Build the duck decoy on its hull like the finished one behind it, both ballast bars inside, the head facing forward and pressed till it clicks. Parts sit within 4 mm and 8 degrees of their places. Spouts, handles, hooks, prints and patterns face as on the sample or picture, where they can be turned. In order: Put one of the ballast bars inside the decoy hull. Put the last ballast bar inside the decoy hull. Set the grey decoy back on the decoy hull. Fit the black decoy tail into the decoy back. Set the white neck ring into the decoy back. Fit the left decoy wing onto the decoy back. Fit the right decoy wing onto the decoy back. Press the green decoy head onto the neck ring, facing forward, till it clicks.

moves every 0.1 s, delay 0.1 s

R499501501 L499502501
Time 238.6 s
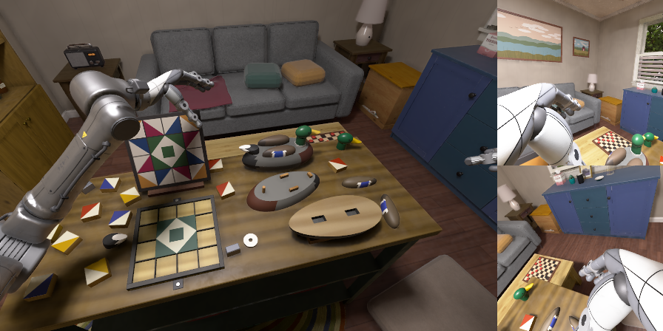C544 R621579335449566555586533540103t509490633i525612635m507613635r489613631e652577229 L470574381571568520491537407104t509510633i525388635m507387635r489387631e388605294 E494546

R498499502 L499500502
R498495502e497499489 L499495502e497494497
R499488502e496492489 L498489502e497487497
R499482502e496488489 L498483501e497481497
R498478502e497484490 L499479501e497478498
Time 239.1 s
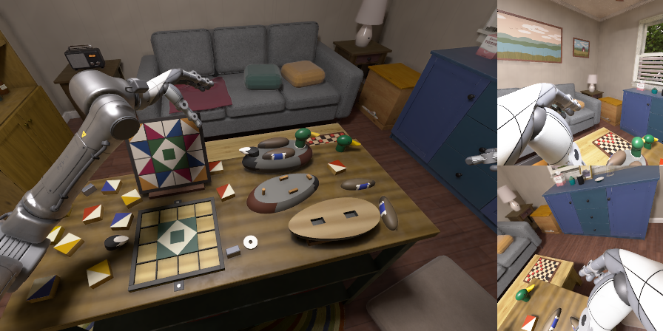C544 R621578335449566555586533540103t509490633i525612635m507613635r489613631e652577229 L470574381571568520491537407104t509510633i525388635m507387635r489387631e388606295 E494546

R498476502e498482490 L499476502e497476500
R499478502e497484490 L499479502e497478499
R499481502e497487489 L499482502e497480497
R498481502e496487489 L499482502e497480497
R498481502e496486489 L499481502e497480497
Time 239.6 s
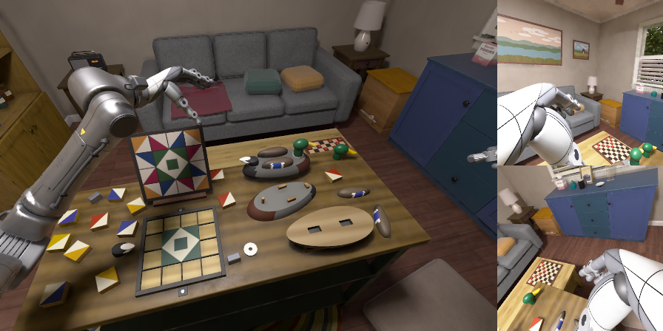C544 R621577336449566555586533540103t509490633i525612635m507613635r489613631e652577230 L470573381570568520491537407104t509510633i525388635m507387635r489387631e388605295 E494546

R498480502e496486488 L498481501e497480497
R498481502e496486488 L498482501e496480496
R498480502e496486489 L499481502e496479497
R498481502e496487488 L499481502e497480497
R499481502e496487488 L499482502e497480497
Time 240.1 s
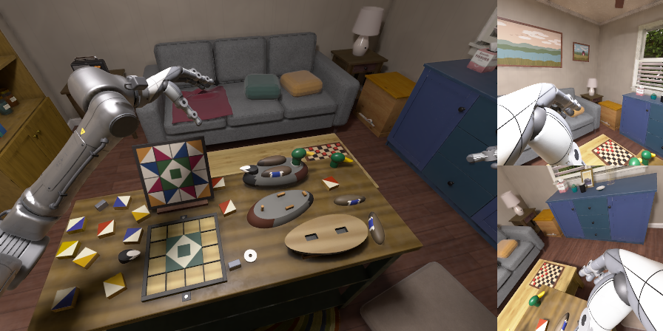C544 R621577336449566555586533540103t509490633i525612635m507613635r489613631e652575230 L470573381571568520491537407104t509510633i525388635m507387635r489387631e387604296 E494546

R499481502e496487488 L499482502e497480497
R498481502e496487488 L498482502e497480496
R498483502e496487487 L498483502e497481495
R498487502e495490485 L499488502e497484494
R498493502e495497486 L499494501e497491494
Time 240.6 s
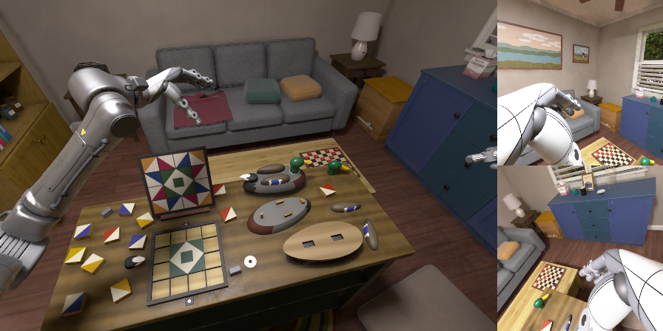C544 R621577336449566555586533540103t509490633i525612635m507613635r489613631e652576230 L470573381570568520491537407104t509510633i525388635m507387635r489387631e388604296 E494546

hold
hold
hold
hold
hold
B500498497
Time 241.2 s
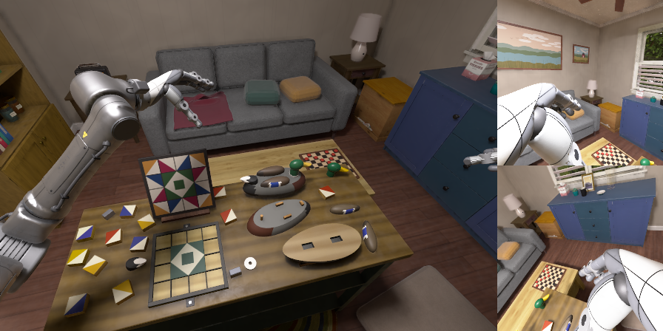C544 R621579336449566555586533540103t509490633i525612635m507613635r489613631e652577230 L470575381570568520491537407104t509510633i525388635m507387635r489387631e388605295 E494546

B502489486
B504477470
B505465455
B506455443
B507449435
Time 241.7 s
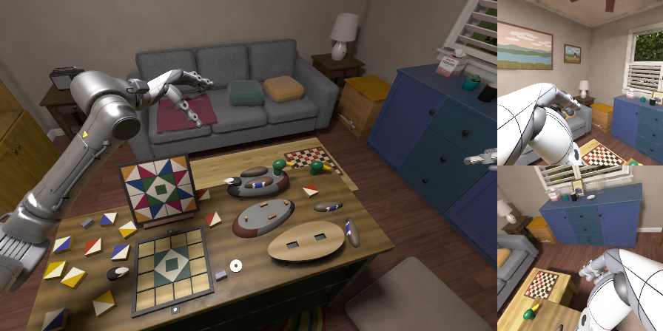C544 R621578336450566555586532540103t509490633i525612635m507613635r489613631e654577230 L471575382571567520491537407104t509510633i525388635m507387635r489387631e390605296 E494546

B506447432
B506449435
B506455441
B505463451
B504474466
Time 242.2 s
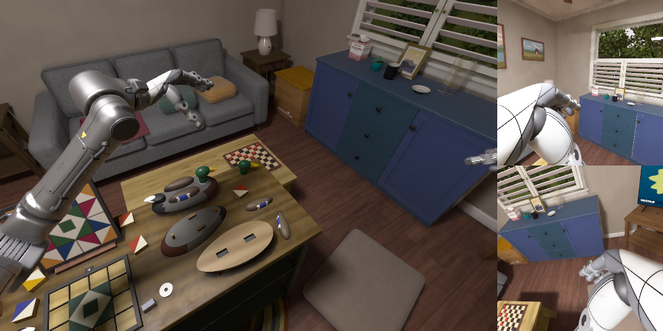C545 R620580335449566555585534540103t509490633i525612635m507613635r489613631e649576227 L469575380570568520491536407104t509510633i525388635m507387635r489387631e384604292 E494546

B502486482
hold
hold
hold
hold
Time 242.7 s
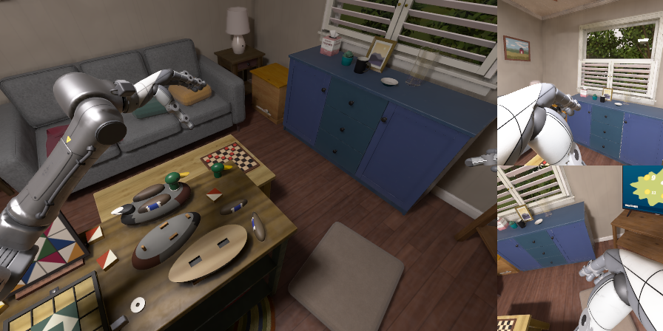C545 R616577332449566556586532540103t509490633i525612635m507613635r489613631e649576226 L466573377571568521492537408104t509510633i525388635m507387635r489387631e381605289 E494546

hold
hold
hold
hold
hold
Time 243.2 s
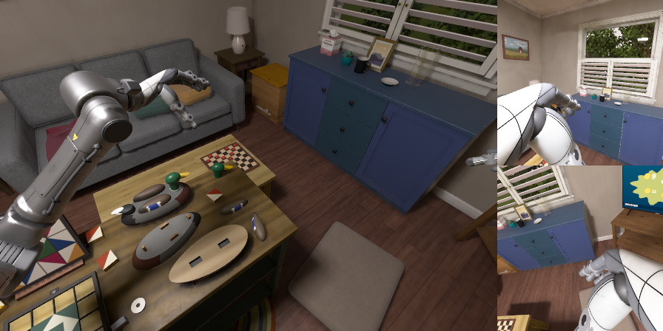C545 R618579332449566555586533540103t509490633i525612635m507613635r489613631e648576225 L467574378570568520491537407104t509510633i525388635m507387635r489387631e382604289 E494546

R498501502 L498502502
E510504
E536513
E569525
E597535
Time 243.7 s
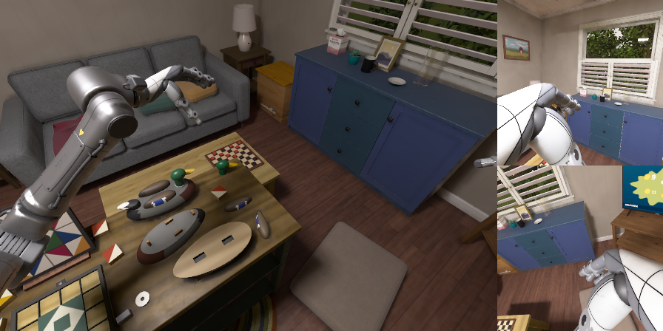C546 R623578327452566558587533536103t509490633i525612635m507613635r489613631e648576218 L474573379571568517487537408104t509510633i525388635m507387635r489387631e385604295 E497547

E609539
E601536
E574527
hold
hold
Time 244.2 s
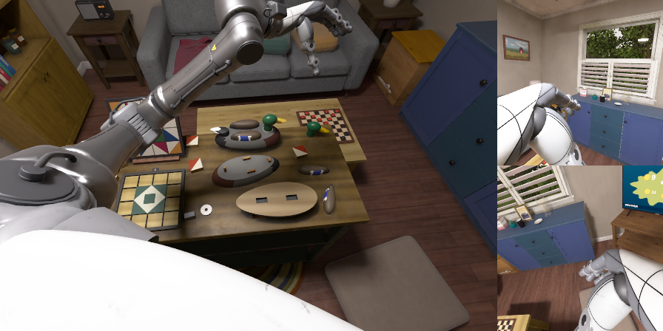C556 R656574258486566574594533488103t509490633i525612635m507613635r489613631e625572150 L552570376571568480443537426104t509510633i525388635m507387635r489387631e433600346 E526557

hold
hold
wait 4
Lr500509501
Lr499540495
Li501500500r500566467
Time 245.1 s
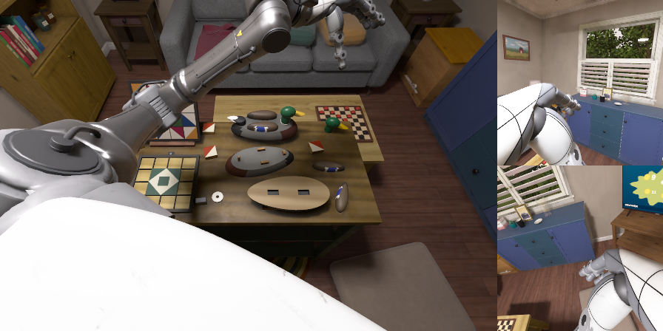C558 R657574248491566575593533483103t509490633i525612635m507613635r489613631e620571143 L561569373569568476439537430104t509510633i525388635m507387635r489388632e441600350 E530558

Lr500557446
Lr502529450
hold
Lr501501492
Lr500500495
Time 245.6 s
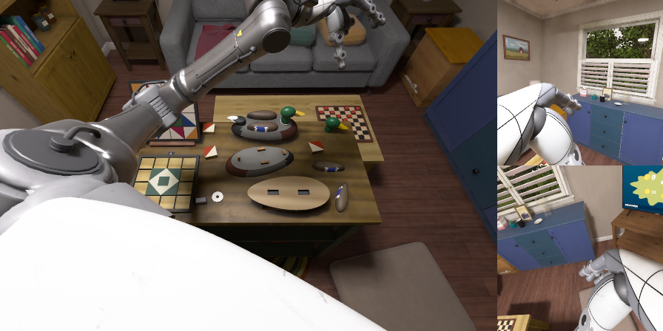C558 R657574248491566575593533483103t509490633i525612635m507613635r489613631e620571143 L561569373569568476439537430104t509510633i526388635m507387635r489457577e441600350 E530558

L499503503
L497505504499499500500r500499497
L493510507499497500500
L487516509498495501500
L482522512497494501500
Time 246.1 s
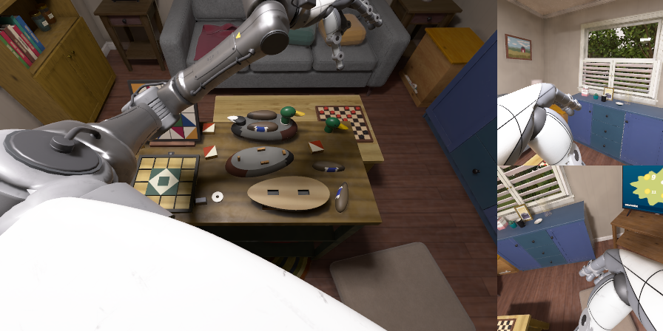C558 R657574248491566575593533483103t509490633i525612635m507613635r489613631e620571143 L560571374570568477441536428104t509510633i526388635m507387635r489457571e439601349 E530558

L477529514496492501500e484513487
L471534515495491502500e478514484
L465539515495489502500e474516479
L459543514495487503500e471518474
L454546512495486504500e467517470
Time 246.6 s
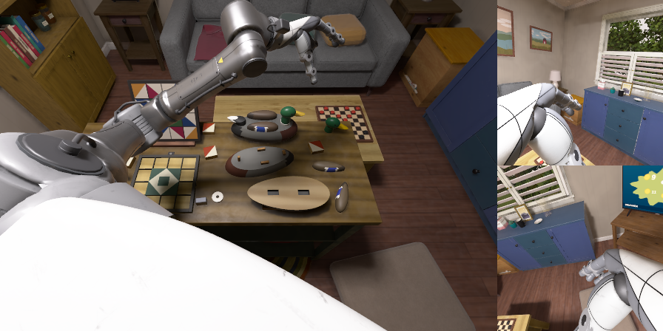C558 R657574248491566575593533483103t509490633i525612635m507613635r489613631e620571143 L548584380571568482450530418104t509510633i526388635m507387635r489456571e426608341 E530558

L449548509495486504500e464515466
L444550505495485504500e460513462
L440550500495485505500e458509458
L437548496495485506500e457505455
L435546490496485507500e456499452
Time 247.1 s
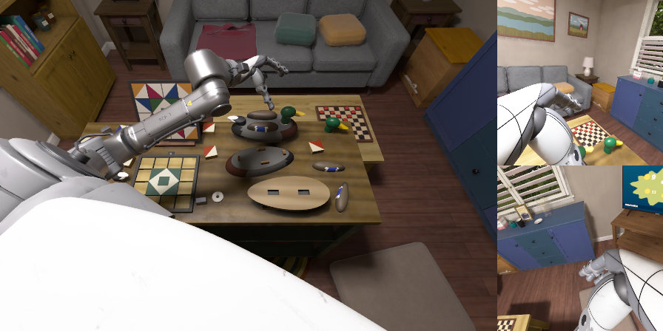C558 R657573249491566575593533483103t509490633i525612635m507613635r489613631e620571143 L517612384569572496476518405104t509510633i526388635m507387635r489456571e404614321 E530558

L434543485496486508500e456494450
L434539480497487508500e457488448
L435535475497488508500e458482448
L438530471498489508500e460477449
L442524468498490508500e463472451
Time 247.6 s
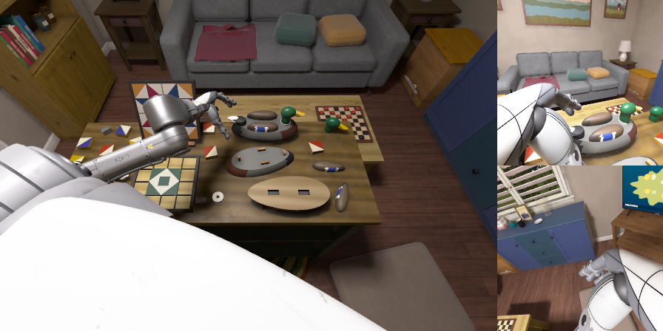C557 R657574249491566575593533483103t509490633i525612635m507613635r489613631e620571144 L481633374559581508500510401104t509510633i526388635m507387635r489456571e380609294 E530558

R500501503 L446519465498492508500e467466453
L451514464498494509500e471464455
L457510464498495508500e475462459
L462507464497496507500e478460463
L467504465497498506500e482459467
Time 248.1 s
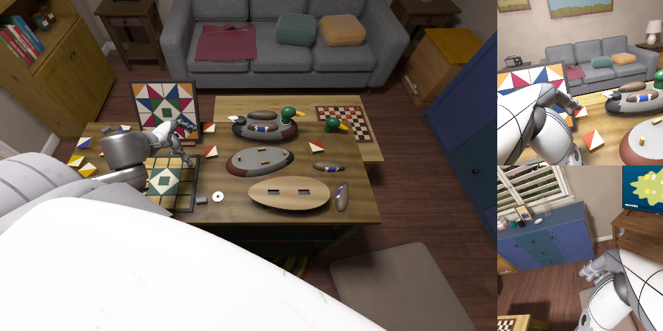C557 R658574249491566575593533483103t509490633i525612635m507613635r489613631e621571144 L452642354545588513513509401104t509510633i526388635m507387635r489456571e363590271 E530558

L472502467498498506500e485460471
L476501469498499505500e488461473
L480500472497500504500e491464476
L485499475497500504500e494469481
L488499478497500503500e496472483
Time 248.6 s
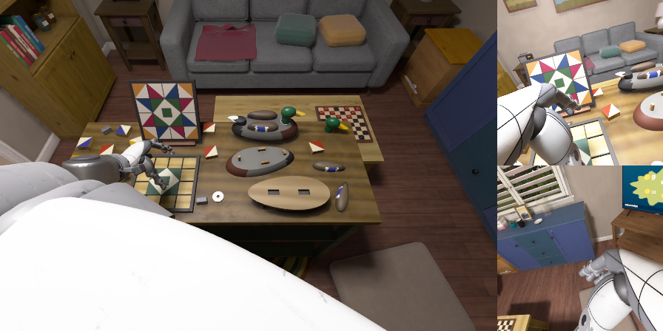C557 R658574249491566575593533483103t509490633i525612635m507613635r489613631e621571144 L437642335535593511515506401104t509510633i526388635m507387635r489456571e356569259 E530558

L491499482498501502500e498476486
L493499486498501502500e498481485
L495499490e500486488
L496500494
L498502498499500500500
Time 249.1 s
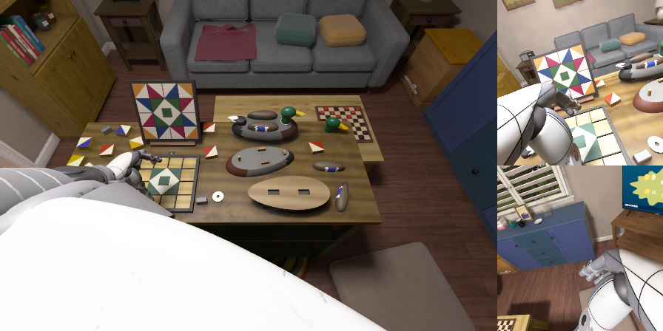C557 R658574249491566575593533483103t509490633i525612635m507613635r489613631e621571144 L433640326531595508514504401104t509510633i526388635m507387635r489456571e354557256 E530558

hold
hold
hold
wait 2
L500504503
hold
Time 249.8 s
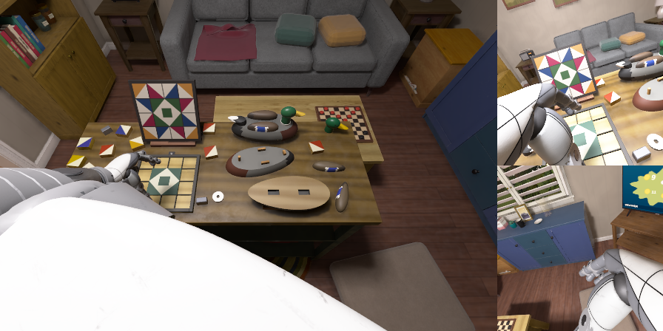C557 R658574249491566575593533483103t509490633i525612635m507613635r489613631e621571144 L432640324531595507515503401104t509510633i526388635m507387635r489456571e354556255 E530558

L499503502
hold
hold
L503503501t501496501i500503501m500502500
L506505501t501493501i500506501m500506500
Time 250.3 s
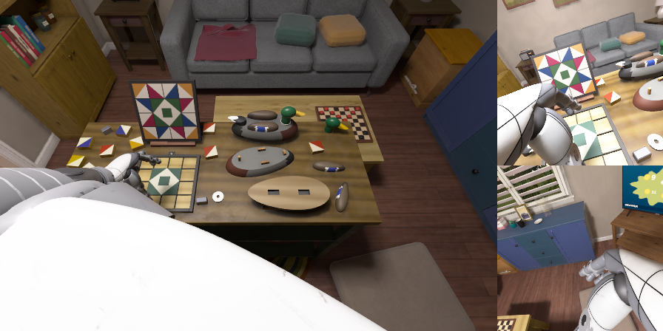C557 R658574249491566575593533483103t509490633i525612635m507613635r489613631e621571144 L432641325531595507515503401104t509510633i526388635m507387635r489456571e354557256 E530558

L510507502t502490500i500509500m500509500e501510502
L513508502t502490500i500510500m500510500e502511511
L516511502t502490500i500509499m500511500e502516512
L519513501t502490500i500510500m500511500e504524509
L520515501t502489500i500510500m500511500
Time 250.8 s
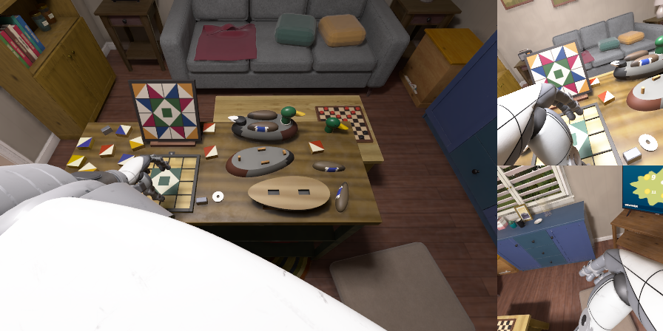C557 R658574249491566575593533483103t509490633i525612635m507613635r489613631e621571144 L440644325531595508515503401078t511495634i526402635m506401635r489456571e354563262 E530558

L521516501t502489500i500511500m500511500
L521516501499501500500t502490500i500511500m500511500
L521517502t502490500i500511500m500511500
L519519502t501491500i500511500m500511500
L518520502t501492500i500505500m500505500e514532497
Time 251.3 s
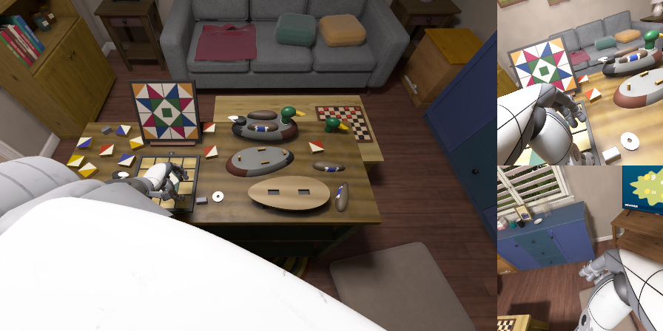C557 R658574249491566575593533483103t509490633i525612635m507613635r489613631e621571144 L450651325531595507514503401049t513481634i526417636m506417635r489456571e359581267 E530558

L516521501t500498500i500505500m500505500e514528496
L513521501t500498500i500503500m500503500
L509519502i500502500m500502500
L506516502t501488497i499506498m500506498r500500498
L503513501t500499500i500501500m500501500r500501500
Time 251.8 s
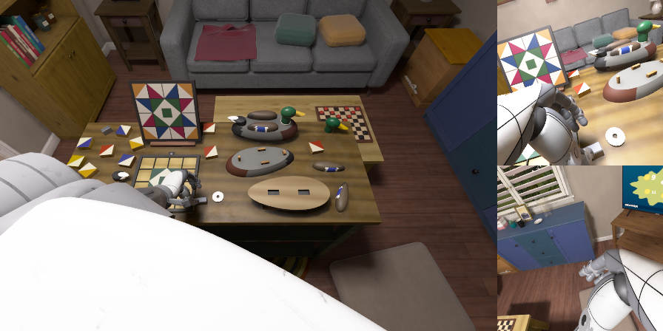C557 R658574249491566575593533483103t509490633i525612635m507613635r489613631e621571144 L459663325531595507514503401033t514474634i526425635m506425635r489456571e366596267 E530558

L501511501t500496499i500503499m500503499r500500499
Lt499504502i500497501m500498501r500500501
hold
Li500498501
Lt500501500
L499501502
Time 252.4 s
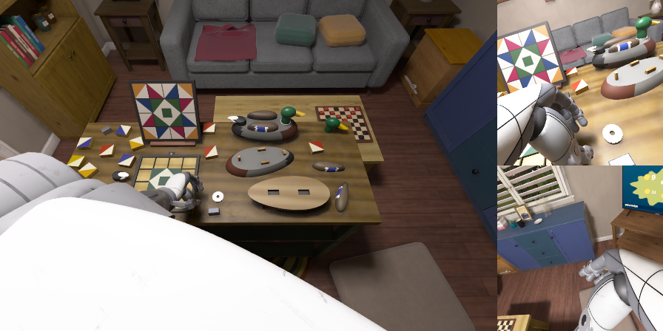C557 R658574249491566575593533483103t509490633i525612635m507613635r489613631e621571144 L459666325531595507514502401031t515472635i525426636m506426635r489457571e368599266 E530558

L493495506
L486489511500499501500e490484504
L476484519500498500500
L466482527500498500500
L461484530500497500500e481456505
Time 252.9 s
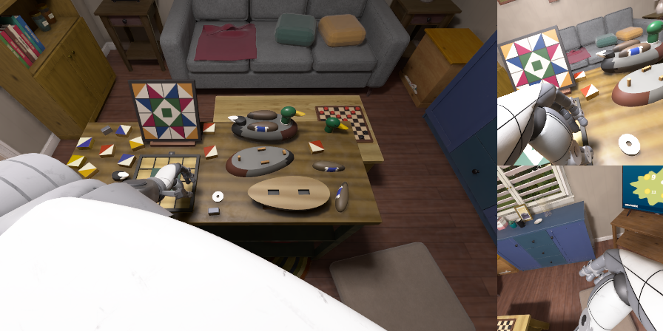C557 R658574249491566575593533483103t509490633i525612635m507613635r489613631e621571144 L453660330531595507516503401031t515473634i525426636m506426635r489457571e363590270 E530558

L459487531500495500500e485458504
L458492532500494500500e489465499
L457497533500493500500e492473495
L456500533501492500500e495480493
L456502533501491500500e496485493
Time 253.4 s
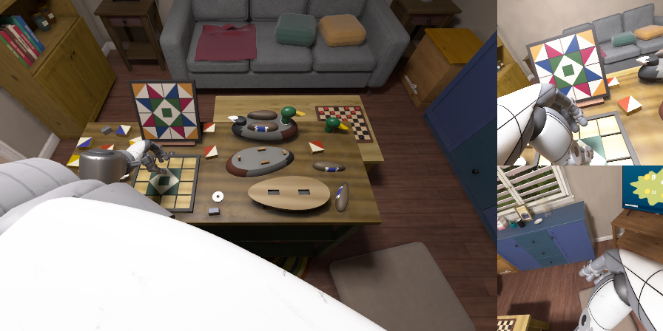C557 R658574249491566575593533483103t509490633i525612635m507613635r489613631e621571144 L431653346531595509524502403031t515473634i525426636m506426635r489457571e356569274 E530558

L456504533501489500500e498491495
L457504533501488500500
L457503532500488500500
L456503532500488501500e499495499
L457502533501488501500e499494502
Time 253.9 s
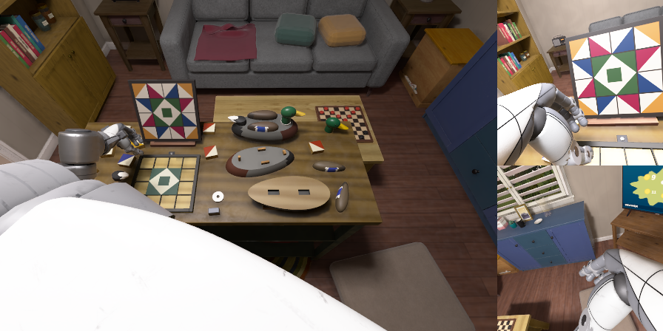C557 R658574249491566575593533483103t509490633i525612635m507613635r489613631e621571144 L407653363530594516543502410031t515473634i525426636m506426635r489457571e355564276 E530558

L457501533501488500500
L457502533500489500500
L457503533500490501500e501497508
L457504533501491501500e501496508
L457508533501492501500
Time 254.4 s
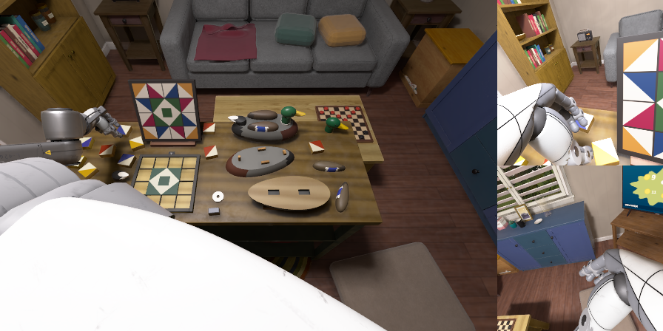C557 R658573249491566575593533483103t509490633i525612635m507613635r489613631e621571144 L380652382526594523562502421031t515473634i525426636m506426635r489457571e356562283 E530558

L457513533500494501500
L458517532500495500500
L461521530500496500500
L466525526500497501500
L475524520
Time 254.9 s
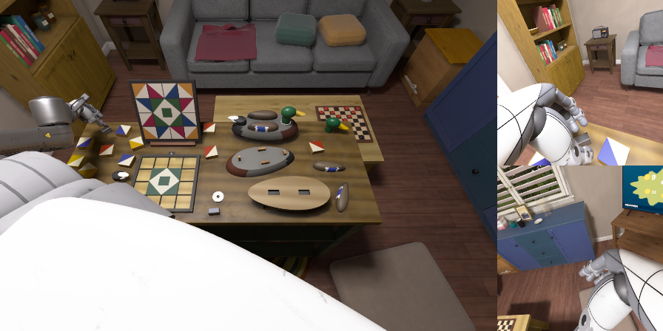C558 R658573249491566575593533483103t509490633i525612635m507613635r489613631e621571144 L358659399524594526569503428031t515473634i525426636m506426635r489457571e360568294 E530558

L484521513499499501500
L493514506
L498507503500499501500
hold
hold
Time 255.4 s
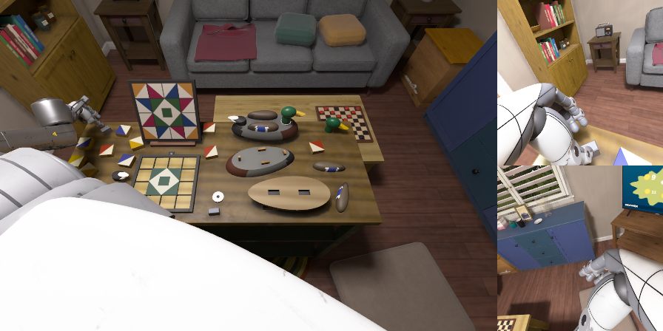C558 R658574249491566575593533483103t509490633i525612635m507613635r489613631e621571144 L352665403523594526570503429031t515473634i525426636m506426635r489457571e363575299 E530558

L500512502
L499520502
L499524502499500499500
L499524503t500498500i500503500m500502500
L499521502t501495500i500506500m500505500
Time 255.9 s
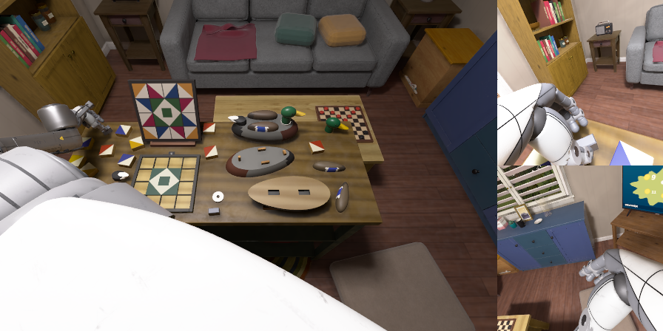C558 R658574249491566575593533483103t509490633i525612635m507613635r489613631e621571144 L352670403523594526570503429031t515473634i525426636m506426635r489457571e366580300 E530558

L499516502
L499511501t501495500i500506500m500505500
Lt501496500i500506500m500505500
Lt501496500i500501500m500505500
Lt501496500m500505500
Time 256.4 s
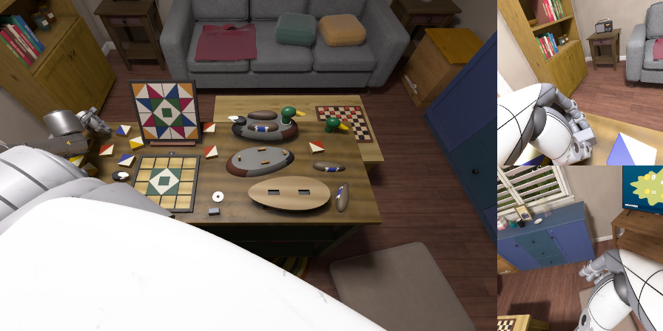C558 R658574249491566575593533483103t509490633i525612635m507613635r489613631e621571144 L352676403523594526570502429017t516466634i526434636m506433635r489457571e368586300 E530558

Lt500497499i500504499m500501499
Lt501489497i499508498m500504498r500500498
Lt502482494i498511497m500507496r500500497
Lt502480493i498510497m500509496r500500497
Lt502480493i498511497m500510496r500500497
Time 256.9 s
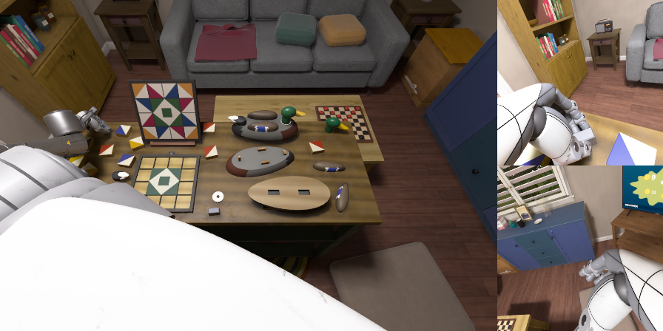C558 R658574249491566575593533483103t509490633i525612635m507613635r489613631e621571144 L352676403523594526570502429014t516465634i526436636m507435635r489457570e368586300 E530558

Lt502481493r500500497
Lt502481493r500500497
Lt502481493m499509496r500500497
L498503503t502480493r500499497
Lt502481494r500499497
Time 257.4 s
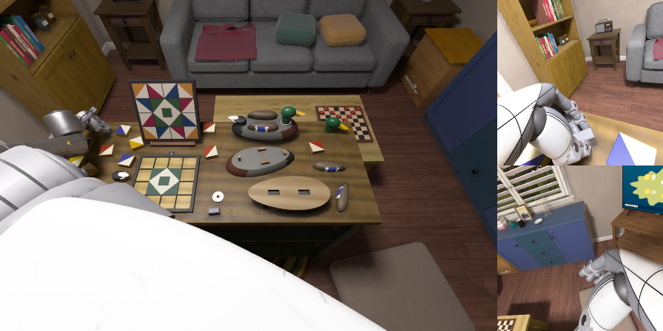C558 R658574249491566575593533483103t509490633i525612635m507613635r489613631e621571144 L352676403523594526570502429013t516465634i525436636m507435635r489456565e368586300 E530558

L499504503t502481494r500499497
Lt502480493r500499498
Lt502480493
Lt502480493r500498499
L500499501t502480493e491489490
L502491499500501500500t502480493e487481488
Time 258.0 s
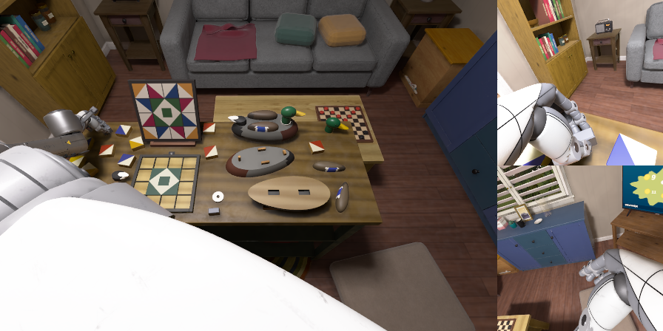C558 R658574249491566575593533483103t509490633i525612635m507613635r489613631e621571144 L352676403523594526570502429013t516465634i525436636m507435635r489454561e368586300 E530558

L511484494t502480493e483477481
L524480487500501499500t502480493i499511496
L535480481500502499500t501480493
L540480479500503500500t501480493
L542483478499503500500t502480493
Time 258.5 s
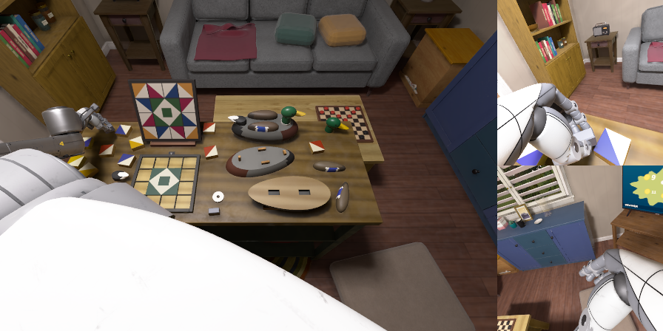C558 R658573249491566575593533483103t509490633i525612635m507613635r489613631e621571144 L360668398523594526569503428013t516465634i526436636m507435635r489453560e362577293 E530558

L544486479499504499500t502480493e489479479
L545489479500505499500t502480493e492485482
L546492479500505499500t502480493e494490483
L547494480499506499500t502480493e495493486
L547496480499507499500t502480493e497497489
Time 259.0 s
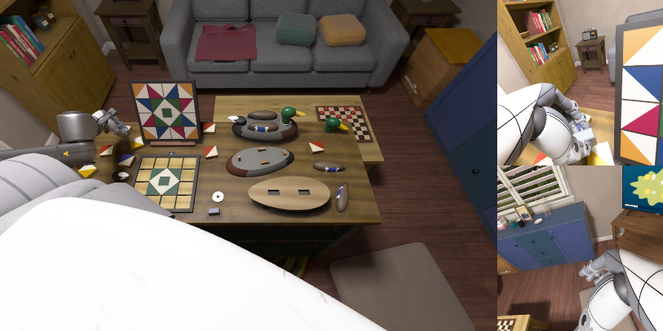C558 R658574249491566575593533483103t509490633i525612635m507613635r489613631e621571144 L386659384525594525564503423013t516465634i527437636m507435635r489453560e358571285 E530558

L548497480499507499500t502480493e498500491
L548498481499508499500t502480493e499501494
L548499482500509499500t502480493e500504495
L548500481500510499500t502480493e502507498
L548499481499510499500t502480493e503509500
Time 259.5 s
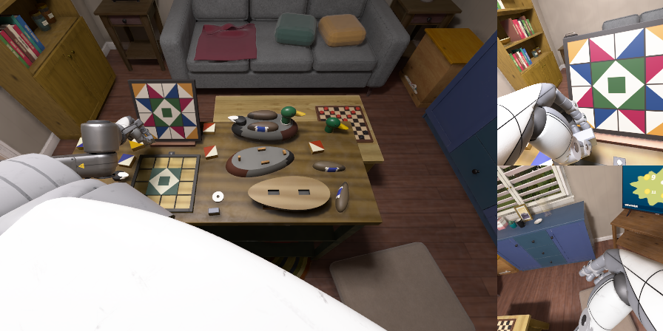C557 R658574249491566575593533483103t509490633i525612635m507613635r489613631e621571144 L413655373528594521552503415013t516465634i527437636m507435635r489453560e358573284 E530558

L548498482499510500500t502480493e504511502
L548498483499511500500t502480493e505512505
L548498482499511499500t502480493e506514505
L548496482500510499500t502480493e508517507
L548495482500510499500t502480493e511520509
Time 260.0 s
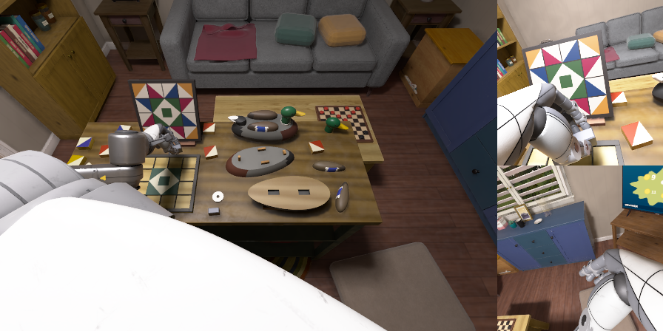C557 R658574249491566575593533483103t509490633i525612635m507613635r489613631e621571144 L440653362531594515535503407013t516465634i527437636m507435635r489453560e362581288 E530558

L548496482499510499500t502480493e514524510
L548496482499510499500t502480493e517528510
L548496481499509499500t502480493e521532510
L548496481499508500500t502480493e526536510
L548497481499507500500t502480493i497511496e531540510
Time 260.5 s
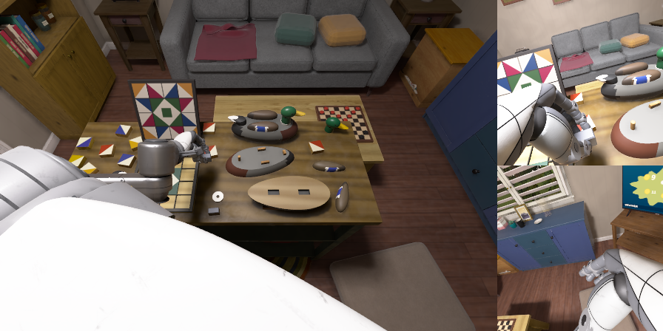C557 R658573249491566575593533483103t509490633i525612635m507613635r489613631e621571144 L466650351534594509519503402013t516465634i527437636m507435635r489453560e370594295 E530558

L548499482500507499500t502480493e536542509
L548501482500506499500t502480494e541543507
L548503481499505500500t502480494e546542505
L547506480499504500500t502480494e550541503
L547510481499504499500t503480493e551538499
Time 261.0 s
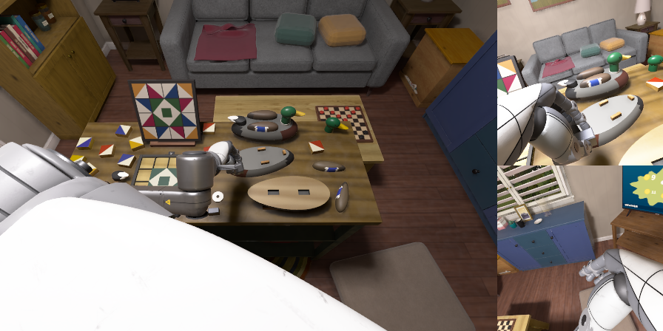C557 R658574249491566575593533483103t509490633i525612635m507613635r489613631e621571144 L493650340534594505507503400013t516465634i526436636m507436635r489453560e390616301 E530558

L545514482499503499500t503480493e550534496
L542517483500503500500t503480493e547529494
L533519486t502480493e537521492
L520520492t502480493e523513491
L509516497499501499500t502480493e512508493
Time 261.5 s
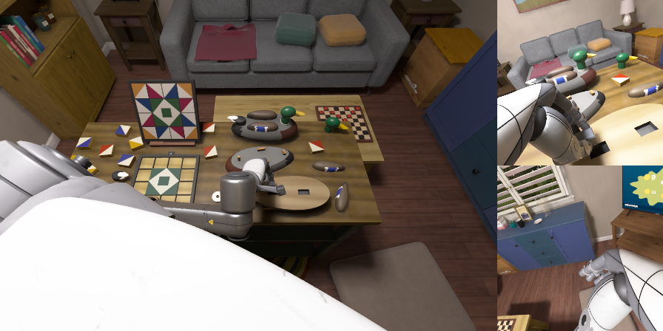C557 R657574249491566575593533483103t509490633i525612635m507613635r489613631e620571144 L515656331534594503502503400013t516465634i526436636m507435635r489453560e412630301 E530558

L502509500t502480493
Lt502480493
Lt502480493
Lt502480493
Lt502480493
Lt502480493
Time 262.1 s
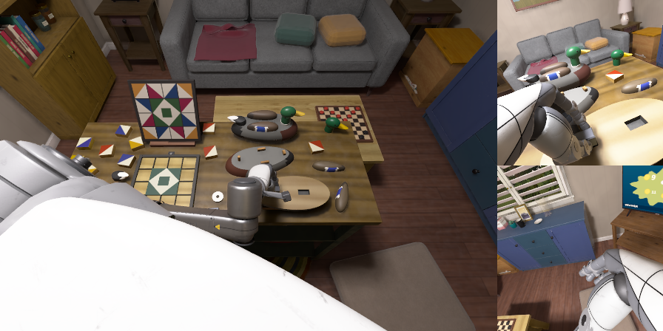C557 R657574249491566575593533483103t509490633i525612635m507613635r489613631e620571144 L519661329535594503501502400013t516465634i526436636m507435635r489453560e414632300 E530558

L499501501t502480493m499508497
Lt502480493
Lt502480493
Lt502480493m500508496
Lt502480493
Lt502480493
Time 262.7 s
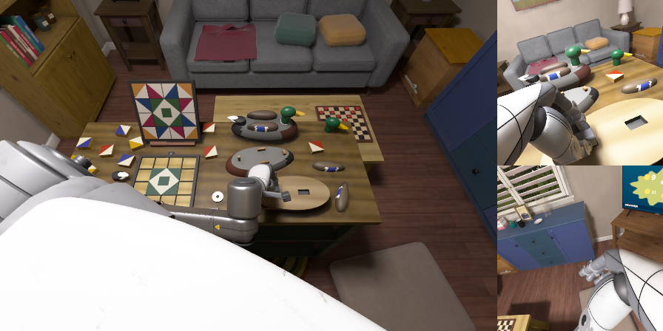C557 R657574249491566575593533483103t509490633i525612635m507613635r489613631e620571144 L519661329535594503501502400013t516465634i525436636m506435635r489453560e414631300 E530558

L501505503501500500500t502480493
L501510504t502480493
L500512503501499499500t502480493
L500511502t502480493
L500507502500500500500t502480493
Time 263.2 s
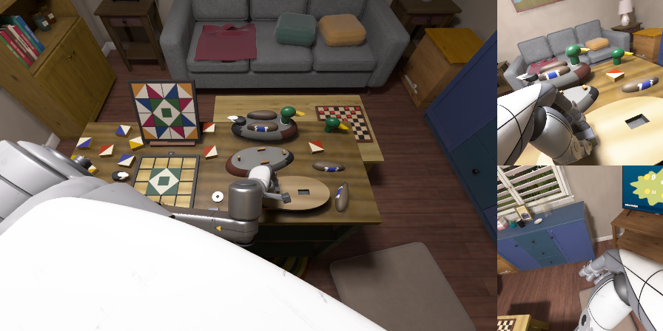C557 R657574249491566575593533483103t509490633i525612635m507613635r489613631e620571144 L519663330535594504502503400013t516465634i525436636m507436635r489453560e414632299 E530558

Lt502481493
L500503501t502481493
Lt502480493m500507498
Lt502485495i499508497m500505498
L500502501t500495499i500503499m500502500
L500501502500500500500t500501500i500499500m499500500
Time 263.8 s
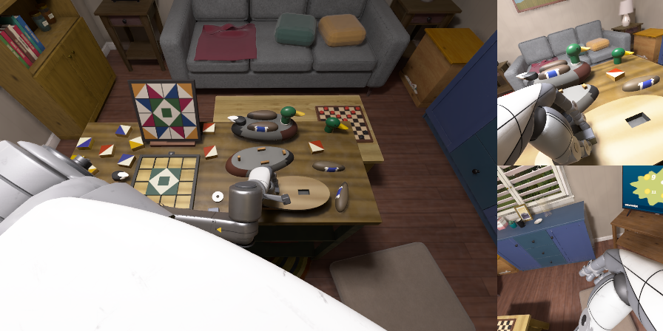C557 R657574249491566575593533483103t509490633i525612635m507613635r489613631e620571144 L519665330535593505502504400013t516465634i525436636m507436635r489453560e414632299 E530558

Lm500499500
Li499499500
Lt500500499i500499500m500498500
L500501501t500502500i500497500m500497500
Lt499505500i500493500m500495500r500501503
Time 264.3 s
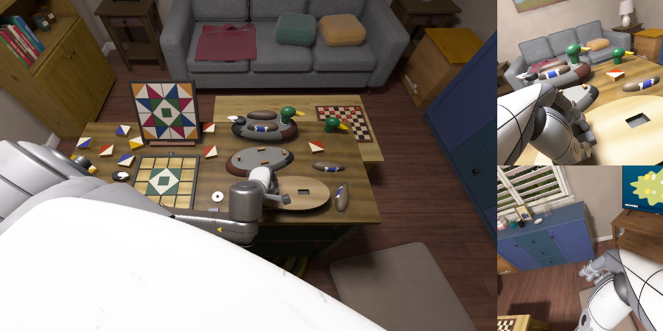C557 R657574249491566575593533483103t509490633i525612635m507613635r489613631e620571144 L520664330535593505502504400017t516468634i525435636m507434635r489453560e414632299 E530558

Lt499504500r500501506
Lt500501500
L499501502r500501506
L499494501t500501500i500497499m500496500r500502505
L497486500r500502504e505502501
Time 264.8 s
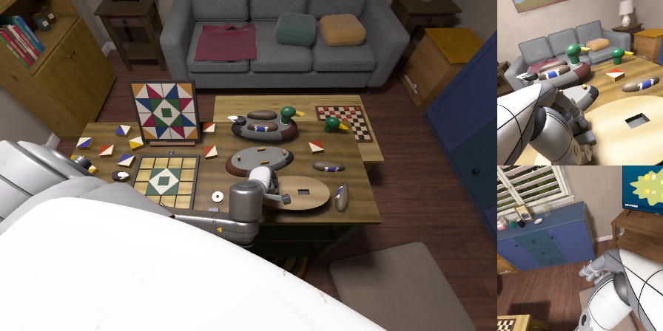C557 R657574249491566575593533483103t509490633i525612635m507613635r489613631e620571144 L520664330535593505502504400027t515471634i525428636m507429635r489454566e414632299 E530558

L486479498500499500500i500498500r500501503e497499499
L473477495e485495494
L462484491499499501500e473491487
L455493489499498501500e465487481
L452500489499497501500e461483477
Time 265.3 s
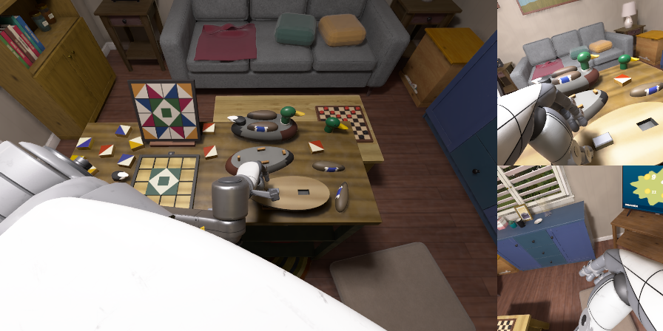C557 R657574249491566575593533483103t509490633i525612635m507613635r489613631e620571144 L509653327535594505503504400031t515472634i525426636m507426635r489456571e405628298 E530558

L451505488499497502500e459479475
L452509488500497502500e459475474
L453512489499497502500e461471475
L457518490499498501500e465470476
L462525491500498501500e472473478
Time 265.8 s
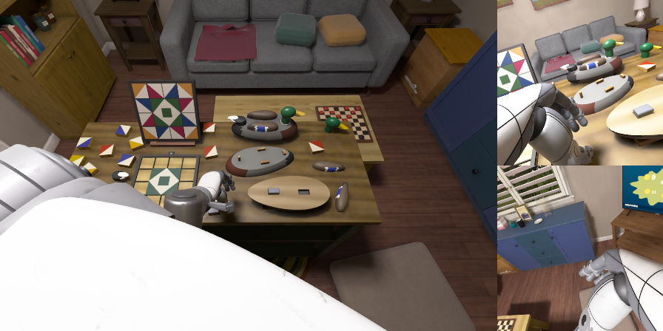C557 R658574249491566575593533483103t509490633i525612635m507613635r489613631e621571144 L483655319532594506509503400031t515472634i525426636m507426635r489456571e381612287 E530558

L473525494e484484482
L485521497e493495487
L493514500499500500500e498502490
Le501504492
hold
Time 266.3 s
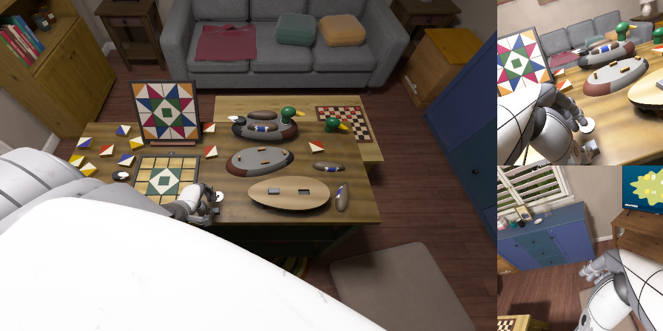C557 R658574249491566575593533483103t509490633i525612635m507613635r489613631e621571144 L471665316532595506511503401031t515472634i525426636m507426635r489456571e371602282 E530558

hold
L500509501
L500516502
L499519502
L499520502t500498500i500502500m500501500
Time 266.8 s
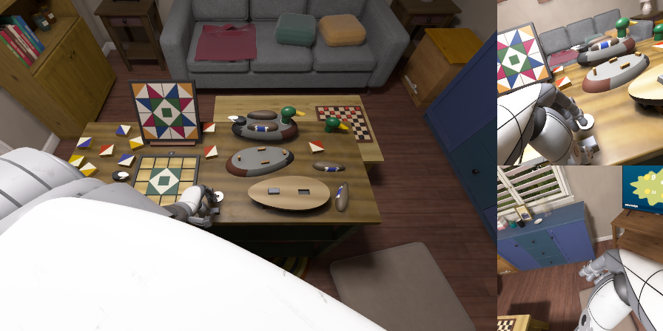C557 R658573249491566575593533483103t509490633i525612635m507613635r489613631e621571144 L471669316531595506511503401031t515472634i525426636m507426635r489456571e372603281 E530558

L500518501t501495500i500506500m500504500e505508494
L500514501
L499508501t501496500i500506499m500504500
Lt501497500i500506499m500504500
Lt501497500i500505500m500504500
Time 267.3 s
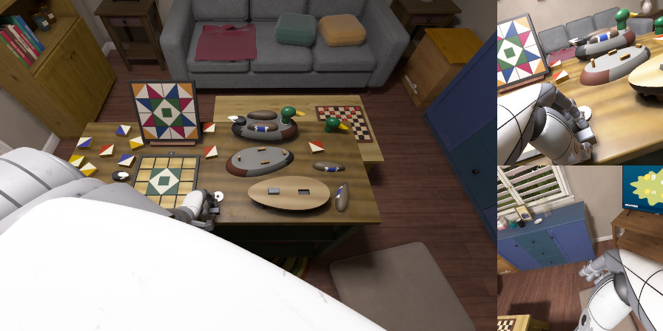C557 R658574249491566575593533483103t509490633i525612635m507613635r489613631e621571144 L471676316532595506511502401021t516468634i525432636m507430635r489456571e373605280 E530558

Lt501497500m500504500
Lt500501500i500498500m500504500
Lm500504500
Lt500495499i500504499m500501500
Lt501486496i499509498m500503498r500500497
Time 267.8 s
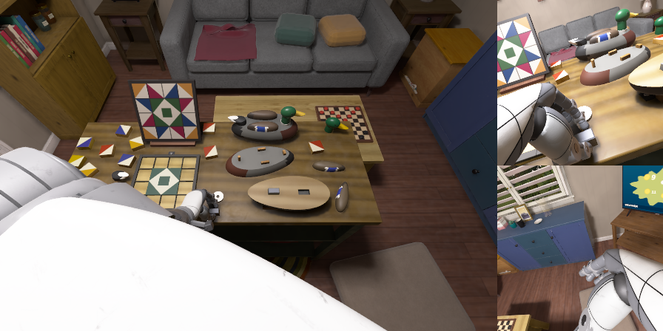C557 R658574249491566575593533483103t509490633i525612635m507613635r489613631e621571144 L471676316532595506511503401018t516468634i526433635m507435635r489456571e373605280 E530558

Lt502479494i498512497m499506497
Lt502479493m499508496r500500497
L500501502t502480493r500500497
L502493502t502481493i499511496r500500497
L505484502t502481493r500500497
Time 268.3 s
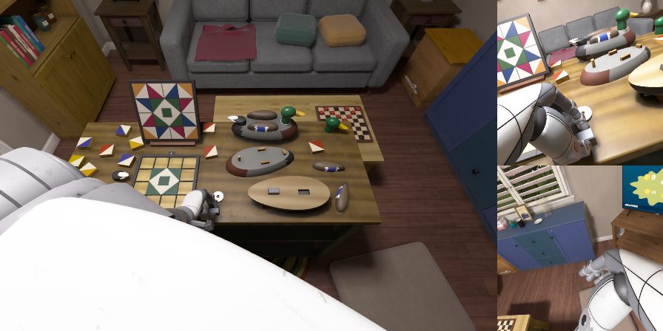C557 R658574249491566575593533483103t509490633i525612635m507613635r489613631e621571144 L471675316531595506511502401013t516464634i525435636m506435635r489456567e373605280 E530558

L516477504t501481494r500500497
L529473506500501500500t501481494r500499497e522525505
L539474508t501481494r500499497e534535510
L544478510500501500500t501481493r500499497e544541510
L547483510500502500500t501481493e551542511
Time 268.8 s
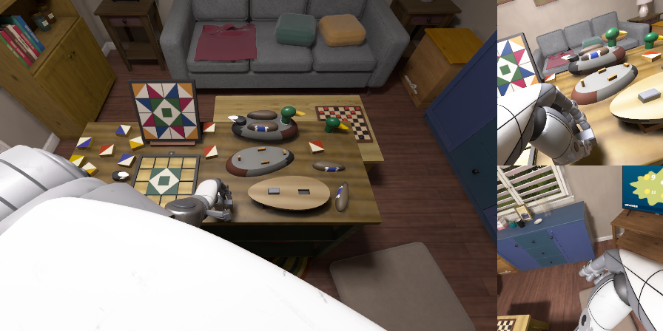C557 R658573249491566575593533482103t509490633i525612635m507613635r489613631e621571144 L485662319532595506510503401013t516465634i526436635m506435635r489455563e381613284 E530558

L549488510500503500500t501481493r500499498e556539512
L550490510500503500500t501481494e559535513
L549491510500503500500t501481494r499498499e561530514
L549491510t501481494e561525515
L549491511500502499500t501481493i497511496e562519514
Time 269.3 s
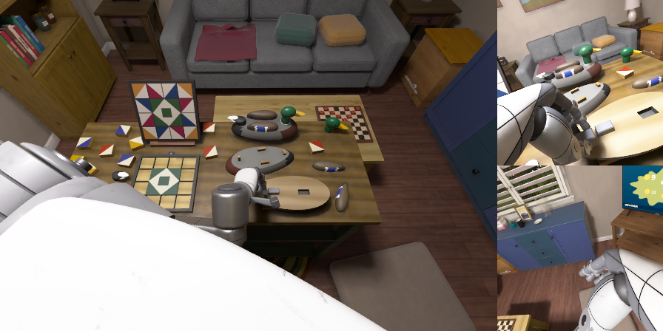C557 R657574249491566575593533483103t509490633i525612635m507613635r489613631e620571144 L512655324531595504505503400013t516465634i526436635m506435635r489454560e408631294 E530558

L550493511500503499500t501481493e561514513
L549498510t501481493e558511511
L545508509500501500500t501481494e551508506
L540517508t501481494e541505502
L528520507t501481494e528503499
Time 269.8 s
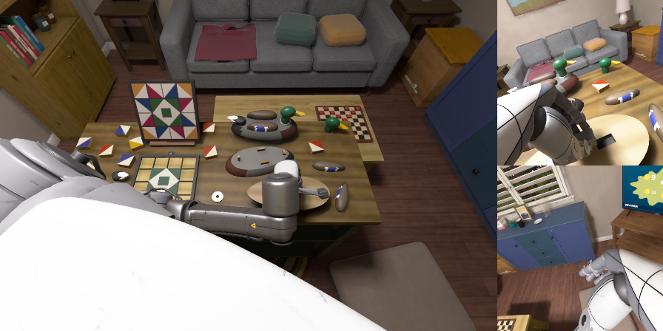C557 R657574249491566575593533482103t509490633i525612635m507613635r489613631e620571144 L538655329531595503502503400013t516464634i525436635m506435635r488453560e436637302 E530558

L514518505500501499500t501481493
L504512503t501481493
L500505501t501481493
Lt501481494
Lt501481494
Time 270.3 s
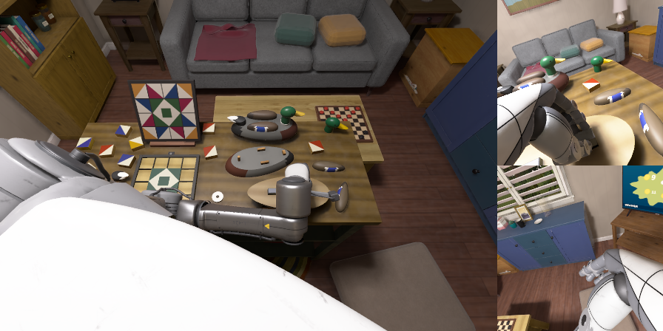C557 R657574249491566575593533483103t509490633i525612635m507613635r489613631e620571144 L544661330532595503501503400013t516464634i525436635m506435635r488453560e442638303 E530558

L499502502t501481494
L499505502500499499500t501481493
L499509502501498499500t500481493
L499512501t500481493
L499513501t500481494
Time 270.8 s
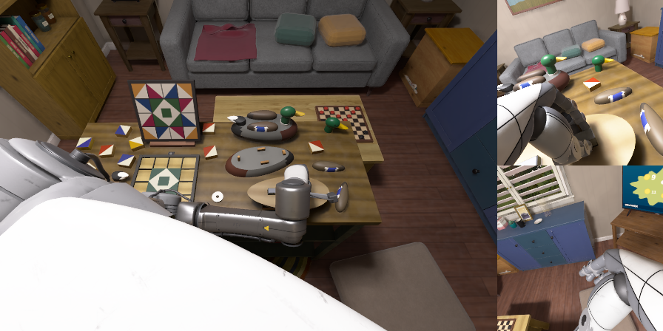C557 R657574249491566575593533483103t509490633i525612635m507613635r489613631e620571144 L544663330532595505503504400013t516464634i525436635m506435635r488453560e442638302 E530558

L500509502t500481494
Lt500481493
Lt500480493m500506498
Lt500480493
Lt500485495i499508497m500504499
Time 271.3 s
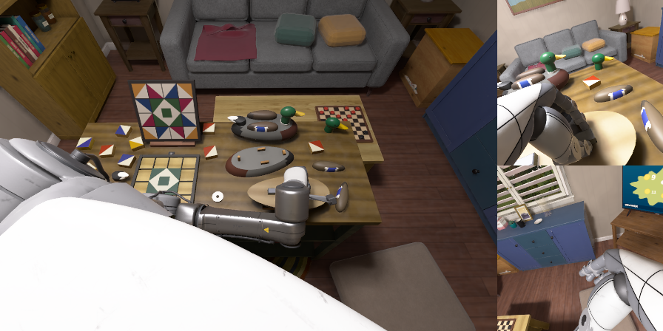C557 R657574249491566575593533483103t509490633i525612635m507613635r489613631e620571144 L544665330532594505503504400013t516465634i525436635m506436634r488453560e441638301 E530558

L500503501t500495499i500503499m500502500
L500502502t500501500i500499500m499500500
L500501502m500499500
L500502502500499500500i500499500
L499502501t500500499i500499500m500498500
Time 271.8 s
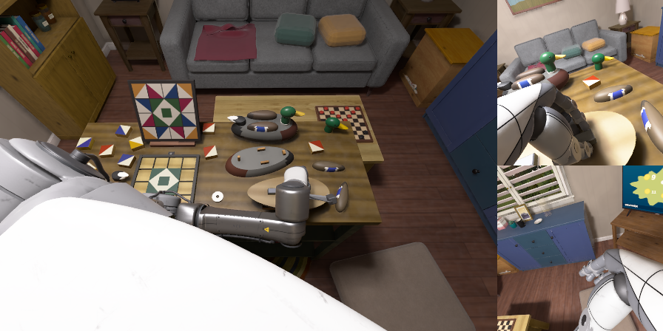C557 R657574249491566575593533483103t509490633i525612635m507613635r489613631e620571144 L544665330532595505503504400017t516467634i525435635m506435634r488453560e441638301 E530558

Lt500502499i500497500m500496500
Lt499504500i500496500m500494500
Lm500496500
L500500502t500501500i500496500m500498501r500502505
L499493502t499504500i500494500m500496501r500501505e507500502
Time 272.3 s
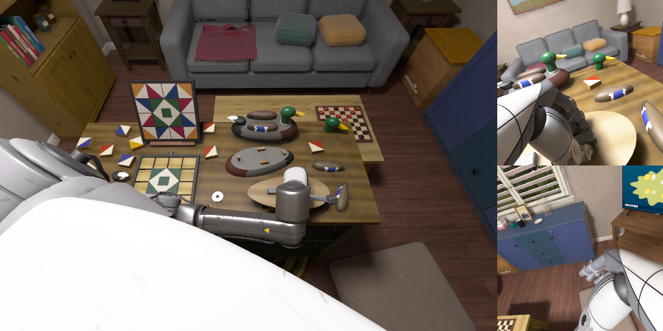C557 R657574249491566575593533483103t509490633i525612635m507613635r489613631e620571144 L544665330532594505504504400025t515470634i525431635m506429634r488453560e442638301 E530558

L498485504t499507500i500491500m500492501r501501506
L491478513500500502500t498510500i500489500m500489501r501501506
L483475522499499503500t498511500i500489500m500488500
L477480530499497506500t498511500i500489500m500488500r500502504e502494516
L473487536499495509500t498511500i500489500m500488500e502492520
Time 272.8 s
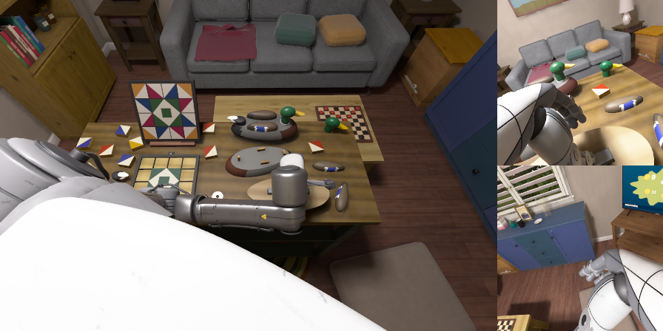C557 R657574249491566575593533483103t509490633i525612635m507613635r489613631e620571144 L539654337529595505505504400049t513482634i525417635m506416635r489456569e441637305 E530558

L471493539498494511500t498511500i500489500m500489500r500501502e504491520
L471498540498494513500t499509500i500491500m500492500
L471501540498494513500
L471504539498494512500
L472512536498496509500e494492513
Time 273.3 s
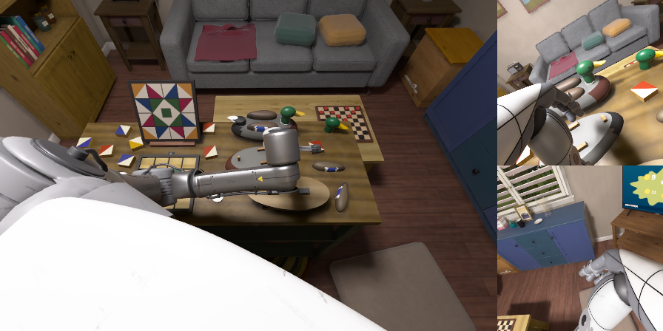C558 R657574249491566575593533483103t509490633i525612635m507613635r489613631e620571144 L522651357508600503515502401076t511495634i526403635m506403635r489457571e439631316 E530558

L476520531499497506500e490493509
L483522521500498503500
L491520512500499501500
L496513506
hold
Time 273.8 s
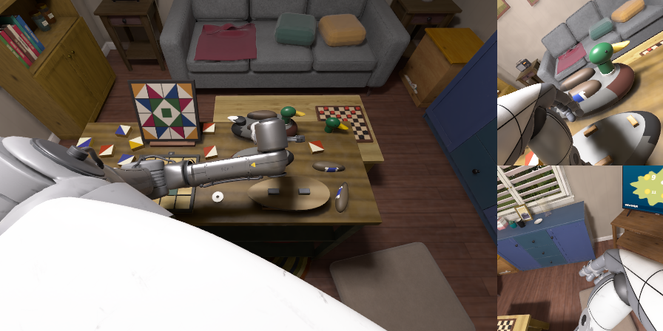C558 R657574249491566575593533483103t509490633i525612635m507613635r489613631e620571144 L512660368500600501519501402077t511495634i526403635m506403635r489457571e433628319 E530558

hold
L500502501
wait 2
L500509501
L500516501500500501500
L500519501
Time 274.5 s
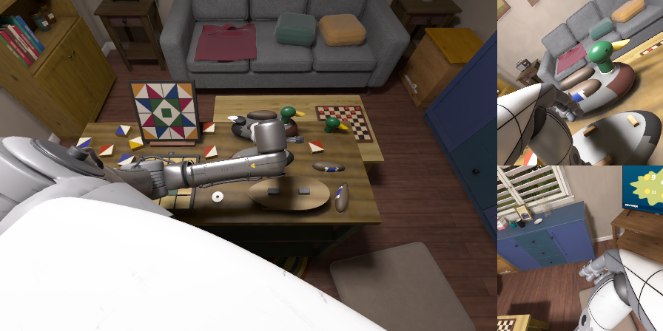C558 R657574249491566575593533483103t509490633i525612635m507613635r489613631e620571144 L512660368500600502519502402077t511495634i526403635m506403635r489457571e433629319 E530558

L500520500
L500518500
L499514501e502502497
L499508502e502501499
L499504502e503501499
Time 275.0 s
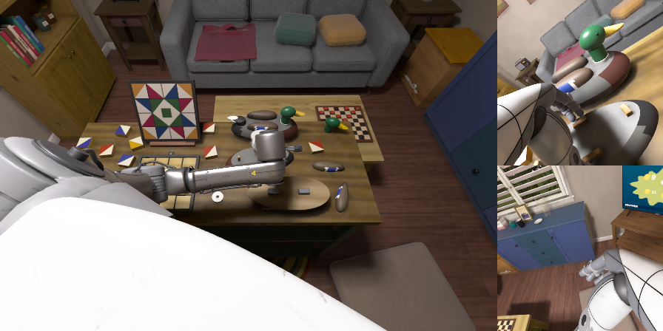C558 R657574249491566575593533483103t509490633i525612635m507613635r489613631e620571144 L512669368499600502519502402077t511496634i526403635m506403635r489457571e433630316 E530558

hold
Lt500499500i500502500m500502500
Lt501496500i500505500m500505500
hold
Lt501496500i500505500m500505500
Lt501496500i500505500m500505500
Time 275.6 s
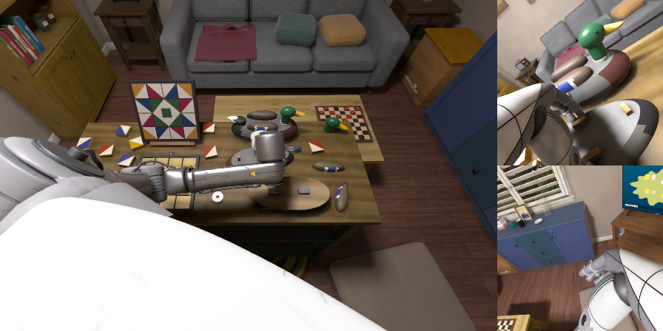C558 R657574249491566575593533483103t509490633i525612635m507613635r489613631e620571144 L512670368499600502519502402071t511493634i525407635m506407635r489457571e432630317 E530558

Lt501496500i500501500m500501500
Lt501495500i500499500m500499500
hold
Lt501495500
Lt501495500
Lt501495500
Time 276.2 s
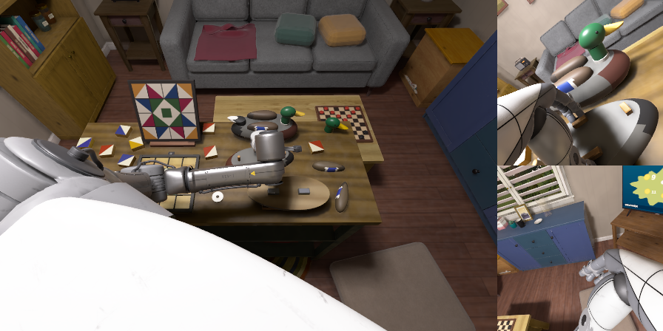C557 R657574249491566575593533483103t509490633i525612635m507613635r489613631e620571144 L512670368499600501519502402068t512490634i526407635m506407635r489457571e432630317 E530558

Lt501495500
Lt501495500
Lt501488499i500506500m500506499r500500499
Lt502475497i499513500m500513498r500500497
Lt503465493i499519499m500518497
Lt502466493r500500497
Lt503465492i498519498m500519496r500500497
Lt503465492i498519498r500500497
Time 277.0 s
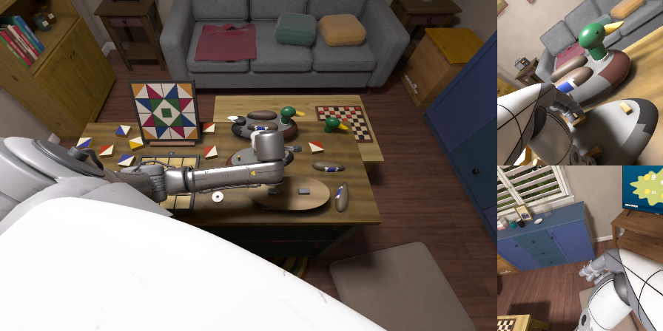C558 R657574249491566575593533483103t509490633i525612635m507613635r489613631e620571144 L512670368499600501519502402063t513486634i526408636m507408635r489457568e432630317 E530558

Lt503465492r500500497
Lt503465492r500499497
L500501501t503465492r500499497
L500494501500501500500t503465492r500499497
L501484500500503500500t503465492
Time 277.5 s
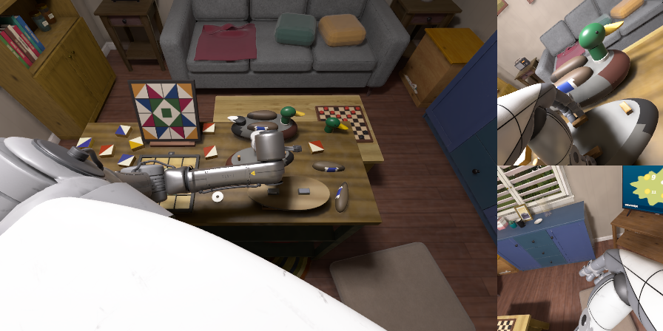C558 R657574249491566575593533483103t509490633i525612635m507613635r489613631e620571144 L512670368499600501519501402062t513486634i526408636m507408635r489456564e432630317 E530558

L502476496500509500500t503465492r500499498
L504473492500515500500t503465492
L505476490500517500500t503465492r500499499e491491511
L505481491500518500500t503465492r499498499e490490511
L505487492500519500500t503465492e490491510
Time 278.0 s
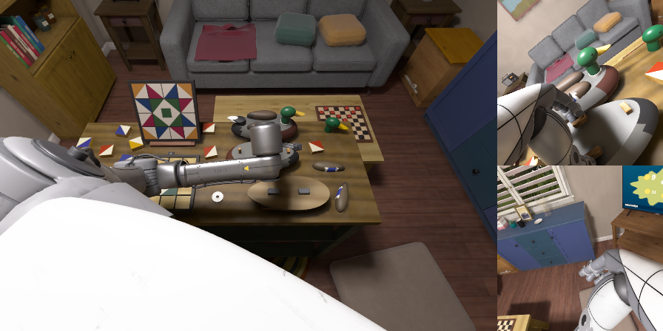C558 R657574249491566575593533483103t509490633i525612635m507613635r489613631e620571144 L513659365500600502503502400062t513486634i526408636m507408635r489455561e428626320 E530558

L504490493500519500500t503465492e490491509
L503492493499518500500t503465492e490490508
L503493493499518500500t503465492e491489508
L503494494499518500500t503465492e491489509
L503495494500519500500t503465492e491489509
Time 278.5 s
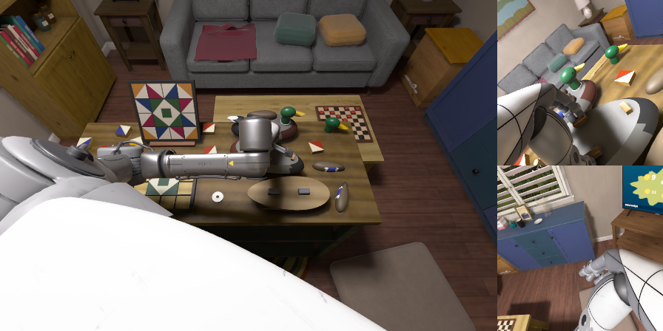C558 R657574249491566575593533483103t509490633i525612635m507613635r489613631e620571144 L516652359500600502465502406062t513486634i526408636m507408635r488453560e420620325 E530558

L503496495500519500500t503465492e491489509
L503497495499518500500t503465492e492488510
L503497495499518499500t503465492
L502498495499518499500t503465492
L502498496499518500500t503465492
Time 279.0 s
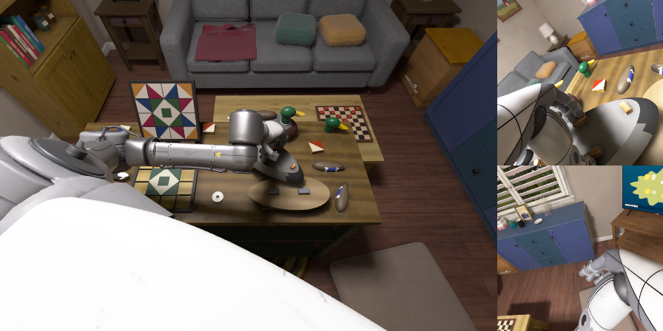C558 R657574249491566575593533483103t509490633i525612635m507613635r489613631e620571144 L518649355501600502435502424062t513486634i526408636m507408635r488453560e412611331 E530558

L502498496500519500500t503465492
L503498496500519500500t503465492
L502499496499518500500t503465492
L502499496499518500500t503465492
L502498496500518500500t503465492
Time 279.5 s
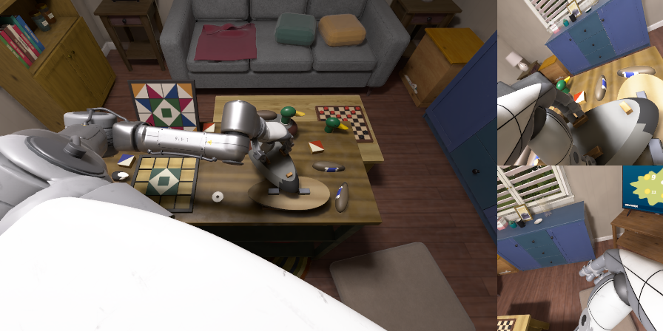C558 R657574249491566575593533483103t509490633i525612635m507613635r489613631e620571144 L520647352501600501412501452062t513486634i526408636m507408635r488453560e408602336 E530558

L502499497500518500500t503465492
L502499497499519500500t503465492
L502499497499519500500t503465492
L502499497499518500500t503465492
L502499496499518500500t503465492
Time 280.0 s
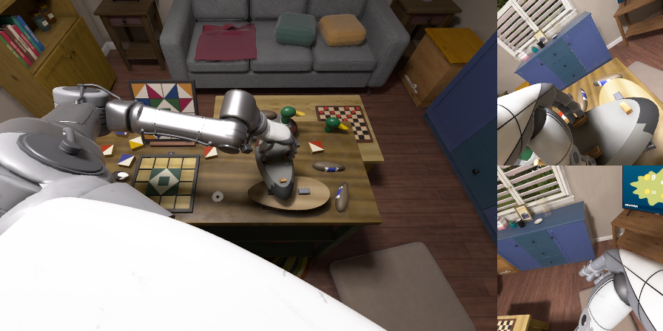C558 R657574249491566575593533483103t509490633i525612635m507613635r489613631e620571144 L521646349501600501401501485062t513486634i526408636m507408635r488453560e407591344 E530558

L502498497500519500500t503465492e510479516
L502499497500519500500t503465492m499518497
L502499497499518500500t503465492
L502499496499518500500t503465492
L502499496500518500500t503465492
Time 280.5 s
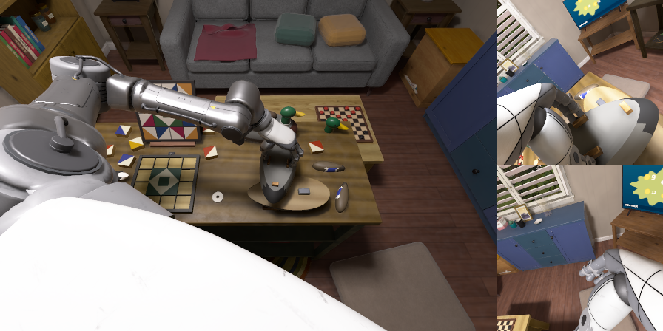C558 R657574249491566575593533483103t509490633i525612635m507613635r489613631e620572143 L522646346501600501402501517062t513486634i526408636m507408635r488453560e411579352 E530558

L502499497500518500500t503465492
L503499497499519500500t503465492
L503499496499519501500t503465492
L503499496500519501500t503465492
L502499496500519500500t503465492
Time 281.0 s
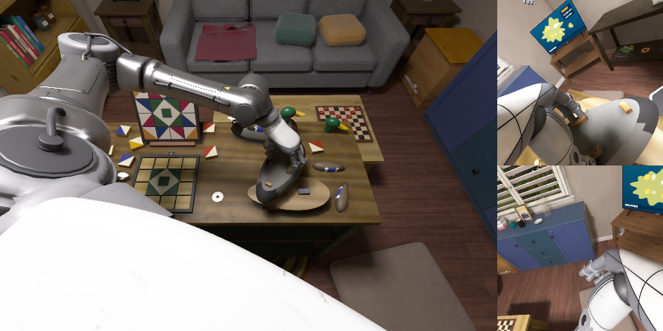C558 R657574248491566575593533483103t509490633i525612635m507613635r489613631e620571143 L524644342501600500415501553062t513486634i526408636m507408636r488453560e419572358 E530558

L502500496499518500500t502465492
L503500496499518500500t502465492
L503500496500518501500t502465492
L503500495500519501500t502465492
L503501494500518500500t502465492
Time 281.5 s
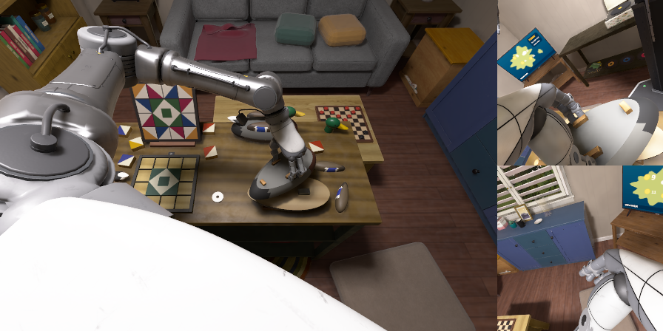C558 R657574248491566575593533483103t509490633i525612635m507613635r489613631e620571143 L526644339501600499439501579062t513486634i526408636m507408636r488453560e428571361 E530558

L504501493500518500500t502465492
L504503492500518500500t502465492
L504505492500518500500t502465492
L505507492500519500500t502465492
L505511492500518501500t502465492e531504502
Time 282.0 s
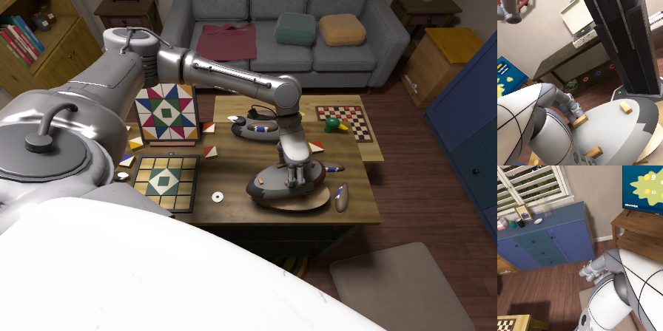C558 R657574248491566575593533483103t509490633i525612635m507613635r489613631e620571143 L528645334501600499470501595062t513486634i526408636m507408636r488453560e439573363 E530558

L504514492500516501500t502465492e529505501
L503514494500513500500t502465492e524507499
L502513496499509500500t502465492e518505499
L501508499t502465492e512503499
L500503501500501500500t502465492
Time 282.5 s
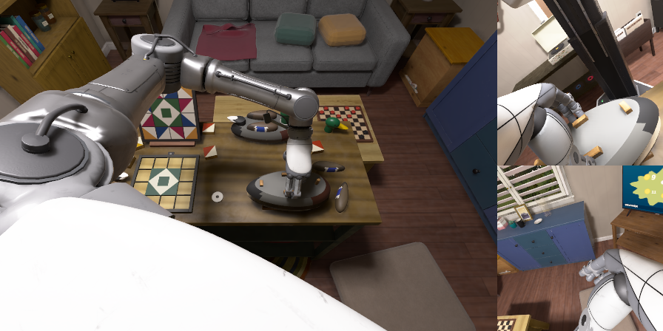C558 R657574248491566575593533483103t509490633i525612635m507613635r489613631e620571143 L530651330500600498497502600062t513486634i526408636m507408636r488453560e449576363 E530558

Lt502465492
Lt502465492
L500501501500500499500t502465492
L500503502500500498500t502465492
L499505502500500497500t502465492i499519498
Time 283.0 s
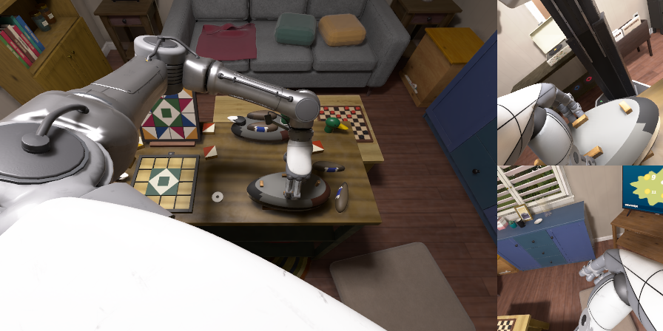C558 R657574248491566575593533483103t509490633i525612635m507613635r489613631e620571143 L530652330500600499498501600062t513486634i526408636m507408636r488453560e450577363 E530558

L499508502500500497500t502465492
L499510502t502465492
L500511502t502465492m499518496
L500511501t502465492
L500507501t502465492
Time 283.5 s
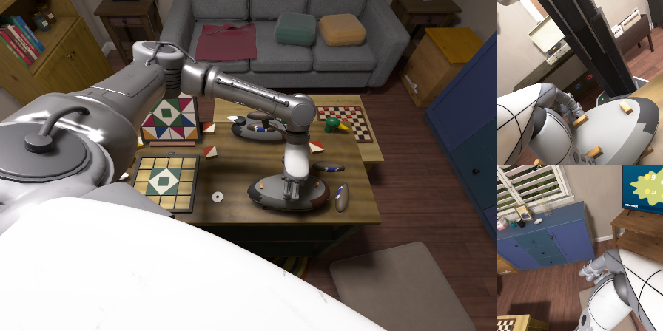C558 R657574248491566575593533483103t509490633i525612635m507613635r489613631e620571143 L530656330504600499499501600062t513486634i526408636m507408636r488453560e449579362 E530558

L500503502t502465492
Lt502465492
Lt502465492
Lt501473495i499514499m500514498
Lt500491499i500505500m500505499
L500502502t500501500i500499500m500499500
hold
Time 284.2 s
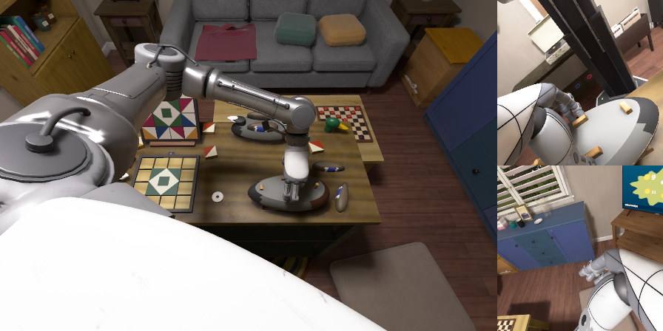C558 R657574249491566575593533483103t509490633i525612635m507613635r489613631e620571144 L530657330504600499499501600063t512487634i526408636m507408635r488453560e449580362 E530558

Li500499500m500499500
Lt500501500i500499500m500499500
Lt500502500i500497500m500497500
Lt499507500i500493500m500493500r500502503
Lt498510500i499493500r500501505
L500501501t499508500i499496500m500497500r500501506
L500495501t500502500i499500500r501501506
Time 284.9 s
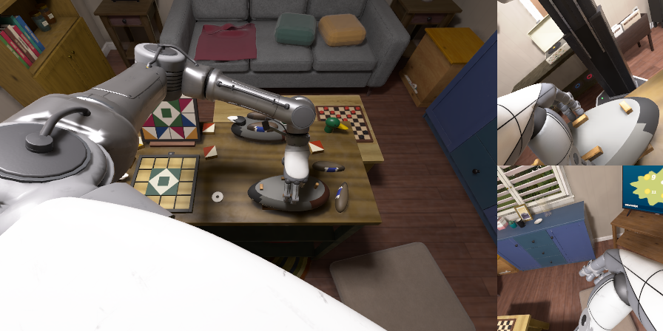C558 R657574249491566575593533483103t509490633i525612635m507613635r489613631e620571143 L530657330504600499499501600079t511494634i526400636m507400635r488454563e449580361 E530558

L500487502i500502500m500502500r501501505
L499477502t500498500i500503500m500503500r501502504
L499468501r500501503
L500464502t500499500e501476508
L500464502e503476507
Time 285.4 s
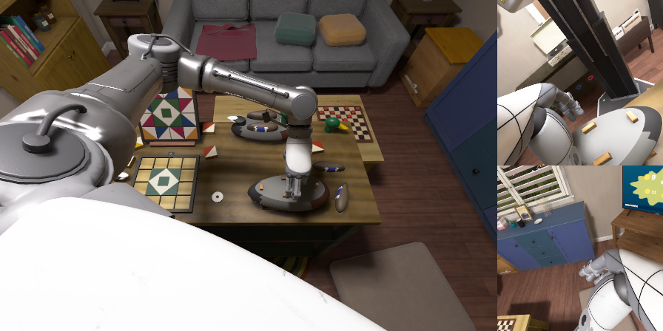C558 R657574248491566575593533483103t509490633i525612635m507613635r489613631e620571143 L530646330504600499499501600079t511496634i526402636m507402635r490456570e447575363 E530558

L500470502e503481505
L500479501e504486504
L500490502
hold
L500501502
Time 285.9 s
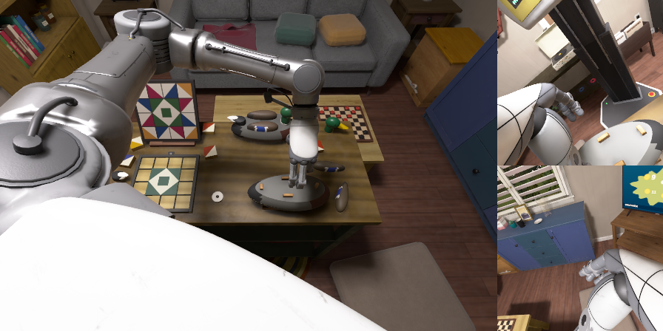C558 R657573249491566575593533483103t509490633i525612635m507613635r489613631e620571144 L530632330504600499499501600078t511496634i526402636m507403635r489456571e446566366 E530558

hold
hold
L500502501500499499500
L501503501499498499500
L501503501498496499500e502508498
L502504501498493499500e498514496
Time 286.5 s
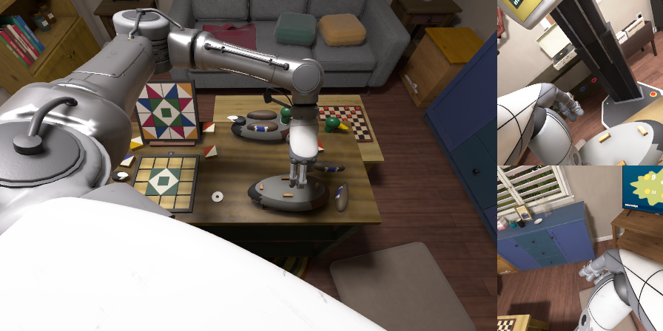C558 R657573249491566575593533483103t509490633i525612635m507613635r489613631e620571144 L530632330505600499497502600078t511496634i526402636m507403635r489456571e445566366 E530558

L503506501497490499500e495518495
L503506501496487499500e493522493
L503506502495485499500e489525491
L502507504494482498500e485528488
L501508506493479499500e481531485
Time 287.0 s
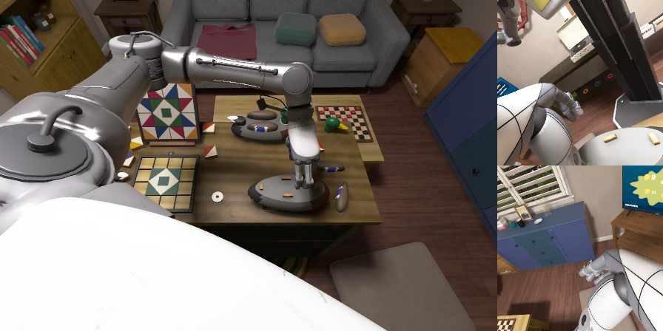C558 R657574248491566575593533483103t509490633i525612635m507613635r489613631e620571143 L532634329507600493477508597078t511496634i526402636m507403635r489456571e439577362 E530558

L499508509492477499500e478533481
L496509513491474499500e475534477
L491511517490472500500e471535473
L486512521489470501500e468533469
L481512525488468502500e466532464
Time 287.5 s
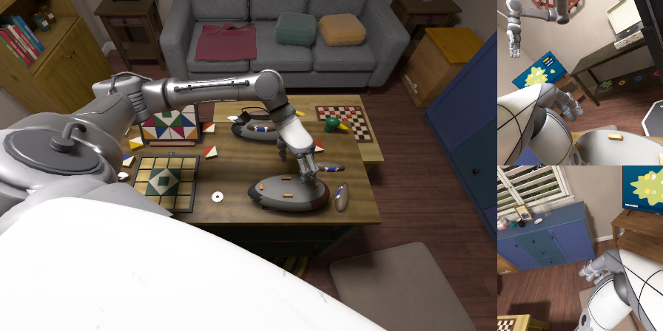C558 R657573248491566575593533483103t509490633i525612635m507613635r489613631e620571143 L531637334514597482436523574078t511496634i526402636m507403635r489456571e424594350 E530558

L474514528487466502500e463529460
L466516531487465503500e461525456
L457517533488465504500e460521452
L449518533488464504500e459516449
L442518532488464504500e459511447
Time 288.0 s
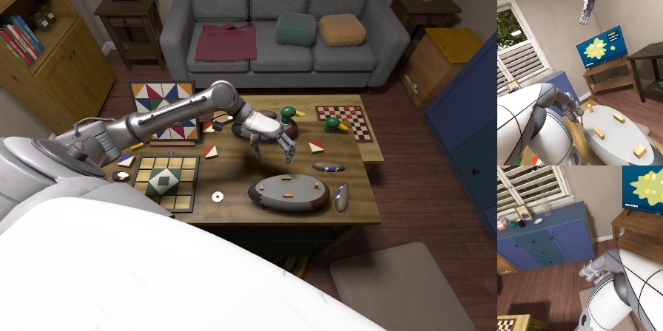C558 R657574249491566575593533483103t509490633i525612635m507613635r489613631e620571143 L515643348525592471406530514078t511496634i526402636m507403635r489456571e404609327 E530558

L434517530489464505500e460505445
L428515527490465505500e461499445
L424513524491467505500e463494445
L421510520492468505500e466490446
L420507516493469505500e468486447
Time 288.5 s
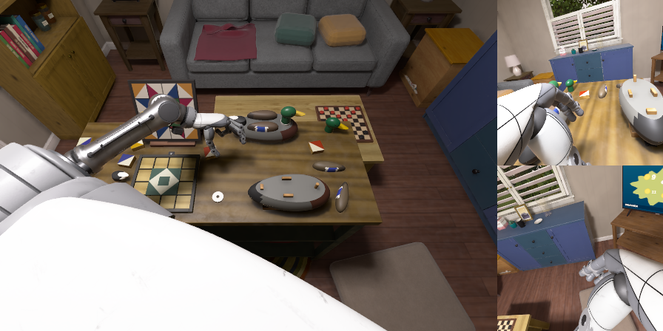C558 R658574249491566575593533483103t509490633i525612635m507613635r489613631e620571144 L479650363538588473418519446078t511496634i526402636m507403635r489456571e384610299 E530558

L421503512495471506500e471482449
L424499508496474506500
L428495505497477505500
L434493503498479505500e481478459
L442492501499482505500e484478463
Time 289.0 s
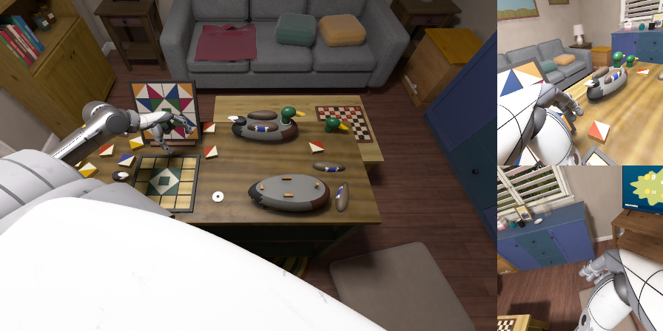C557 R658574249491566575593533483103t509490633i525612635m507613635r489613631e621571144 L441650368542589484452507412078t511496634i526402636m507403635r489456571e370601275 E530558

L450491500500485504500e487480466
L458491499500488503500e490482470
L467492499500490503500e492484475
L476494500500493503500
L484497500500496502500
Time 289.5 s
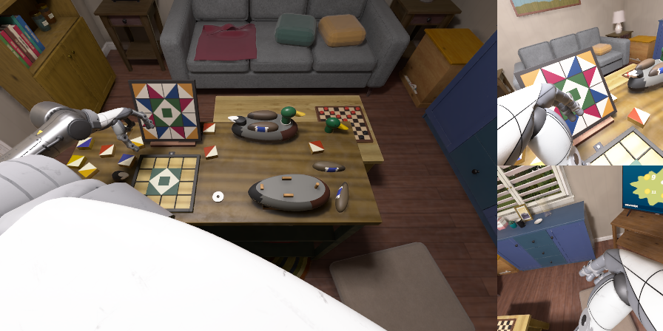C557 R658574249491566575593533483103t509490633i525612635m507613635r489613631e621571144 L411644367539592497482504402078t511496634i526402636m507403635r489456571e364591263 E530558

L492500501500498501500
hold
hold
hold
hold
L491506497t500499500i500501500m500501500
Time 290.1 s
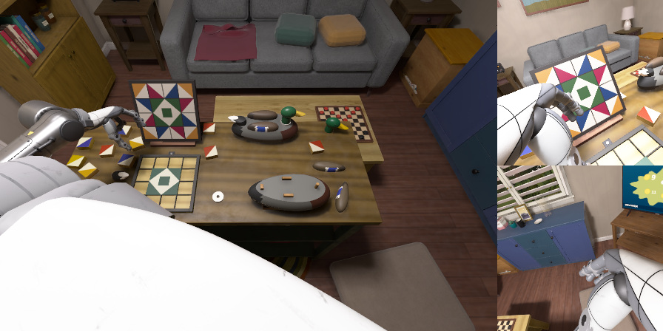C557 R658574249491566575593533483103t509490633i525612635m507613635r489613631e621571144 L407642367537593498486504401078t511496634i526402636m507403635r489456571e363590261 E530558

L482510491t501496500i500504500m500505500
L474516485t501493500i500508500m500508500
L467522481t502490500i500510500m500511500
L463527478t502489500i500511500m500511500
L463529479499500499500t502489500i500511500m500511500
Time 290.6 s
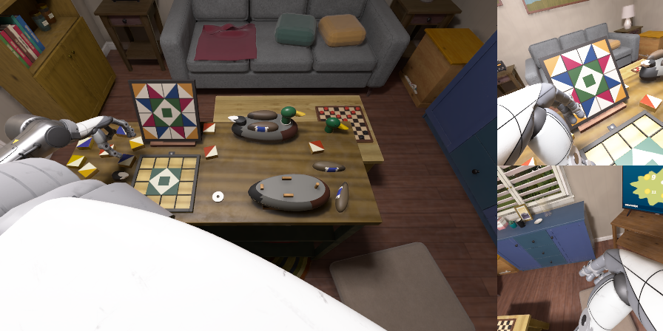C557 R658574249491566575593533483103t509490633i525612635m507613635r489613631e621571144 L396648360537593498486504401064t512490634i526410636m507410635r489456571e362586254 E530558

L466532482t502491500i500505500m500505500
L471535485t500498500i500505500m500504500
L481532490t500498500i500503500m500502500
L490525495t500499500
L496515499t501488498i499506499m500507498r500500498
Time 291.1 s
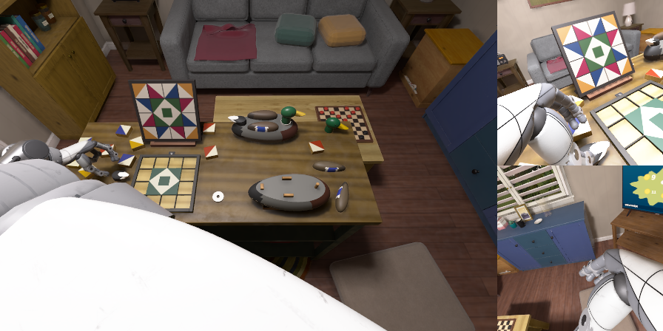C557 R658574249491566575593533483103t509490633i525612635m507613635r489613631e621571144 L381663350539592498486504401043t514479634i526420636m507420635r489456571e364588249 E530558

Lt500499500i500501500m500501500r500500501
L499502501t500500501m500499500r500500501
L499502501t499504501
L499504501
L499509502i500499500
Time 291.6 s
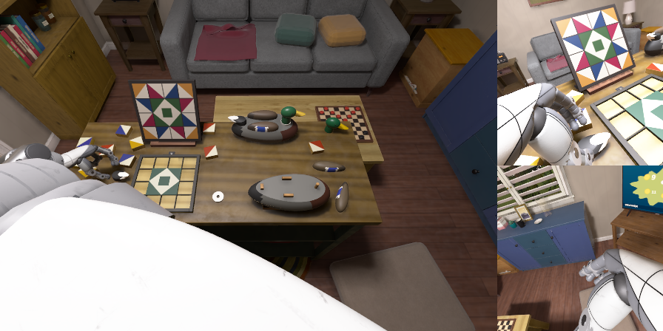C557 R658574249491566575593533483103t509490633i525612635m507613635r489613631e621571144 L380667349538592498486503401038t514476634i525423635m507422635r489456572e365590249 E530558

L499515502500499500500
L498520501500499501500
L498521501t500498500i500502500m500502500
L499519502t501495500i500505500m500505500
L499515501i500505500
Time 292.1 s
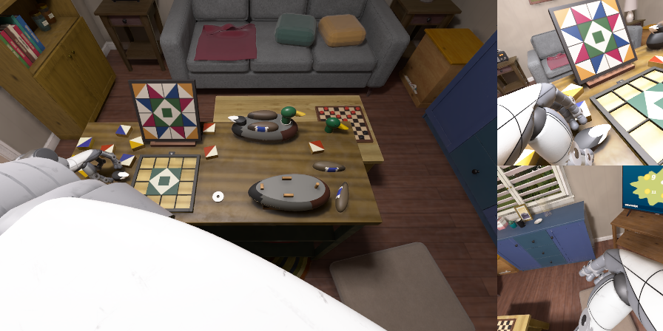C557 R658574249491566575593533483103t509490633i525612635m507613635r489613631e621571144 L379674349538593498487503401038t514476634i525422636m507422635r489456572e367594251 E530558

Lt501495500i500505500m500505500
L499504501t500499500i500501500m500501500
Lt501492498i499505499m500503499r500500498
Lt501484496i499508498m500507498r500500497
Lt502479494i499510497m499509497r500500497
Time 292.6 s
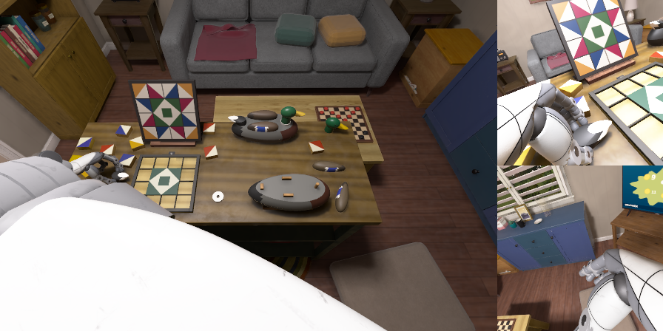C557 R658574249491566575593533483103t509490633i525612635m507613635r489613631e621571144 L379677350537593498487504401031t515473634i526426636m507426635r489456571e368596251 E530558

Lt502480494i499510497r500500497
Lt502480494i499511497m499510496r500500497
Lt502480495m500509497r500500497
Lt502480495r500500497
Lt502480494r500499497
Lt502480494r500499497
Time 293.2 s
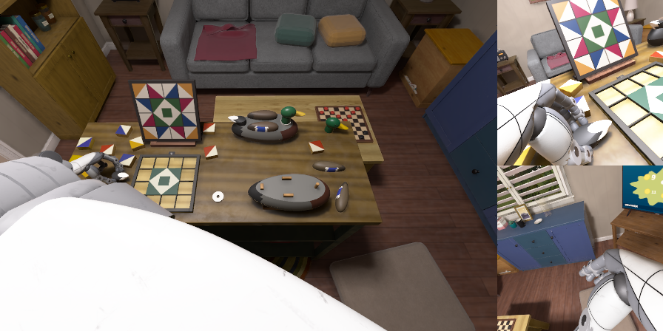C557 R658574249491566575593533483103t509490633i525612635m507613635r489613631e621571144 L379677350537593498487503401030t515472634i526426635m507427635r489456565e368596251 E530558

Lt502480494r500499497
L500502501t502480494r500499497
L501494501500501500500t502480495
L504484501500502500500t502480495r500499499
L514473499500505500500t502480495r500499499
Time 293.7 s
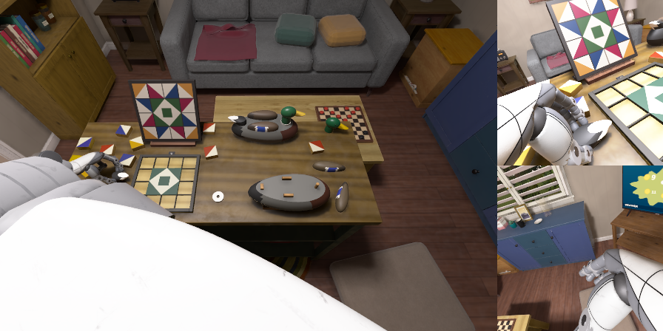C557 R658574249491566575593533483103t509490633i525612635m507613635r489613631e621571144 L380676349537593498487503401029t515472634i526426635m507427635r489454561e368595251 E530558

L525467497500508500500t502480495
L534467497500512499500t502480494
L539470497499515499500t502480494
L539476496499517499500t502480494
L538482496500518499500t502480494
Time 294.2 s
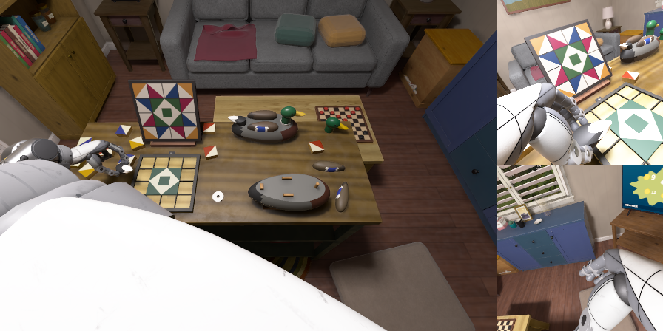C557 R658574249491566575593533483103t509490633i525612635m507613635r489613631e621571144 L394659347536593492469503405029t515472634i526426635m507427635r489454560e362585250 E530558

L535487497500519499500t502480495
L532492498499519499500t502480495
L529495499499519499500t502480495
L527497499500518499500t502480494
L525498499500518499500t502480494
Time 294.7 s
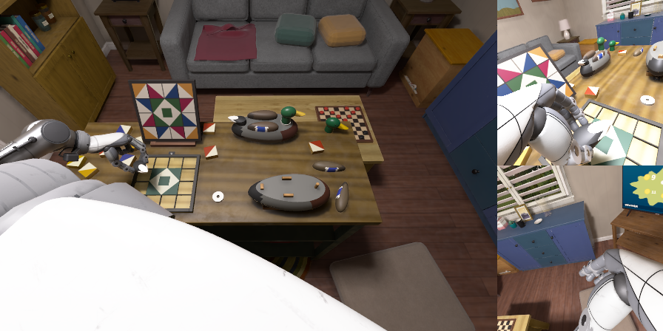C557 R658574249491566575593533483103t509490633i525612635m507613635r489613631e621571144 L413651344531593480439503421029t515472634i526426635m507427635r489454560e360582259 E530558

L524499499499519499500t502480494
L523499499499519499500t502480494
L522499499500518500500t502480494
L521500499500518500500t502480494
L520500499500519499500t502480494
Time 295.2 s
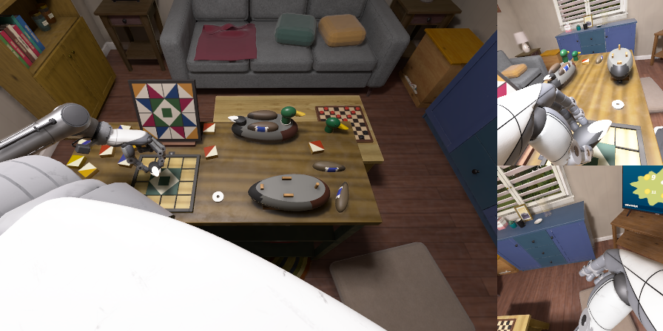C557 R658574249491566575593533483103t509490633i525612635m507613635r489613631e621571144 L426649342522593470415503447029t515472634i526426635m507427635r489454560e360582272 E530558

L519500500500519499500t502480494i498511497
L520499500499518500500t502480494
L519499500499518500500t502480494
L519499499500518500500t502480494
L519499499500518500500t502480494
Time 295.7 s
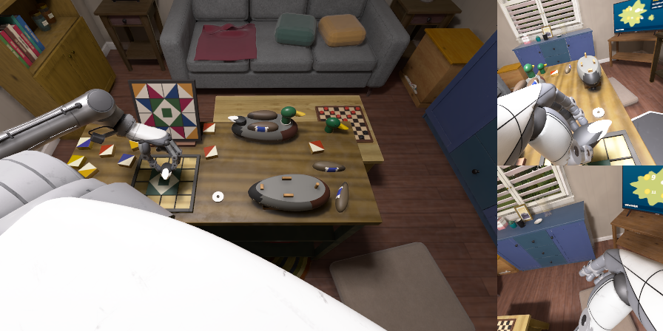C557 R658574249491566575593533483103t509490633i525612635m507613635r489613631e621571144 L436648341512593465403503477029t515472634i526426635m507427635r489454560e363583287 E530558

L518499499500518499500t502480494
L518498500500518499500t502480495
L518497499499518500500t502480495
L518497499499518500500t502480494
L518497499500518500500t502480494
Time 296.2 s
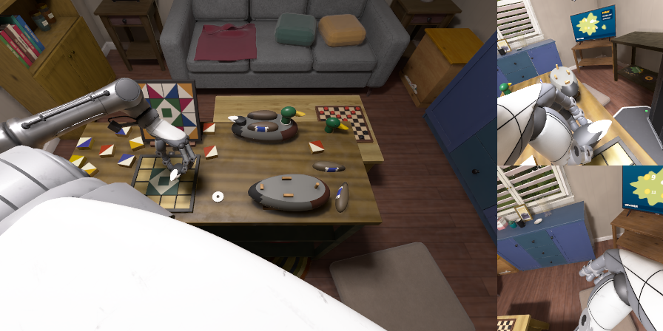C557 R658574249491566575593533483103t509490633i525612635m507613635r489613631e621571144 L447646339498593463401504515030t515472634i526426635m507427635r489454560e369586302 E530558

L519497499500518500500t502480494
L519496499500518500500t502480494
L519496499499518499500t502480494
L519496499499518499500t502480494
L519496498500518500500t502480494
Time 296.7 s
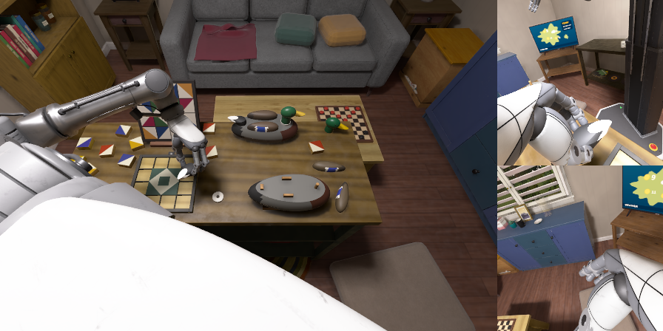C558 R658574249491566575593533483103t509490633i525612635m507613635r489613631e621571144 L456643337485593466412504548029t515472634i526426635m507427635r489454560e378590316 E530558

L520495498500518500500t502480494
L521495498500518500500t502480494
L522495498500518500500t502480494
L522495498499518500500t502480495e527498527
L524495497499518500500t502480495e527488532
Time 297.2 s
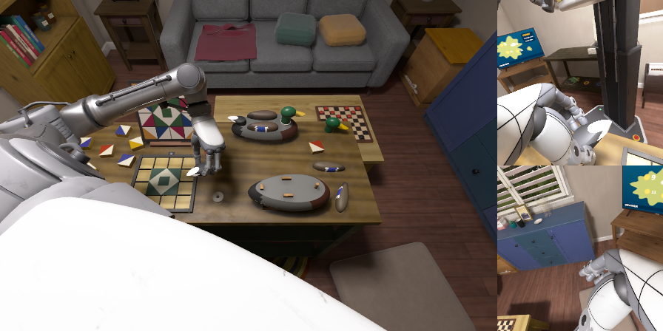C558 R658574249491566575593533483103t509490633i525612635m507613635r489613631e620571144 L467640336474593473434504575029t515472634i526426635m507427635r489454560e392594329 E530558

L526496497500518500500t502480494e530486533
L527497496500518499500t502480494e535489531
L531499496499518499500t502480494e541495528
L535501495499518500500t502480494e548495528
L540507494500518500500t502480494e555494527
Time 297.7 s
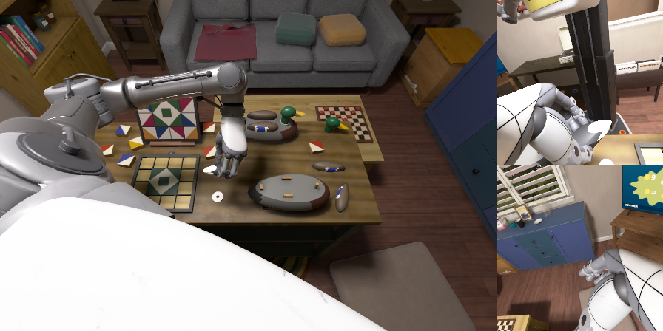C558 R657574249491566575593533482103t509490633i525612635m507613635r489613631e620571143 L480637334467593482461504592029t515472634i526426635m507427635r489454560e409589346 E530558

L543515493500517499500t501480494e560496523
L543522494500515499500t501480494e560503515
L540526495500512499500t501480494e556512506
L529525496500508499500t501480494
L518521498500505499500t501480494
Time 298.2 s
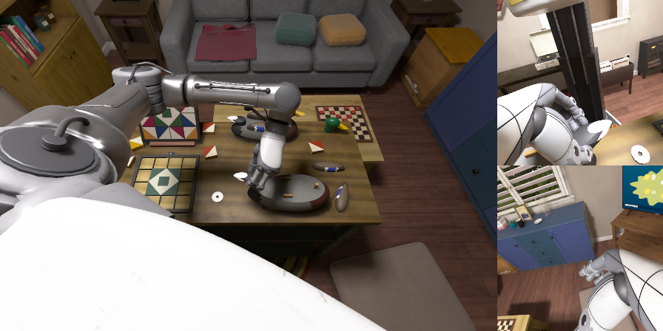C558 R657574249491566575593533482103t509490633i525612635m507613635r489613631e620571143 L504645330463592493494505600029t515472634i526426635m507427635r489454560e439590356 E530558

L508512500t501480494
L502505501t501480494
Lt501480494
Lt501480495
Lt501480495
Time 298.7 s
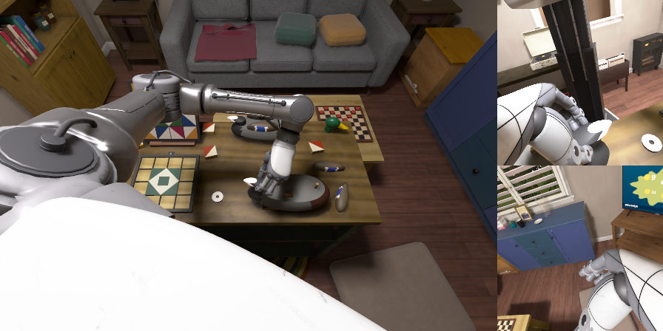C558 R657573249491566575593533483103t509490633i525612635m507613635r489613631e620571144 L509651329463593495499505600029t515472634i526426635m507427635r489454560e445593355 E530558

Lt501480494
L500503501501500499500t501480494
L500505501501499498500t501480494
L500508502501498499500t501480494
L500511502t501480494
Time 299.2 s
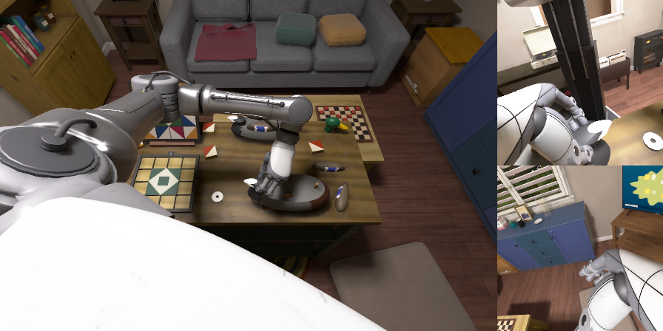C558 R657573249491566575593533483103t509490633i525612635m507613635r489613631e620571144 L509651329464593496498504600029t515472634i526426635m507427635r489454560e444593355 E530558

L500510501t501480494
Lt501480494
Lt501480494
Lt501480494
Lt501480494
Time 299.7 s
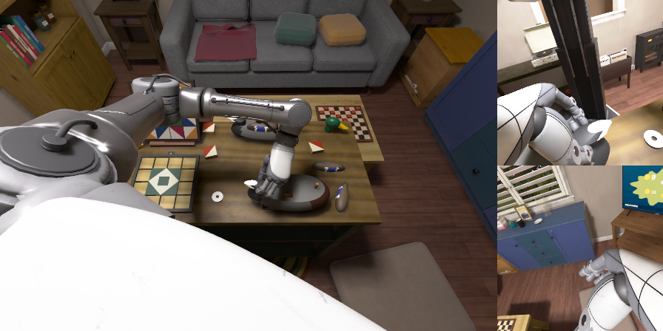C558 R657573249491566575593533483103t509490633i525612635m507613635r489613631e620571144 L509654329464593496497503600029t515472634i526426635m507427635r489454560e445594354 E530558

L499504502t502471490i498515496m499514495
L499506502t503467488i498517495m499516494
L500508502t503467488i498518495
L500509501t503467488
L499509501t503467488
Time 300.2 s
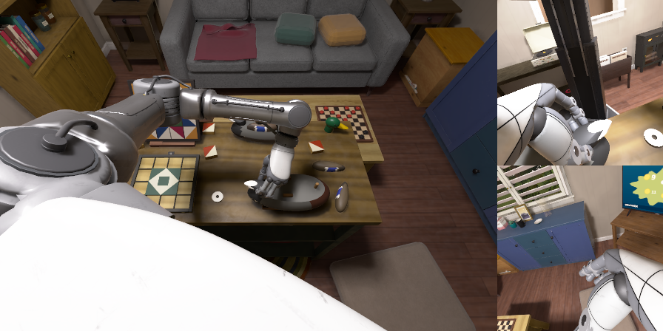C558 R657573249491566575593533483103t509490633i525612635m507613635r489613631e620571144 L509655330464593496497503600029t515471634i526427635m507427635r489454560e445595354 E530558

Lt503467488
Lt504467487
Lt504467487
Lt504467488
L499507501t501483496i498509498m500508498
L500503501t500500501i500501500m500501500
L500502502t500501500i500499500m500499500
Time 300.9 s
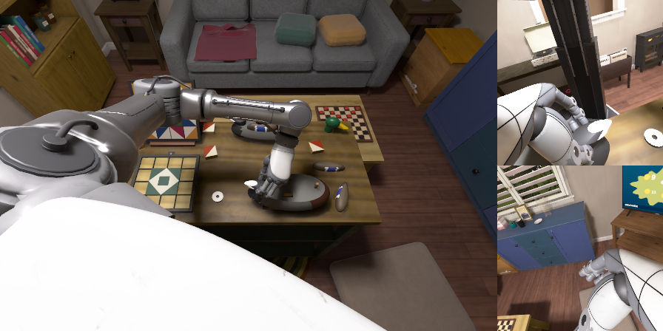C557 R657573249491566575593533483103t509490633i525612635m507613635r489613631e620571144 L510655330464593496497503600029t515471634i526427635m507427635r489454560e445595354 E530558

L500502502
Lt500500499i500499500m500499500
Li500499500m500499500
Lt499504500i500495500m500495500r500500501
Lt499506500i499494500m500494500r500502505
Li499497500m500496500r500503507
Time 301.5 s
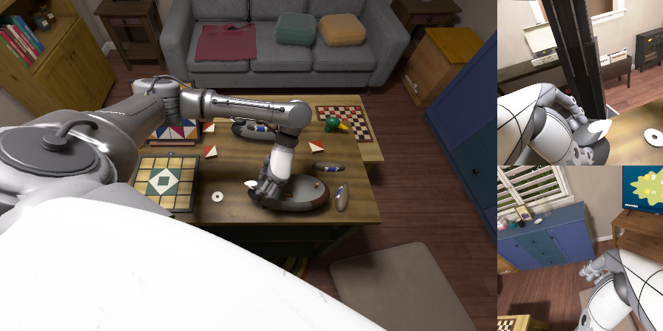C558 R657573249491566575593533483103t509490633i525612635m507613635r489613631e620571144 L509655329464593496497503600038t514475634i527422636m507422635r489454560e445595354 E530558

L500498501t500502500m500499500r500503507
L500491501r500501506
L497483502r500500504
L492477502r500500503
L489476502500500500500
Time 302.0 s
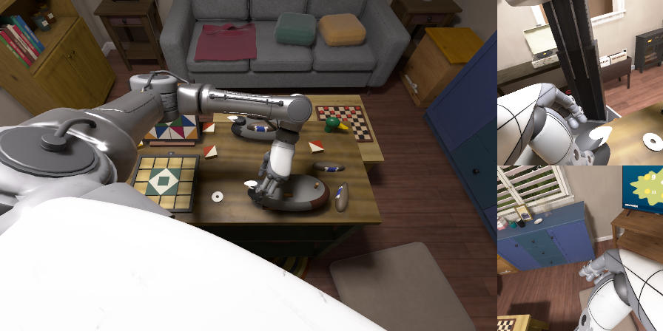C558 R657573249491566575593533483103t509490633i525612635m507613635r489613631e620571143 L509649329465593496497503600043t514479634i526420636m507420635r489457570e444593355 E530558

L488482502r500500501
L491489502
hold
L499501502
hold
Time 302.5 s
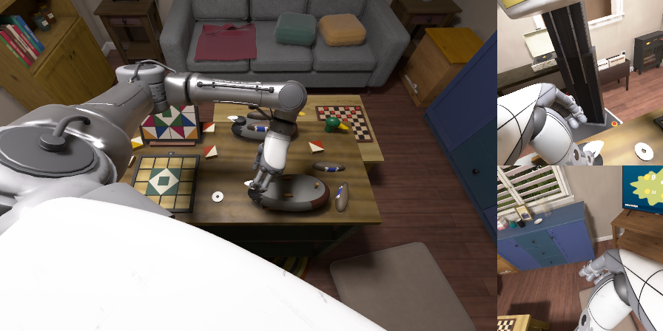C558 R657573249491566575593533483103t509490633i525612635m507613635r489613631e620571144 L505641329465594497497502600043t514479634i526420636m507420635r489457571e439588357 E530558

hold
Li500499500m500501500
Lt499506502i498492502m499510495
Lt497517502i495480502m498527478
Lt496523500i494477500m499529461
Lt496524498i494479498m501521455
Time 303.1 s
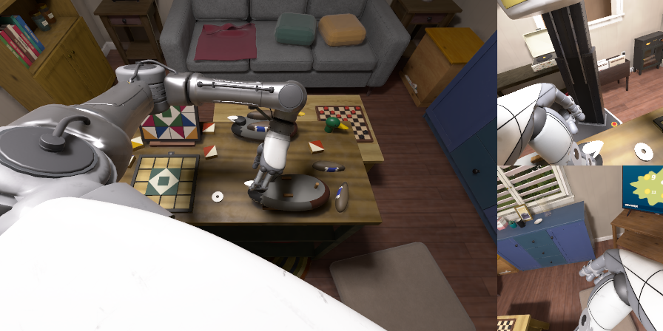C558 R657573249491566575593533483103t509490633i525612635m507613635r489613631e620571144 L504641329465593496497503600051t512489636i523406638m505439622r489457571e439588357 E530558

Lt498517497i495486497m501508471
Lm501502484
hold
Lm500500496
L496503502500499500500t501495501i500503501
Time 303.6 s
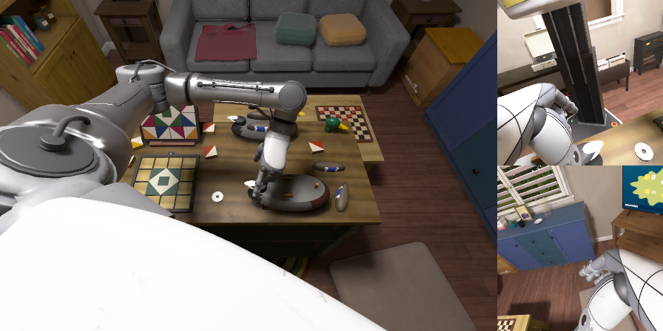C558 R657573249491566575593533483103t509490633i525612635m507613635r489613631e620571144 L504641329465593496497503600073t509510633i517389635m507453581r489457571e439588357 E530558

L488507502500497499500t501491501i499506501
L479512502500494497500t502488501i500509501
L472515503500489495500t502489500i500510500
L471515504501486494500t502490498i500509499
L475513504501484494500t502490495i500509497
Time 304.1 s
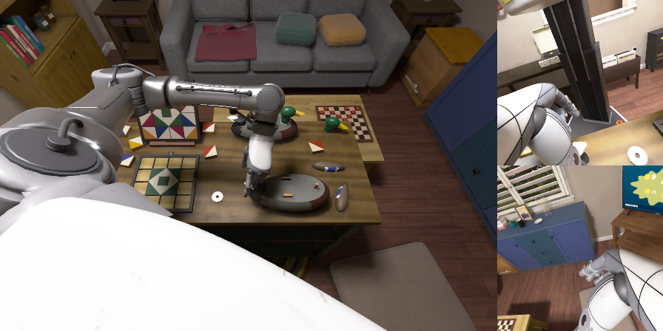C558 R657573249491566575593533483103t509490633i525612635m507613635r489613631e620571143 L496645329469595494487503599056t511498634i516399636m506453580r489457571e426588354 E530558

L480511504501484494500t503490492i500510493
L482511504502484494500t503490490i500510491
L483511503502484494500t501496495i500507492
L484510502503484494500t501497496i500504495
L484511502503484494500i500503497
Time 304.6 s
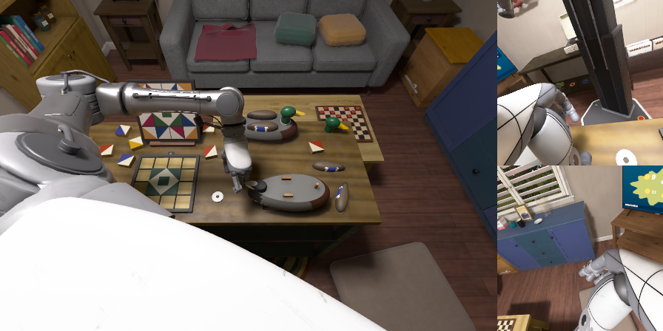C558 R657573249491566575593533483103t509490633i525612635m507613635r489613631e620571144 L485652330484598490455502590032t514483624i516416626m506453580r489457571e404586345 E530558

L485513501503484494500t500496502i501505500m500500499r500500499
L486515501504484495500t499503503i500500499m501500500r500500501
L486518501504484495500t500500499i500500499r500500501
L485523501504484495500t500500497r500500501
L484530501505485495500
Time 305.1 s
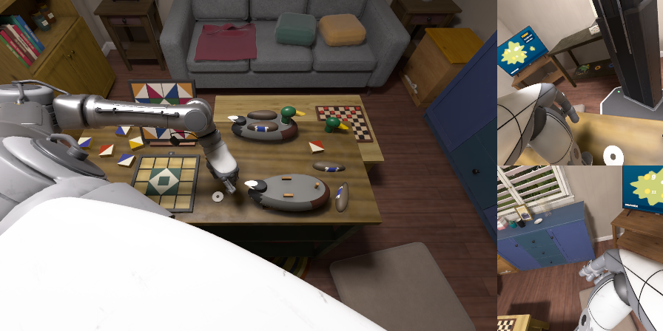C558 R658573249491566575593533483103t509490633i525612635m507613635r489613631e620571144 L478659330496600494430502572031t514482624i517418623m507453580r489457572e388583333 E530558

L486532500504488496500m499500500
L490529500503492498500
L494522501502496499500
hold
L498504502
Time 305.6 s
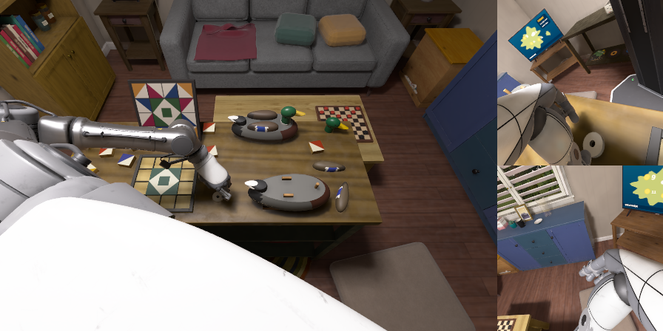C558 R658573249491566575593533483103t509490633i525612635m507613635r489613631e621571144 L473672330502600499420502559030t515481622i517418623m506453580r489457572e381586323 E530558

hold
hold
L499509502
L499517502
L499520502
L499521501499500500500
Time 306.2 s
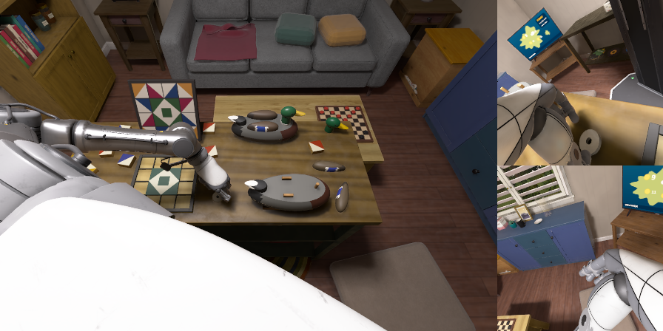C557 R658573249491566575593533483103t509490633i525612635m507613635r489613631e621571144 L473675330502600499420502560030t515481622i517418623m506453580r489457572e381588322 E530558

L499519502
L500514502
L499508502
Lt500497501i500503501
Lt500495501i500504501
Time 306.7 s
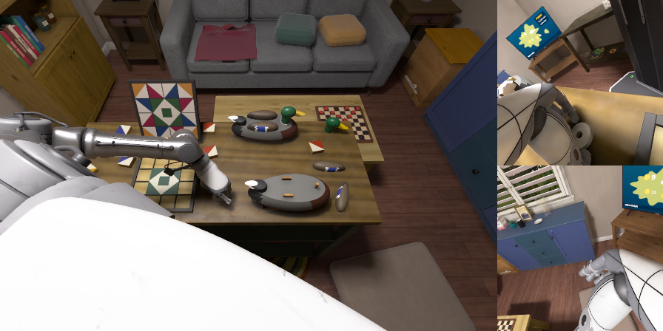C557 R658573249491566575593533483103t509490633i525612635m507613635r489613631e621571144 L473682331502600499420502559030t515481621i517418623m506453580r489457572e383592322 E530558

hold
Li501504501
Lt501496501i501504501
Li501504501
Lt500496501i500505500
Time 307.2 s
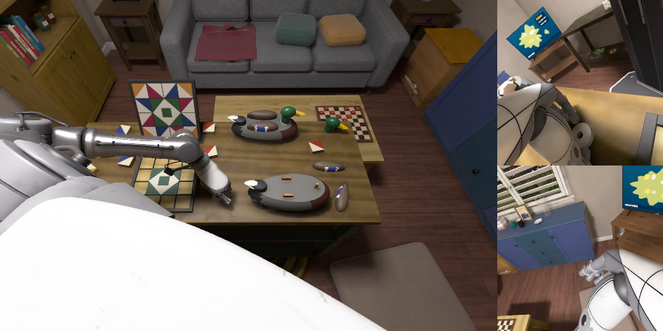C557 R657573249491566575593533483103t509490633i525612635m507613635r489613631e621571144 L473682331502600498420503560025t515477621i517421623m506453580r489457572e383592322 E530558

Lt500496501
Li500505500
Lt500499501i500501501
Lt500499500i500501500m500500499r500500498
Li500501500m500500498r500500497
Li500502500m500500497
Lr500499498
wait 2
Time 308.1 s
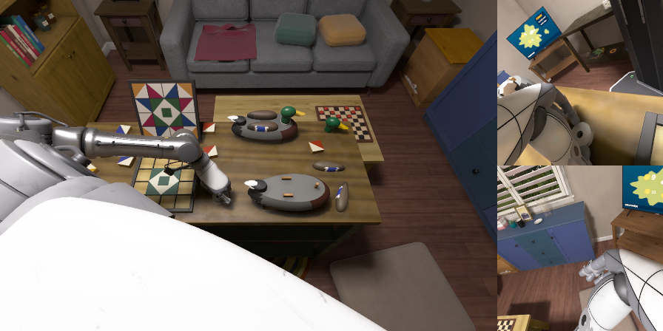C557 R658573249491566575593533483103t509490633i525612635m507613635r489613631e621571144 L473682331502600499420502559022t515476621i517424623m506453578r489457569e383592322 E530558

L498502501
L498496501
L499490501t500498500m500500499r500500499
L501484501500499500500
L505473499500498500500
L510462496500497500500
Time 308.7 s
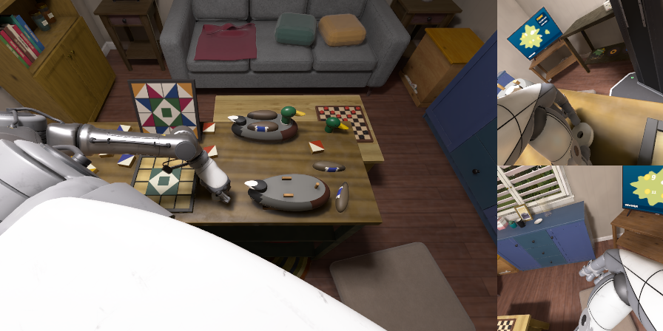C558 R658573249491566575593533483103t509490633i525612635m507613635r489613631e621571144 L473677330502600499419502559021t515475622i517424623m506453576r489456568e382589322 E530558

L518457494500495500500
L526457494499492500500
L535463495499490500500
L542470496499488500500
L548477499499485499500
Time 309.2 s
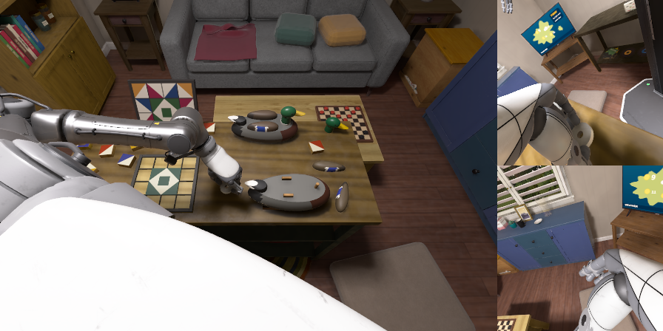C557 R658573249491566575593533483103t509490633i525612635m507613635r489613631e621571144 L485654327501600499413502549021t515475622i517424623m506453576r489456567e381584325 E530558

L551482501499483499500
L552486502500482500500
L554489503500482500500
L554492504500483499500
L554493505500485499500
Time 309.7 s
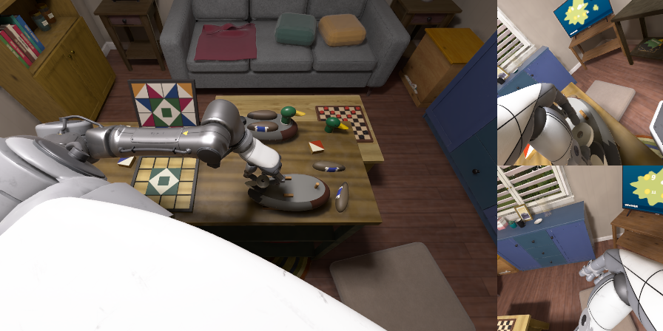C558 R657573249491566575593533483103t509490633i525612635m507613635r489613631e621571144 L513644326501600498402502519021t515475622i517424623m506453576r489456567e401605329 E530558

L554498505500488499500e566536498
L554504505501490499500e566530497
L551514505501493500500e559523495
L545522506501495500500
L531524505
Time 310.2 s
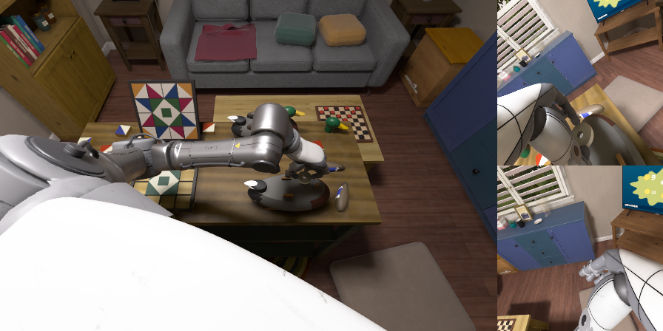C558 R657574249491566575593533482103t509490633i525612635m507613635r489613631e620571144 L542644329502600499400502498021t515475622i517424623m506453576r489456567e431620330 E530558

L518521503500499499500
L507514502500499499500
hold
hold
hold
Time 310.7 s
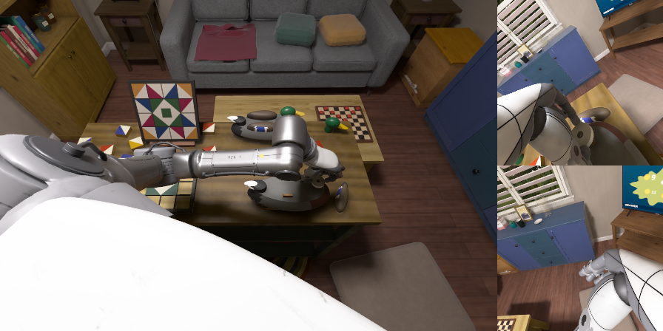C558 R657574249491566575593533483103t509490633i525612635m507613635r489613631e620571144 L552651330503600499400503494021t515475622i517424623m506453576r489456567e440624327 E530558

L500506501501501500500
L501510500502501500500
L500512501
L499512501
L499513502
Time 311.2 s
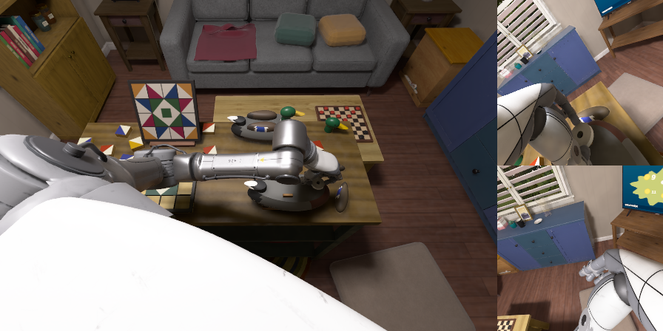C558 R657574249491566575593533483103t509490633i525612635m507613635r489613631e620571144 L552654330503600501400503495021t515475622i517424623m506453576r489456567e440625326 E530558

L500513502
L500512502
L500511501
L499507501
hold
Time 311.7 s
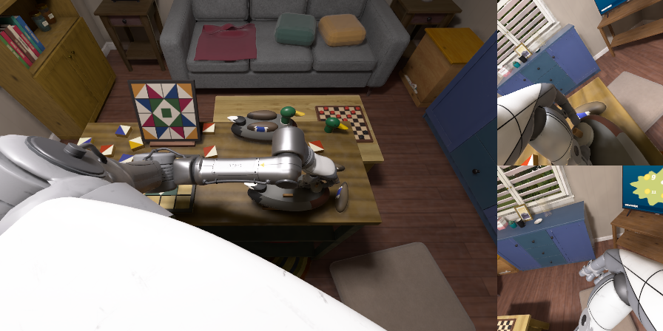C558 R657574249491566575593533483103t509490633i525612635m507613635r489613631e620571144 L552660330503600501400503495021t515475622i517424623m506453576r489456567e439626324 E530558

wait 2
L500502502t500499500i500501500
Lt500501500i500499500
hold
Lt500502500i500498500
hold
Lt499504500i499496500
Lt499507502i499493501m500500501r500500501
L500501501t499508502i499493501m500500503r500501502
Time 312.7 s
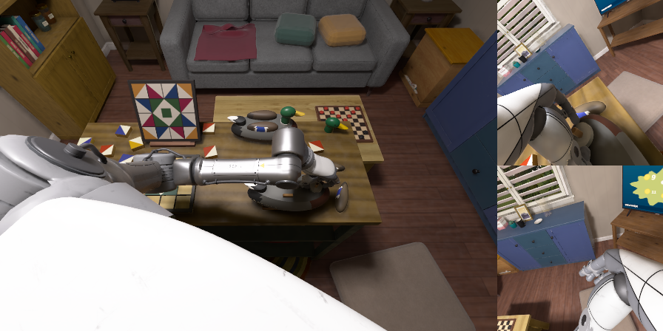C557 R657574249491566575593533483103t509490633i525612635m507613635r489613631e620571144 L552660330503600501400503495024t515477621i517422623m506453576r489456567e439626324 E530558

L500494501t499507502r500501503
L500485502t499506502i500499500m500500503
L503474508t500501500i500501500r500500502
L508468515t500497499
L510471516
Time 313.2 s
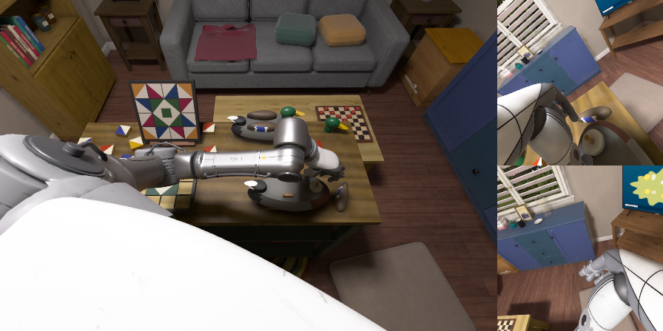C557 R657574249491566575593533483103t509490633i525612635m507613635r489613631e620571144 L554651332503600501400503495035t514485624i516416624m506453580r489457571e441624327 E530558

L509479515i500501500
L505489510
hold
hold
L500502501
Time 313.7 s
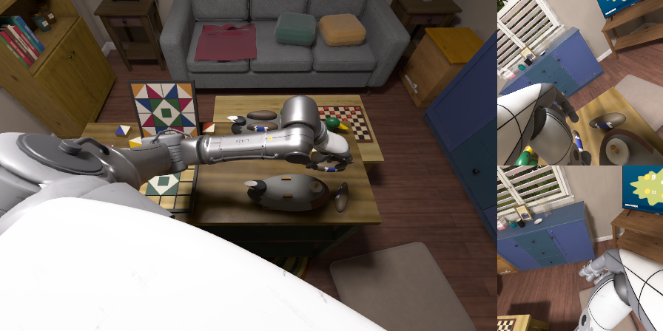C558 R657574249491566575593533483103t509490633i525612635m507613635r489613631e620571144 L557642336503600501400503495031t514482623i516417624m506453580r489457571e445619334 E530558

hold
hold
L500502502
L500502502
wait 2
Li500499501
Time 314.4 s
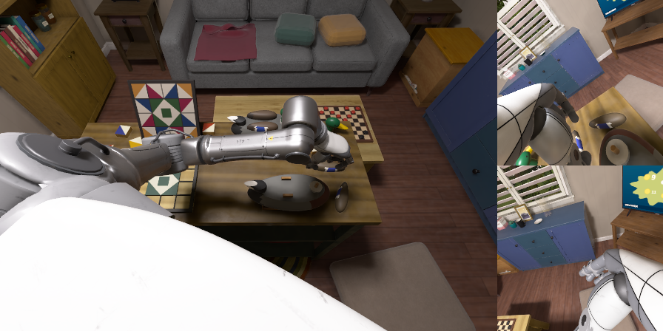C558 R657574249491566575593533483103t509490633i525612635m507613635r489613631e620571144 L557643337503600501400503495031t514482623i516417624m506453580r489457571e446620334 E530558

Lt499503505i501494506m500499509
Lt497512510i503484510m499490531
Lt495522511i504476510m499461550
Lt496523505i506479504m500445543
Lt498515500i505492501m501451523
Lt499508498i505497499m501470504
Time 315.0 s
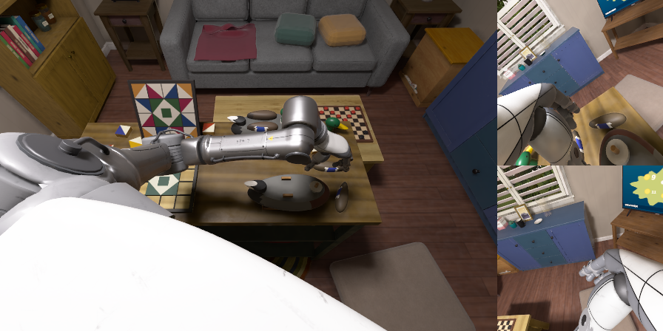C558 R657574249491566575593533483103t509490633i525612635m507613635r489613631e620571144 L557643337503600501400503495089t509505634i521391636m506411633r489457571e446620334 E530558

Lm501484501
hold
hold
L505505510501497500500t501494501i501498499m500506500
L511509518501493500500t501490501i501501499m500510500
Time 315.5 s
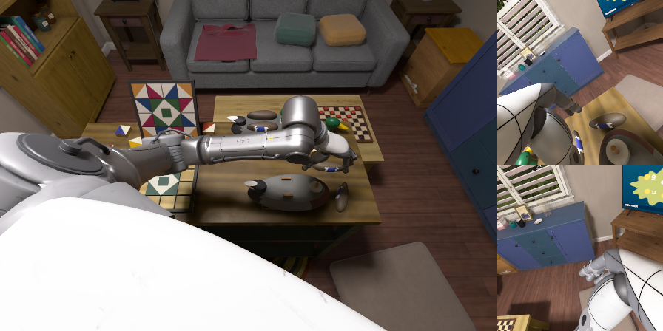C558 R657574249491566575593533483103t509490633i525612635m507613635r489613631e620571144 L557643337503600501400503494104t509510633i525392636m507388635r489457571e446620334 E530558

L513511520501488500500t502488501i501504499m500512500
L513511520502484500500t502489500i500505498m500511500
L511511517503482500500t502489500m500511500
L510510514503481501500t502489500i500504499m500511500
L508508512503480501500t502489500i500506500m500511500
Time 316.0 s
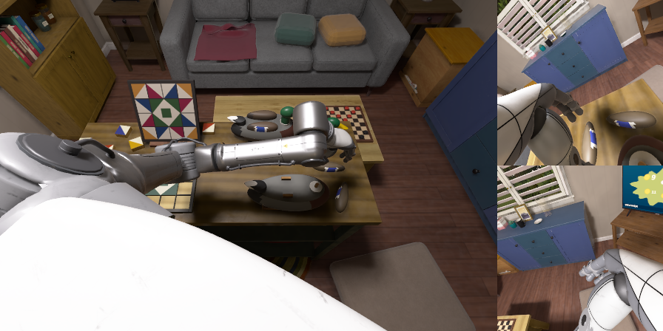C558 R657574249491566575593533483103t509490633i525612635m507613635r489613631e620571144 L564648347501600505405503468074t511493634i525400635m507405635r489457571e453623330 E530558

L507508510503481501500t502491500i500509500m500505500
L506508509503481501500t501497500i500511500m500505500
L506508509503481502500t500498500i500511500m500504500
L506508509503481502500t500498500i500505500e526503489
L506508509502481502500t500501500i500501500m500501500e523496500
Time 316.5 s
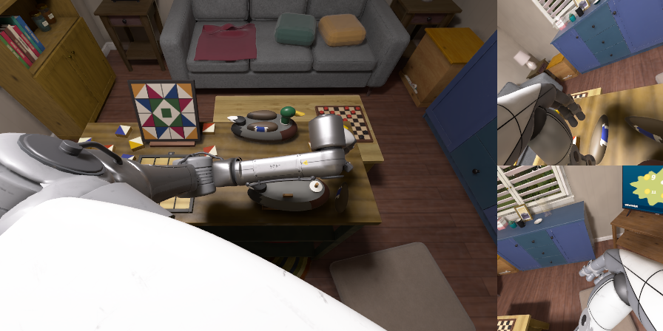C558 R657574249491566575593533483103t509490633i525612635m507613635r489613631e620571144 L567651352496600509423502437053t513484634i525414635m507416635r489457571e464628322 E530558

L505508509502481502500t500498500i500501500m500502500r500500499e522490508
L506508509502481502500t500500501m501500500r500500501e525491504
L506508510502481502500t500498500i500501500m500501500r500500499e529495495
L506509509502481502500t500497500i500501500m500501500r500500499e531498489
L506511509502481502500t500499500i500501500m500499500r500500501e532497487
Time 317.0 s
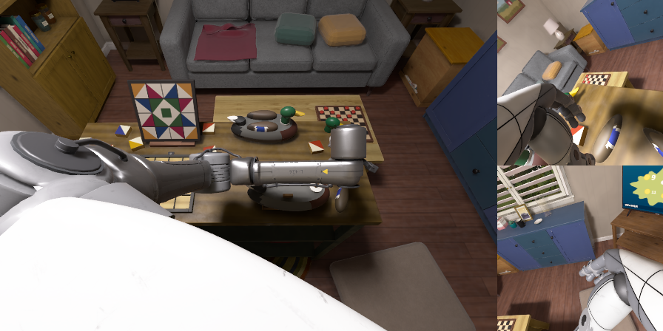C558 R657573249491566575593533483103t509490633i525612635m507613635r489613631e620571144 L570654357489599509450503413050t513482634i525415635m507417635r489457571e474624323 E530558

L506514510501481503500m500499500r500500501
L507517510501482503500t500501500m500499500
L506521510501483502500
L504523508501487501500
L503522506500491501500
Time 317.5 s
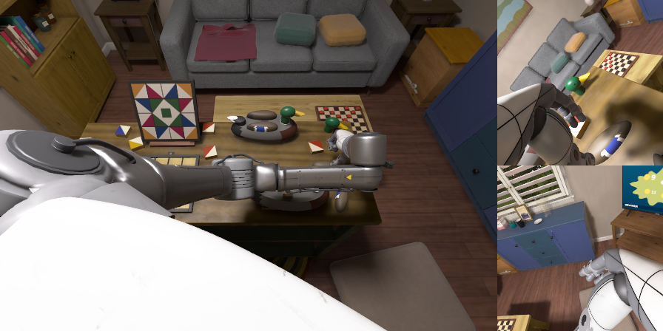C558 R657574249491566575593533482103t509490633i525612635m507613635r489613631e620571144 L573663361482598506482503402049t513481634i525416635m507417635r489457572e489622318 E530558

L501514503
L500506502500499500500
hold
hold
L499508501
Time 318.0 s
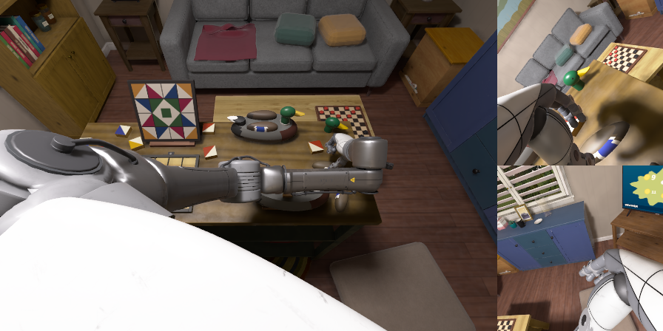C558 R657574249491566575593533483103t509490633i525612635m507613635r489613631e620571144 L573667362481598505488503401049t513482634i525416635m507417635r489457572e493621316 E530558

L499516501e503498501
L500520501e502496504
L499520502t500498500i500502500m500502500e503498500
L500517501t501495500i500505500m500505500
L500513501m500505500
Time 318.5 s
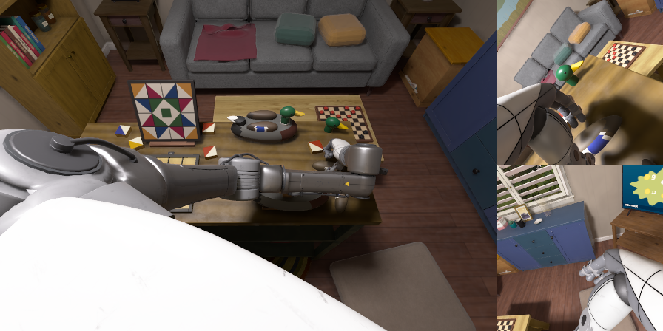C558 R657574249491566575593533483103t509490633i525612635m507613635r489613631e620571144 L573675362480598505488503401048t513481634i525417635m507418635r489457572e492620317 E530558

L500508501t501495500i500505500m500505500
Lt501496500i500505500m500505500
Lt501496500i500505500m500505500
Lt501496500i500505500m500505500
Lt500501500i500505500m500500499
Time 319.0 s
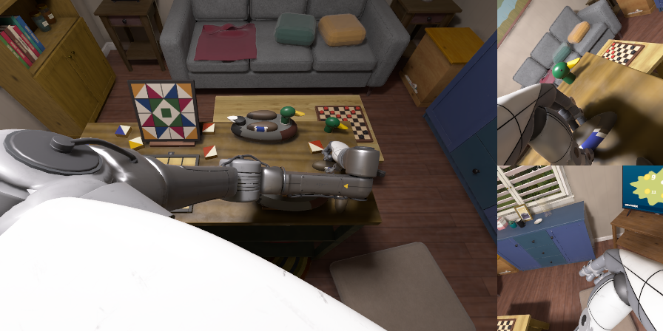C558 R657574249491566575593533483103t509490633i525612635m507613635r489613631e620571144 L573678362481598505488503401035t514475634i525425636m507425636r489457572e493621317 E530558

Lt501493498i500503499m500503498r500500499
Lt501484496i499505498m500506497r500500497
Lt502477494i499507497m500509497
Lt502480495i499509498r500500497
Lt501481495m499510497r500500497
Lt501481495r500500497
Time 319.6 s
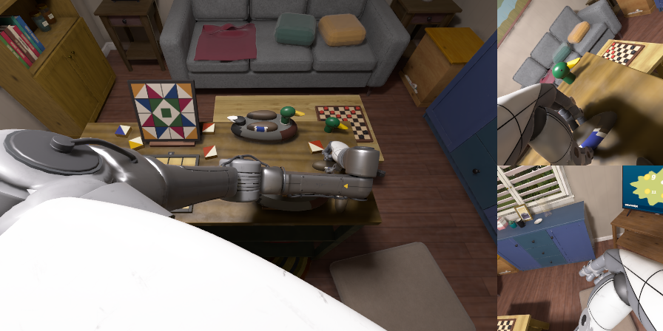C558 R657574249491566575593533483103t509490633i525612635m507613635r489613631e620571144 L573678362481598505488503401032t515473634i525426635m507426635r489457569e492621317 E530558

Lt501481495r500500497
L500500501t501481495r500499497
L499492500500502500500t501481495r500499497
L498482500500504500500t501481495r500499497
L493474498500508500500t501481495r500499497
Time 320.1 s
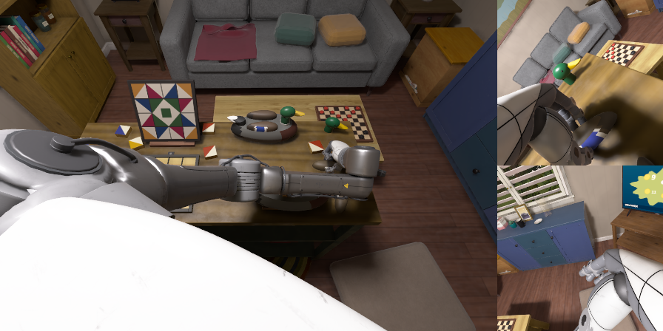C558 R657574249491566575593533483103t509490633i525612635m507613635r489613631e620571144 L573676362481598505487503401032t515473634i526426635m506426635r489456564e492621317 E530558

L487470495500514500500t501481495
L485474494499517500500t501481495r500499499e473504513
L485480494499518500500t501481495r500498499e474501514
L487485495500518501500t501481495
L488489495500518501500t501481495
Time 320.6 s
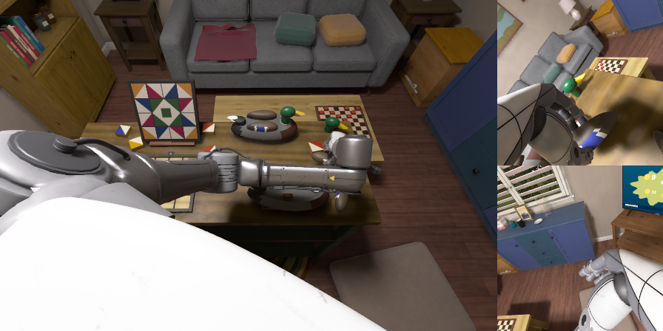C558 R657573249491566575593533483103t509490633i525612635m507613635r489613631e620571144 L568661359483598510462503407032t515473634i525426635m506426635r489454561e477623324 E530558

L489491496499519500500t501481495
L490492496499519500500t501481495
L490494496499518500500t501481495
L490495497499518500500t501481495
L491495497499518500500t501481495e483491513
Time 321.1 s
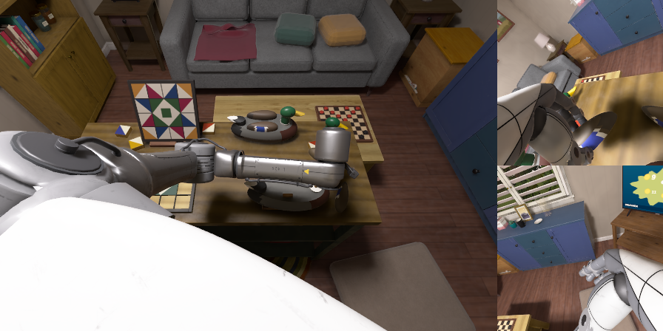C558 R657574249491566575593533483103t509490633i525612635m507613635r489613631e620571144 L563655356487598516435504424032t515473634i525426635m506426635r489453560e462622330 E530558

L492495497499518500500t501481495
L492496498499518500500t501481495
L491497498500518500500t501481495
L491497498500518500500t501481495
L492497498499519500500t501481495
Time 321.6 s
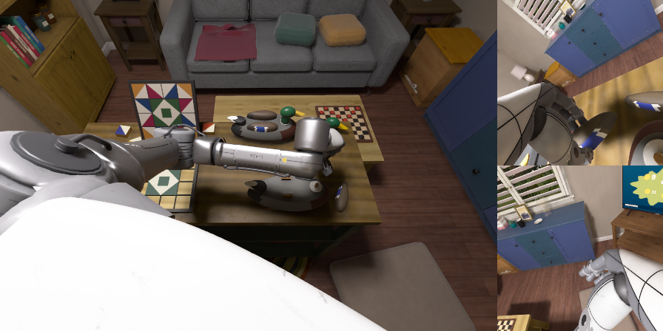C558 R657574249491566575593533483103t509490633i525612635m507613635r489613631e620571144 L558652353493598520411503454032t515473634i525426635m506426635r489453560e450616337 E530558

L493497498499519500500t500481495m500509497
L492497498499518500500t500481495
L492497499499518500500t500481495
L493497498499518500500t500481495
L493498498499518500500t500481495
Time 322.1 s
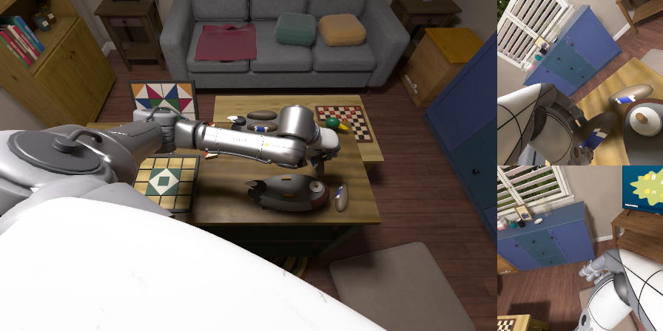C558 R657574249491566575593533483103t509490633i525612635m507613635r489613631e620571144 L554649351500598521401503487032t515473634i526426635m507426635r489453560e440608345 E530558

L493498499499518500500t500481495
L493498499499518500500t500481495e496475517
L493498499499518500500t500481495
L493497499499519500500t500481495
L492497498499519500500t500481495
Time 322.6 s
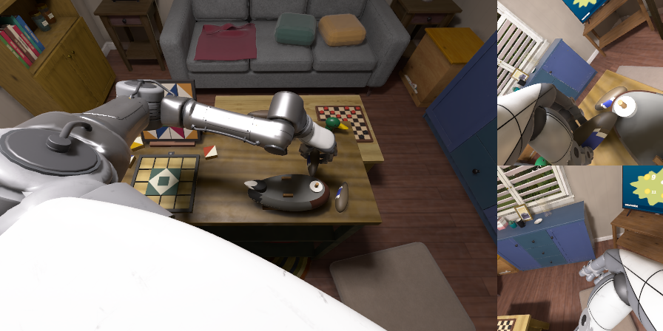C558 R657574249491566575593533483103t509490633i525612635m507613635r489613631e620571144 L551647349507598520402503518032t515473634i526426635m507426635r489453560e434594353 E530558

L492497498499518500500t500481495
L493498499499518500500t500481495
L493498499500518501500t500481495
L493498499500519501500t500481495
L492498498499519501500t500481495
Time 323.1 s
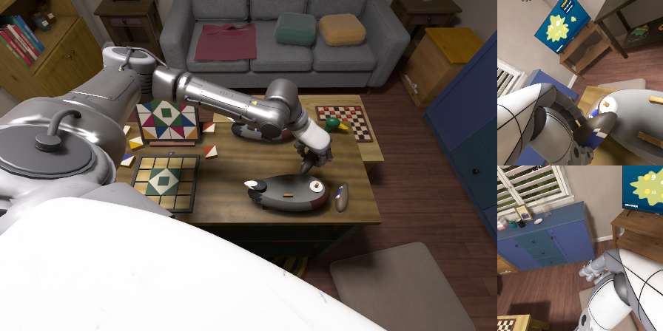C558 R657573249491566575593533483103t509490633i525612635m507613635r489613631e620571144 L547645347513598516414503551032t515473634i526426635m507426635r489453560e433579360 E530558

L492497498499518500500t500481495
L492498498499518500500t500481495
L491499498499519501500t500481495
L491499498499519501500t500481495
L491499497500519501500t500481495
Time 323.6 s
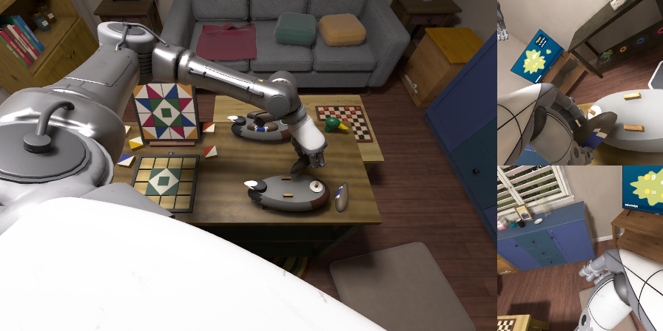C558 R657573248491566575593533483103t509490633i525612635m507613635r489613631e620571143 L542643344519598510440503580032t515473634i526426635m507426635r489453560e436570363 E530558

L490500497500519501500t500481495
L488501496500518501500t500481495
L487504495499518501500t500481495
L486507494499518501500t500481495
L485513494500518501500t500481495
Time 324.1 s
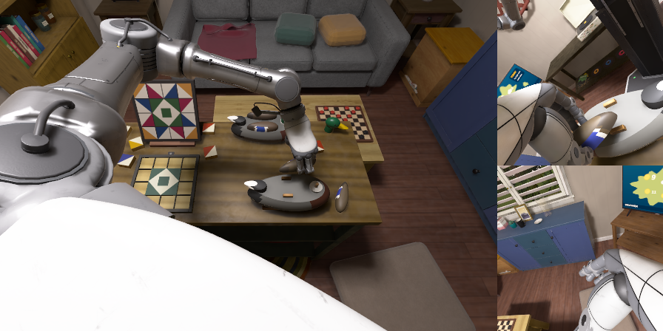C558 R657573248491566575593533483103t509490633i525612635m507613635r489613631e620571143 L537642341521598503471503596032t515473634i526426635m507426635r489453560e438569364 E530558

L485517494500517501500t500481495
L489519495500513501500t500481495
L493517497500509501500t500481495
L496511500t500481495
L499505502500501500500t500481495
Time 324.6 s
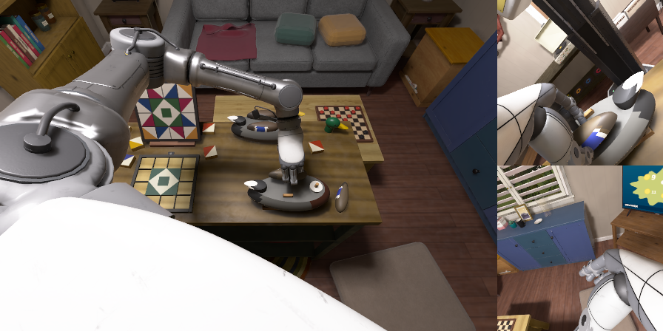C558 R657573248491566575593533483103t509490633i525612635m507613635r489613631e620571143 L530650337520598498498503600032t515473634i526426635m507426635r489453560e440573363 E530558

Lt500481495
Lt500481495
L500502501t500481495
L501505501t500481495
L501508502500501500500t500482495
L501510502t500482495
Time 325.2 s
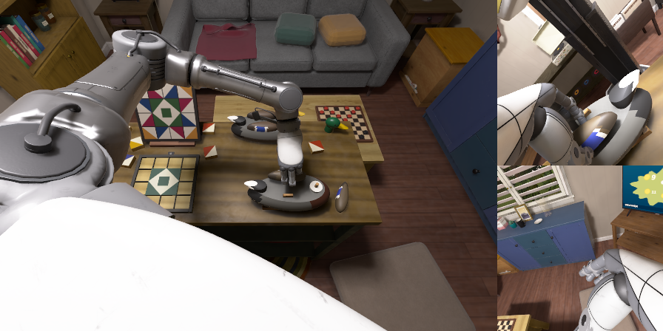C558 R657573248491566575593533483103t509490633i525612635m507613635r489613631e620571143 L530651336520598498499503600032t515473634i526426635m507426635r489453560e441574363 E530558

L500510502t500481495
Lt500481495
L499505502t499482495
Lt499481495
Lt499482495
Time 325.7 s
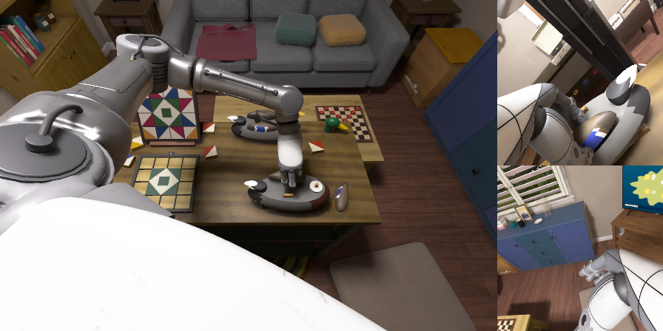C557 R657574249491566575593533483103t509490633i525612635m507613635r489613631e620571144 L530653337521598498500502600032t515474634i525426635m507426635r489453560e442576363 E530558

L499506502t500478494i499511497m500511497
L499507502t501469490i498515495m500515494
L499509502t501468489i498516495
L499511502t501467489i498516495m499516494e507499501
L499514502500500501500t502467489e507501500
L499516502t502467489
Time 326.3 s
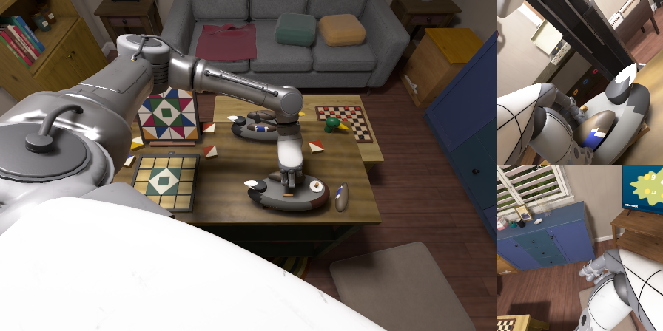C557 R657574249491566575593533483103t509490633i525612635m507613635r489613631e620571144 L531654337521598498500502600031t515474634i525427635m508427634r489453560e442576363 E530558

L499517502t503466488i498515496m499515495
L499515502t503466488
Lt503466488
Lt503466488
Lt503466488
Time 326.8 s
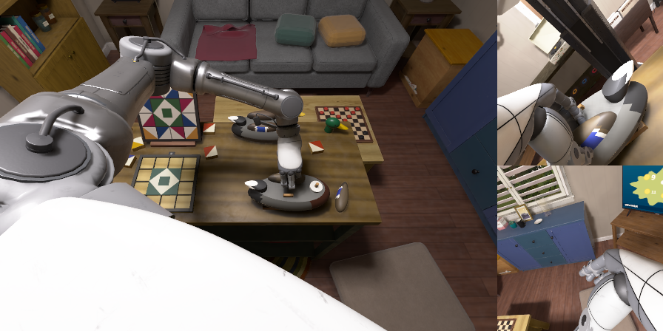C557 R657574249491566575593533483103t509490633i525612635m507613635r489613631e620571144 L531657337521598499500502600031t515474634i525427635m507427634r489453560e443577363 E530558

L500512502t502474492i499512497m500512496
L500507501t501491498i500504499m500504499
L500503501t500501500i500499500m500500501
L500502502500500500500m500499500
hold
Lt500501500i500499500m500499500
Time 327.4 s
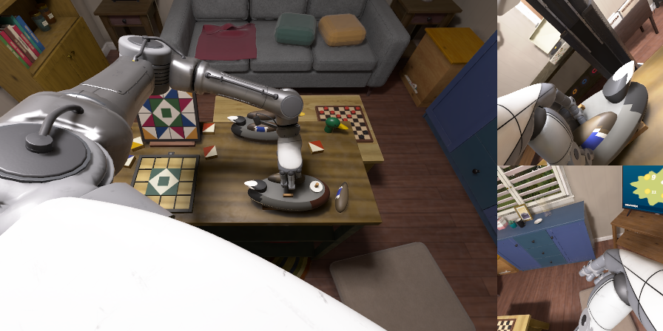C558 R657574249491566575593533483103t509490633i525612635m507613635r489613631e620571143 L530656337520598498500502600035t514476634i525425635m507425634r489453560e442577362 E530558

L499502501t500502500i500498500m500498500
hold
Li500499500
L500500502t500502500i500499500m500499500
L500493502t499504500i500495500m500495500r500502504
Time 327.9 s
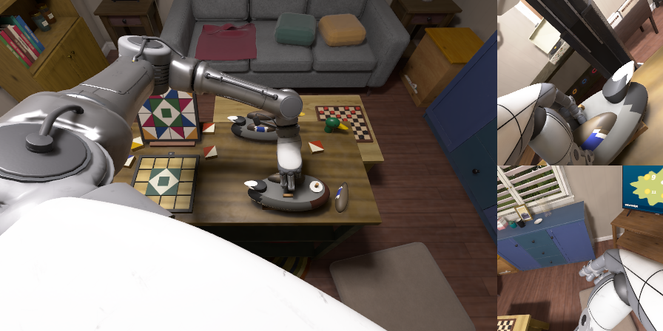C558 R657574249491566575593533483103t509490633i525612635m507613635r489613631e620571143 L530656336520598499500502600039t514478634i525423635m507423634r489453560e442577362 E530558

L502484502500499500500r500501505
L511476500499496502500i500495501m500495501r500501506
L521473498498492504500r500501506
L530480498498488506500r500501505e530486506
L532490498498485507500r500502504e532491504
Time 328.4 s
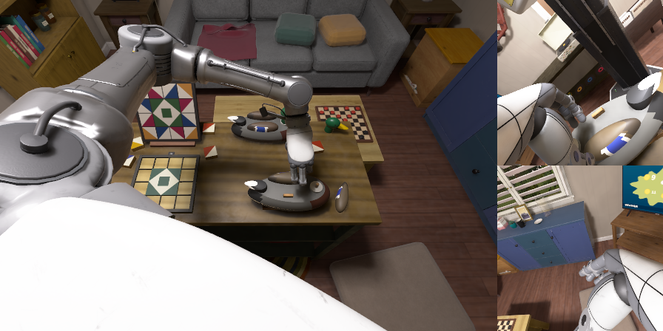C558 R657574248491566575593533483103t509490633i525612635m507613635r489613631e620571143 L535646336518598499494502600048t513481634i525417636m507418635r489455567e445572364 E530558

L529498498498484507500r500501503
L525503499497484507500
L521506500497484507500
L519507500496484506500
L518508500496484506500
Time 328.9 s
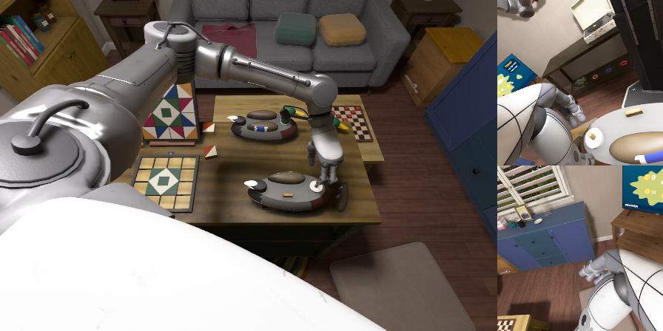C558 R657573248491566575593533483103t509490633i525612635m507613635r489613631e620571143 L550644334503600497461504592049t513482634i525417636m507417635r489456571e457571364 E530558

L517508500496484506500
L517508500495484505500
L517508501495484505500
L517508501495484505500e516501497
L517508501494484504500e516501497
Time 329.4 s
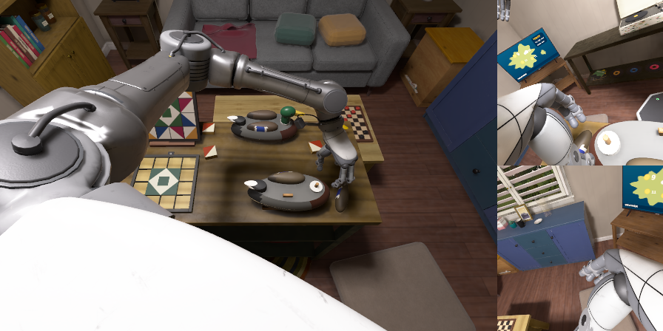C558 R657573248491566575593533483103t509490633i525612635m507613635r489613631e620571143 L560647333494599487435506575049t513482634i525417636m507417635r489456571e464574363 E530558

L518510501494484504500
L519513501494484504500
L521515500494484503500
L522519500494484503500
L525527500494485502500
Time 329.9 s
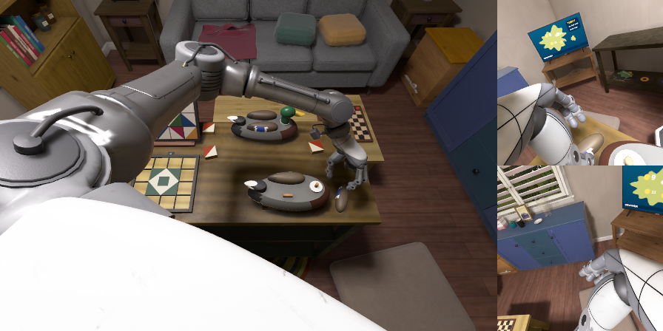C558 R657574248491566575593533483103t509490633i525612635m507613635r489613631e620571143 L569652332492596474416507554049t513482634i525417636m507417635r489456571e471578360 E530558

L525533500494487501500
L519531500496491501500
L510525501499495500500e517510490
L504515502
L501506502500499500500
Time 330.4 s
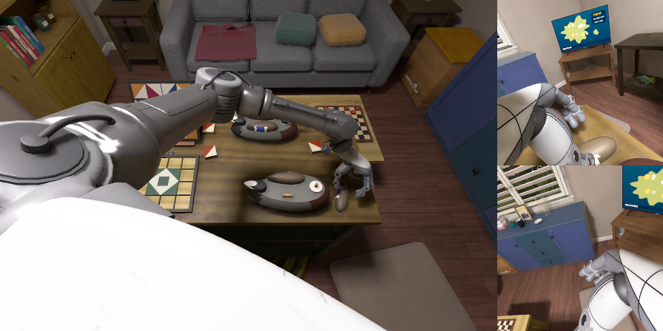C558 R657574248491566575593533483103t509490633i525612635m507613635r489613631e619571143 L580667331495593464407509535049t513482634i525417636m507417635r489456571e479589353 E530558

hold
hold
L500509502
L500516502501500499500
L500520501
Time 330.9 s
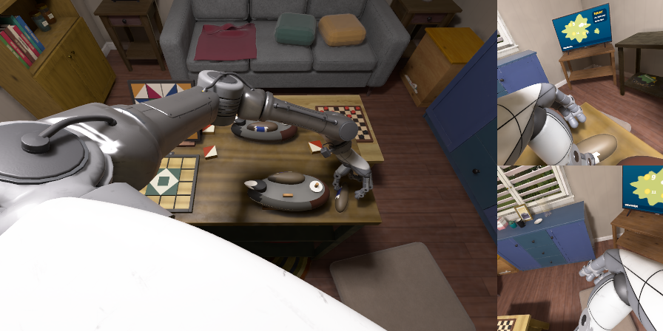C558 R657574249491566575593533483103t509490633i525612635m507613635r489613631e620571143 L580669331495593464407509534049t513482634i525417636m507417635r489456571e480590352 E530558

L500521501t500499500i500503499m500502500
L500519502t501495500i500506499m500505500
L500514502i500506500
L500508502m500505500
Lt500497500i500504500m500505500
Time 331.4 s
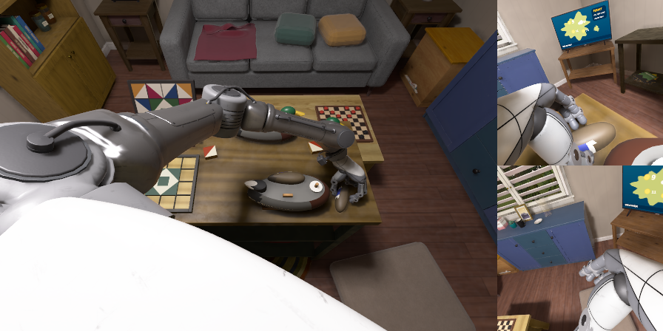C558 R657574249491566575593533483103t509490633i525612635m507613635r489613631e620571143 L580677331496593464407509534040t514478634i525423635m507422635r489456571e482596348 E530558

Lt500497500i500505500m500505500
Li500505500m500505500
Lt500501500i500505500m499500500
Lt500493499i500502499m500503499r500500499
Lt501485497i499505498m500506497r500500497
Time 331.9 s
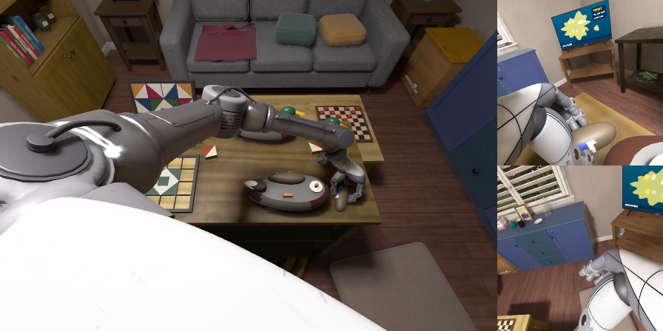C558 R657574249491566575593533483103t509490633i525612635m507613635r489613631e620571143 L580678331496593465407509534035t514477634i526427636m507426636r489456571e482596348 E530558

Lt502478495i499507498m500509497
Lt502480495i499508498r500500497
Lt502480496i499510498m499510497r500500497
Lt501481496r500500497
Lt501481496r500500497
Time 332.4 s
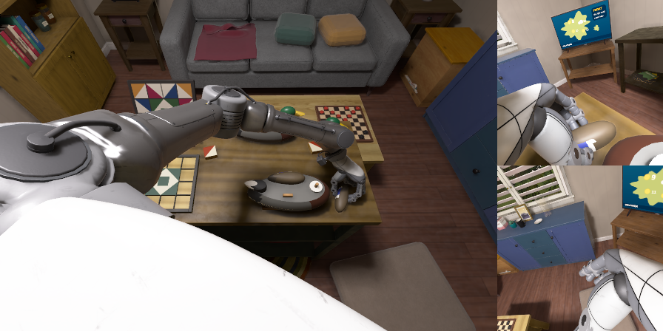C558 R657574249491566575593533483103t509490633i525612635m507613635r489613631e620571143 L580678331496593465407509534032t514474634i526427635m507426635r489456567e482596348 E530558

L500500501t501481495r500499497
L500493501t501481495r500499497
L499483502500498500500t501480495r500499497
L496470502500493500500t501480495r500499497e487473521
L491462502500488500500t501480495e480462527
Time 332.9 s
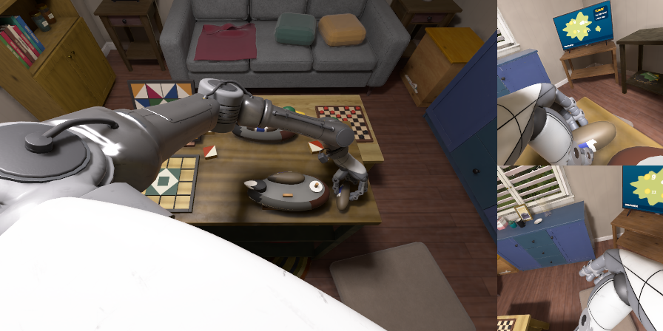C558 R657574249491566575593533483103t509490633i525612635m507613635r489613631e619571143 L580672331497594465406509532032t514475634i526427635m506427635r489455562e480594350 E530558

L486465502499485500500t501480495r500499498
L484471501499483500500t501480495
L484478500499483500500t501480495
L485483498498483499500t501480495
L485487500499482499500t501480495
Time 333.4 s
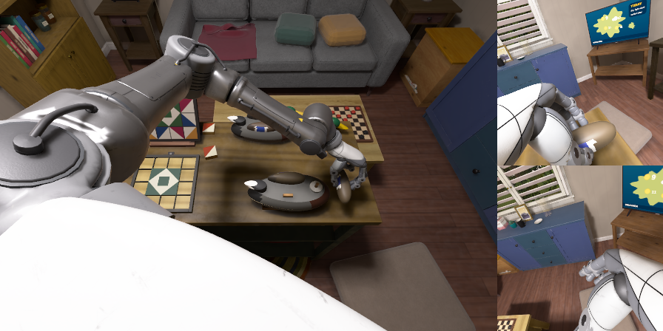C558 R657574248491566575593533483103t509490633i525612635m507613635r489613631e620571143 L573654330507594466400508503032t514475634i526427635m506427635r489454560e464577362 E530558

L485489502499481500500t501480495
L486491503499481500500t501480495
L487493503500482500500t501480495
L487495502500482500500t501480495
L487496501500481500500t501480495
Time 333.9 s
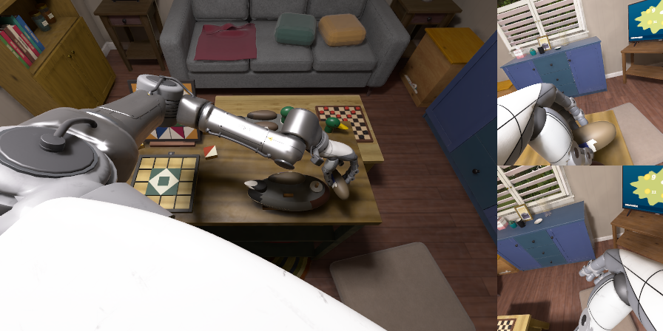C558 R657574249491566575593533483103t509490633i525612635m507613635r489613631e620571143 L567648330518593469404509473032t514475634i526427635m506427635r489454560e445594354 E530558

L487496501500481500500t501480495
L487496501500481501500t501480495e495526480
L487497501500482501500t501480495
L486498500500482501500t501480495
L486498500500481501500t501480495
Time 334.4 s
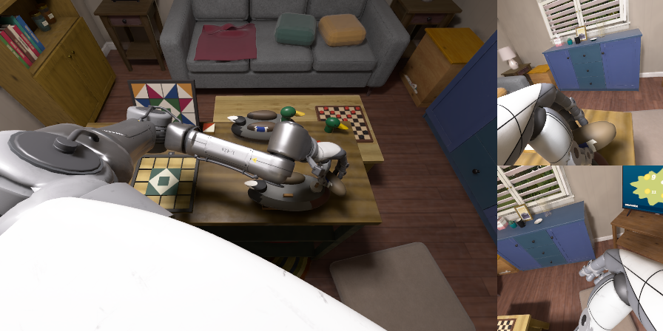C558 R657574249491566575593533483103t509490633i525612635m507613635r489613631e620571144 L559643329528593477421509439032t514475634i526427635m506427635r489454560e437608344 E530558

L486498499500481501500t501480495
L486498499500482501500t501480495
L485499499500482501500t501480495
L485500499500481501500t501480495e511521479
L484500498500481501500t501480495e513520479
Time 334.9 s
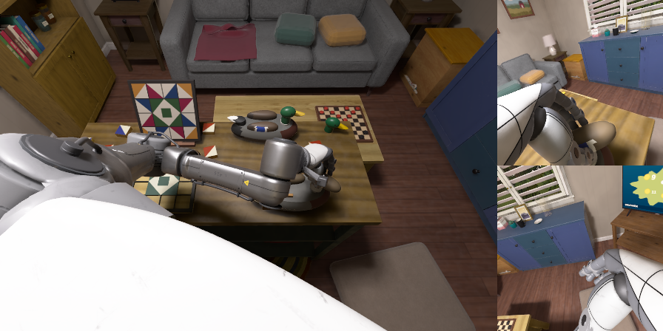C558 R657574249491566575593533483103t509490633i525612635m507613635r489613631e620571144 L552640328534593487443509418032t514475634i526427635m506427635r489454560e435619333 E530558

L482501497500481501500t501480495e513520477
L480503497499482501500t501480495
L478505496499482501500t501480495
L476509495500482502500t501480495
L474518494500482502500t501480495
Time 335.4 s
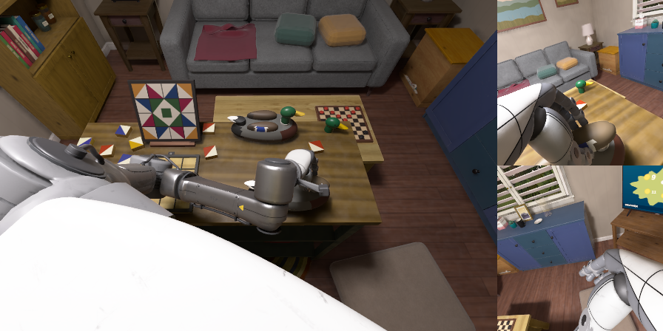C557 R657574249491566575593533483103t509490633i525612635m507613635r489613631e620571144 L541640325537593500478509403032t514475634i526427635m506427635r489454560e435627322 E530558

L473525494499483502500t501480495e497517469
L478527496499488502500t501480495e496512476
L486524498500492501500t501480495e498508482
L493516500t501480495e503506488
Lt501480495
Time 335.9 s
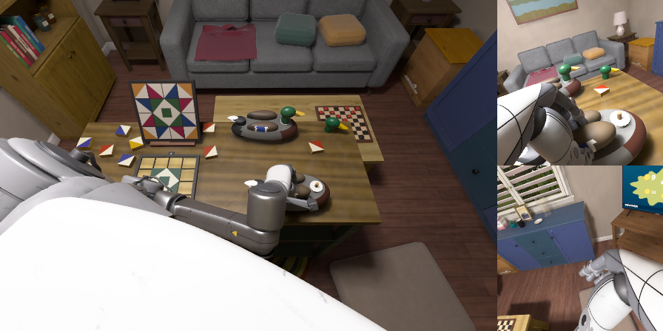C557 R657574249491566575593533483103t509490633i525612635m507613635r489613631e620571144 L531650323536593508501509400032t514475634i526427635m506427635r489454560e429633309 E530558

Lt501480495
Lt501480495
L500503501t501480495m500509497
L499506502t501480495
L499510502499499500500t501480495
L499511502t501480495
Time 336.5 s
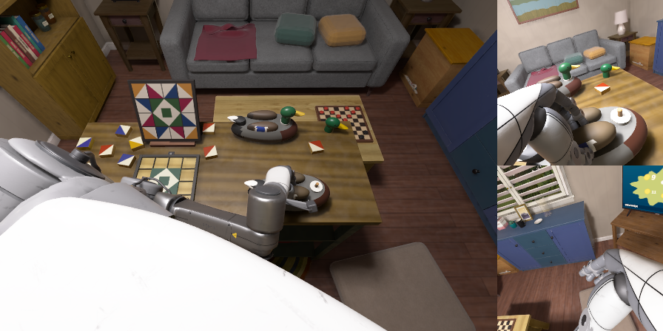C557 R657574249491566575593533483103t509490633i525612635m507613635r489613631e620571144 L531651323535593508501508400032t514475634i526427635m507427635r489454560e429633308 E530558

L500510501t500480495
L499508501t501480495
Lt500480495
Lt500481495
Lt500481495i498510497
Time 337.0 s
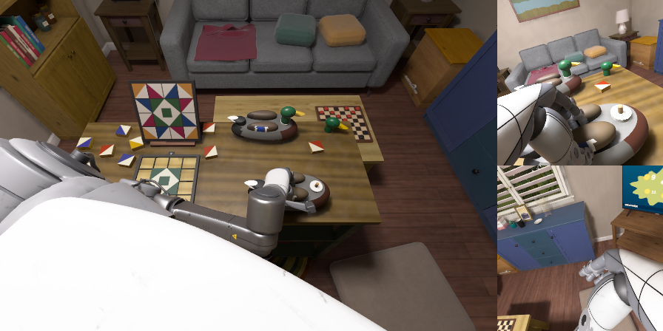C557 R657574249491566575593533483103t509490633i525612635m507613635r489613631e620571144 L531654323536593508502508400032t514474634i526427636m507426635r489454560e428633308 E530558

Lt501477493i498512496m499511496
L499509502t502469490i498516495m499515495
L499510502t502468489i498517495m499516494
L499512502t502467489
L499515502t502468489
L499518502t502468489
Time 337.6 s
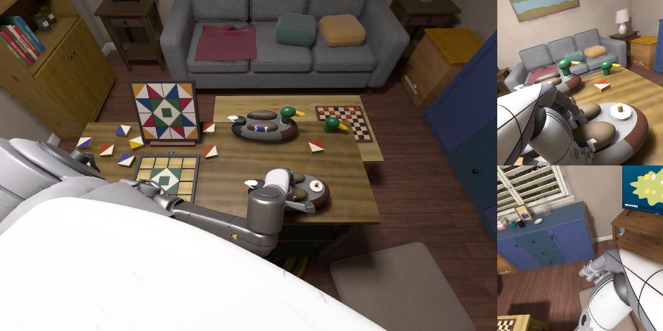C557 R657574249491566575593533483103t509490633i525612635m507613635r489613631e620571145 L531655323536593508502508400031t515474634i526427635m507427635r489454560e428633308 E530558

L499518502t502468489e504502496
L499516502t503467489m499516494
Lt503468489i497516495
Lt503468489
Lt503468489
Lt502475493i498512497m499512496
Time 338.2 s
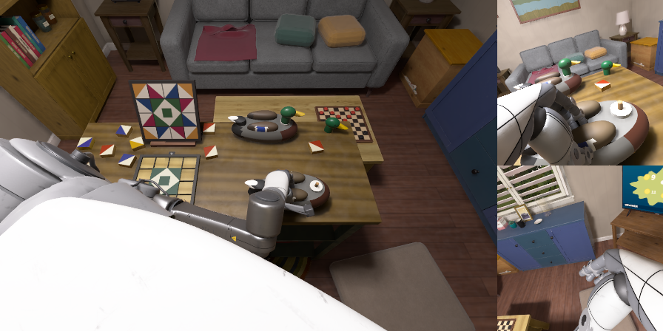C557 R657574249491566575593533483103t509490633i525612635m507613635r489613631e621571145 L531656323536593510502510400031t515474634i525427635m507427635r489454560e427633308 E530558

L500508502499500501500t501491498i500504499m500504499
L499503502t500501500i501500500m500499500
L499502502499500500500i500499500
Lm500499500
L500502500t500500499i499499500m500498500
L500502499t500502500i500497500m500496500
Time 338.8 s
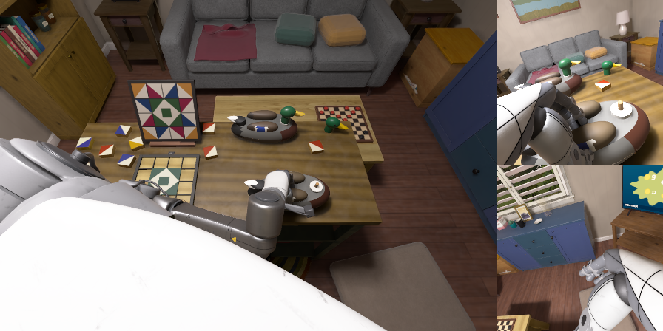C557 R657574249491566575593533483103t509490633i525612635m507613635r489613631e620571144 L530656322536593510502510400035t514476634i526426635m507426635r489454560e427633306 E530558

hold
Lm500498499
hold
hold
L499492502t500502500i500498500m500496500r500501502
L501482504t499505500i500494500m500491500r500501506e515503503
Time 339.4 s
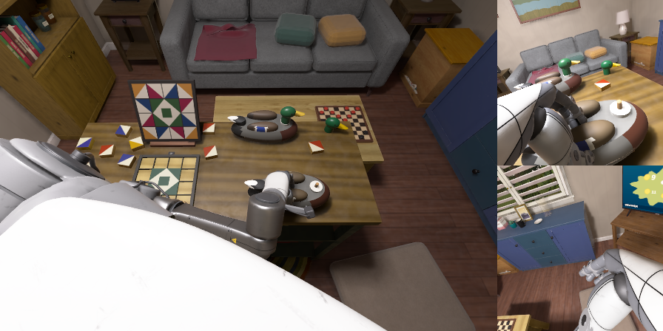C557 R657574249491566575593533483103t509490633i525612635m507613635r489613631e620571144 L530656322536593509502509400040t514478634i526422635m507423634r489454560e427634306 E530558

L507475513t499504500m500493501r500501507e523501511
L514472524500501500500m500497501r500501506e528498518
L521477535499503499500r500501505e529494523
L526484543499503499500r500501504e527491526
L527493547499504498500r500501503e523489525
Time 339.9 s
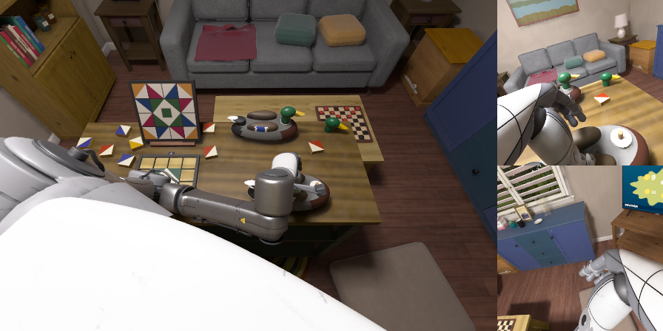C557 R657574249491566575593533483103t509490633i525612635m507613635r489613631e620571144 L536643331537593508500509400051t513482634i526416635m507415635r489456568e435631315 E530558

L527501547499505498500e518487524
L527506548499506497500e515487523
L527508549499508497500e514486522
L527509549499508497500e514485521
L527508549499509496500e515484521
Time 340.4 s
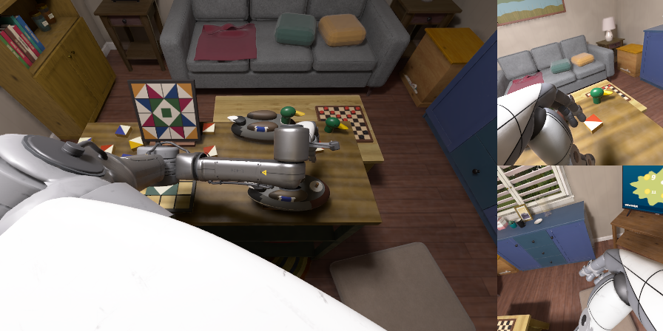C557 R657574249491566575593533483103t509490633i525612635m507613635r489613631e620571144 L550641353540592502491507401051t513483634i526416635m507416635r489457571e441623329 E530558

L527506549498509496500e517483521
L527505549498508496500e521482520
L527505549499507497500e525482519
L527507549499507497500e529482517
L527512548499506498500e533483513
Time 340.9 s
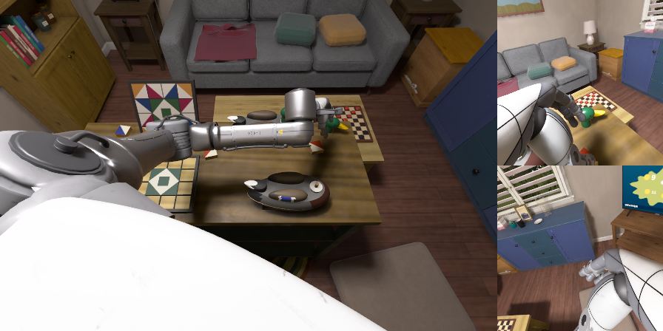C558 R657574249491566575593533483103t509490633i525612635m507613635r489613631e620571143 L566644381545589491474504403051t513483634i526416635m507416635r489457571e450612341 E530558

L526517547499504498500e537485509
L524524543500503499500e540488504
L521528538500502499500e541490500
L515527527
L508522517
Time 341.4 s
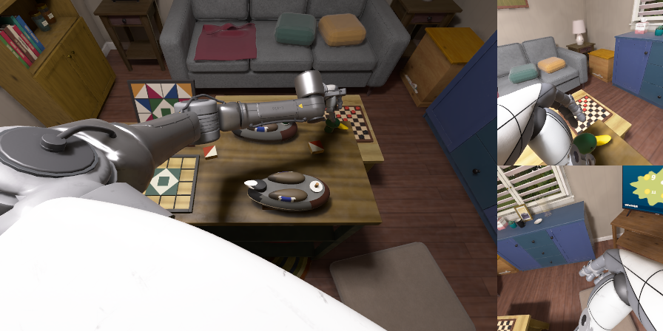C558 R657574248491566575593533482103t509490633i525612635m507613635r489613631e620571143 L580653404546587485466502406051t513483634i526416635m507416635r489457571e469603347 E530558

L503514509
hold
hold
hold
L500511502
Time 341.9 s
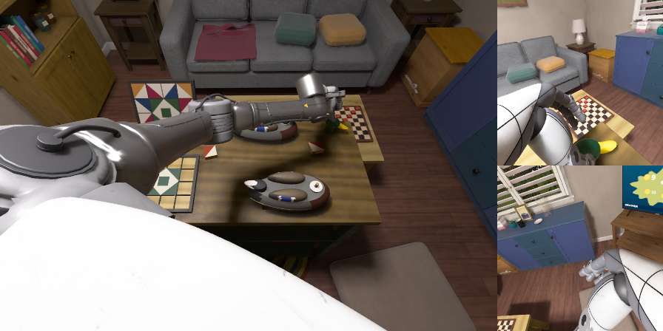C558 R657573248491566575593533483103t509490633i525612635m507613635r489613631e620571143 L582658408546587486466503406051t513483634i526416635m507416635r489457571e476602346 E530558

L501519502
L501522501
L500522502t500499500i500502500m500502500
L500520501t501496500i500505500m500505500
L500515502m500505500
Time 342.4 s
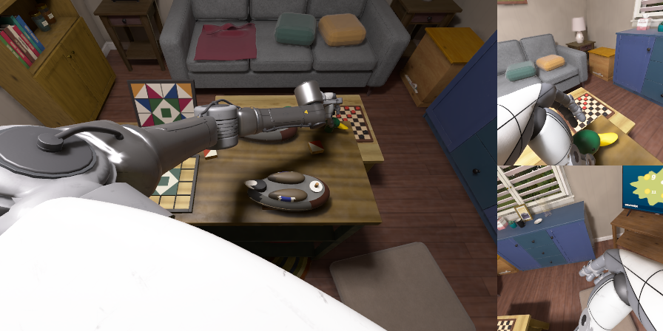C558 R657574248491566575593533483103t509490633i525612635m507613635r489613631e620571143 L582666408546587486466503406051t513483634i526417635m507416635r489457571e479604343 E530558

L500509502t501496500i500505500m500505500
Lt501496500i500505500m500505500
Li500505500m500505500
Lt500497501i500505500m500505500
Lt500497501i500505500m500505500
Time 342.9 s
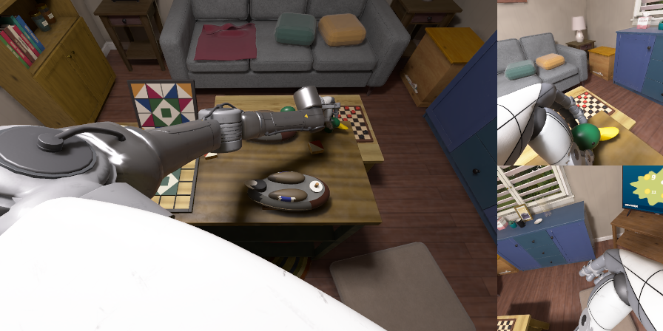C558 R657573248491566575593533483103t509490633i525612635m507613635r489613631e620571143 L582669408546587486466503406037t514477634i526425635m507424635r489457571e481605342 E530558

Lt499500500i500501500m500501500
Lt501492498i499503499m500503498r500500499
Lt501484496i499506498m500506497r500500497
Lt502479495i498509498m499509497
Lt501481495r500500497
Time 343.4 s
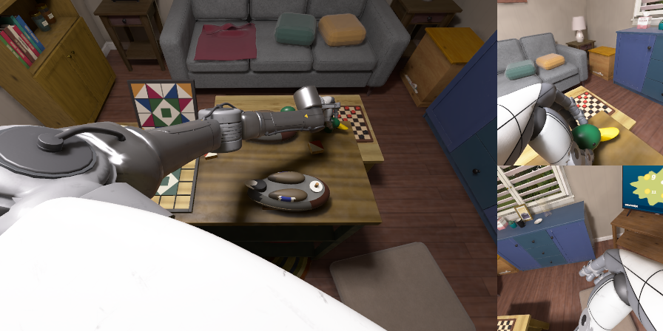C558 R657574248491566575593533483103t509490633i525612635m507613635r489613631e620571143 L582669408546587486466503406034t514476634i526427635m507427635r489457570e481605342 E530558

Lt501480495i499511497m499510497r500500497
Lt501481495i499511497m500510497r500500497
L500501502t501481495r500500497
L500494500t501480495r500499497
L498485497t501480495r500499497
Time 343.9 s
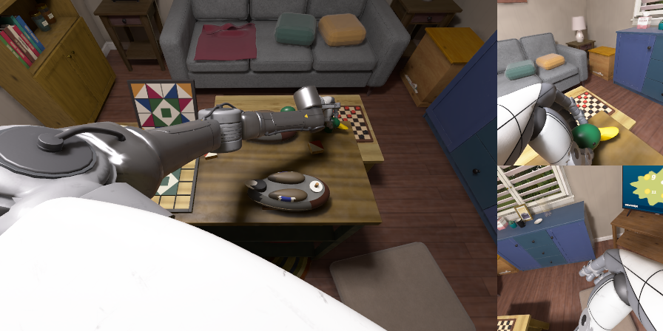C558 R657573248491566575593533483103t509490633i525612635m507613635r489613631e620571143 L582669408546587486466503406032t514475634i526427635m507427635r489457565e481605342 E530558

L494477486499499500500t501480495r500499497
L489472475500498500500t501480495r500499498e465510503
L486470467500497500500t501480495
L484472462499497500500t501480495m500509497r500498499
L484476459499496499500t501480495
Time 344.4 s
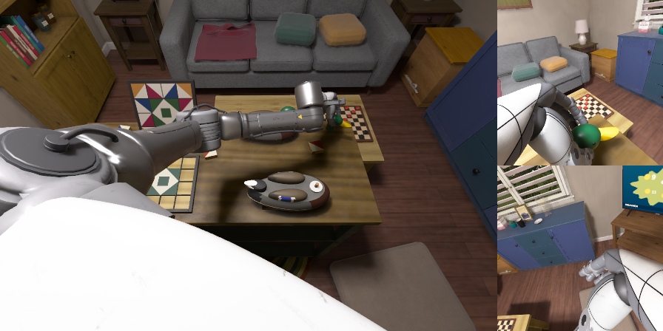C558 R657573248491566575593533483103t509490633i525612635m507613635r489613631e620571143 L578655397547588488470503405032t514475634i526427635m507427635r489455561e466609343 E530558

L484479457499494500500t501480495e480516487
L483482456499493500500t501480495e485516486
L482483455499492500500t501480495e490517483
L482483455499492500500t501480495e496517482
L483482455499492500500t501480495e501516481
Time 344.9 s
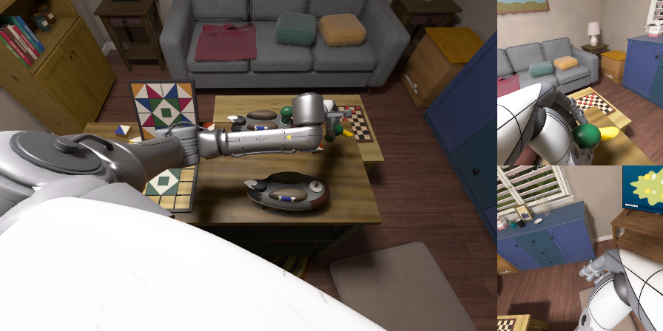C558 R657573249491566575593533483103t509490633i525612635m507613635r489613631e620571143 L569642374548587494482504402032t514475634i526427635m507427635r489453560e453617336 E530558

L483482455499493501500t500480495e506515481
L483483454498493501500t500480495e509514481
L482488454498494501500t500480495e509515480
L482494454499496500500t500480495e508516477
L483505456500497501500t500480495e505517475
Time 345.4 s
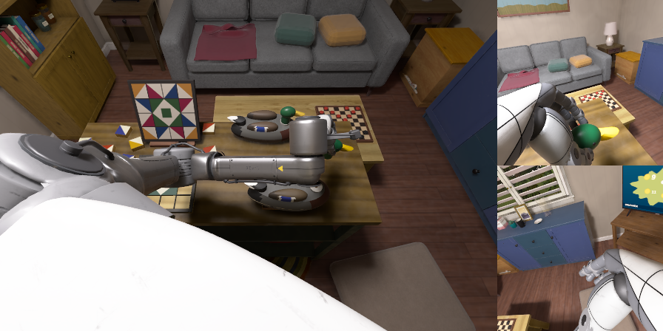C558 R657574249491566575593533483103t509490633i525612635m507613635r489613631e620571144 L559632349549587500496503400032t514475634i526427635m507427635r489453560e451626326 E530558

L485516460499498501500t500480495e502516474
L490520472t500480495
L494519485t500480495
L497513494t500480495
Lt500480495
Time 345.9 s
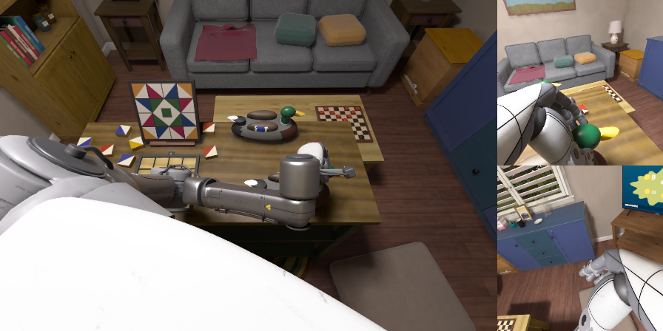C557 R657574249491566575593533483103t509490633i525612635m507613635r489613631e620571144 L553637331549587502500503400032t514475634i526427635m507427635r489453560e447632316 E530558

Lt500480495
Lt500480495
L500502501t500480495
L500503501501500500500t500480495
L499505501502501500500t500480495
L499506501503502500500t500480495
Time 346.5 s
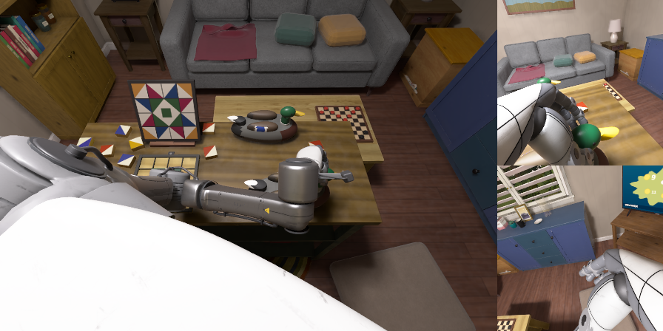C557 R657574249491566575593533483103t509490633i525612635m507613635r489613631e620571144 L553639330549587502499503400032t514475634i526427635m507427635r489453560e447632315 E530558

L499507501503502500500t500480495
L499510502t500480495
L500512502t500480495
L499514501t500480495e504502496
L499517501t499480495
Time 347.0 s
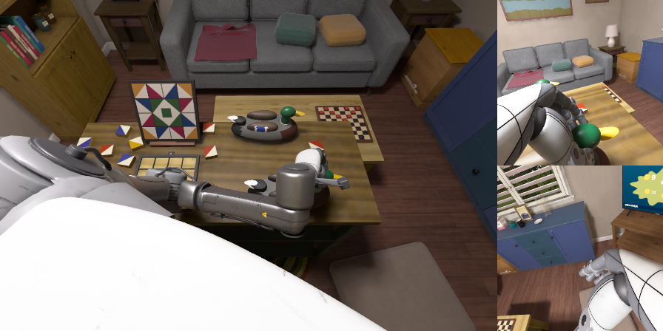C557 R657574249491566575593533483103t509490633i525612635m507613635r489613631e620571144 L553641330549587505497507400032t514475634i526427635m507427635r489453560e444632315 E530558

L499517502t501481496
Lt501481495
Lt501481495
Lt502480495
Lt502476494i498513497m499510497
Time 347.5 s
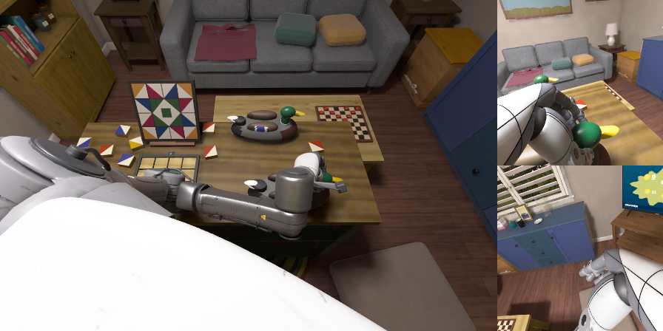C557 R657574249491566575593533483103t509490633i525612635m507613635r489613631e620571144 L552645330549587504497507400032t514475634i526427635m507428635r489453560e443633315 E530558

L500504503t503468490i497517495m499514495
L500506503t503467489m499515494
L499508503t503466489i497519495m500515494
L499510503t503466488
Lt503467488i498519494
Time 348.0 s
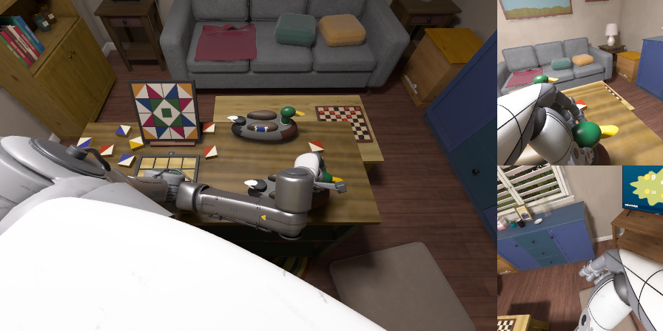C557 R657574249491566575593533483103t509490633i525612635m507613635r489613631e620571144 L553646330549587504497507400031t515474634i526427635m506429635r489453560e443633315 E530558

Lt503466488
Lt503467489
L500508502t503467489
Lt503467489
L500509502t503467489
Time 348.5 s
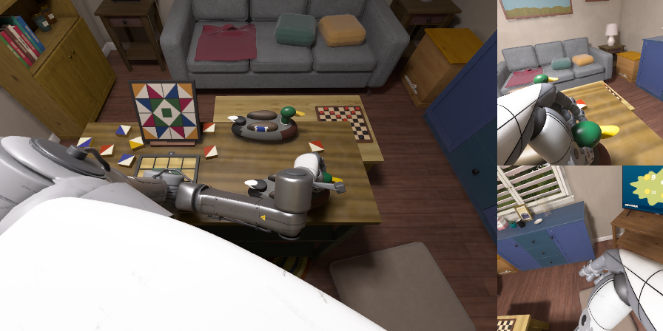C557 R657574249491566575593533483103t509490633i525612635m507613635r489613631e620571144 L553646330549587505497507400030t515474634i527427636m507429635r489453560e443633314 E530558

L500509502t503467489
L500510502t503467489
L500511502t503467489
Lt503467489
L500510502t503467489
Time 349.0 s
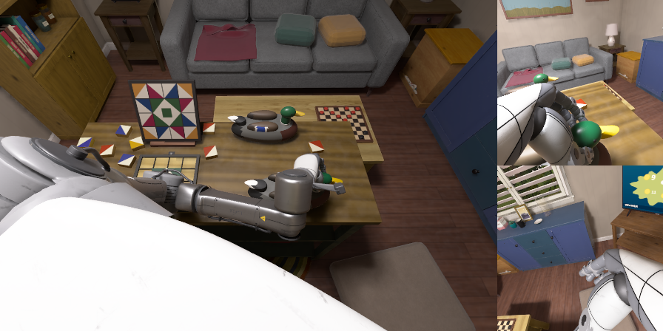C557 R657574249491566575593533483103t509490633i525612635m507613635r489613631e621571144 L553647330549587505497507400030t515474633i527427635m507429635r489453560e443633314 E530558

Lt503467489
Lt503467489
Lt502475493i497514496m499511496
L500506502t501491498i499505499m500504499
L500502502500499500500t500501500i500499500m501500500
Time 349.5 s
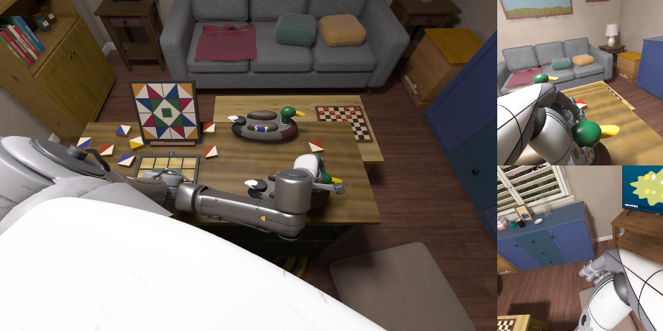C557 R657574249491566575593533483103t509490633i525612635m507613635r489613631e621571144 L553647330549587505497507400030t515474633i527427635m507429635r489453560e443633314 E530558

Lm500499500
L500502501i500499500
Lt500500499i500499500m500499500
Lt500502500i500497500m500497500
Lt499506500i500493500m500492500r500501503
Li499494500m500491500r500502506
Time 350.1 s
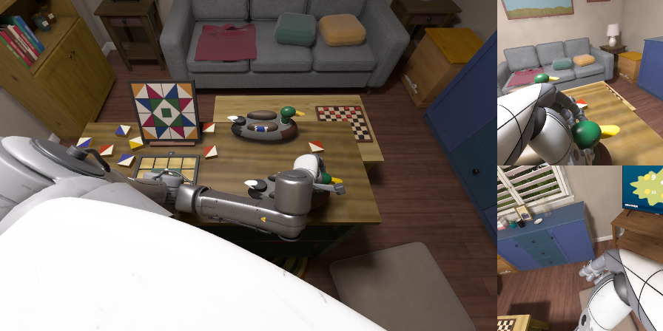C557 R657574249491566575593533483103t509490633i525612635m507613635r489613631e620571144 L552647330549587505498507400035t514476633i527424636m507426635r489453560e443633313 E530558

L500501502t500502501i499497500m500495500r500503507
L500494502r500502507e511500502
L500486502r500501505e514499504
L500480501t500499500e516499503
L500476501e520499502
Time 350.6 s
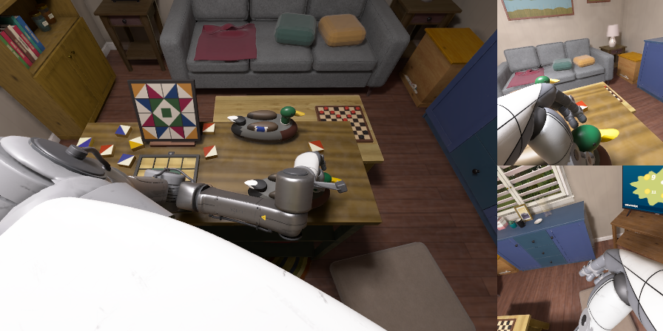C557 R657574249491566575593533483103t509490633i525612635m507613635r489613631e620571144 L553643330549587505498507400046t513480634i526419636m507419635r489457570e444632315 E530558

L505470496r500500501e530500502
L512466490e543500500
L521472481e553500494
L529481473e557500488
L533489469e557499483
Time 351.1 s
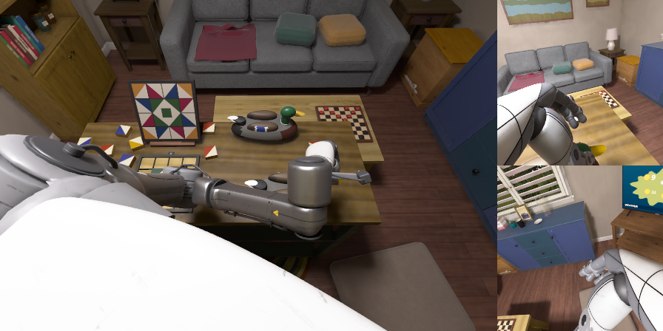C558 R657574249491566575593533483103t509490633i525612635m507613635r489613631e620571144 L558627325549587505498507400045t514480634i526419636m507419635r489457571e458632316 E530558

L534494467e554498479
L533497468e550497477
L531497470e546495478
L525498476e538491487
L517499484e530488497
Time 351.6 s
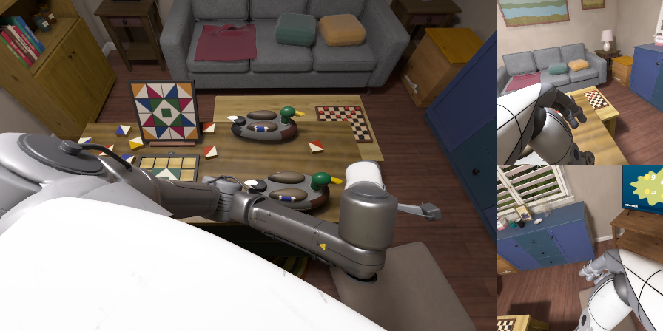C557 R657574249491566575593533482103t509490633i525612635m507613635r489613631e620571144 L576622307549587506498508400045t514480634i526419636m507419635r489457571e482630308 E530558

L508500493e520492500
L502501499
hold
hold
hold
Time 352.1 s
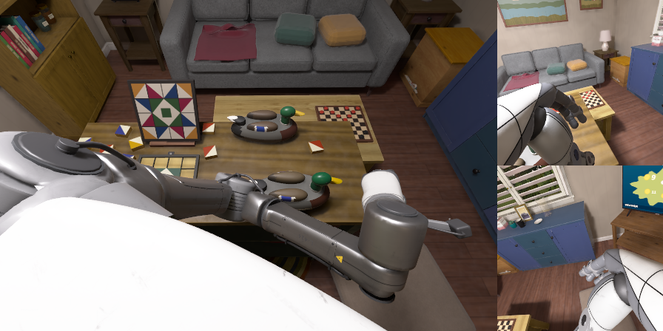C557 R657573249491566575593533483103t509490633i525612635m507613635r489613631e620571144 L581622302549587506498507400045t514480634i526419636m507419635r489457571e488627309 E530558

hold
hold
hold
hold
hold
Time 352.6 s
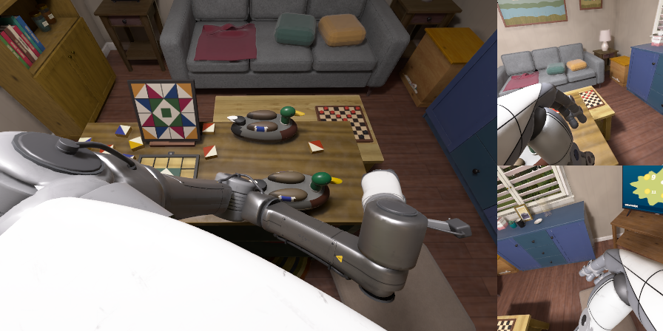C557 R657574249491566575593533483103t509490633i525612635m507613635r489613631e620571144 L581622302549587505498507400045t514480634i526419636m507419635r489457571e488628309 E530558

hold
hold
hold
hold
hold
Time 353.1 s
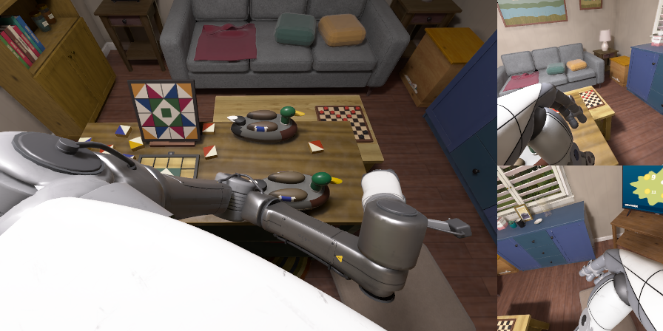C557 R657573249491566575593533483103t509490633i525612635m507613635r489613631e620571144 L581622302549587505498507400045t514480634i526419636m507419635r489457571e488628309 E530558

done
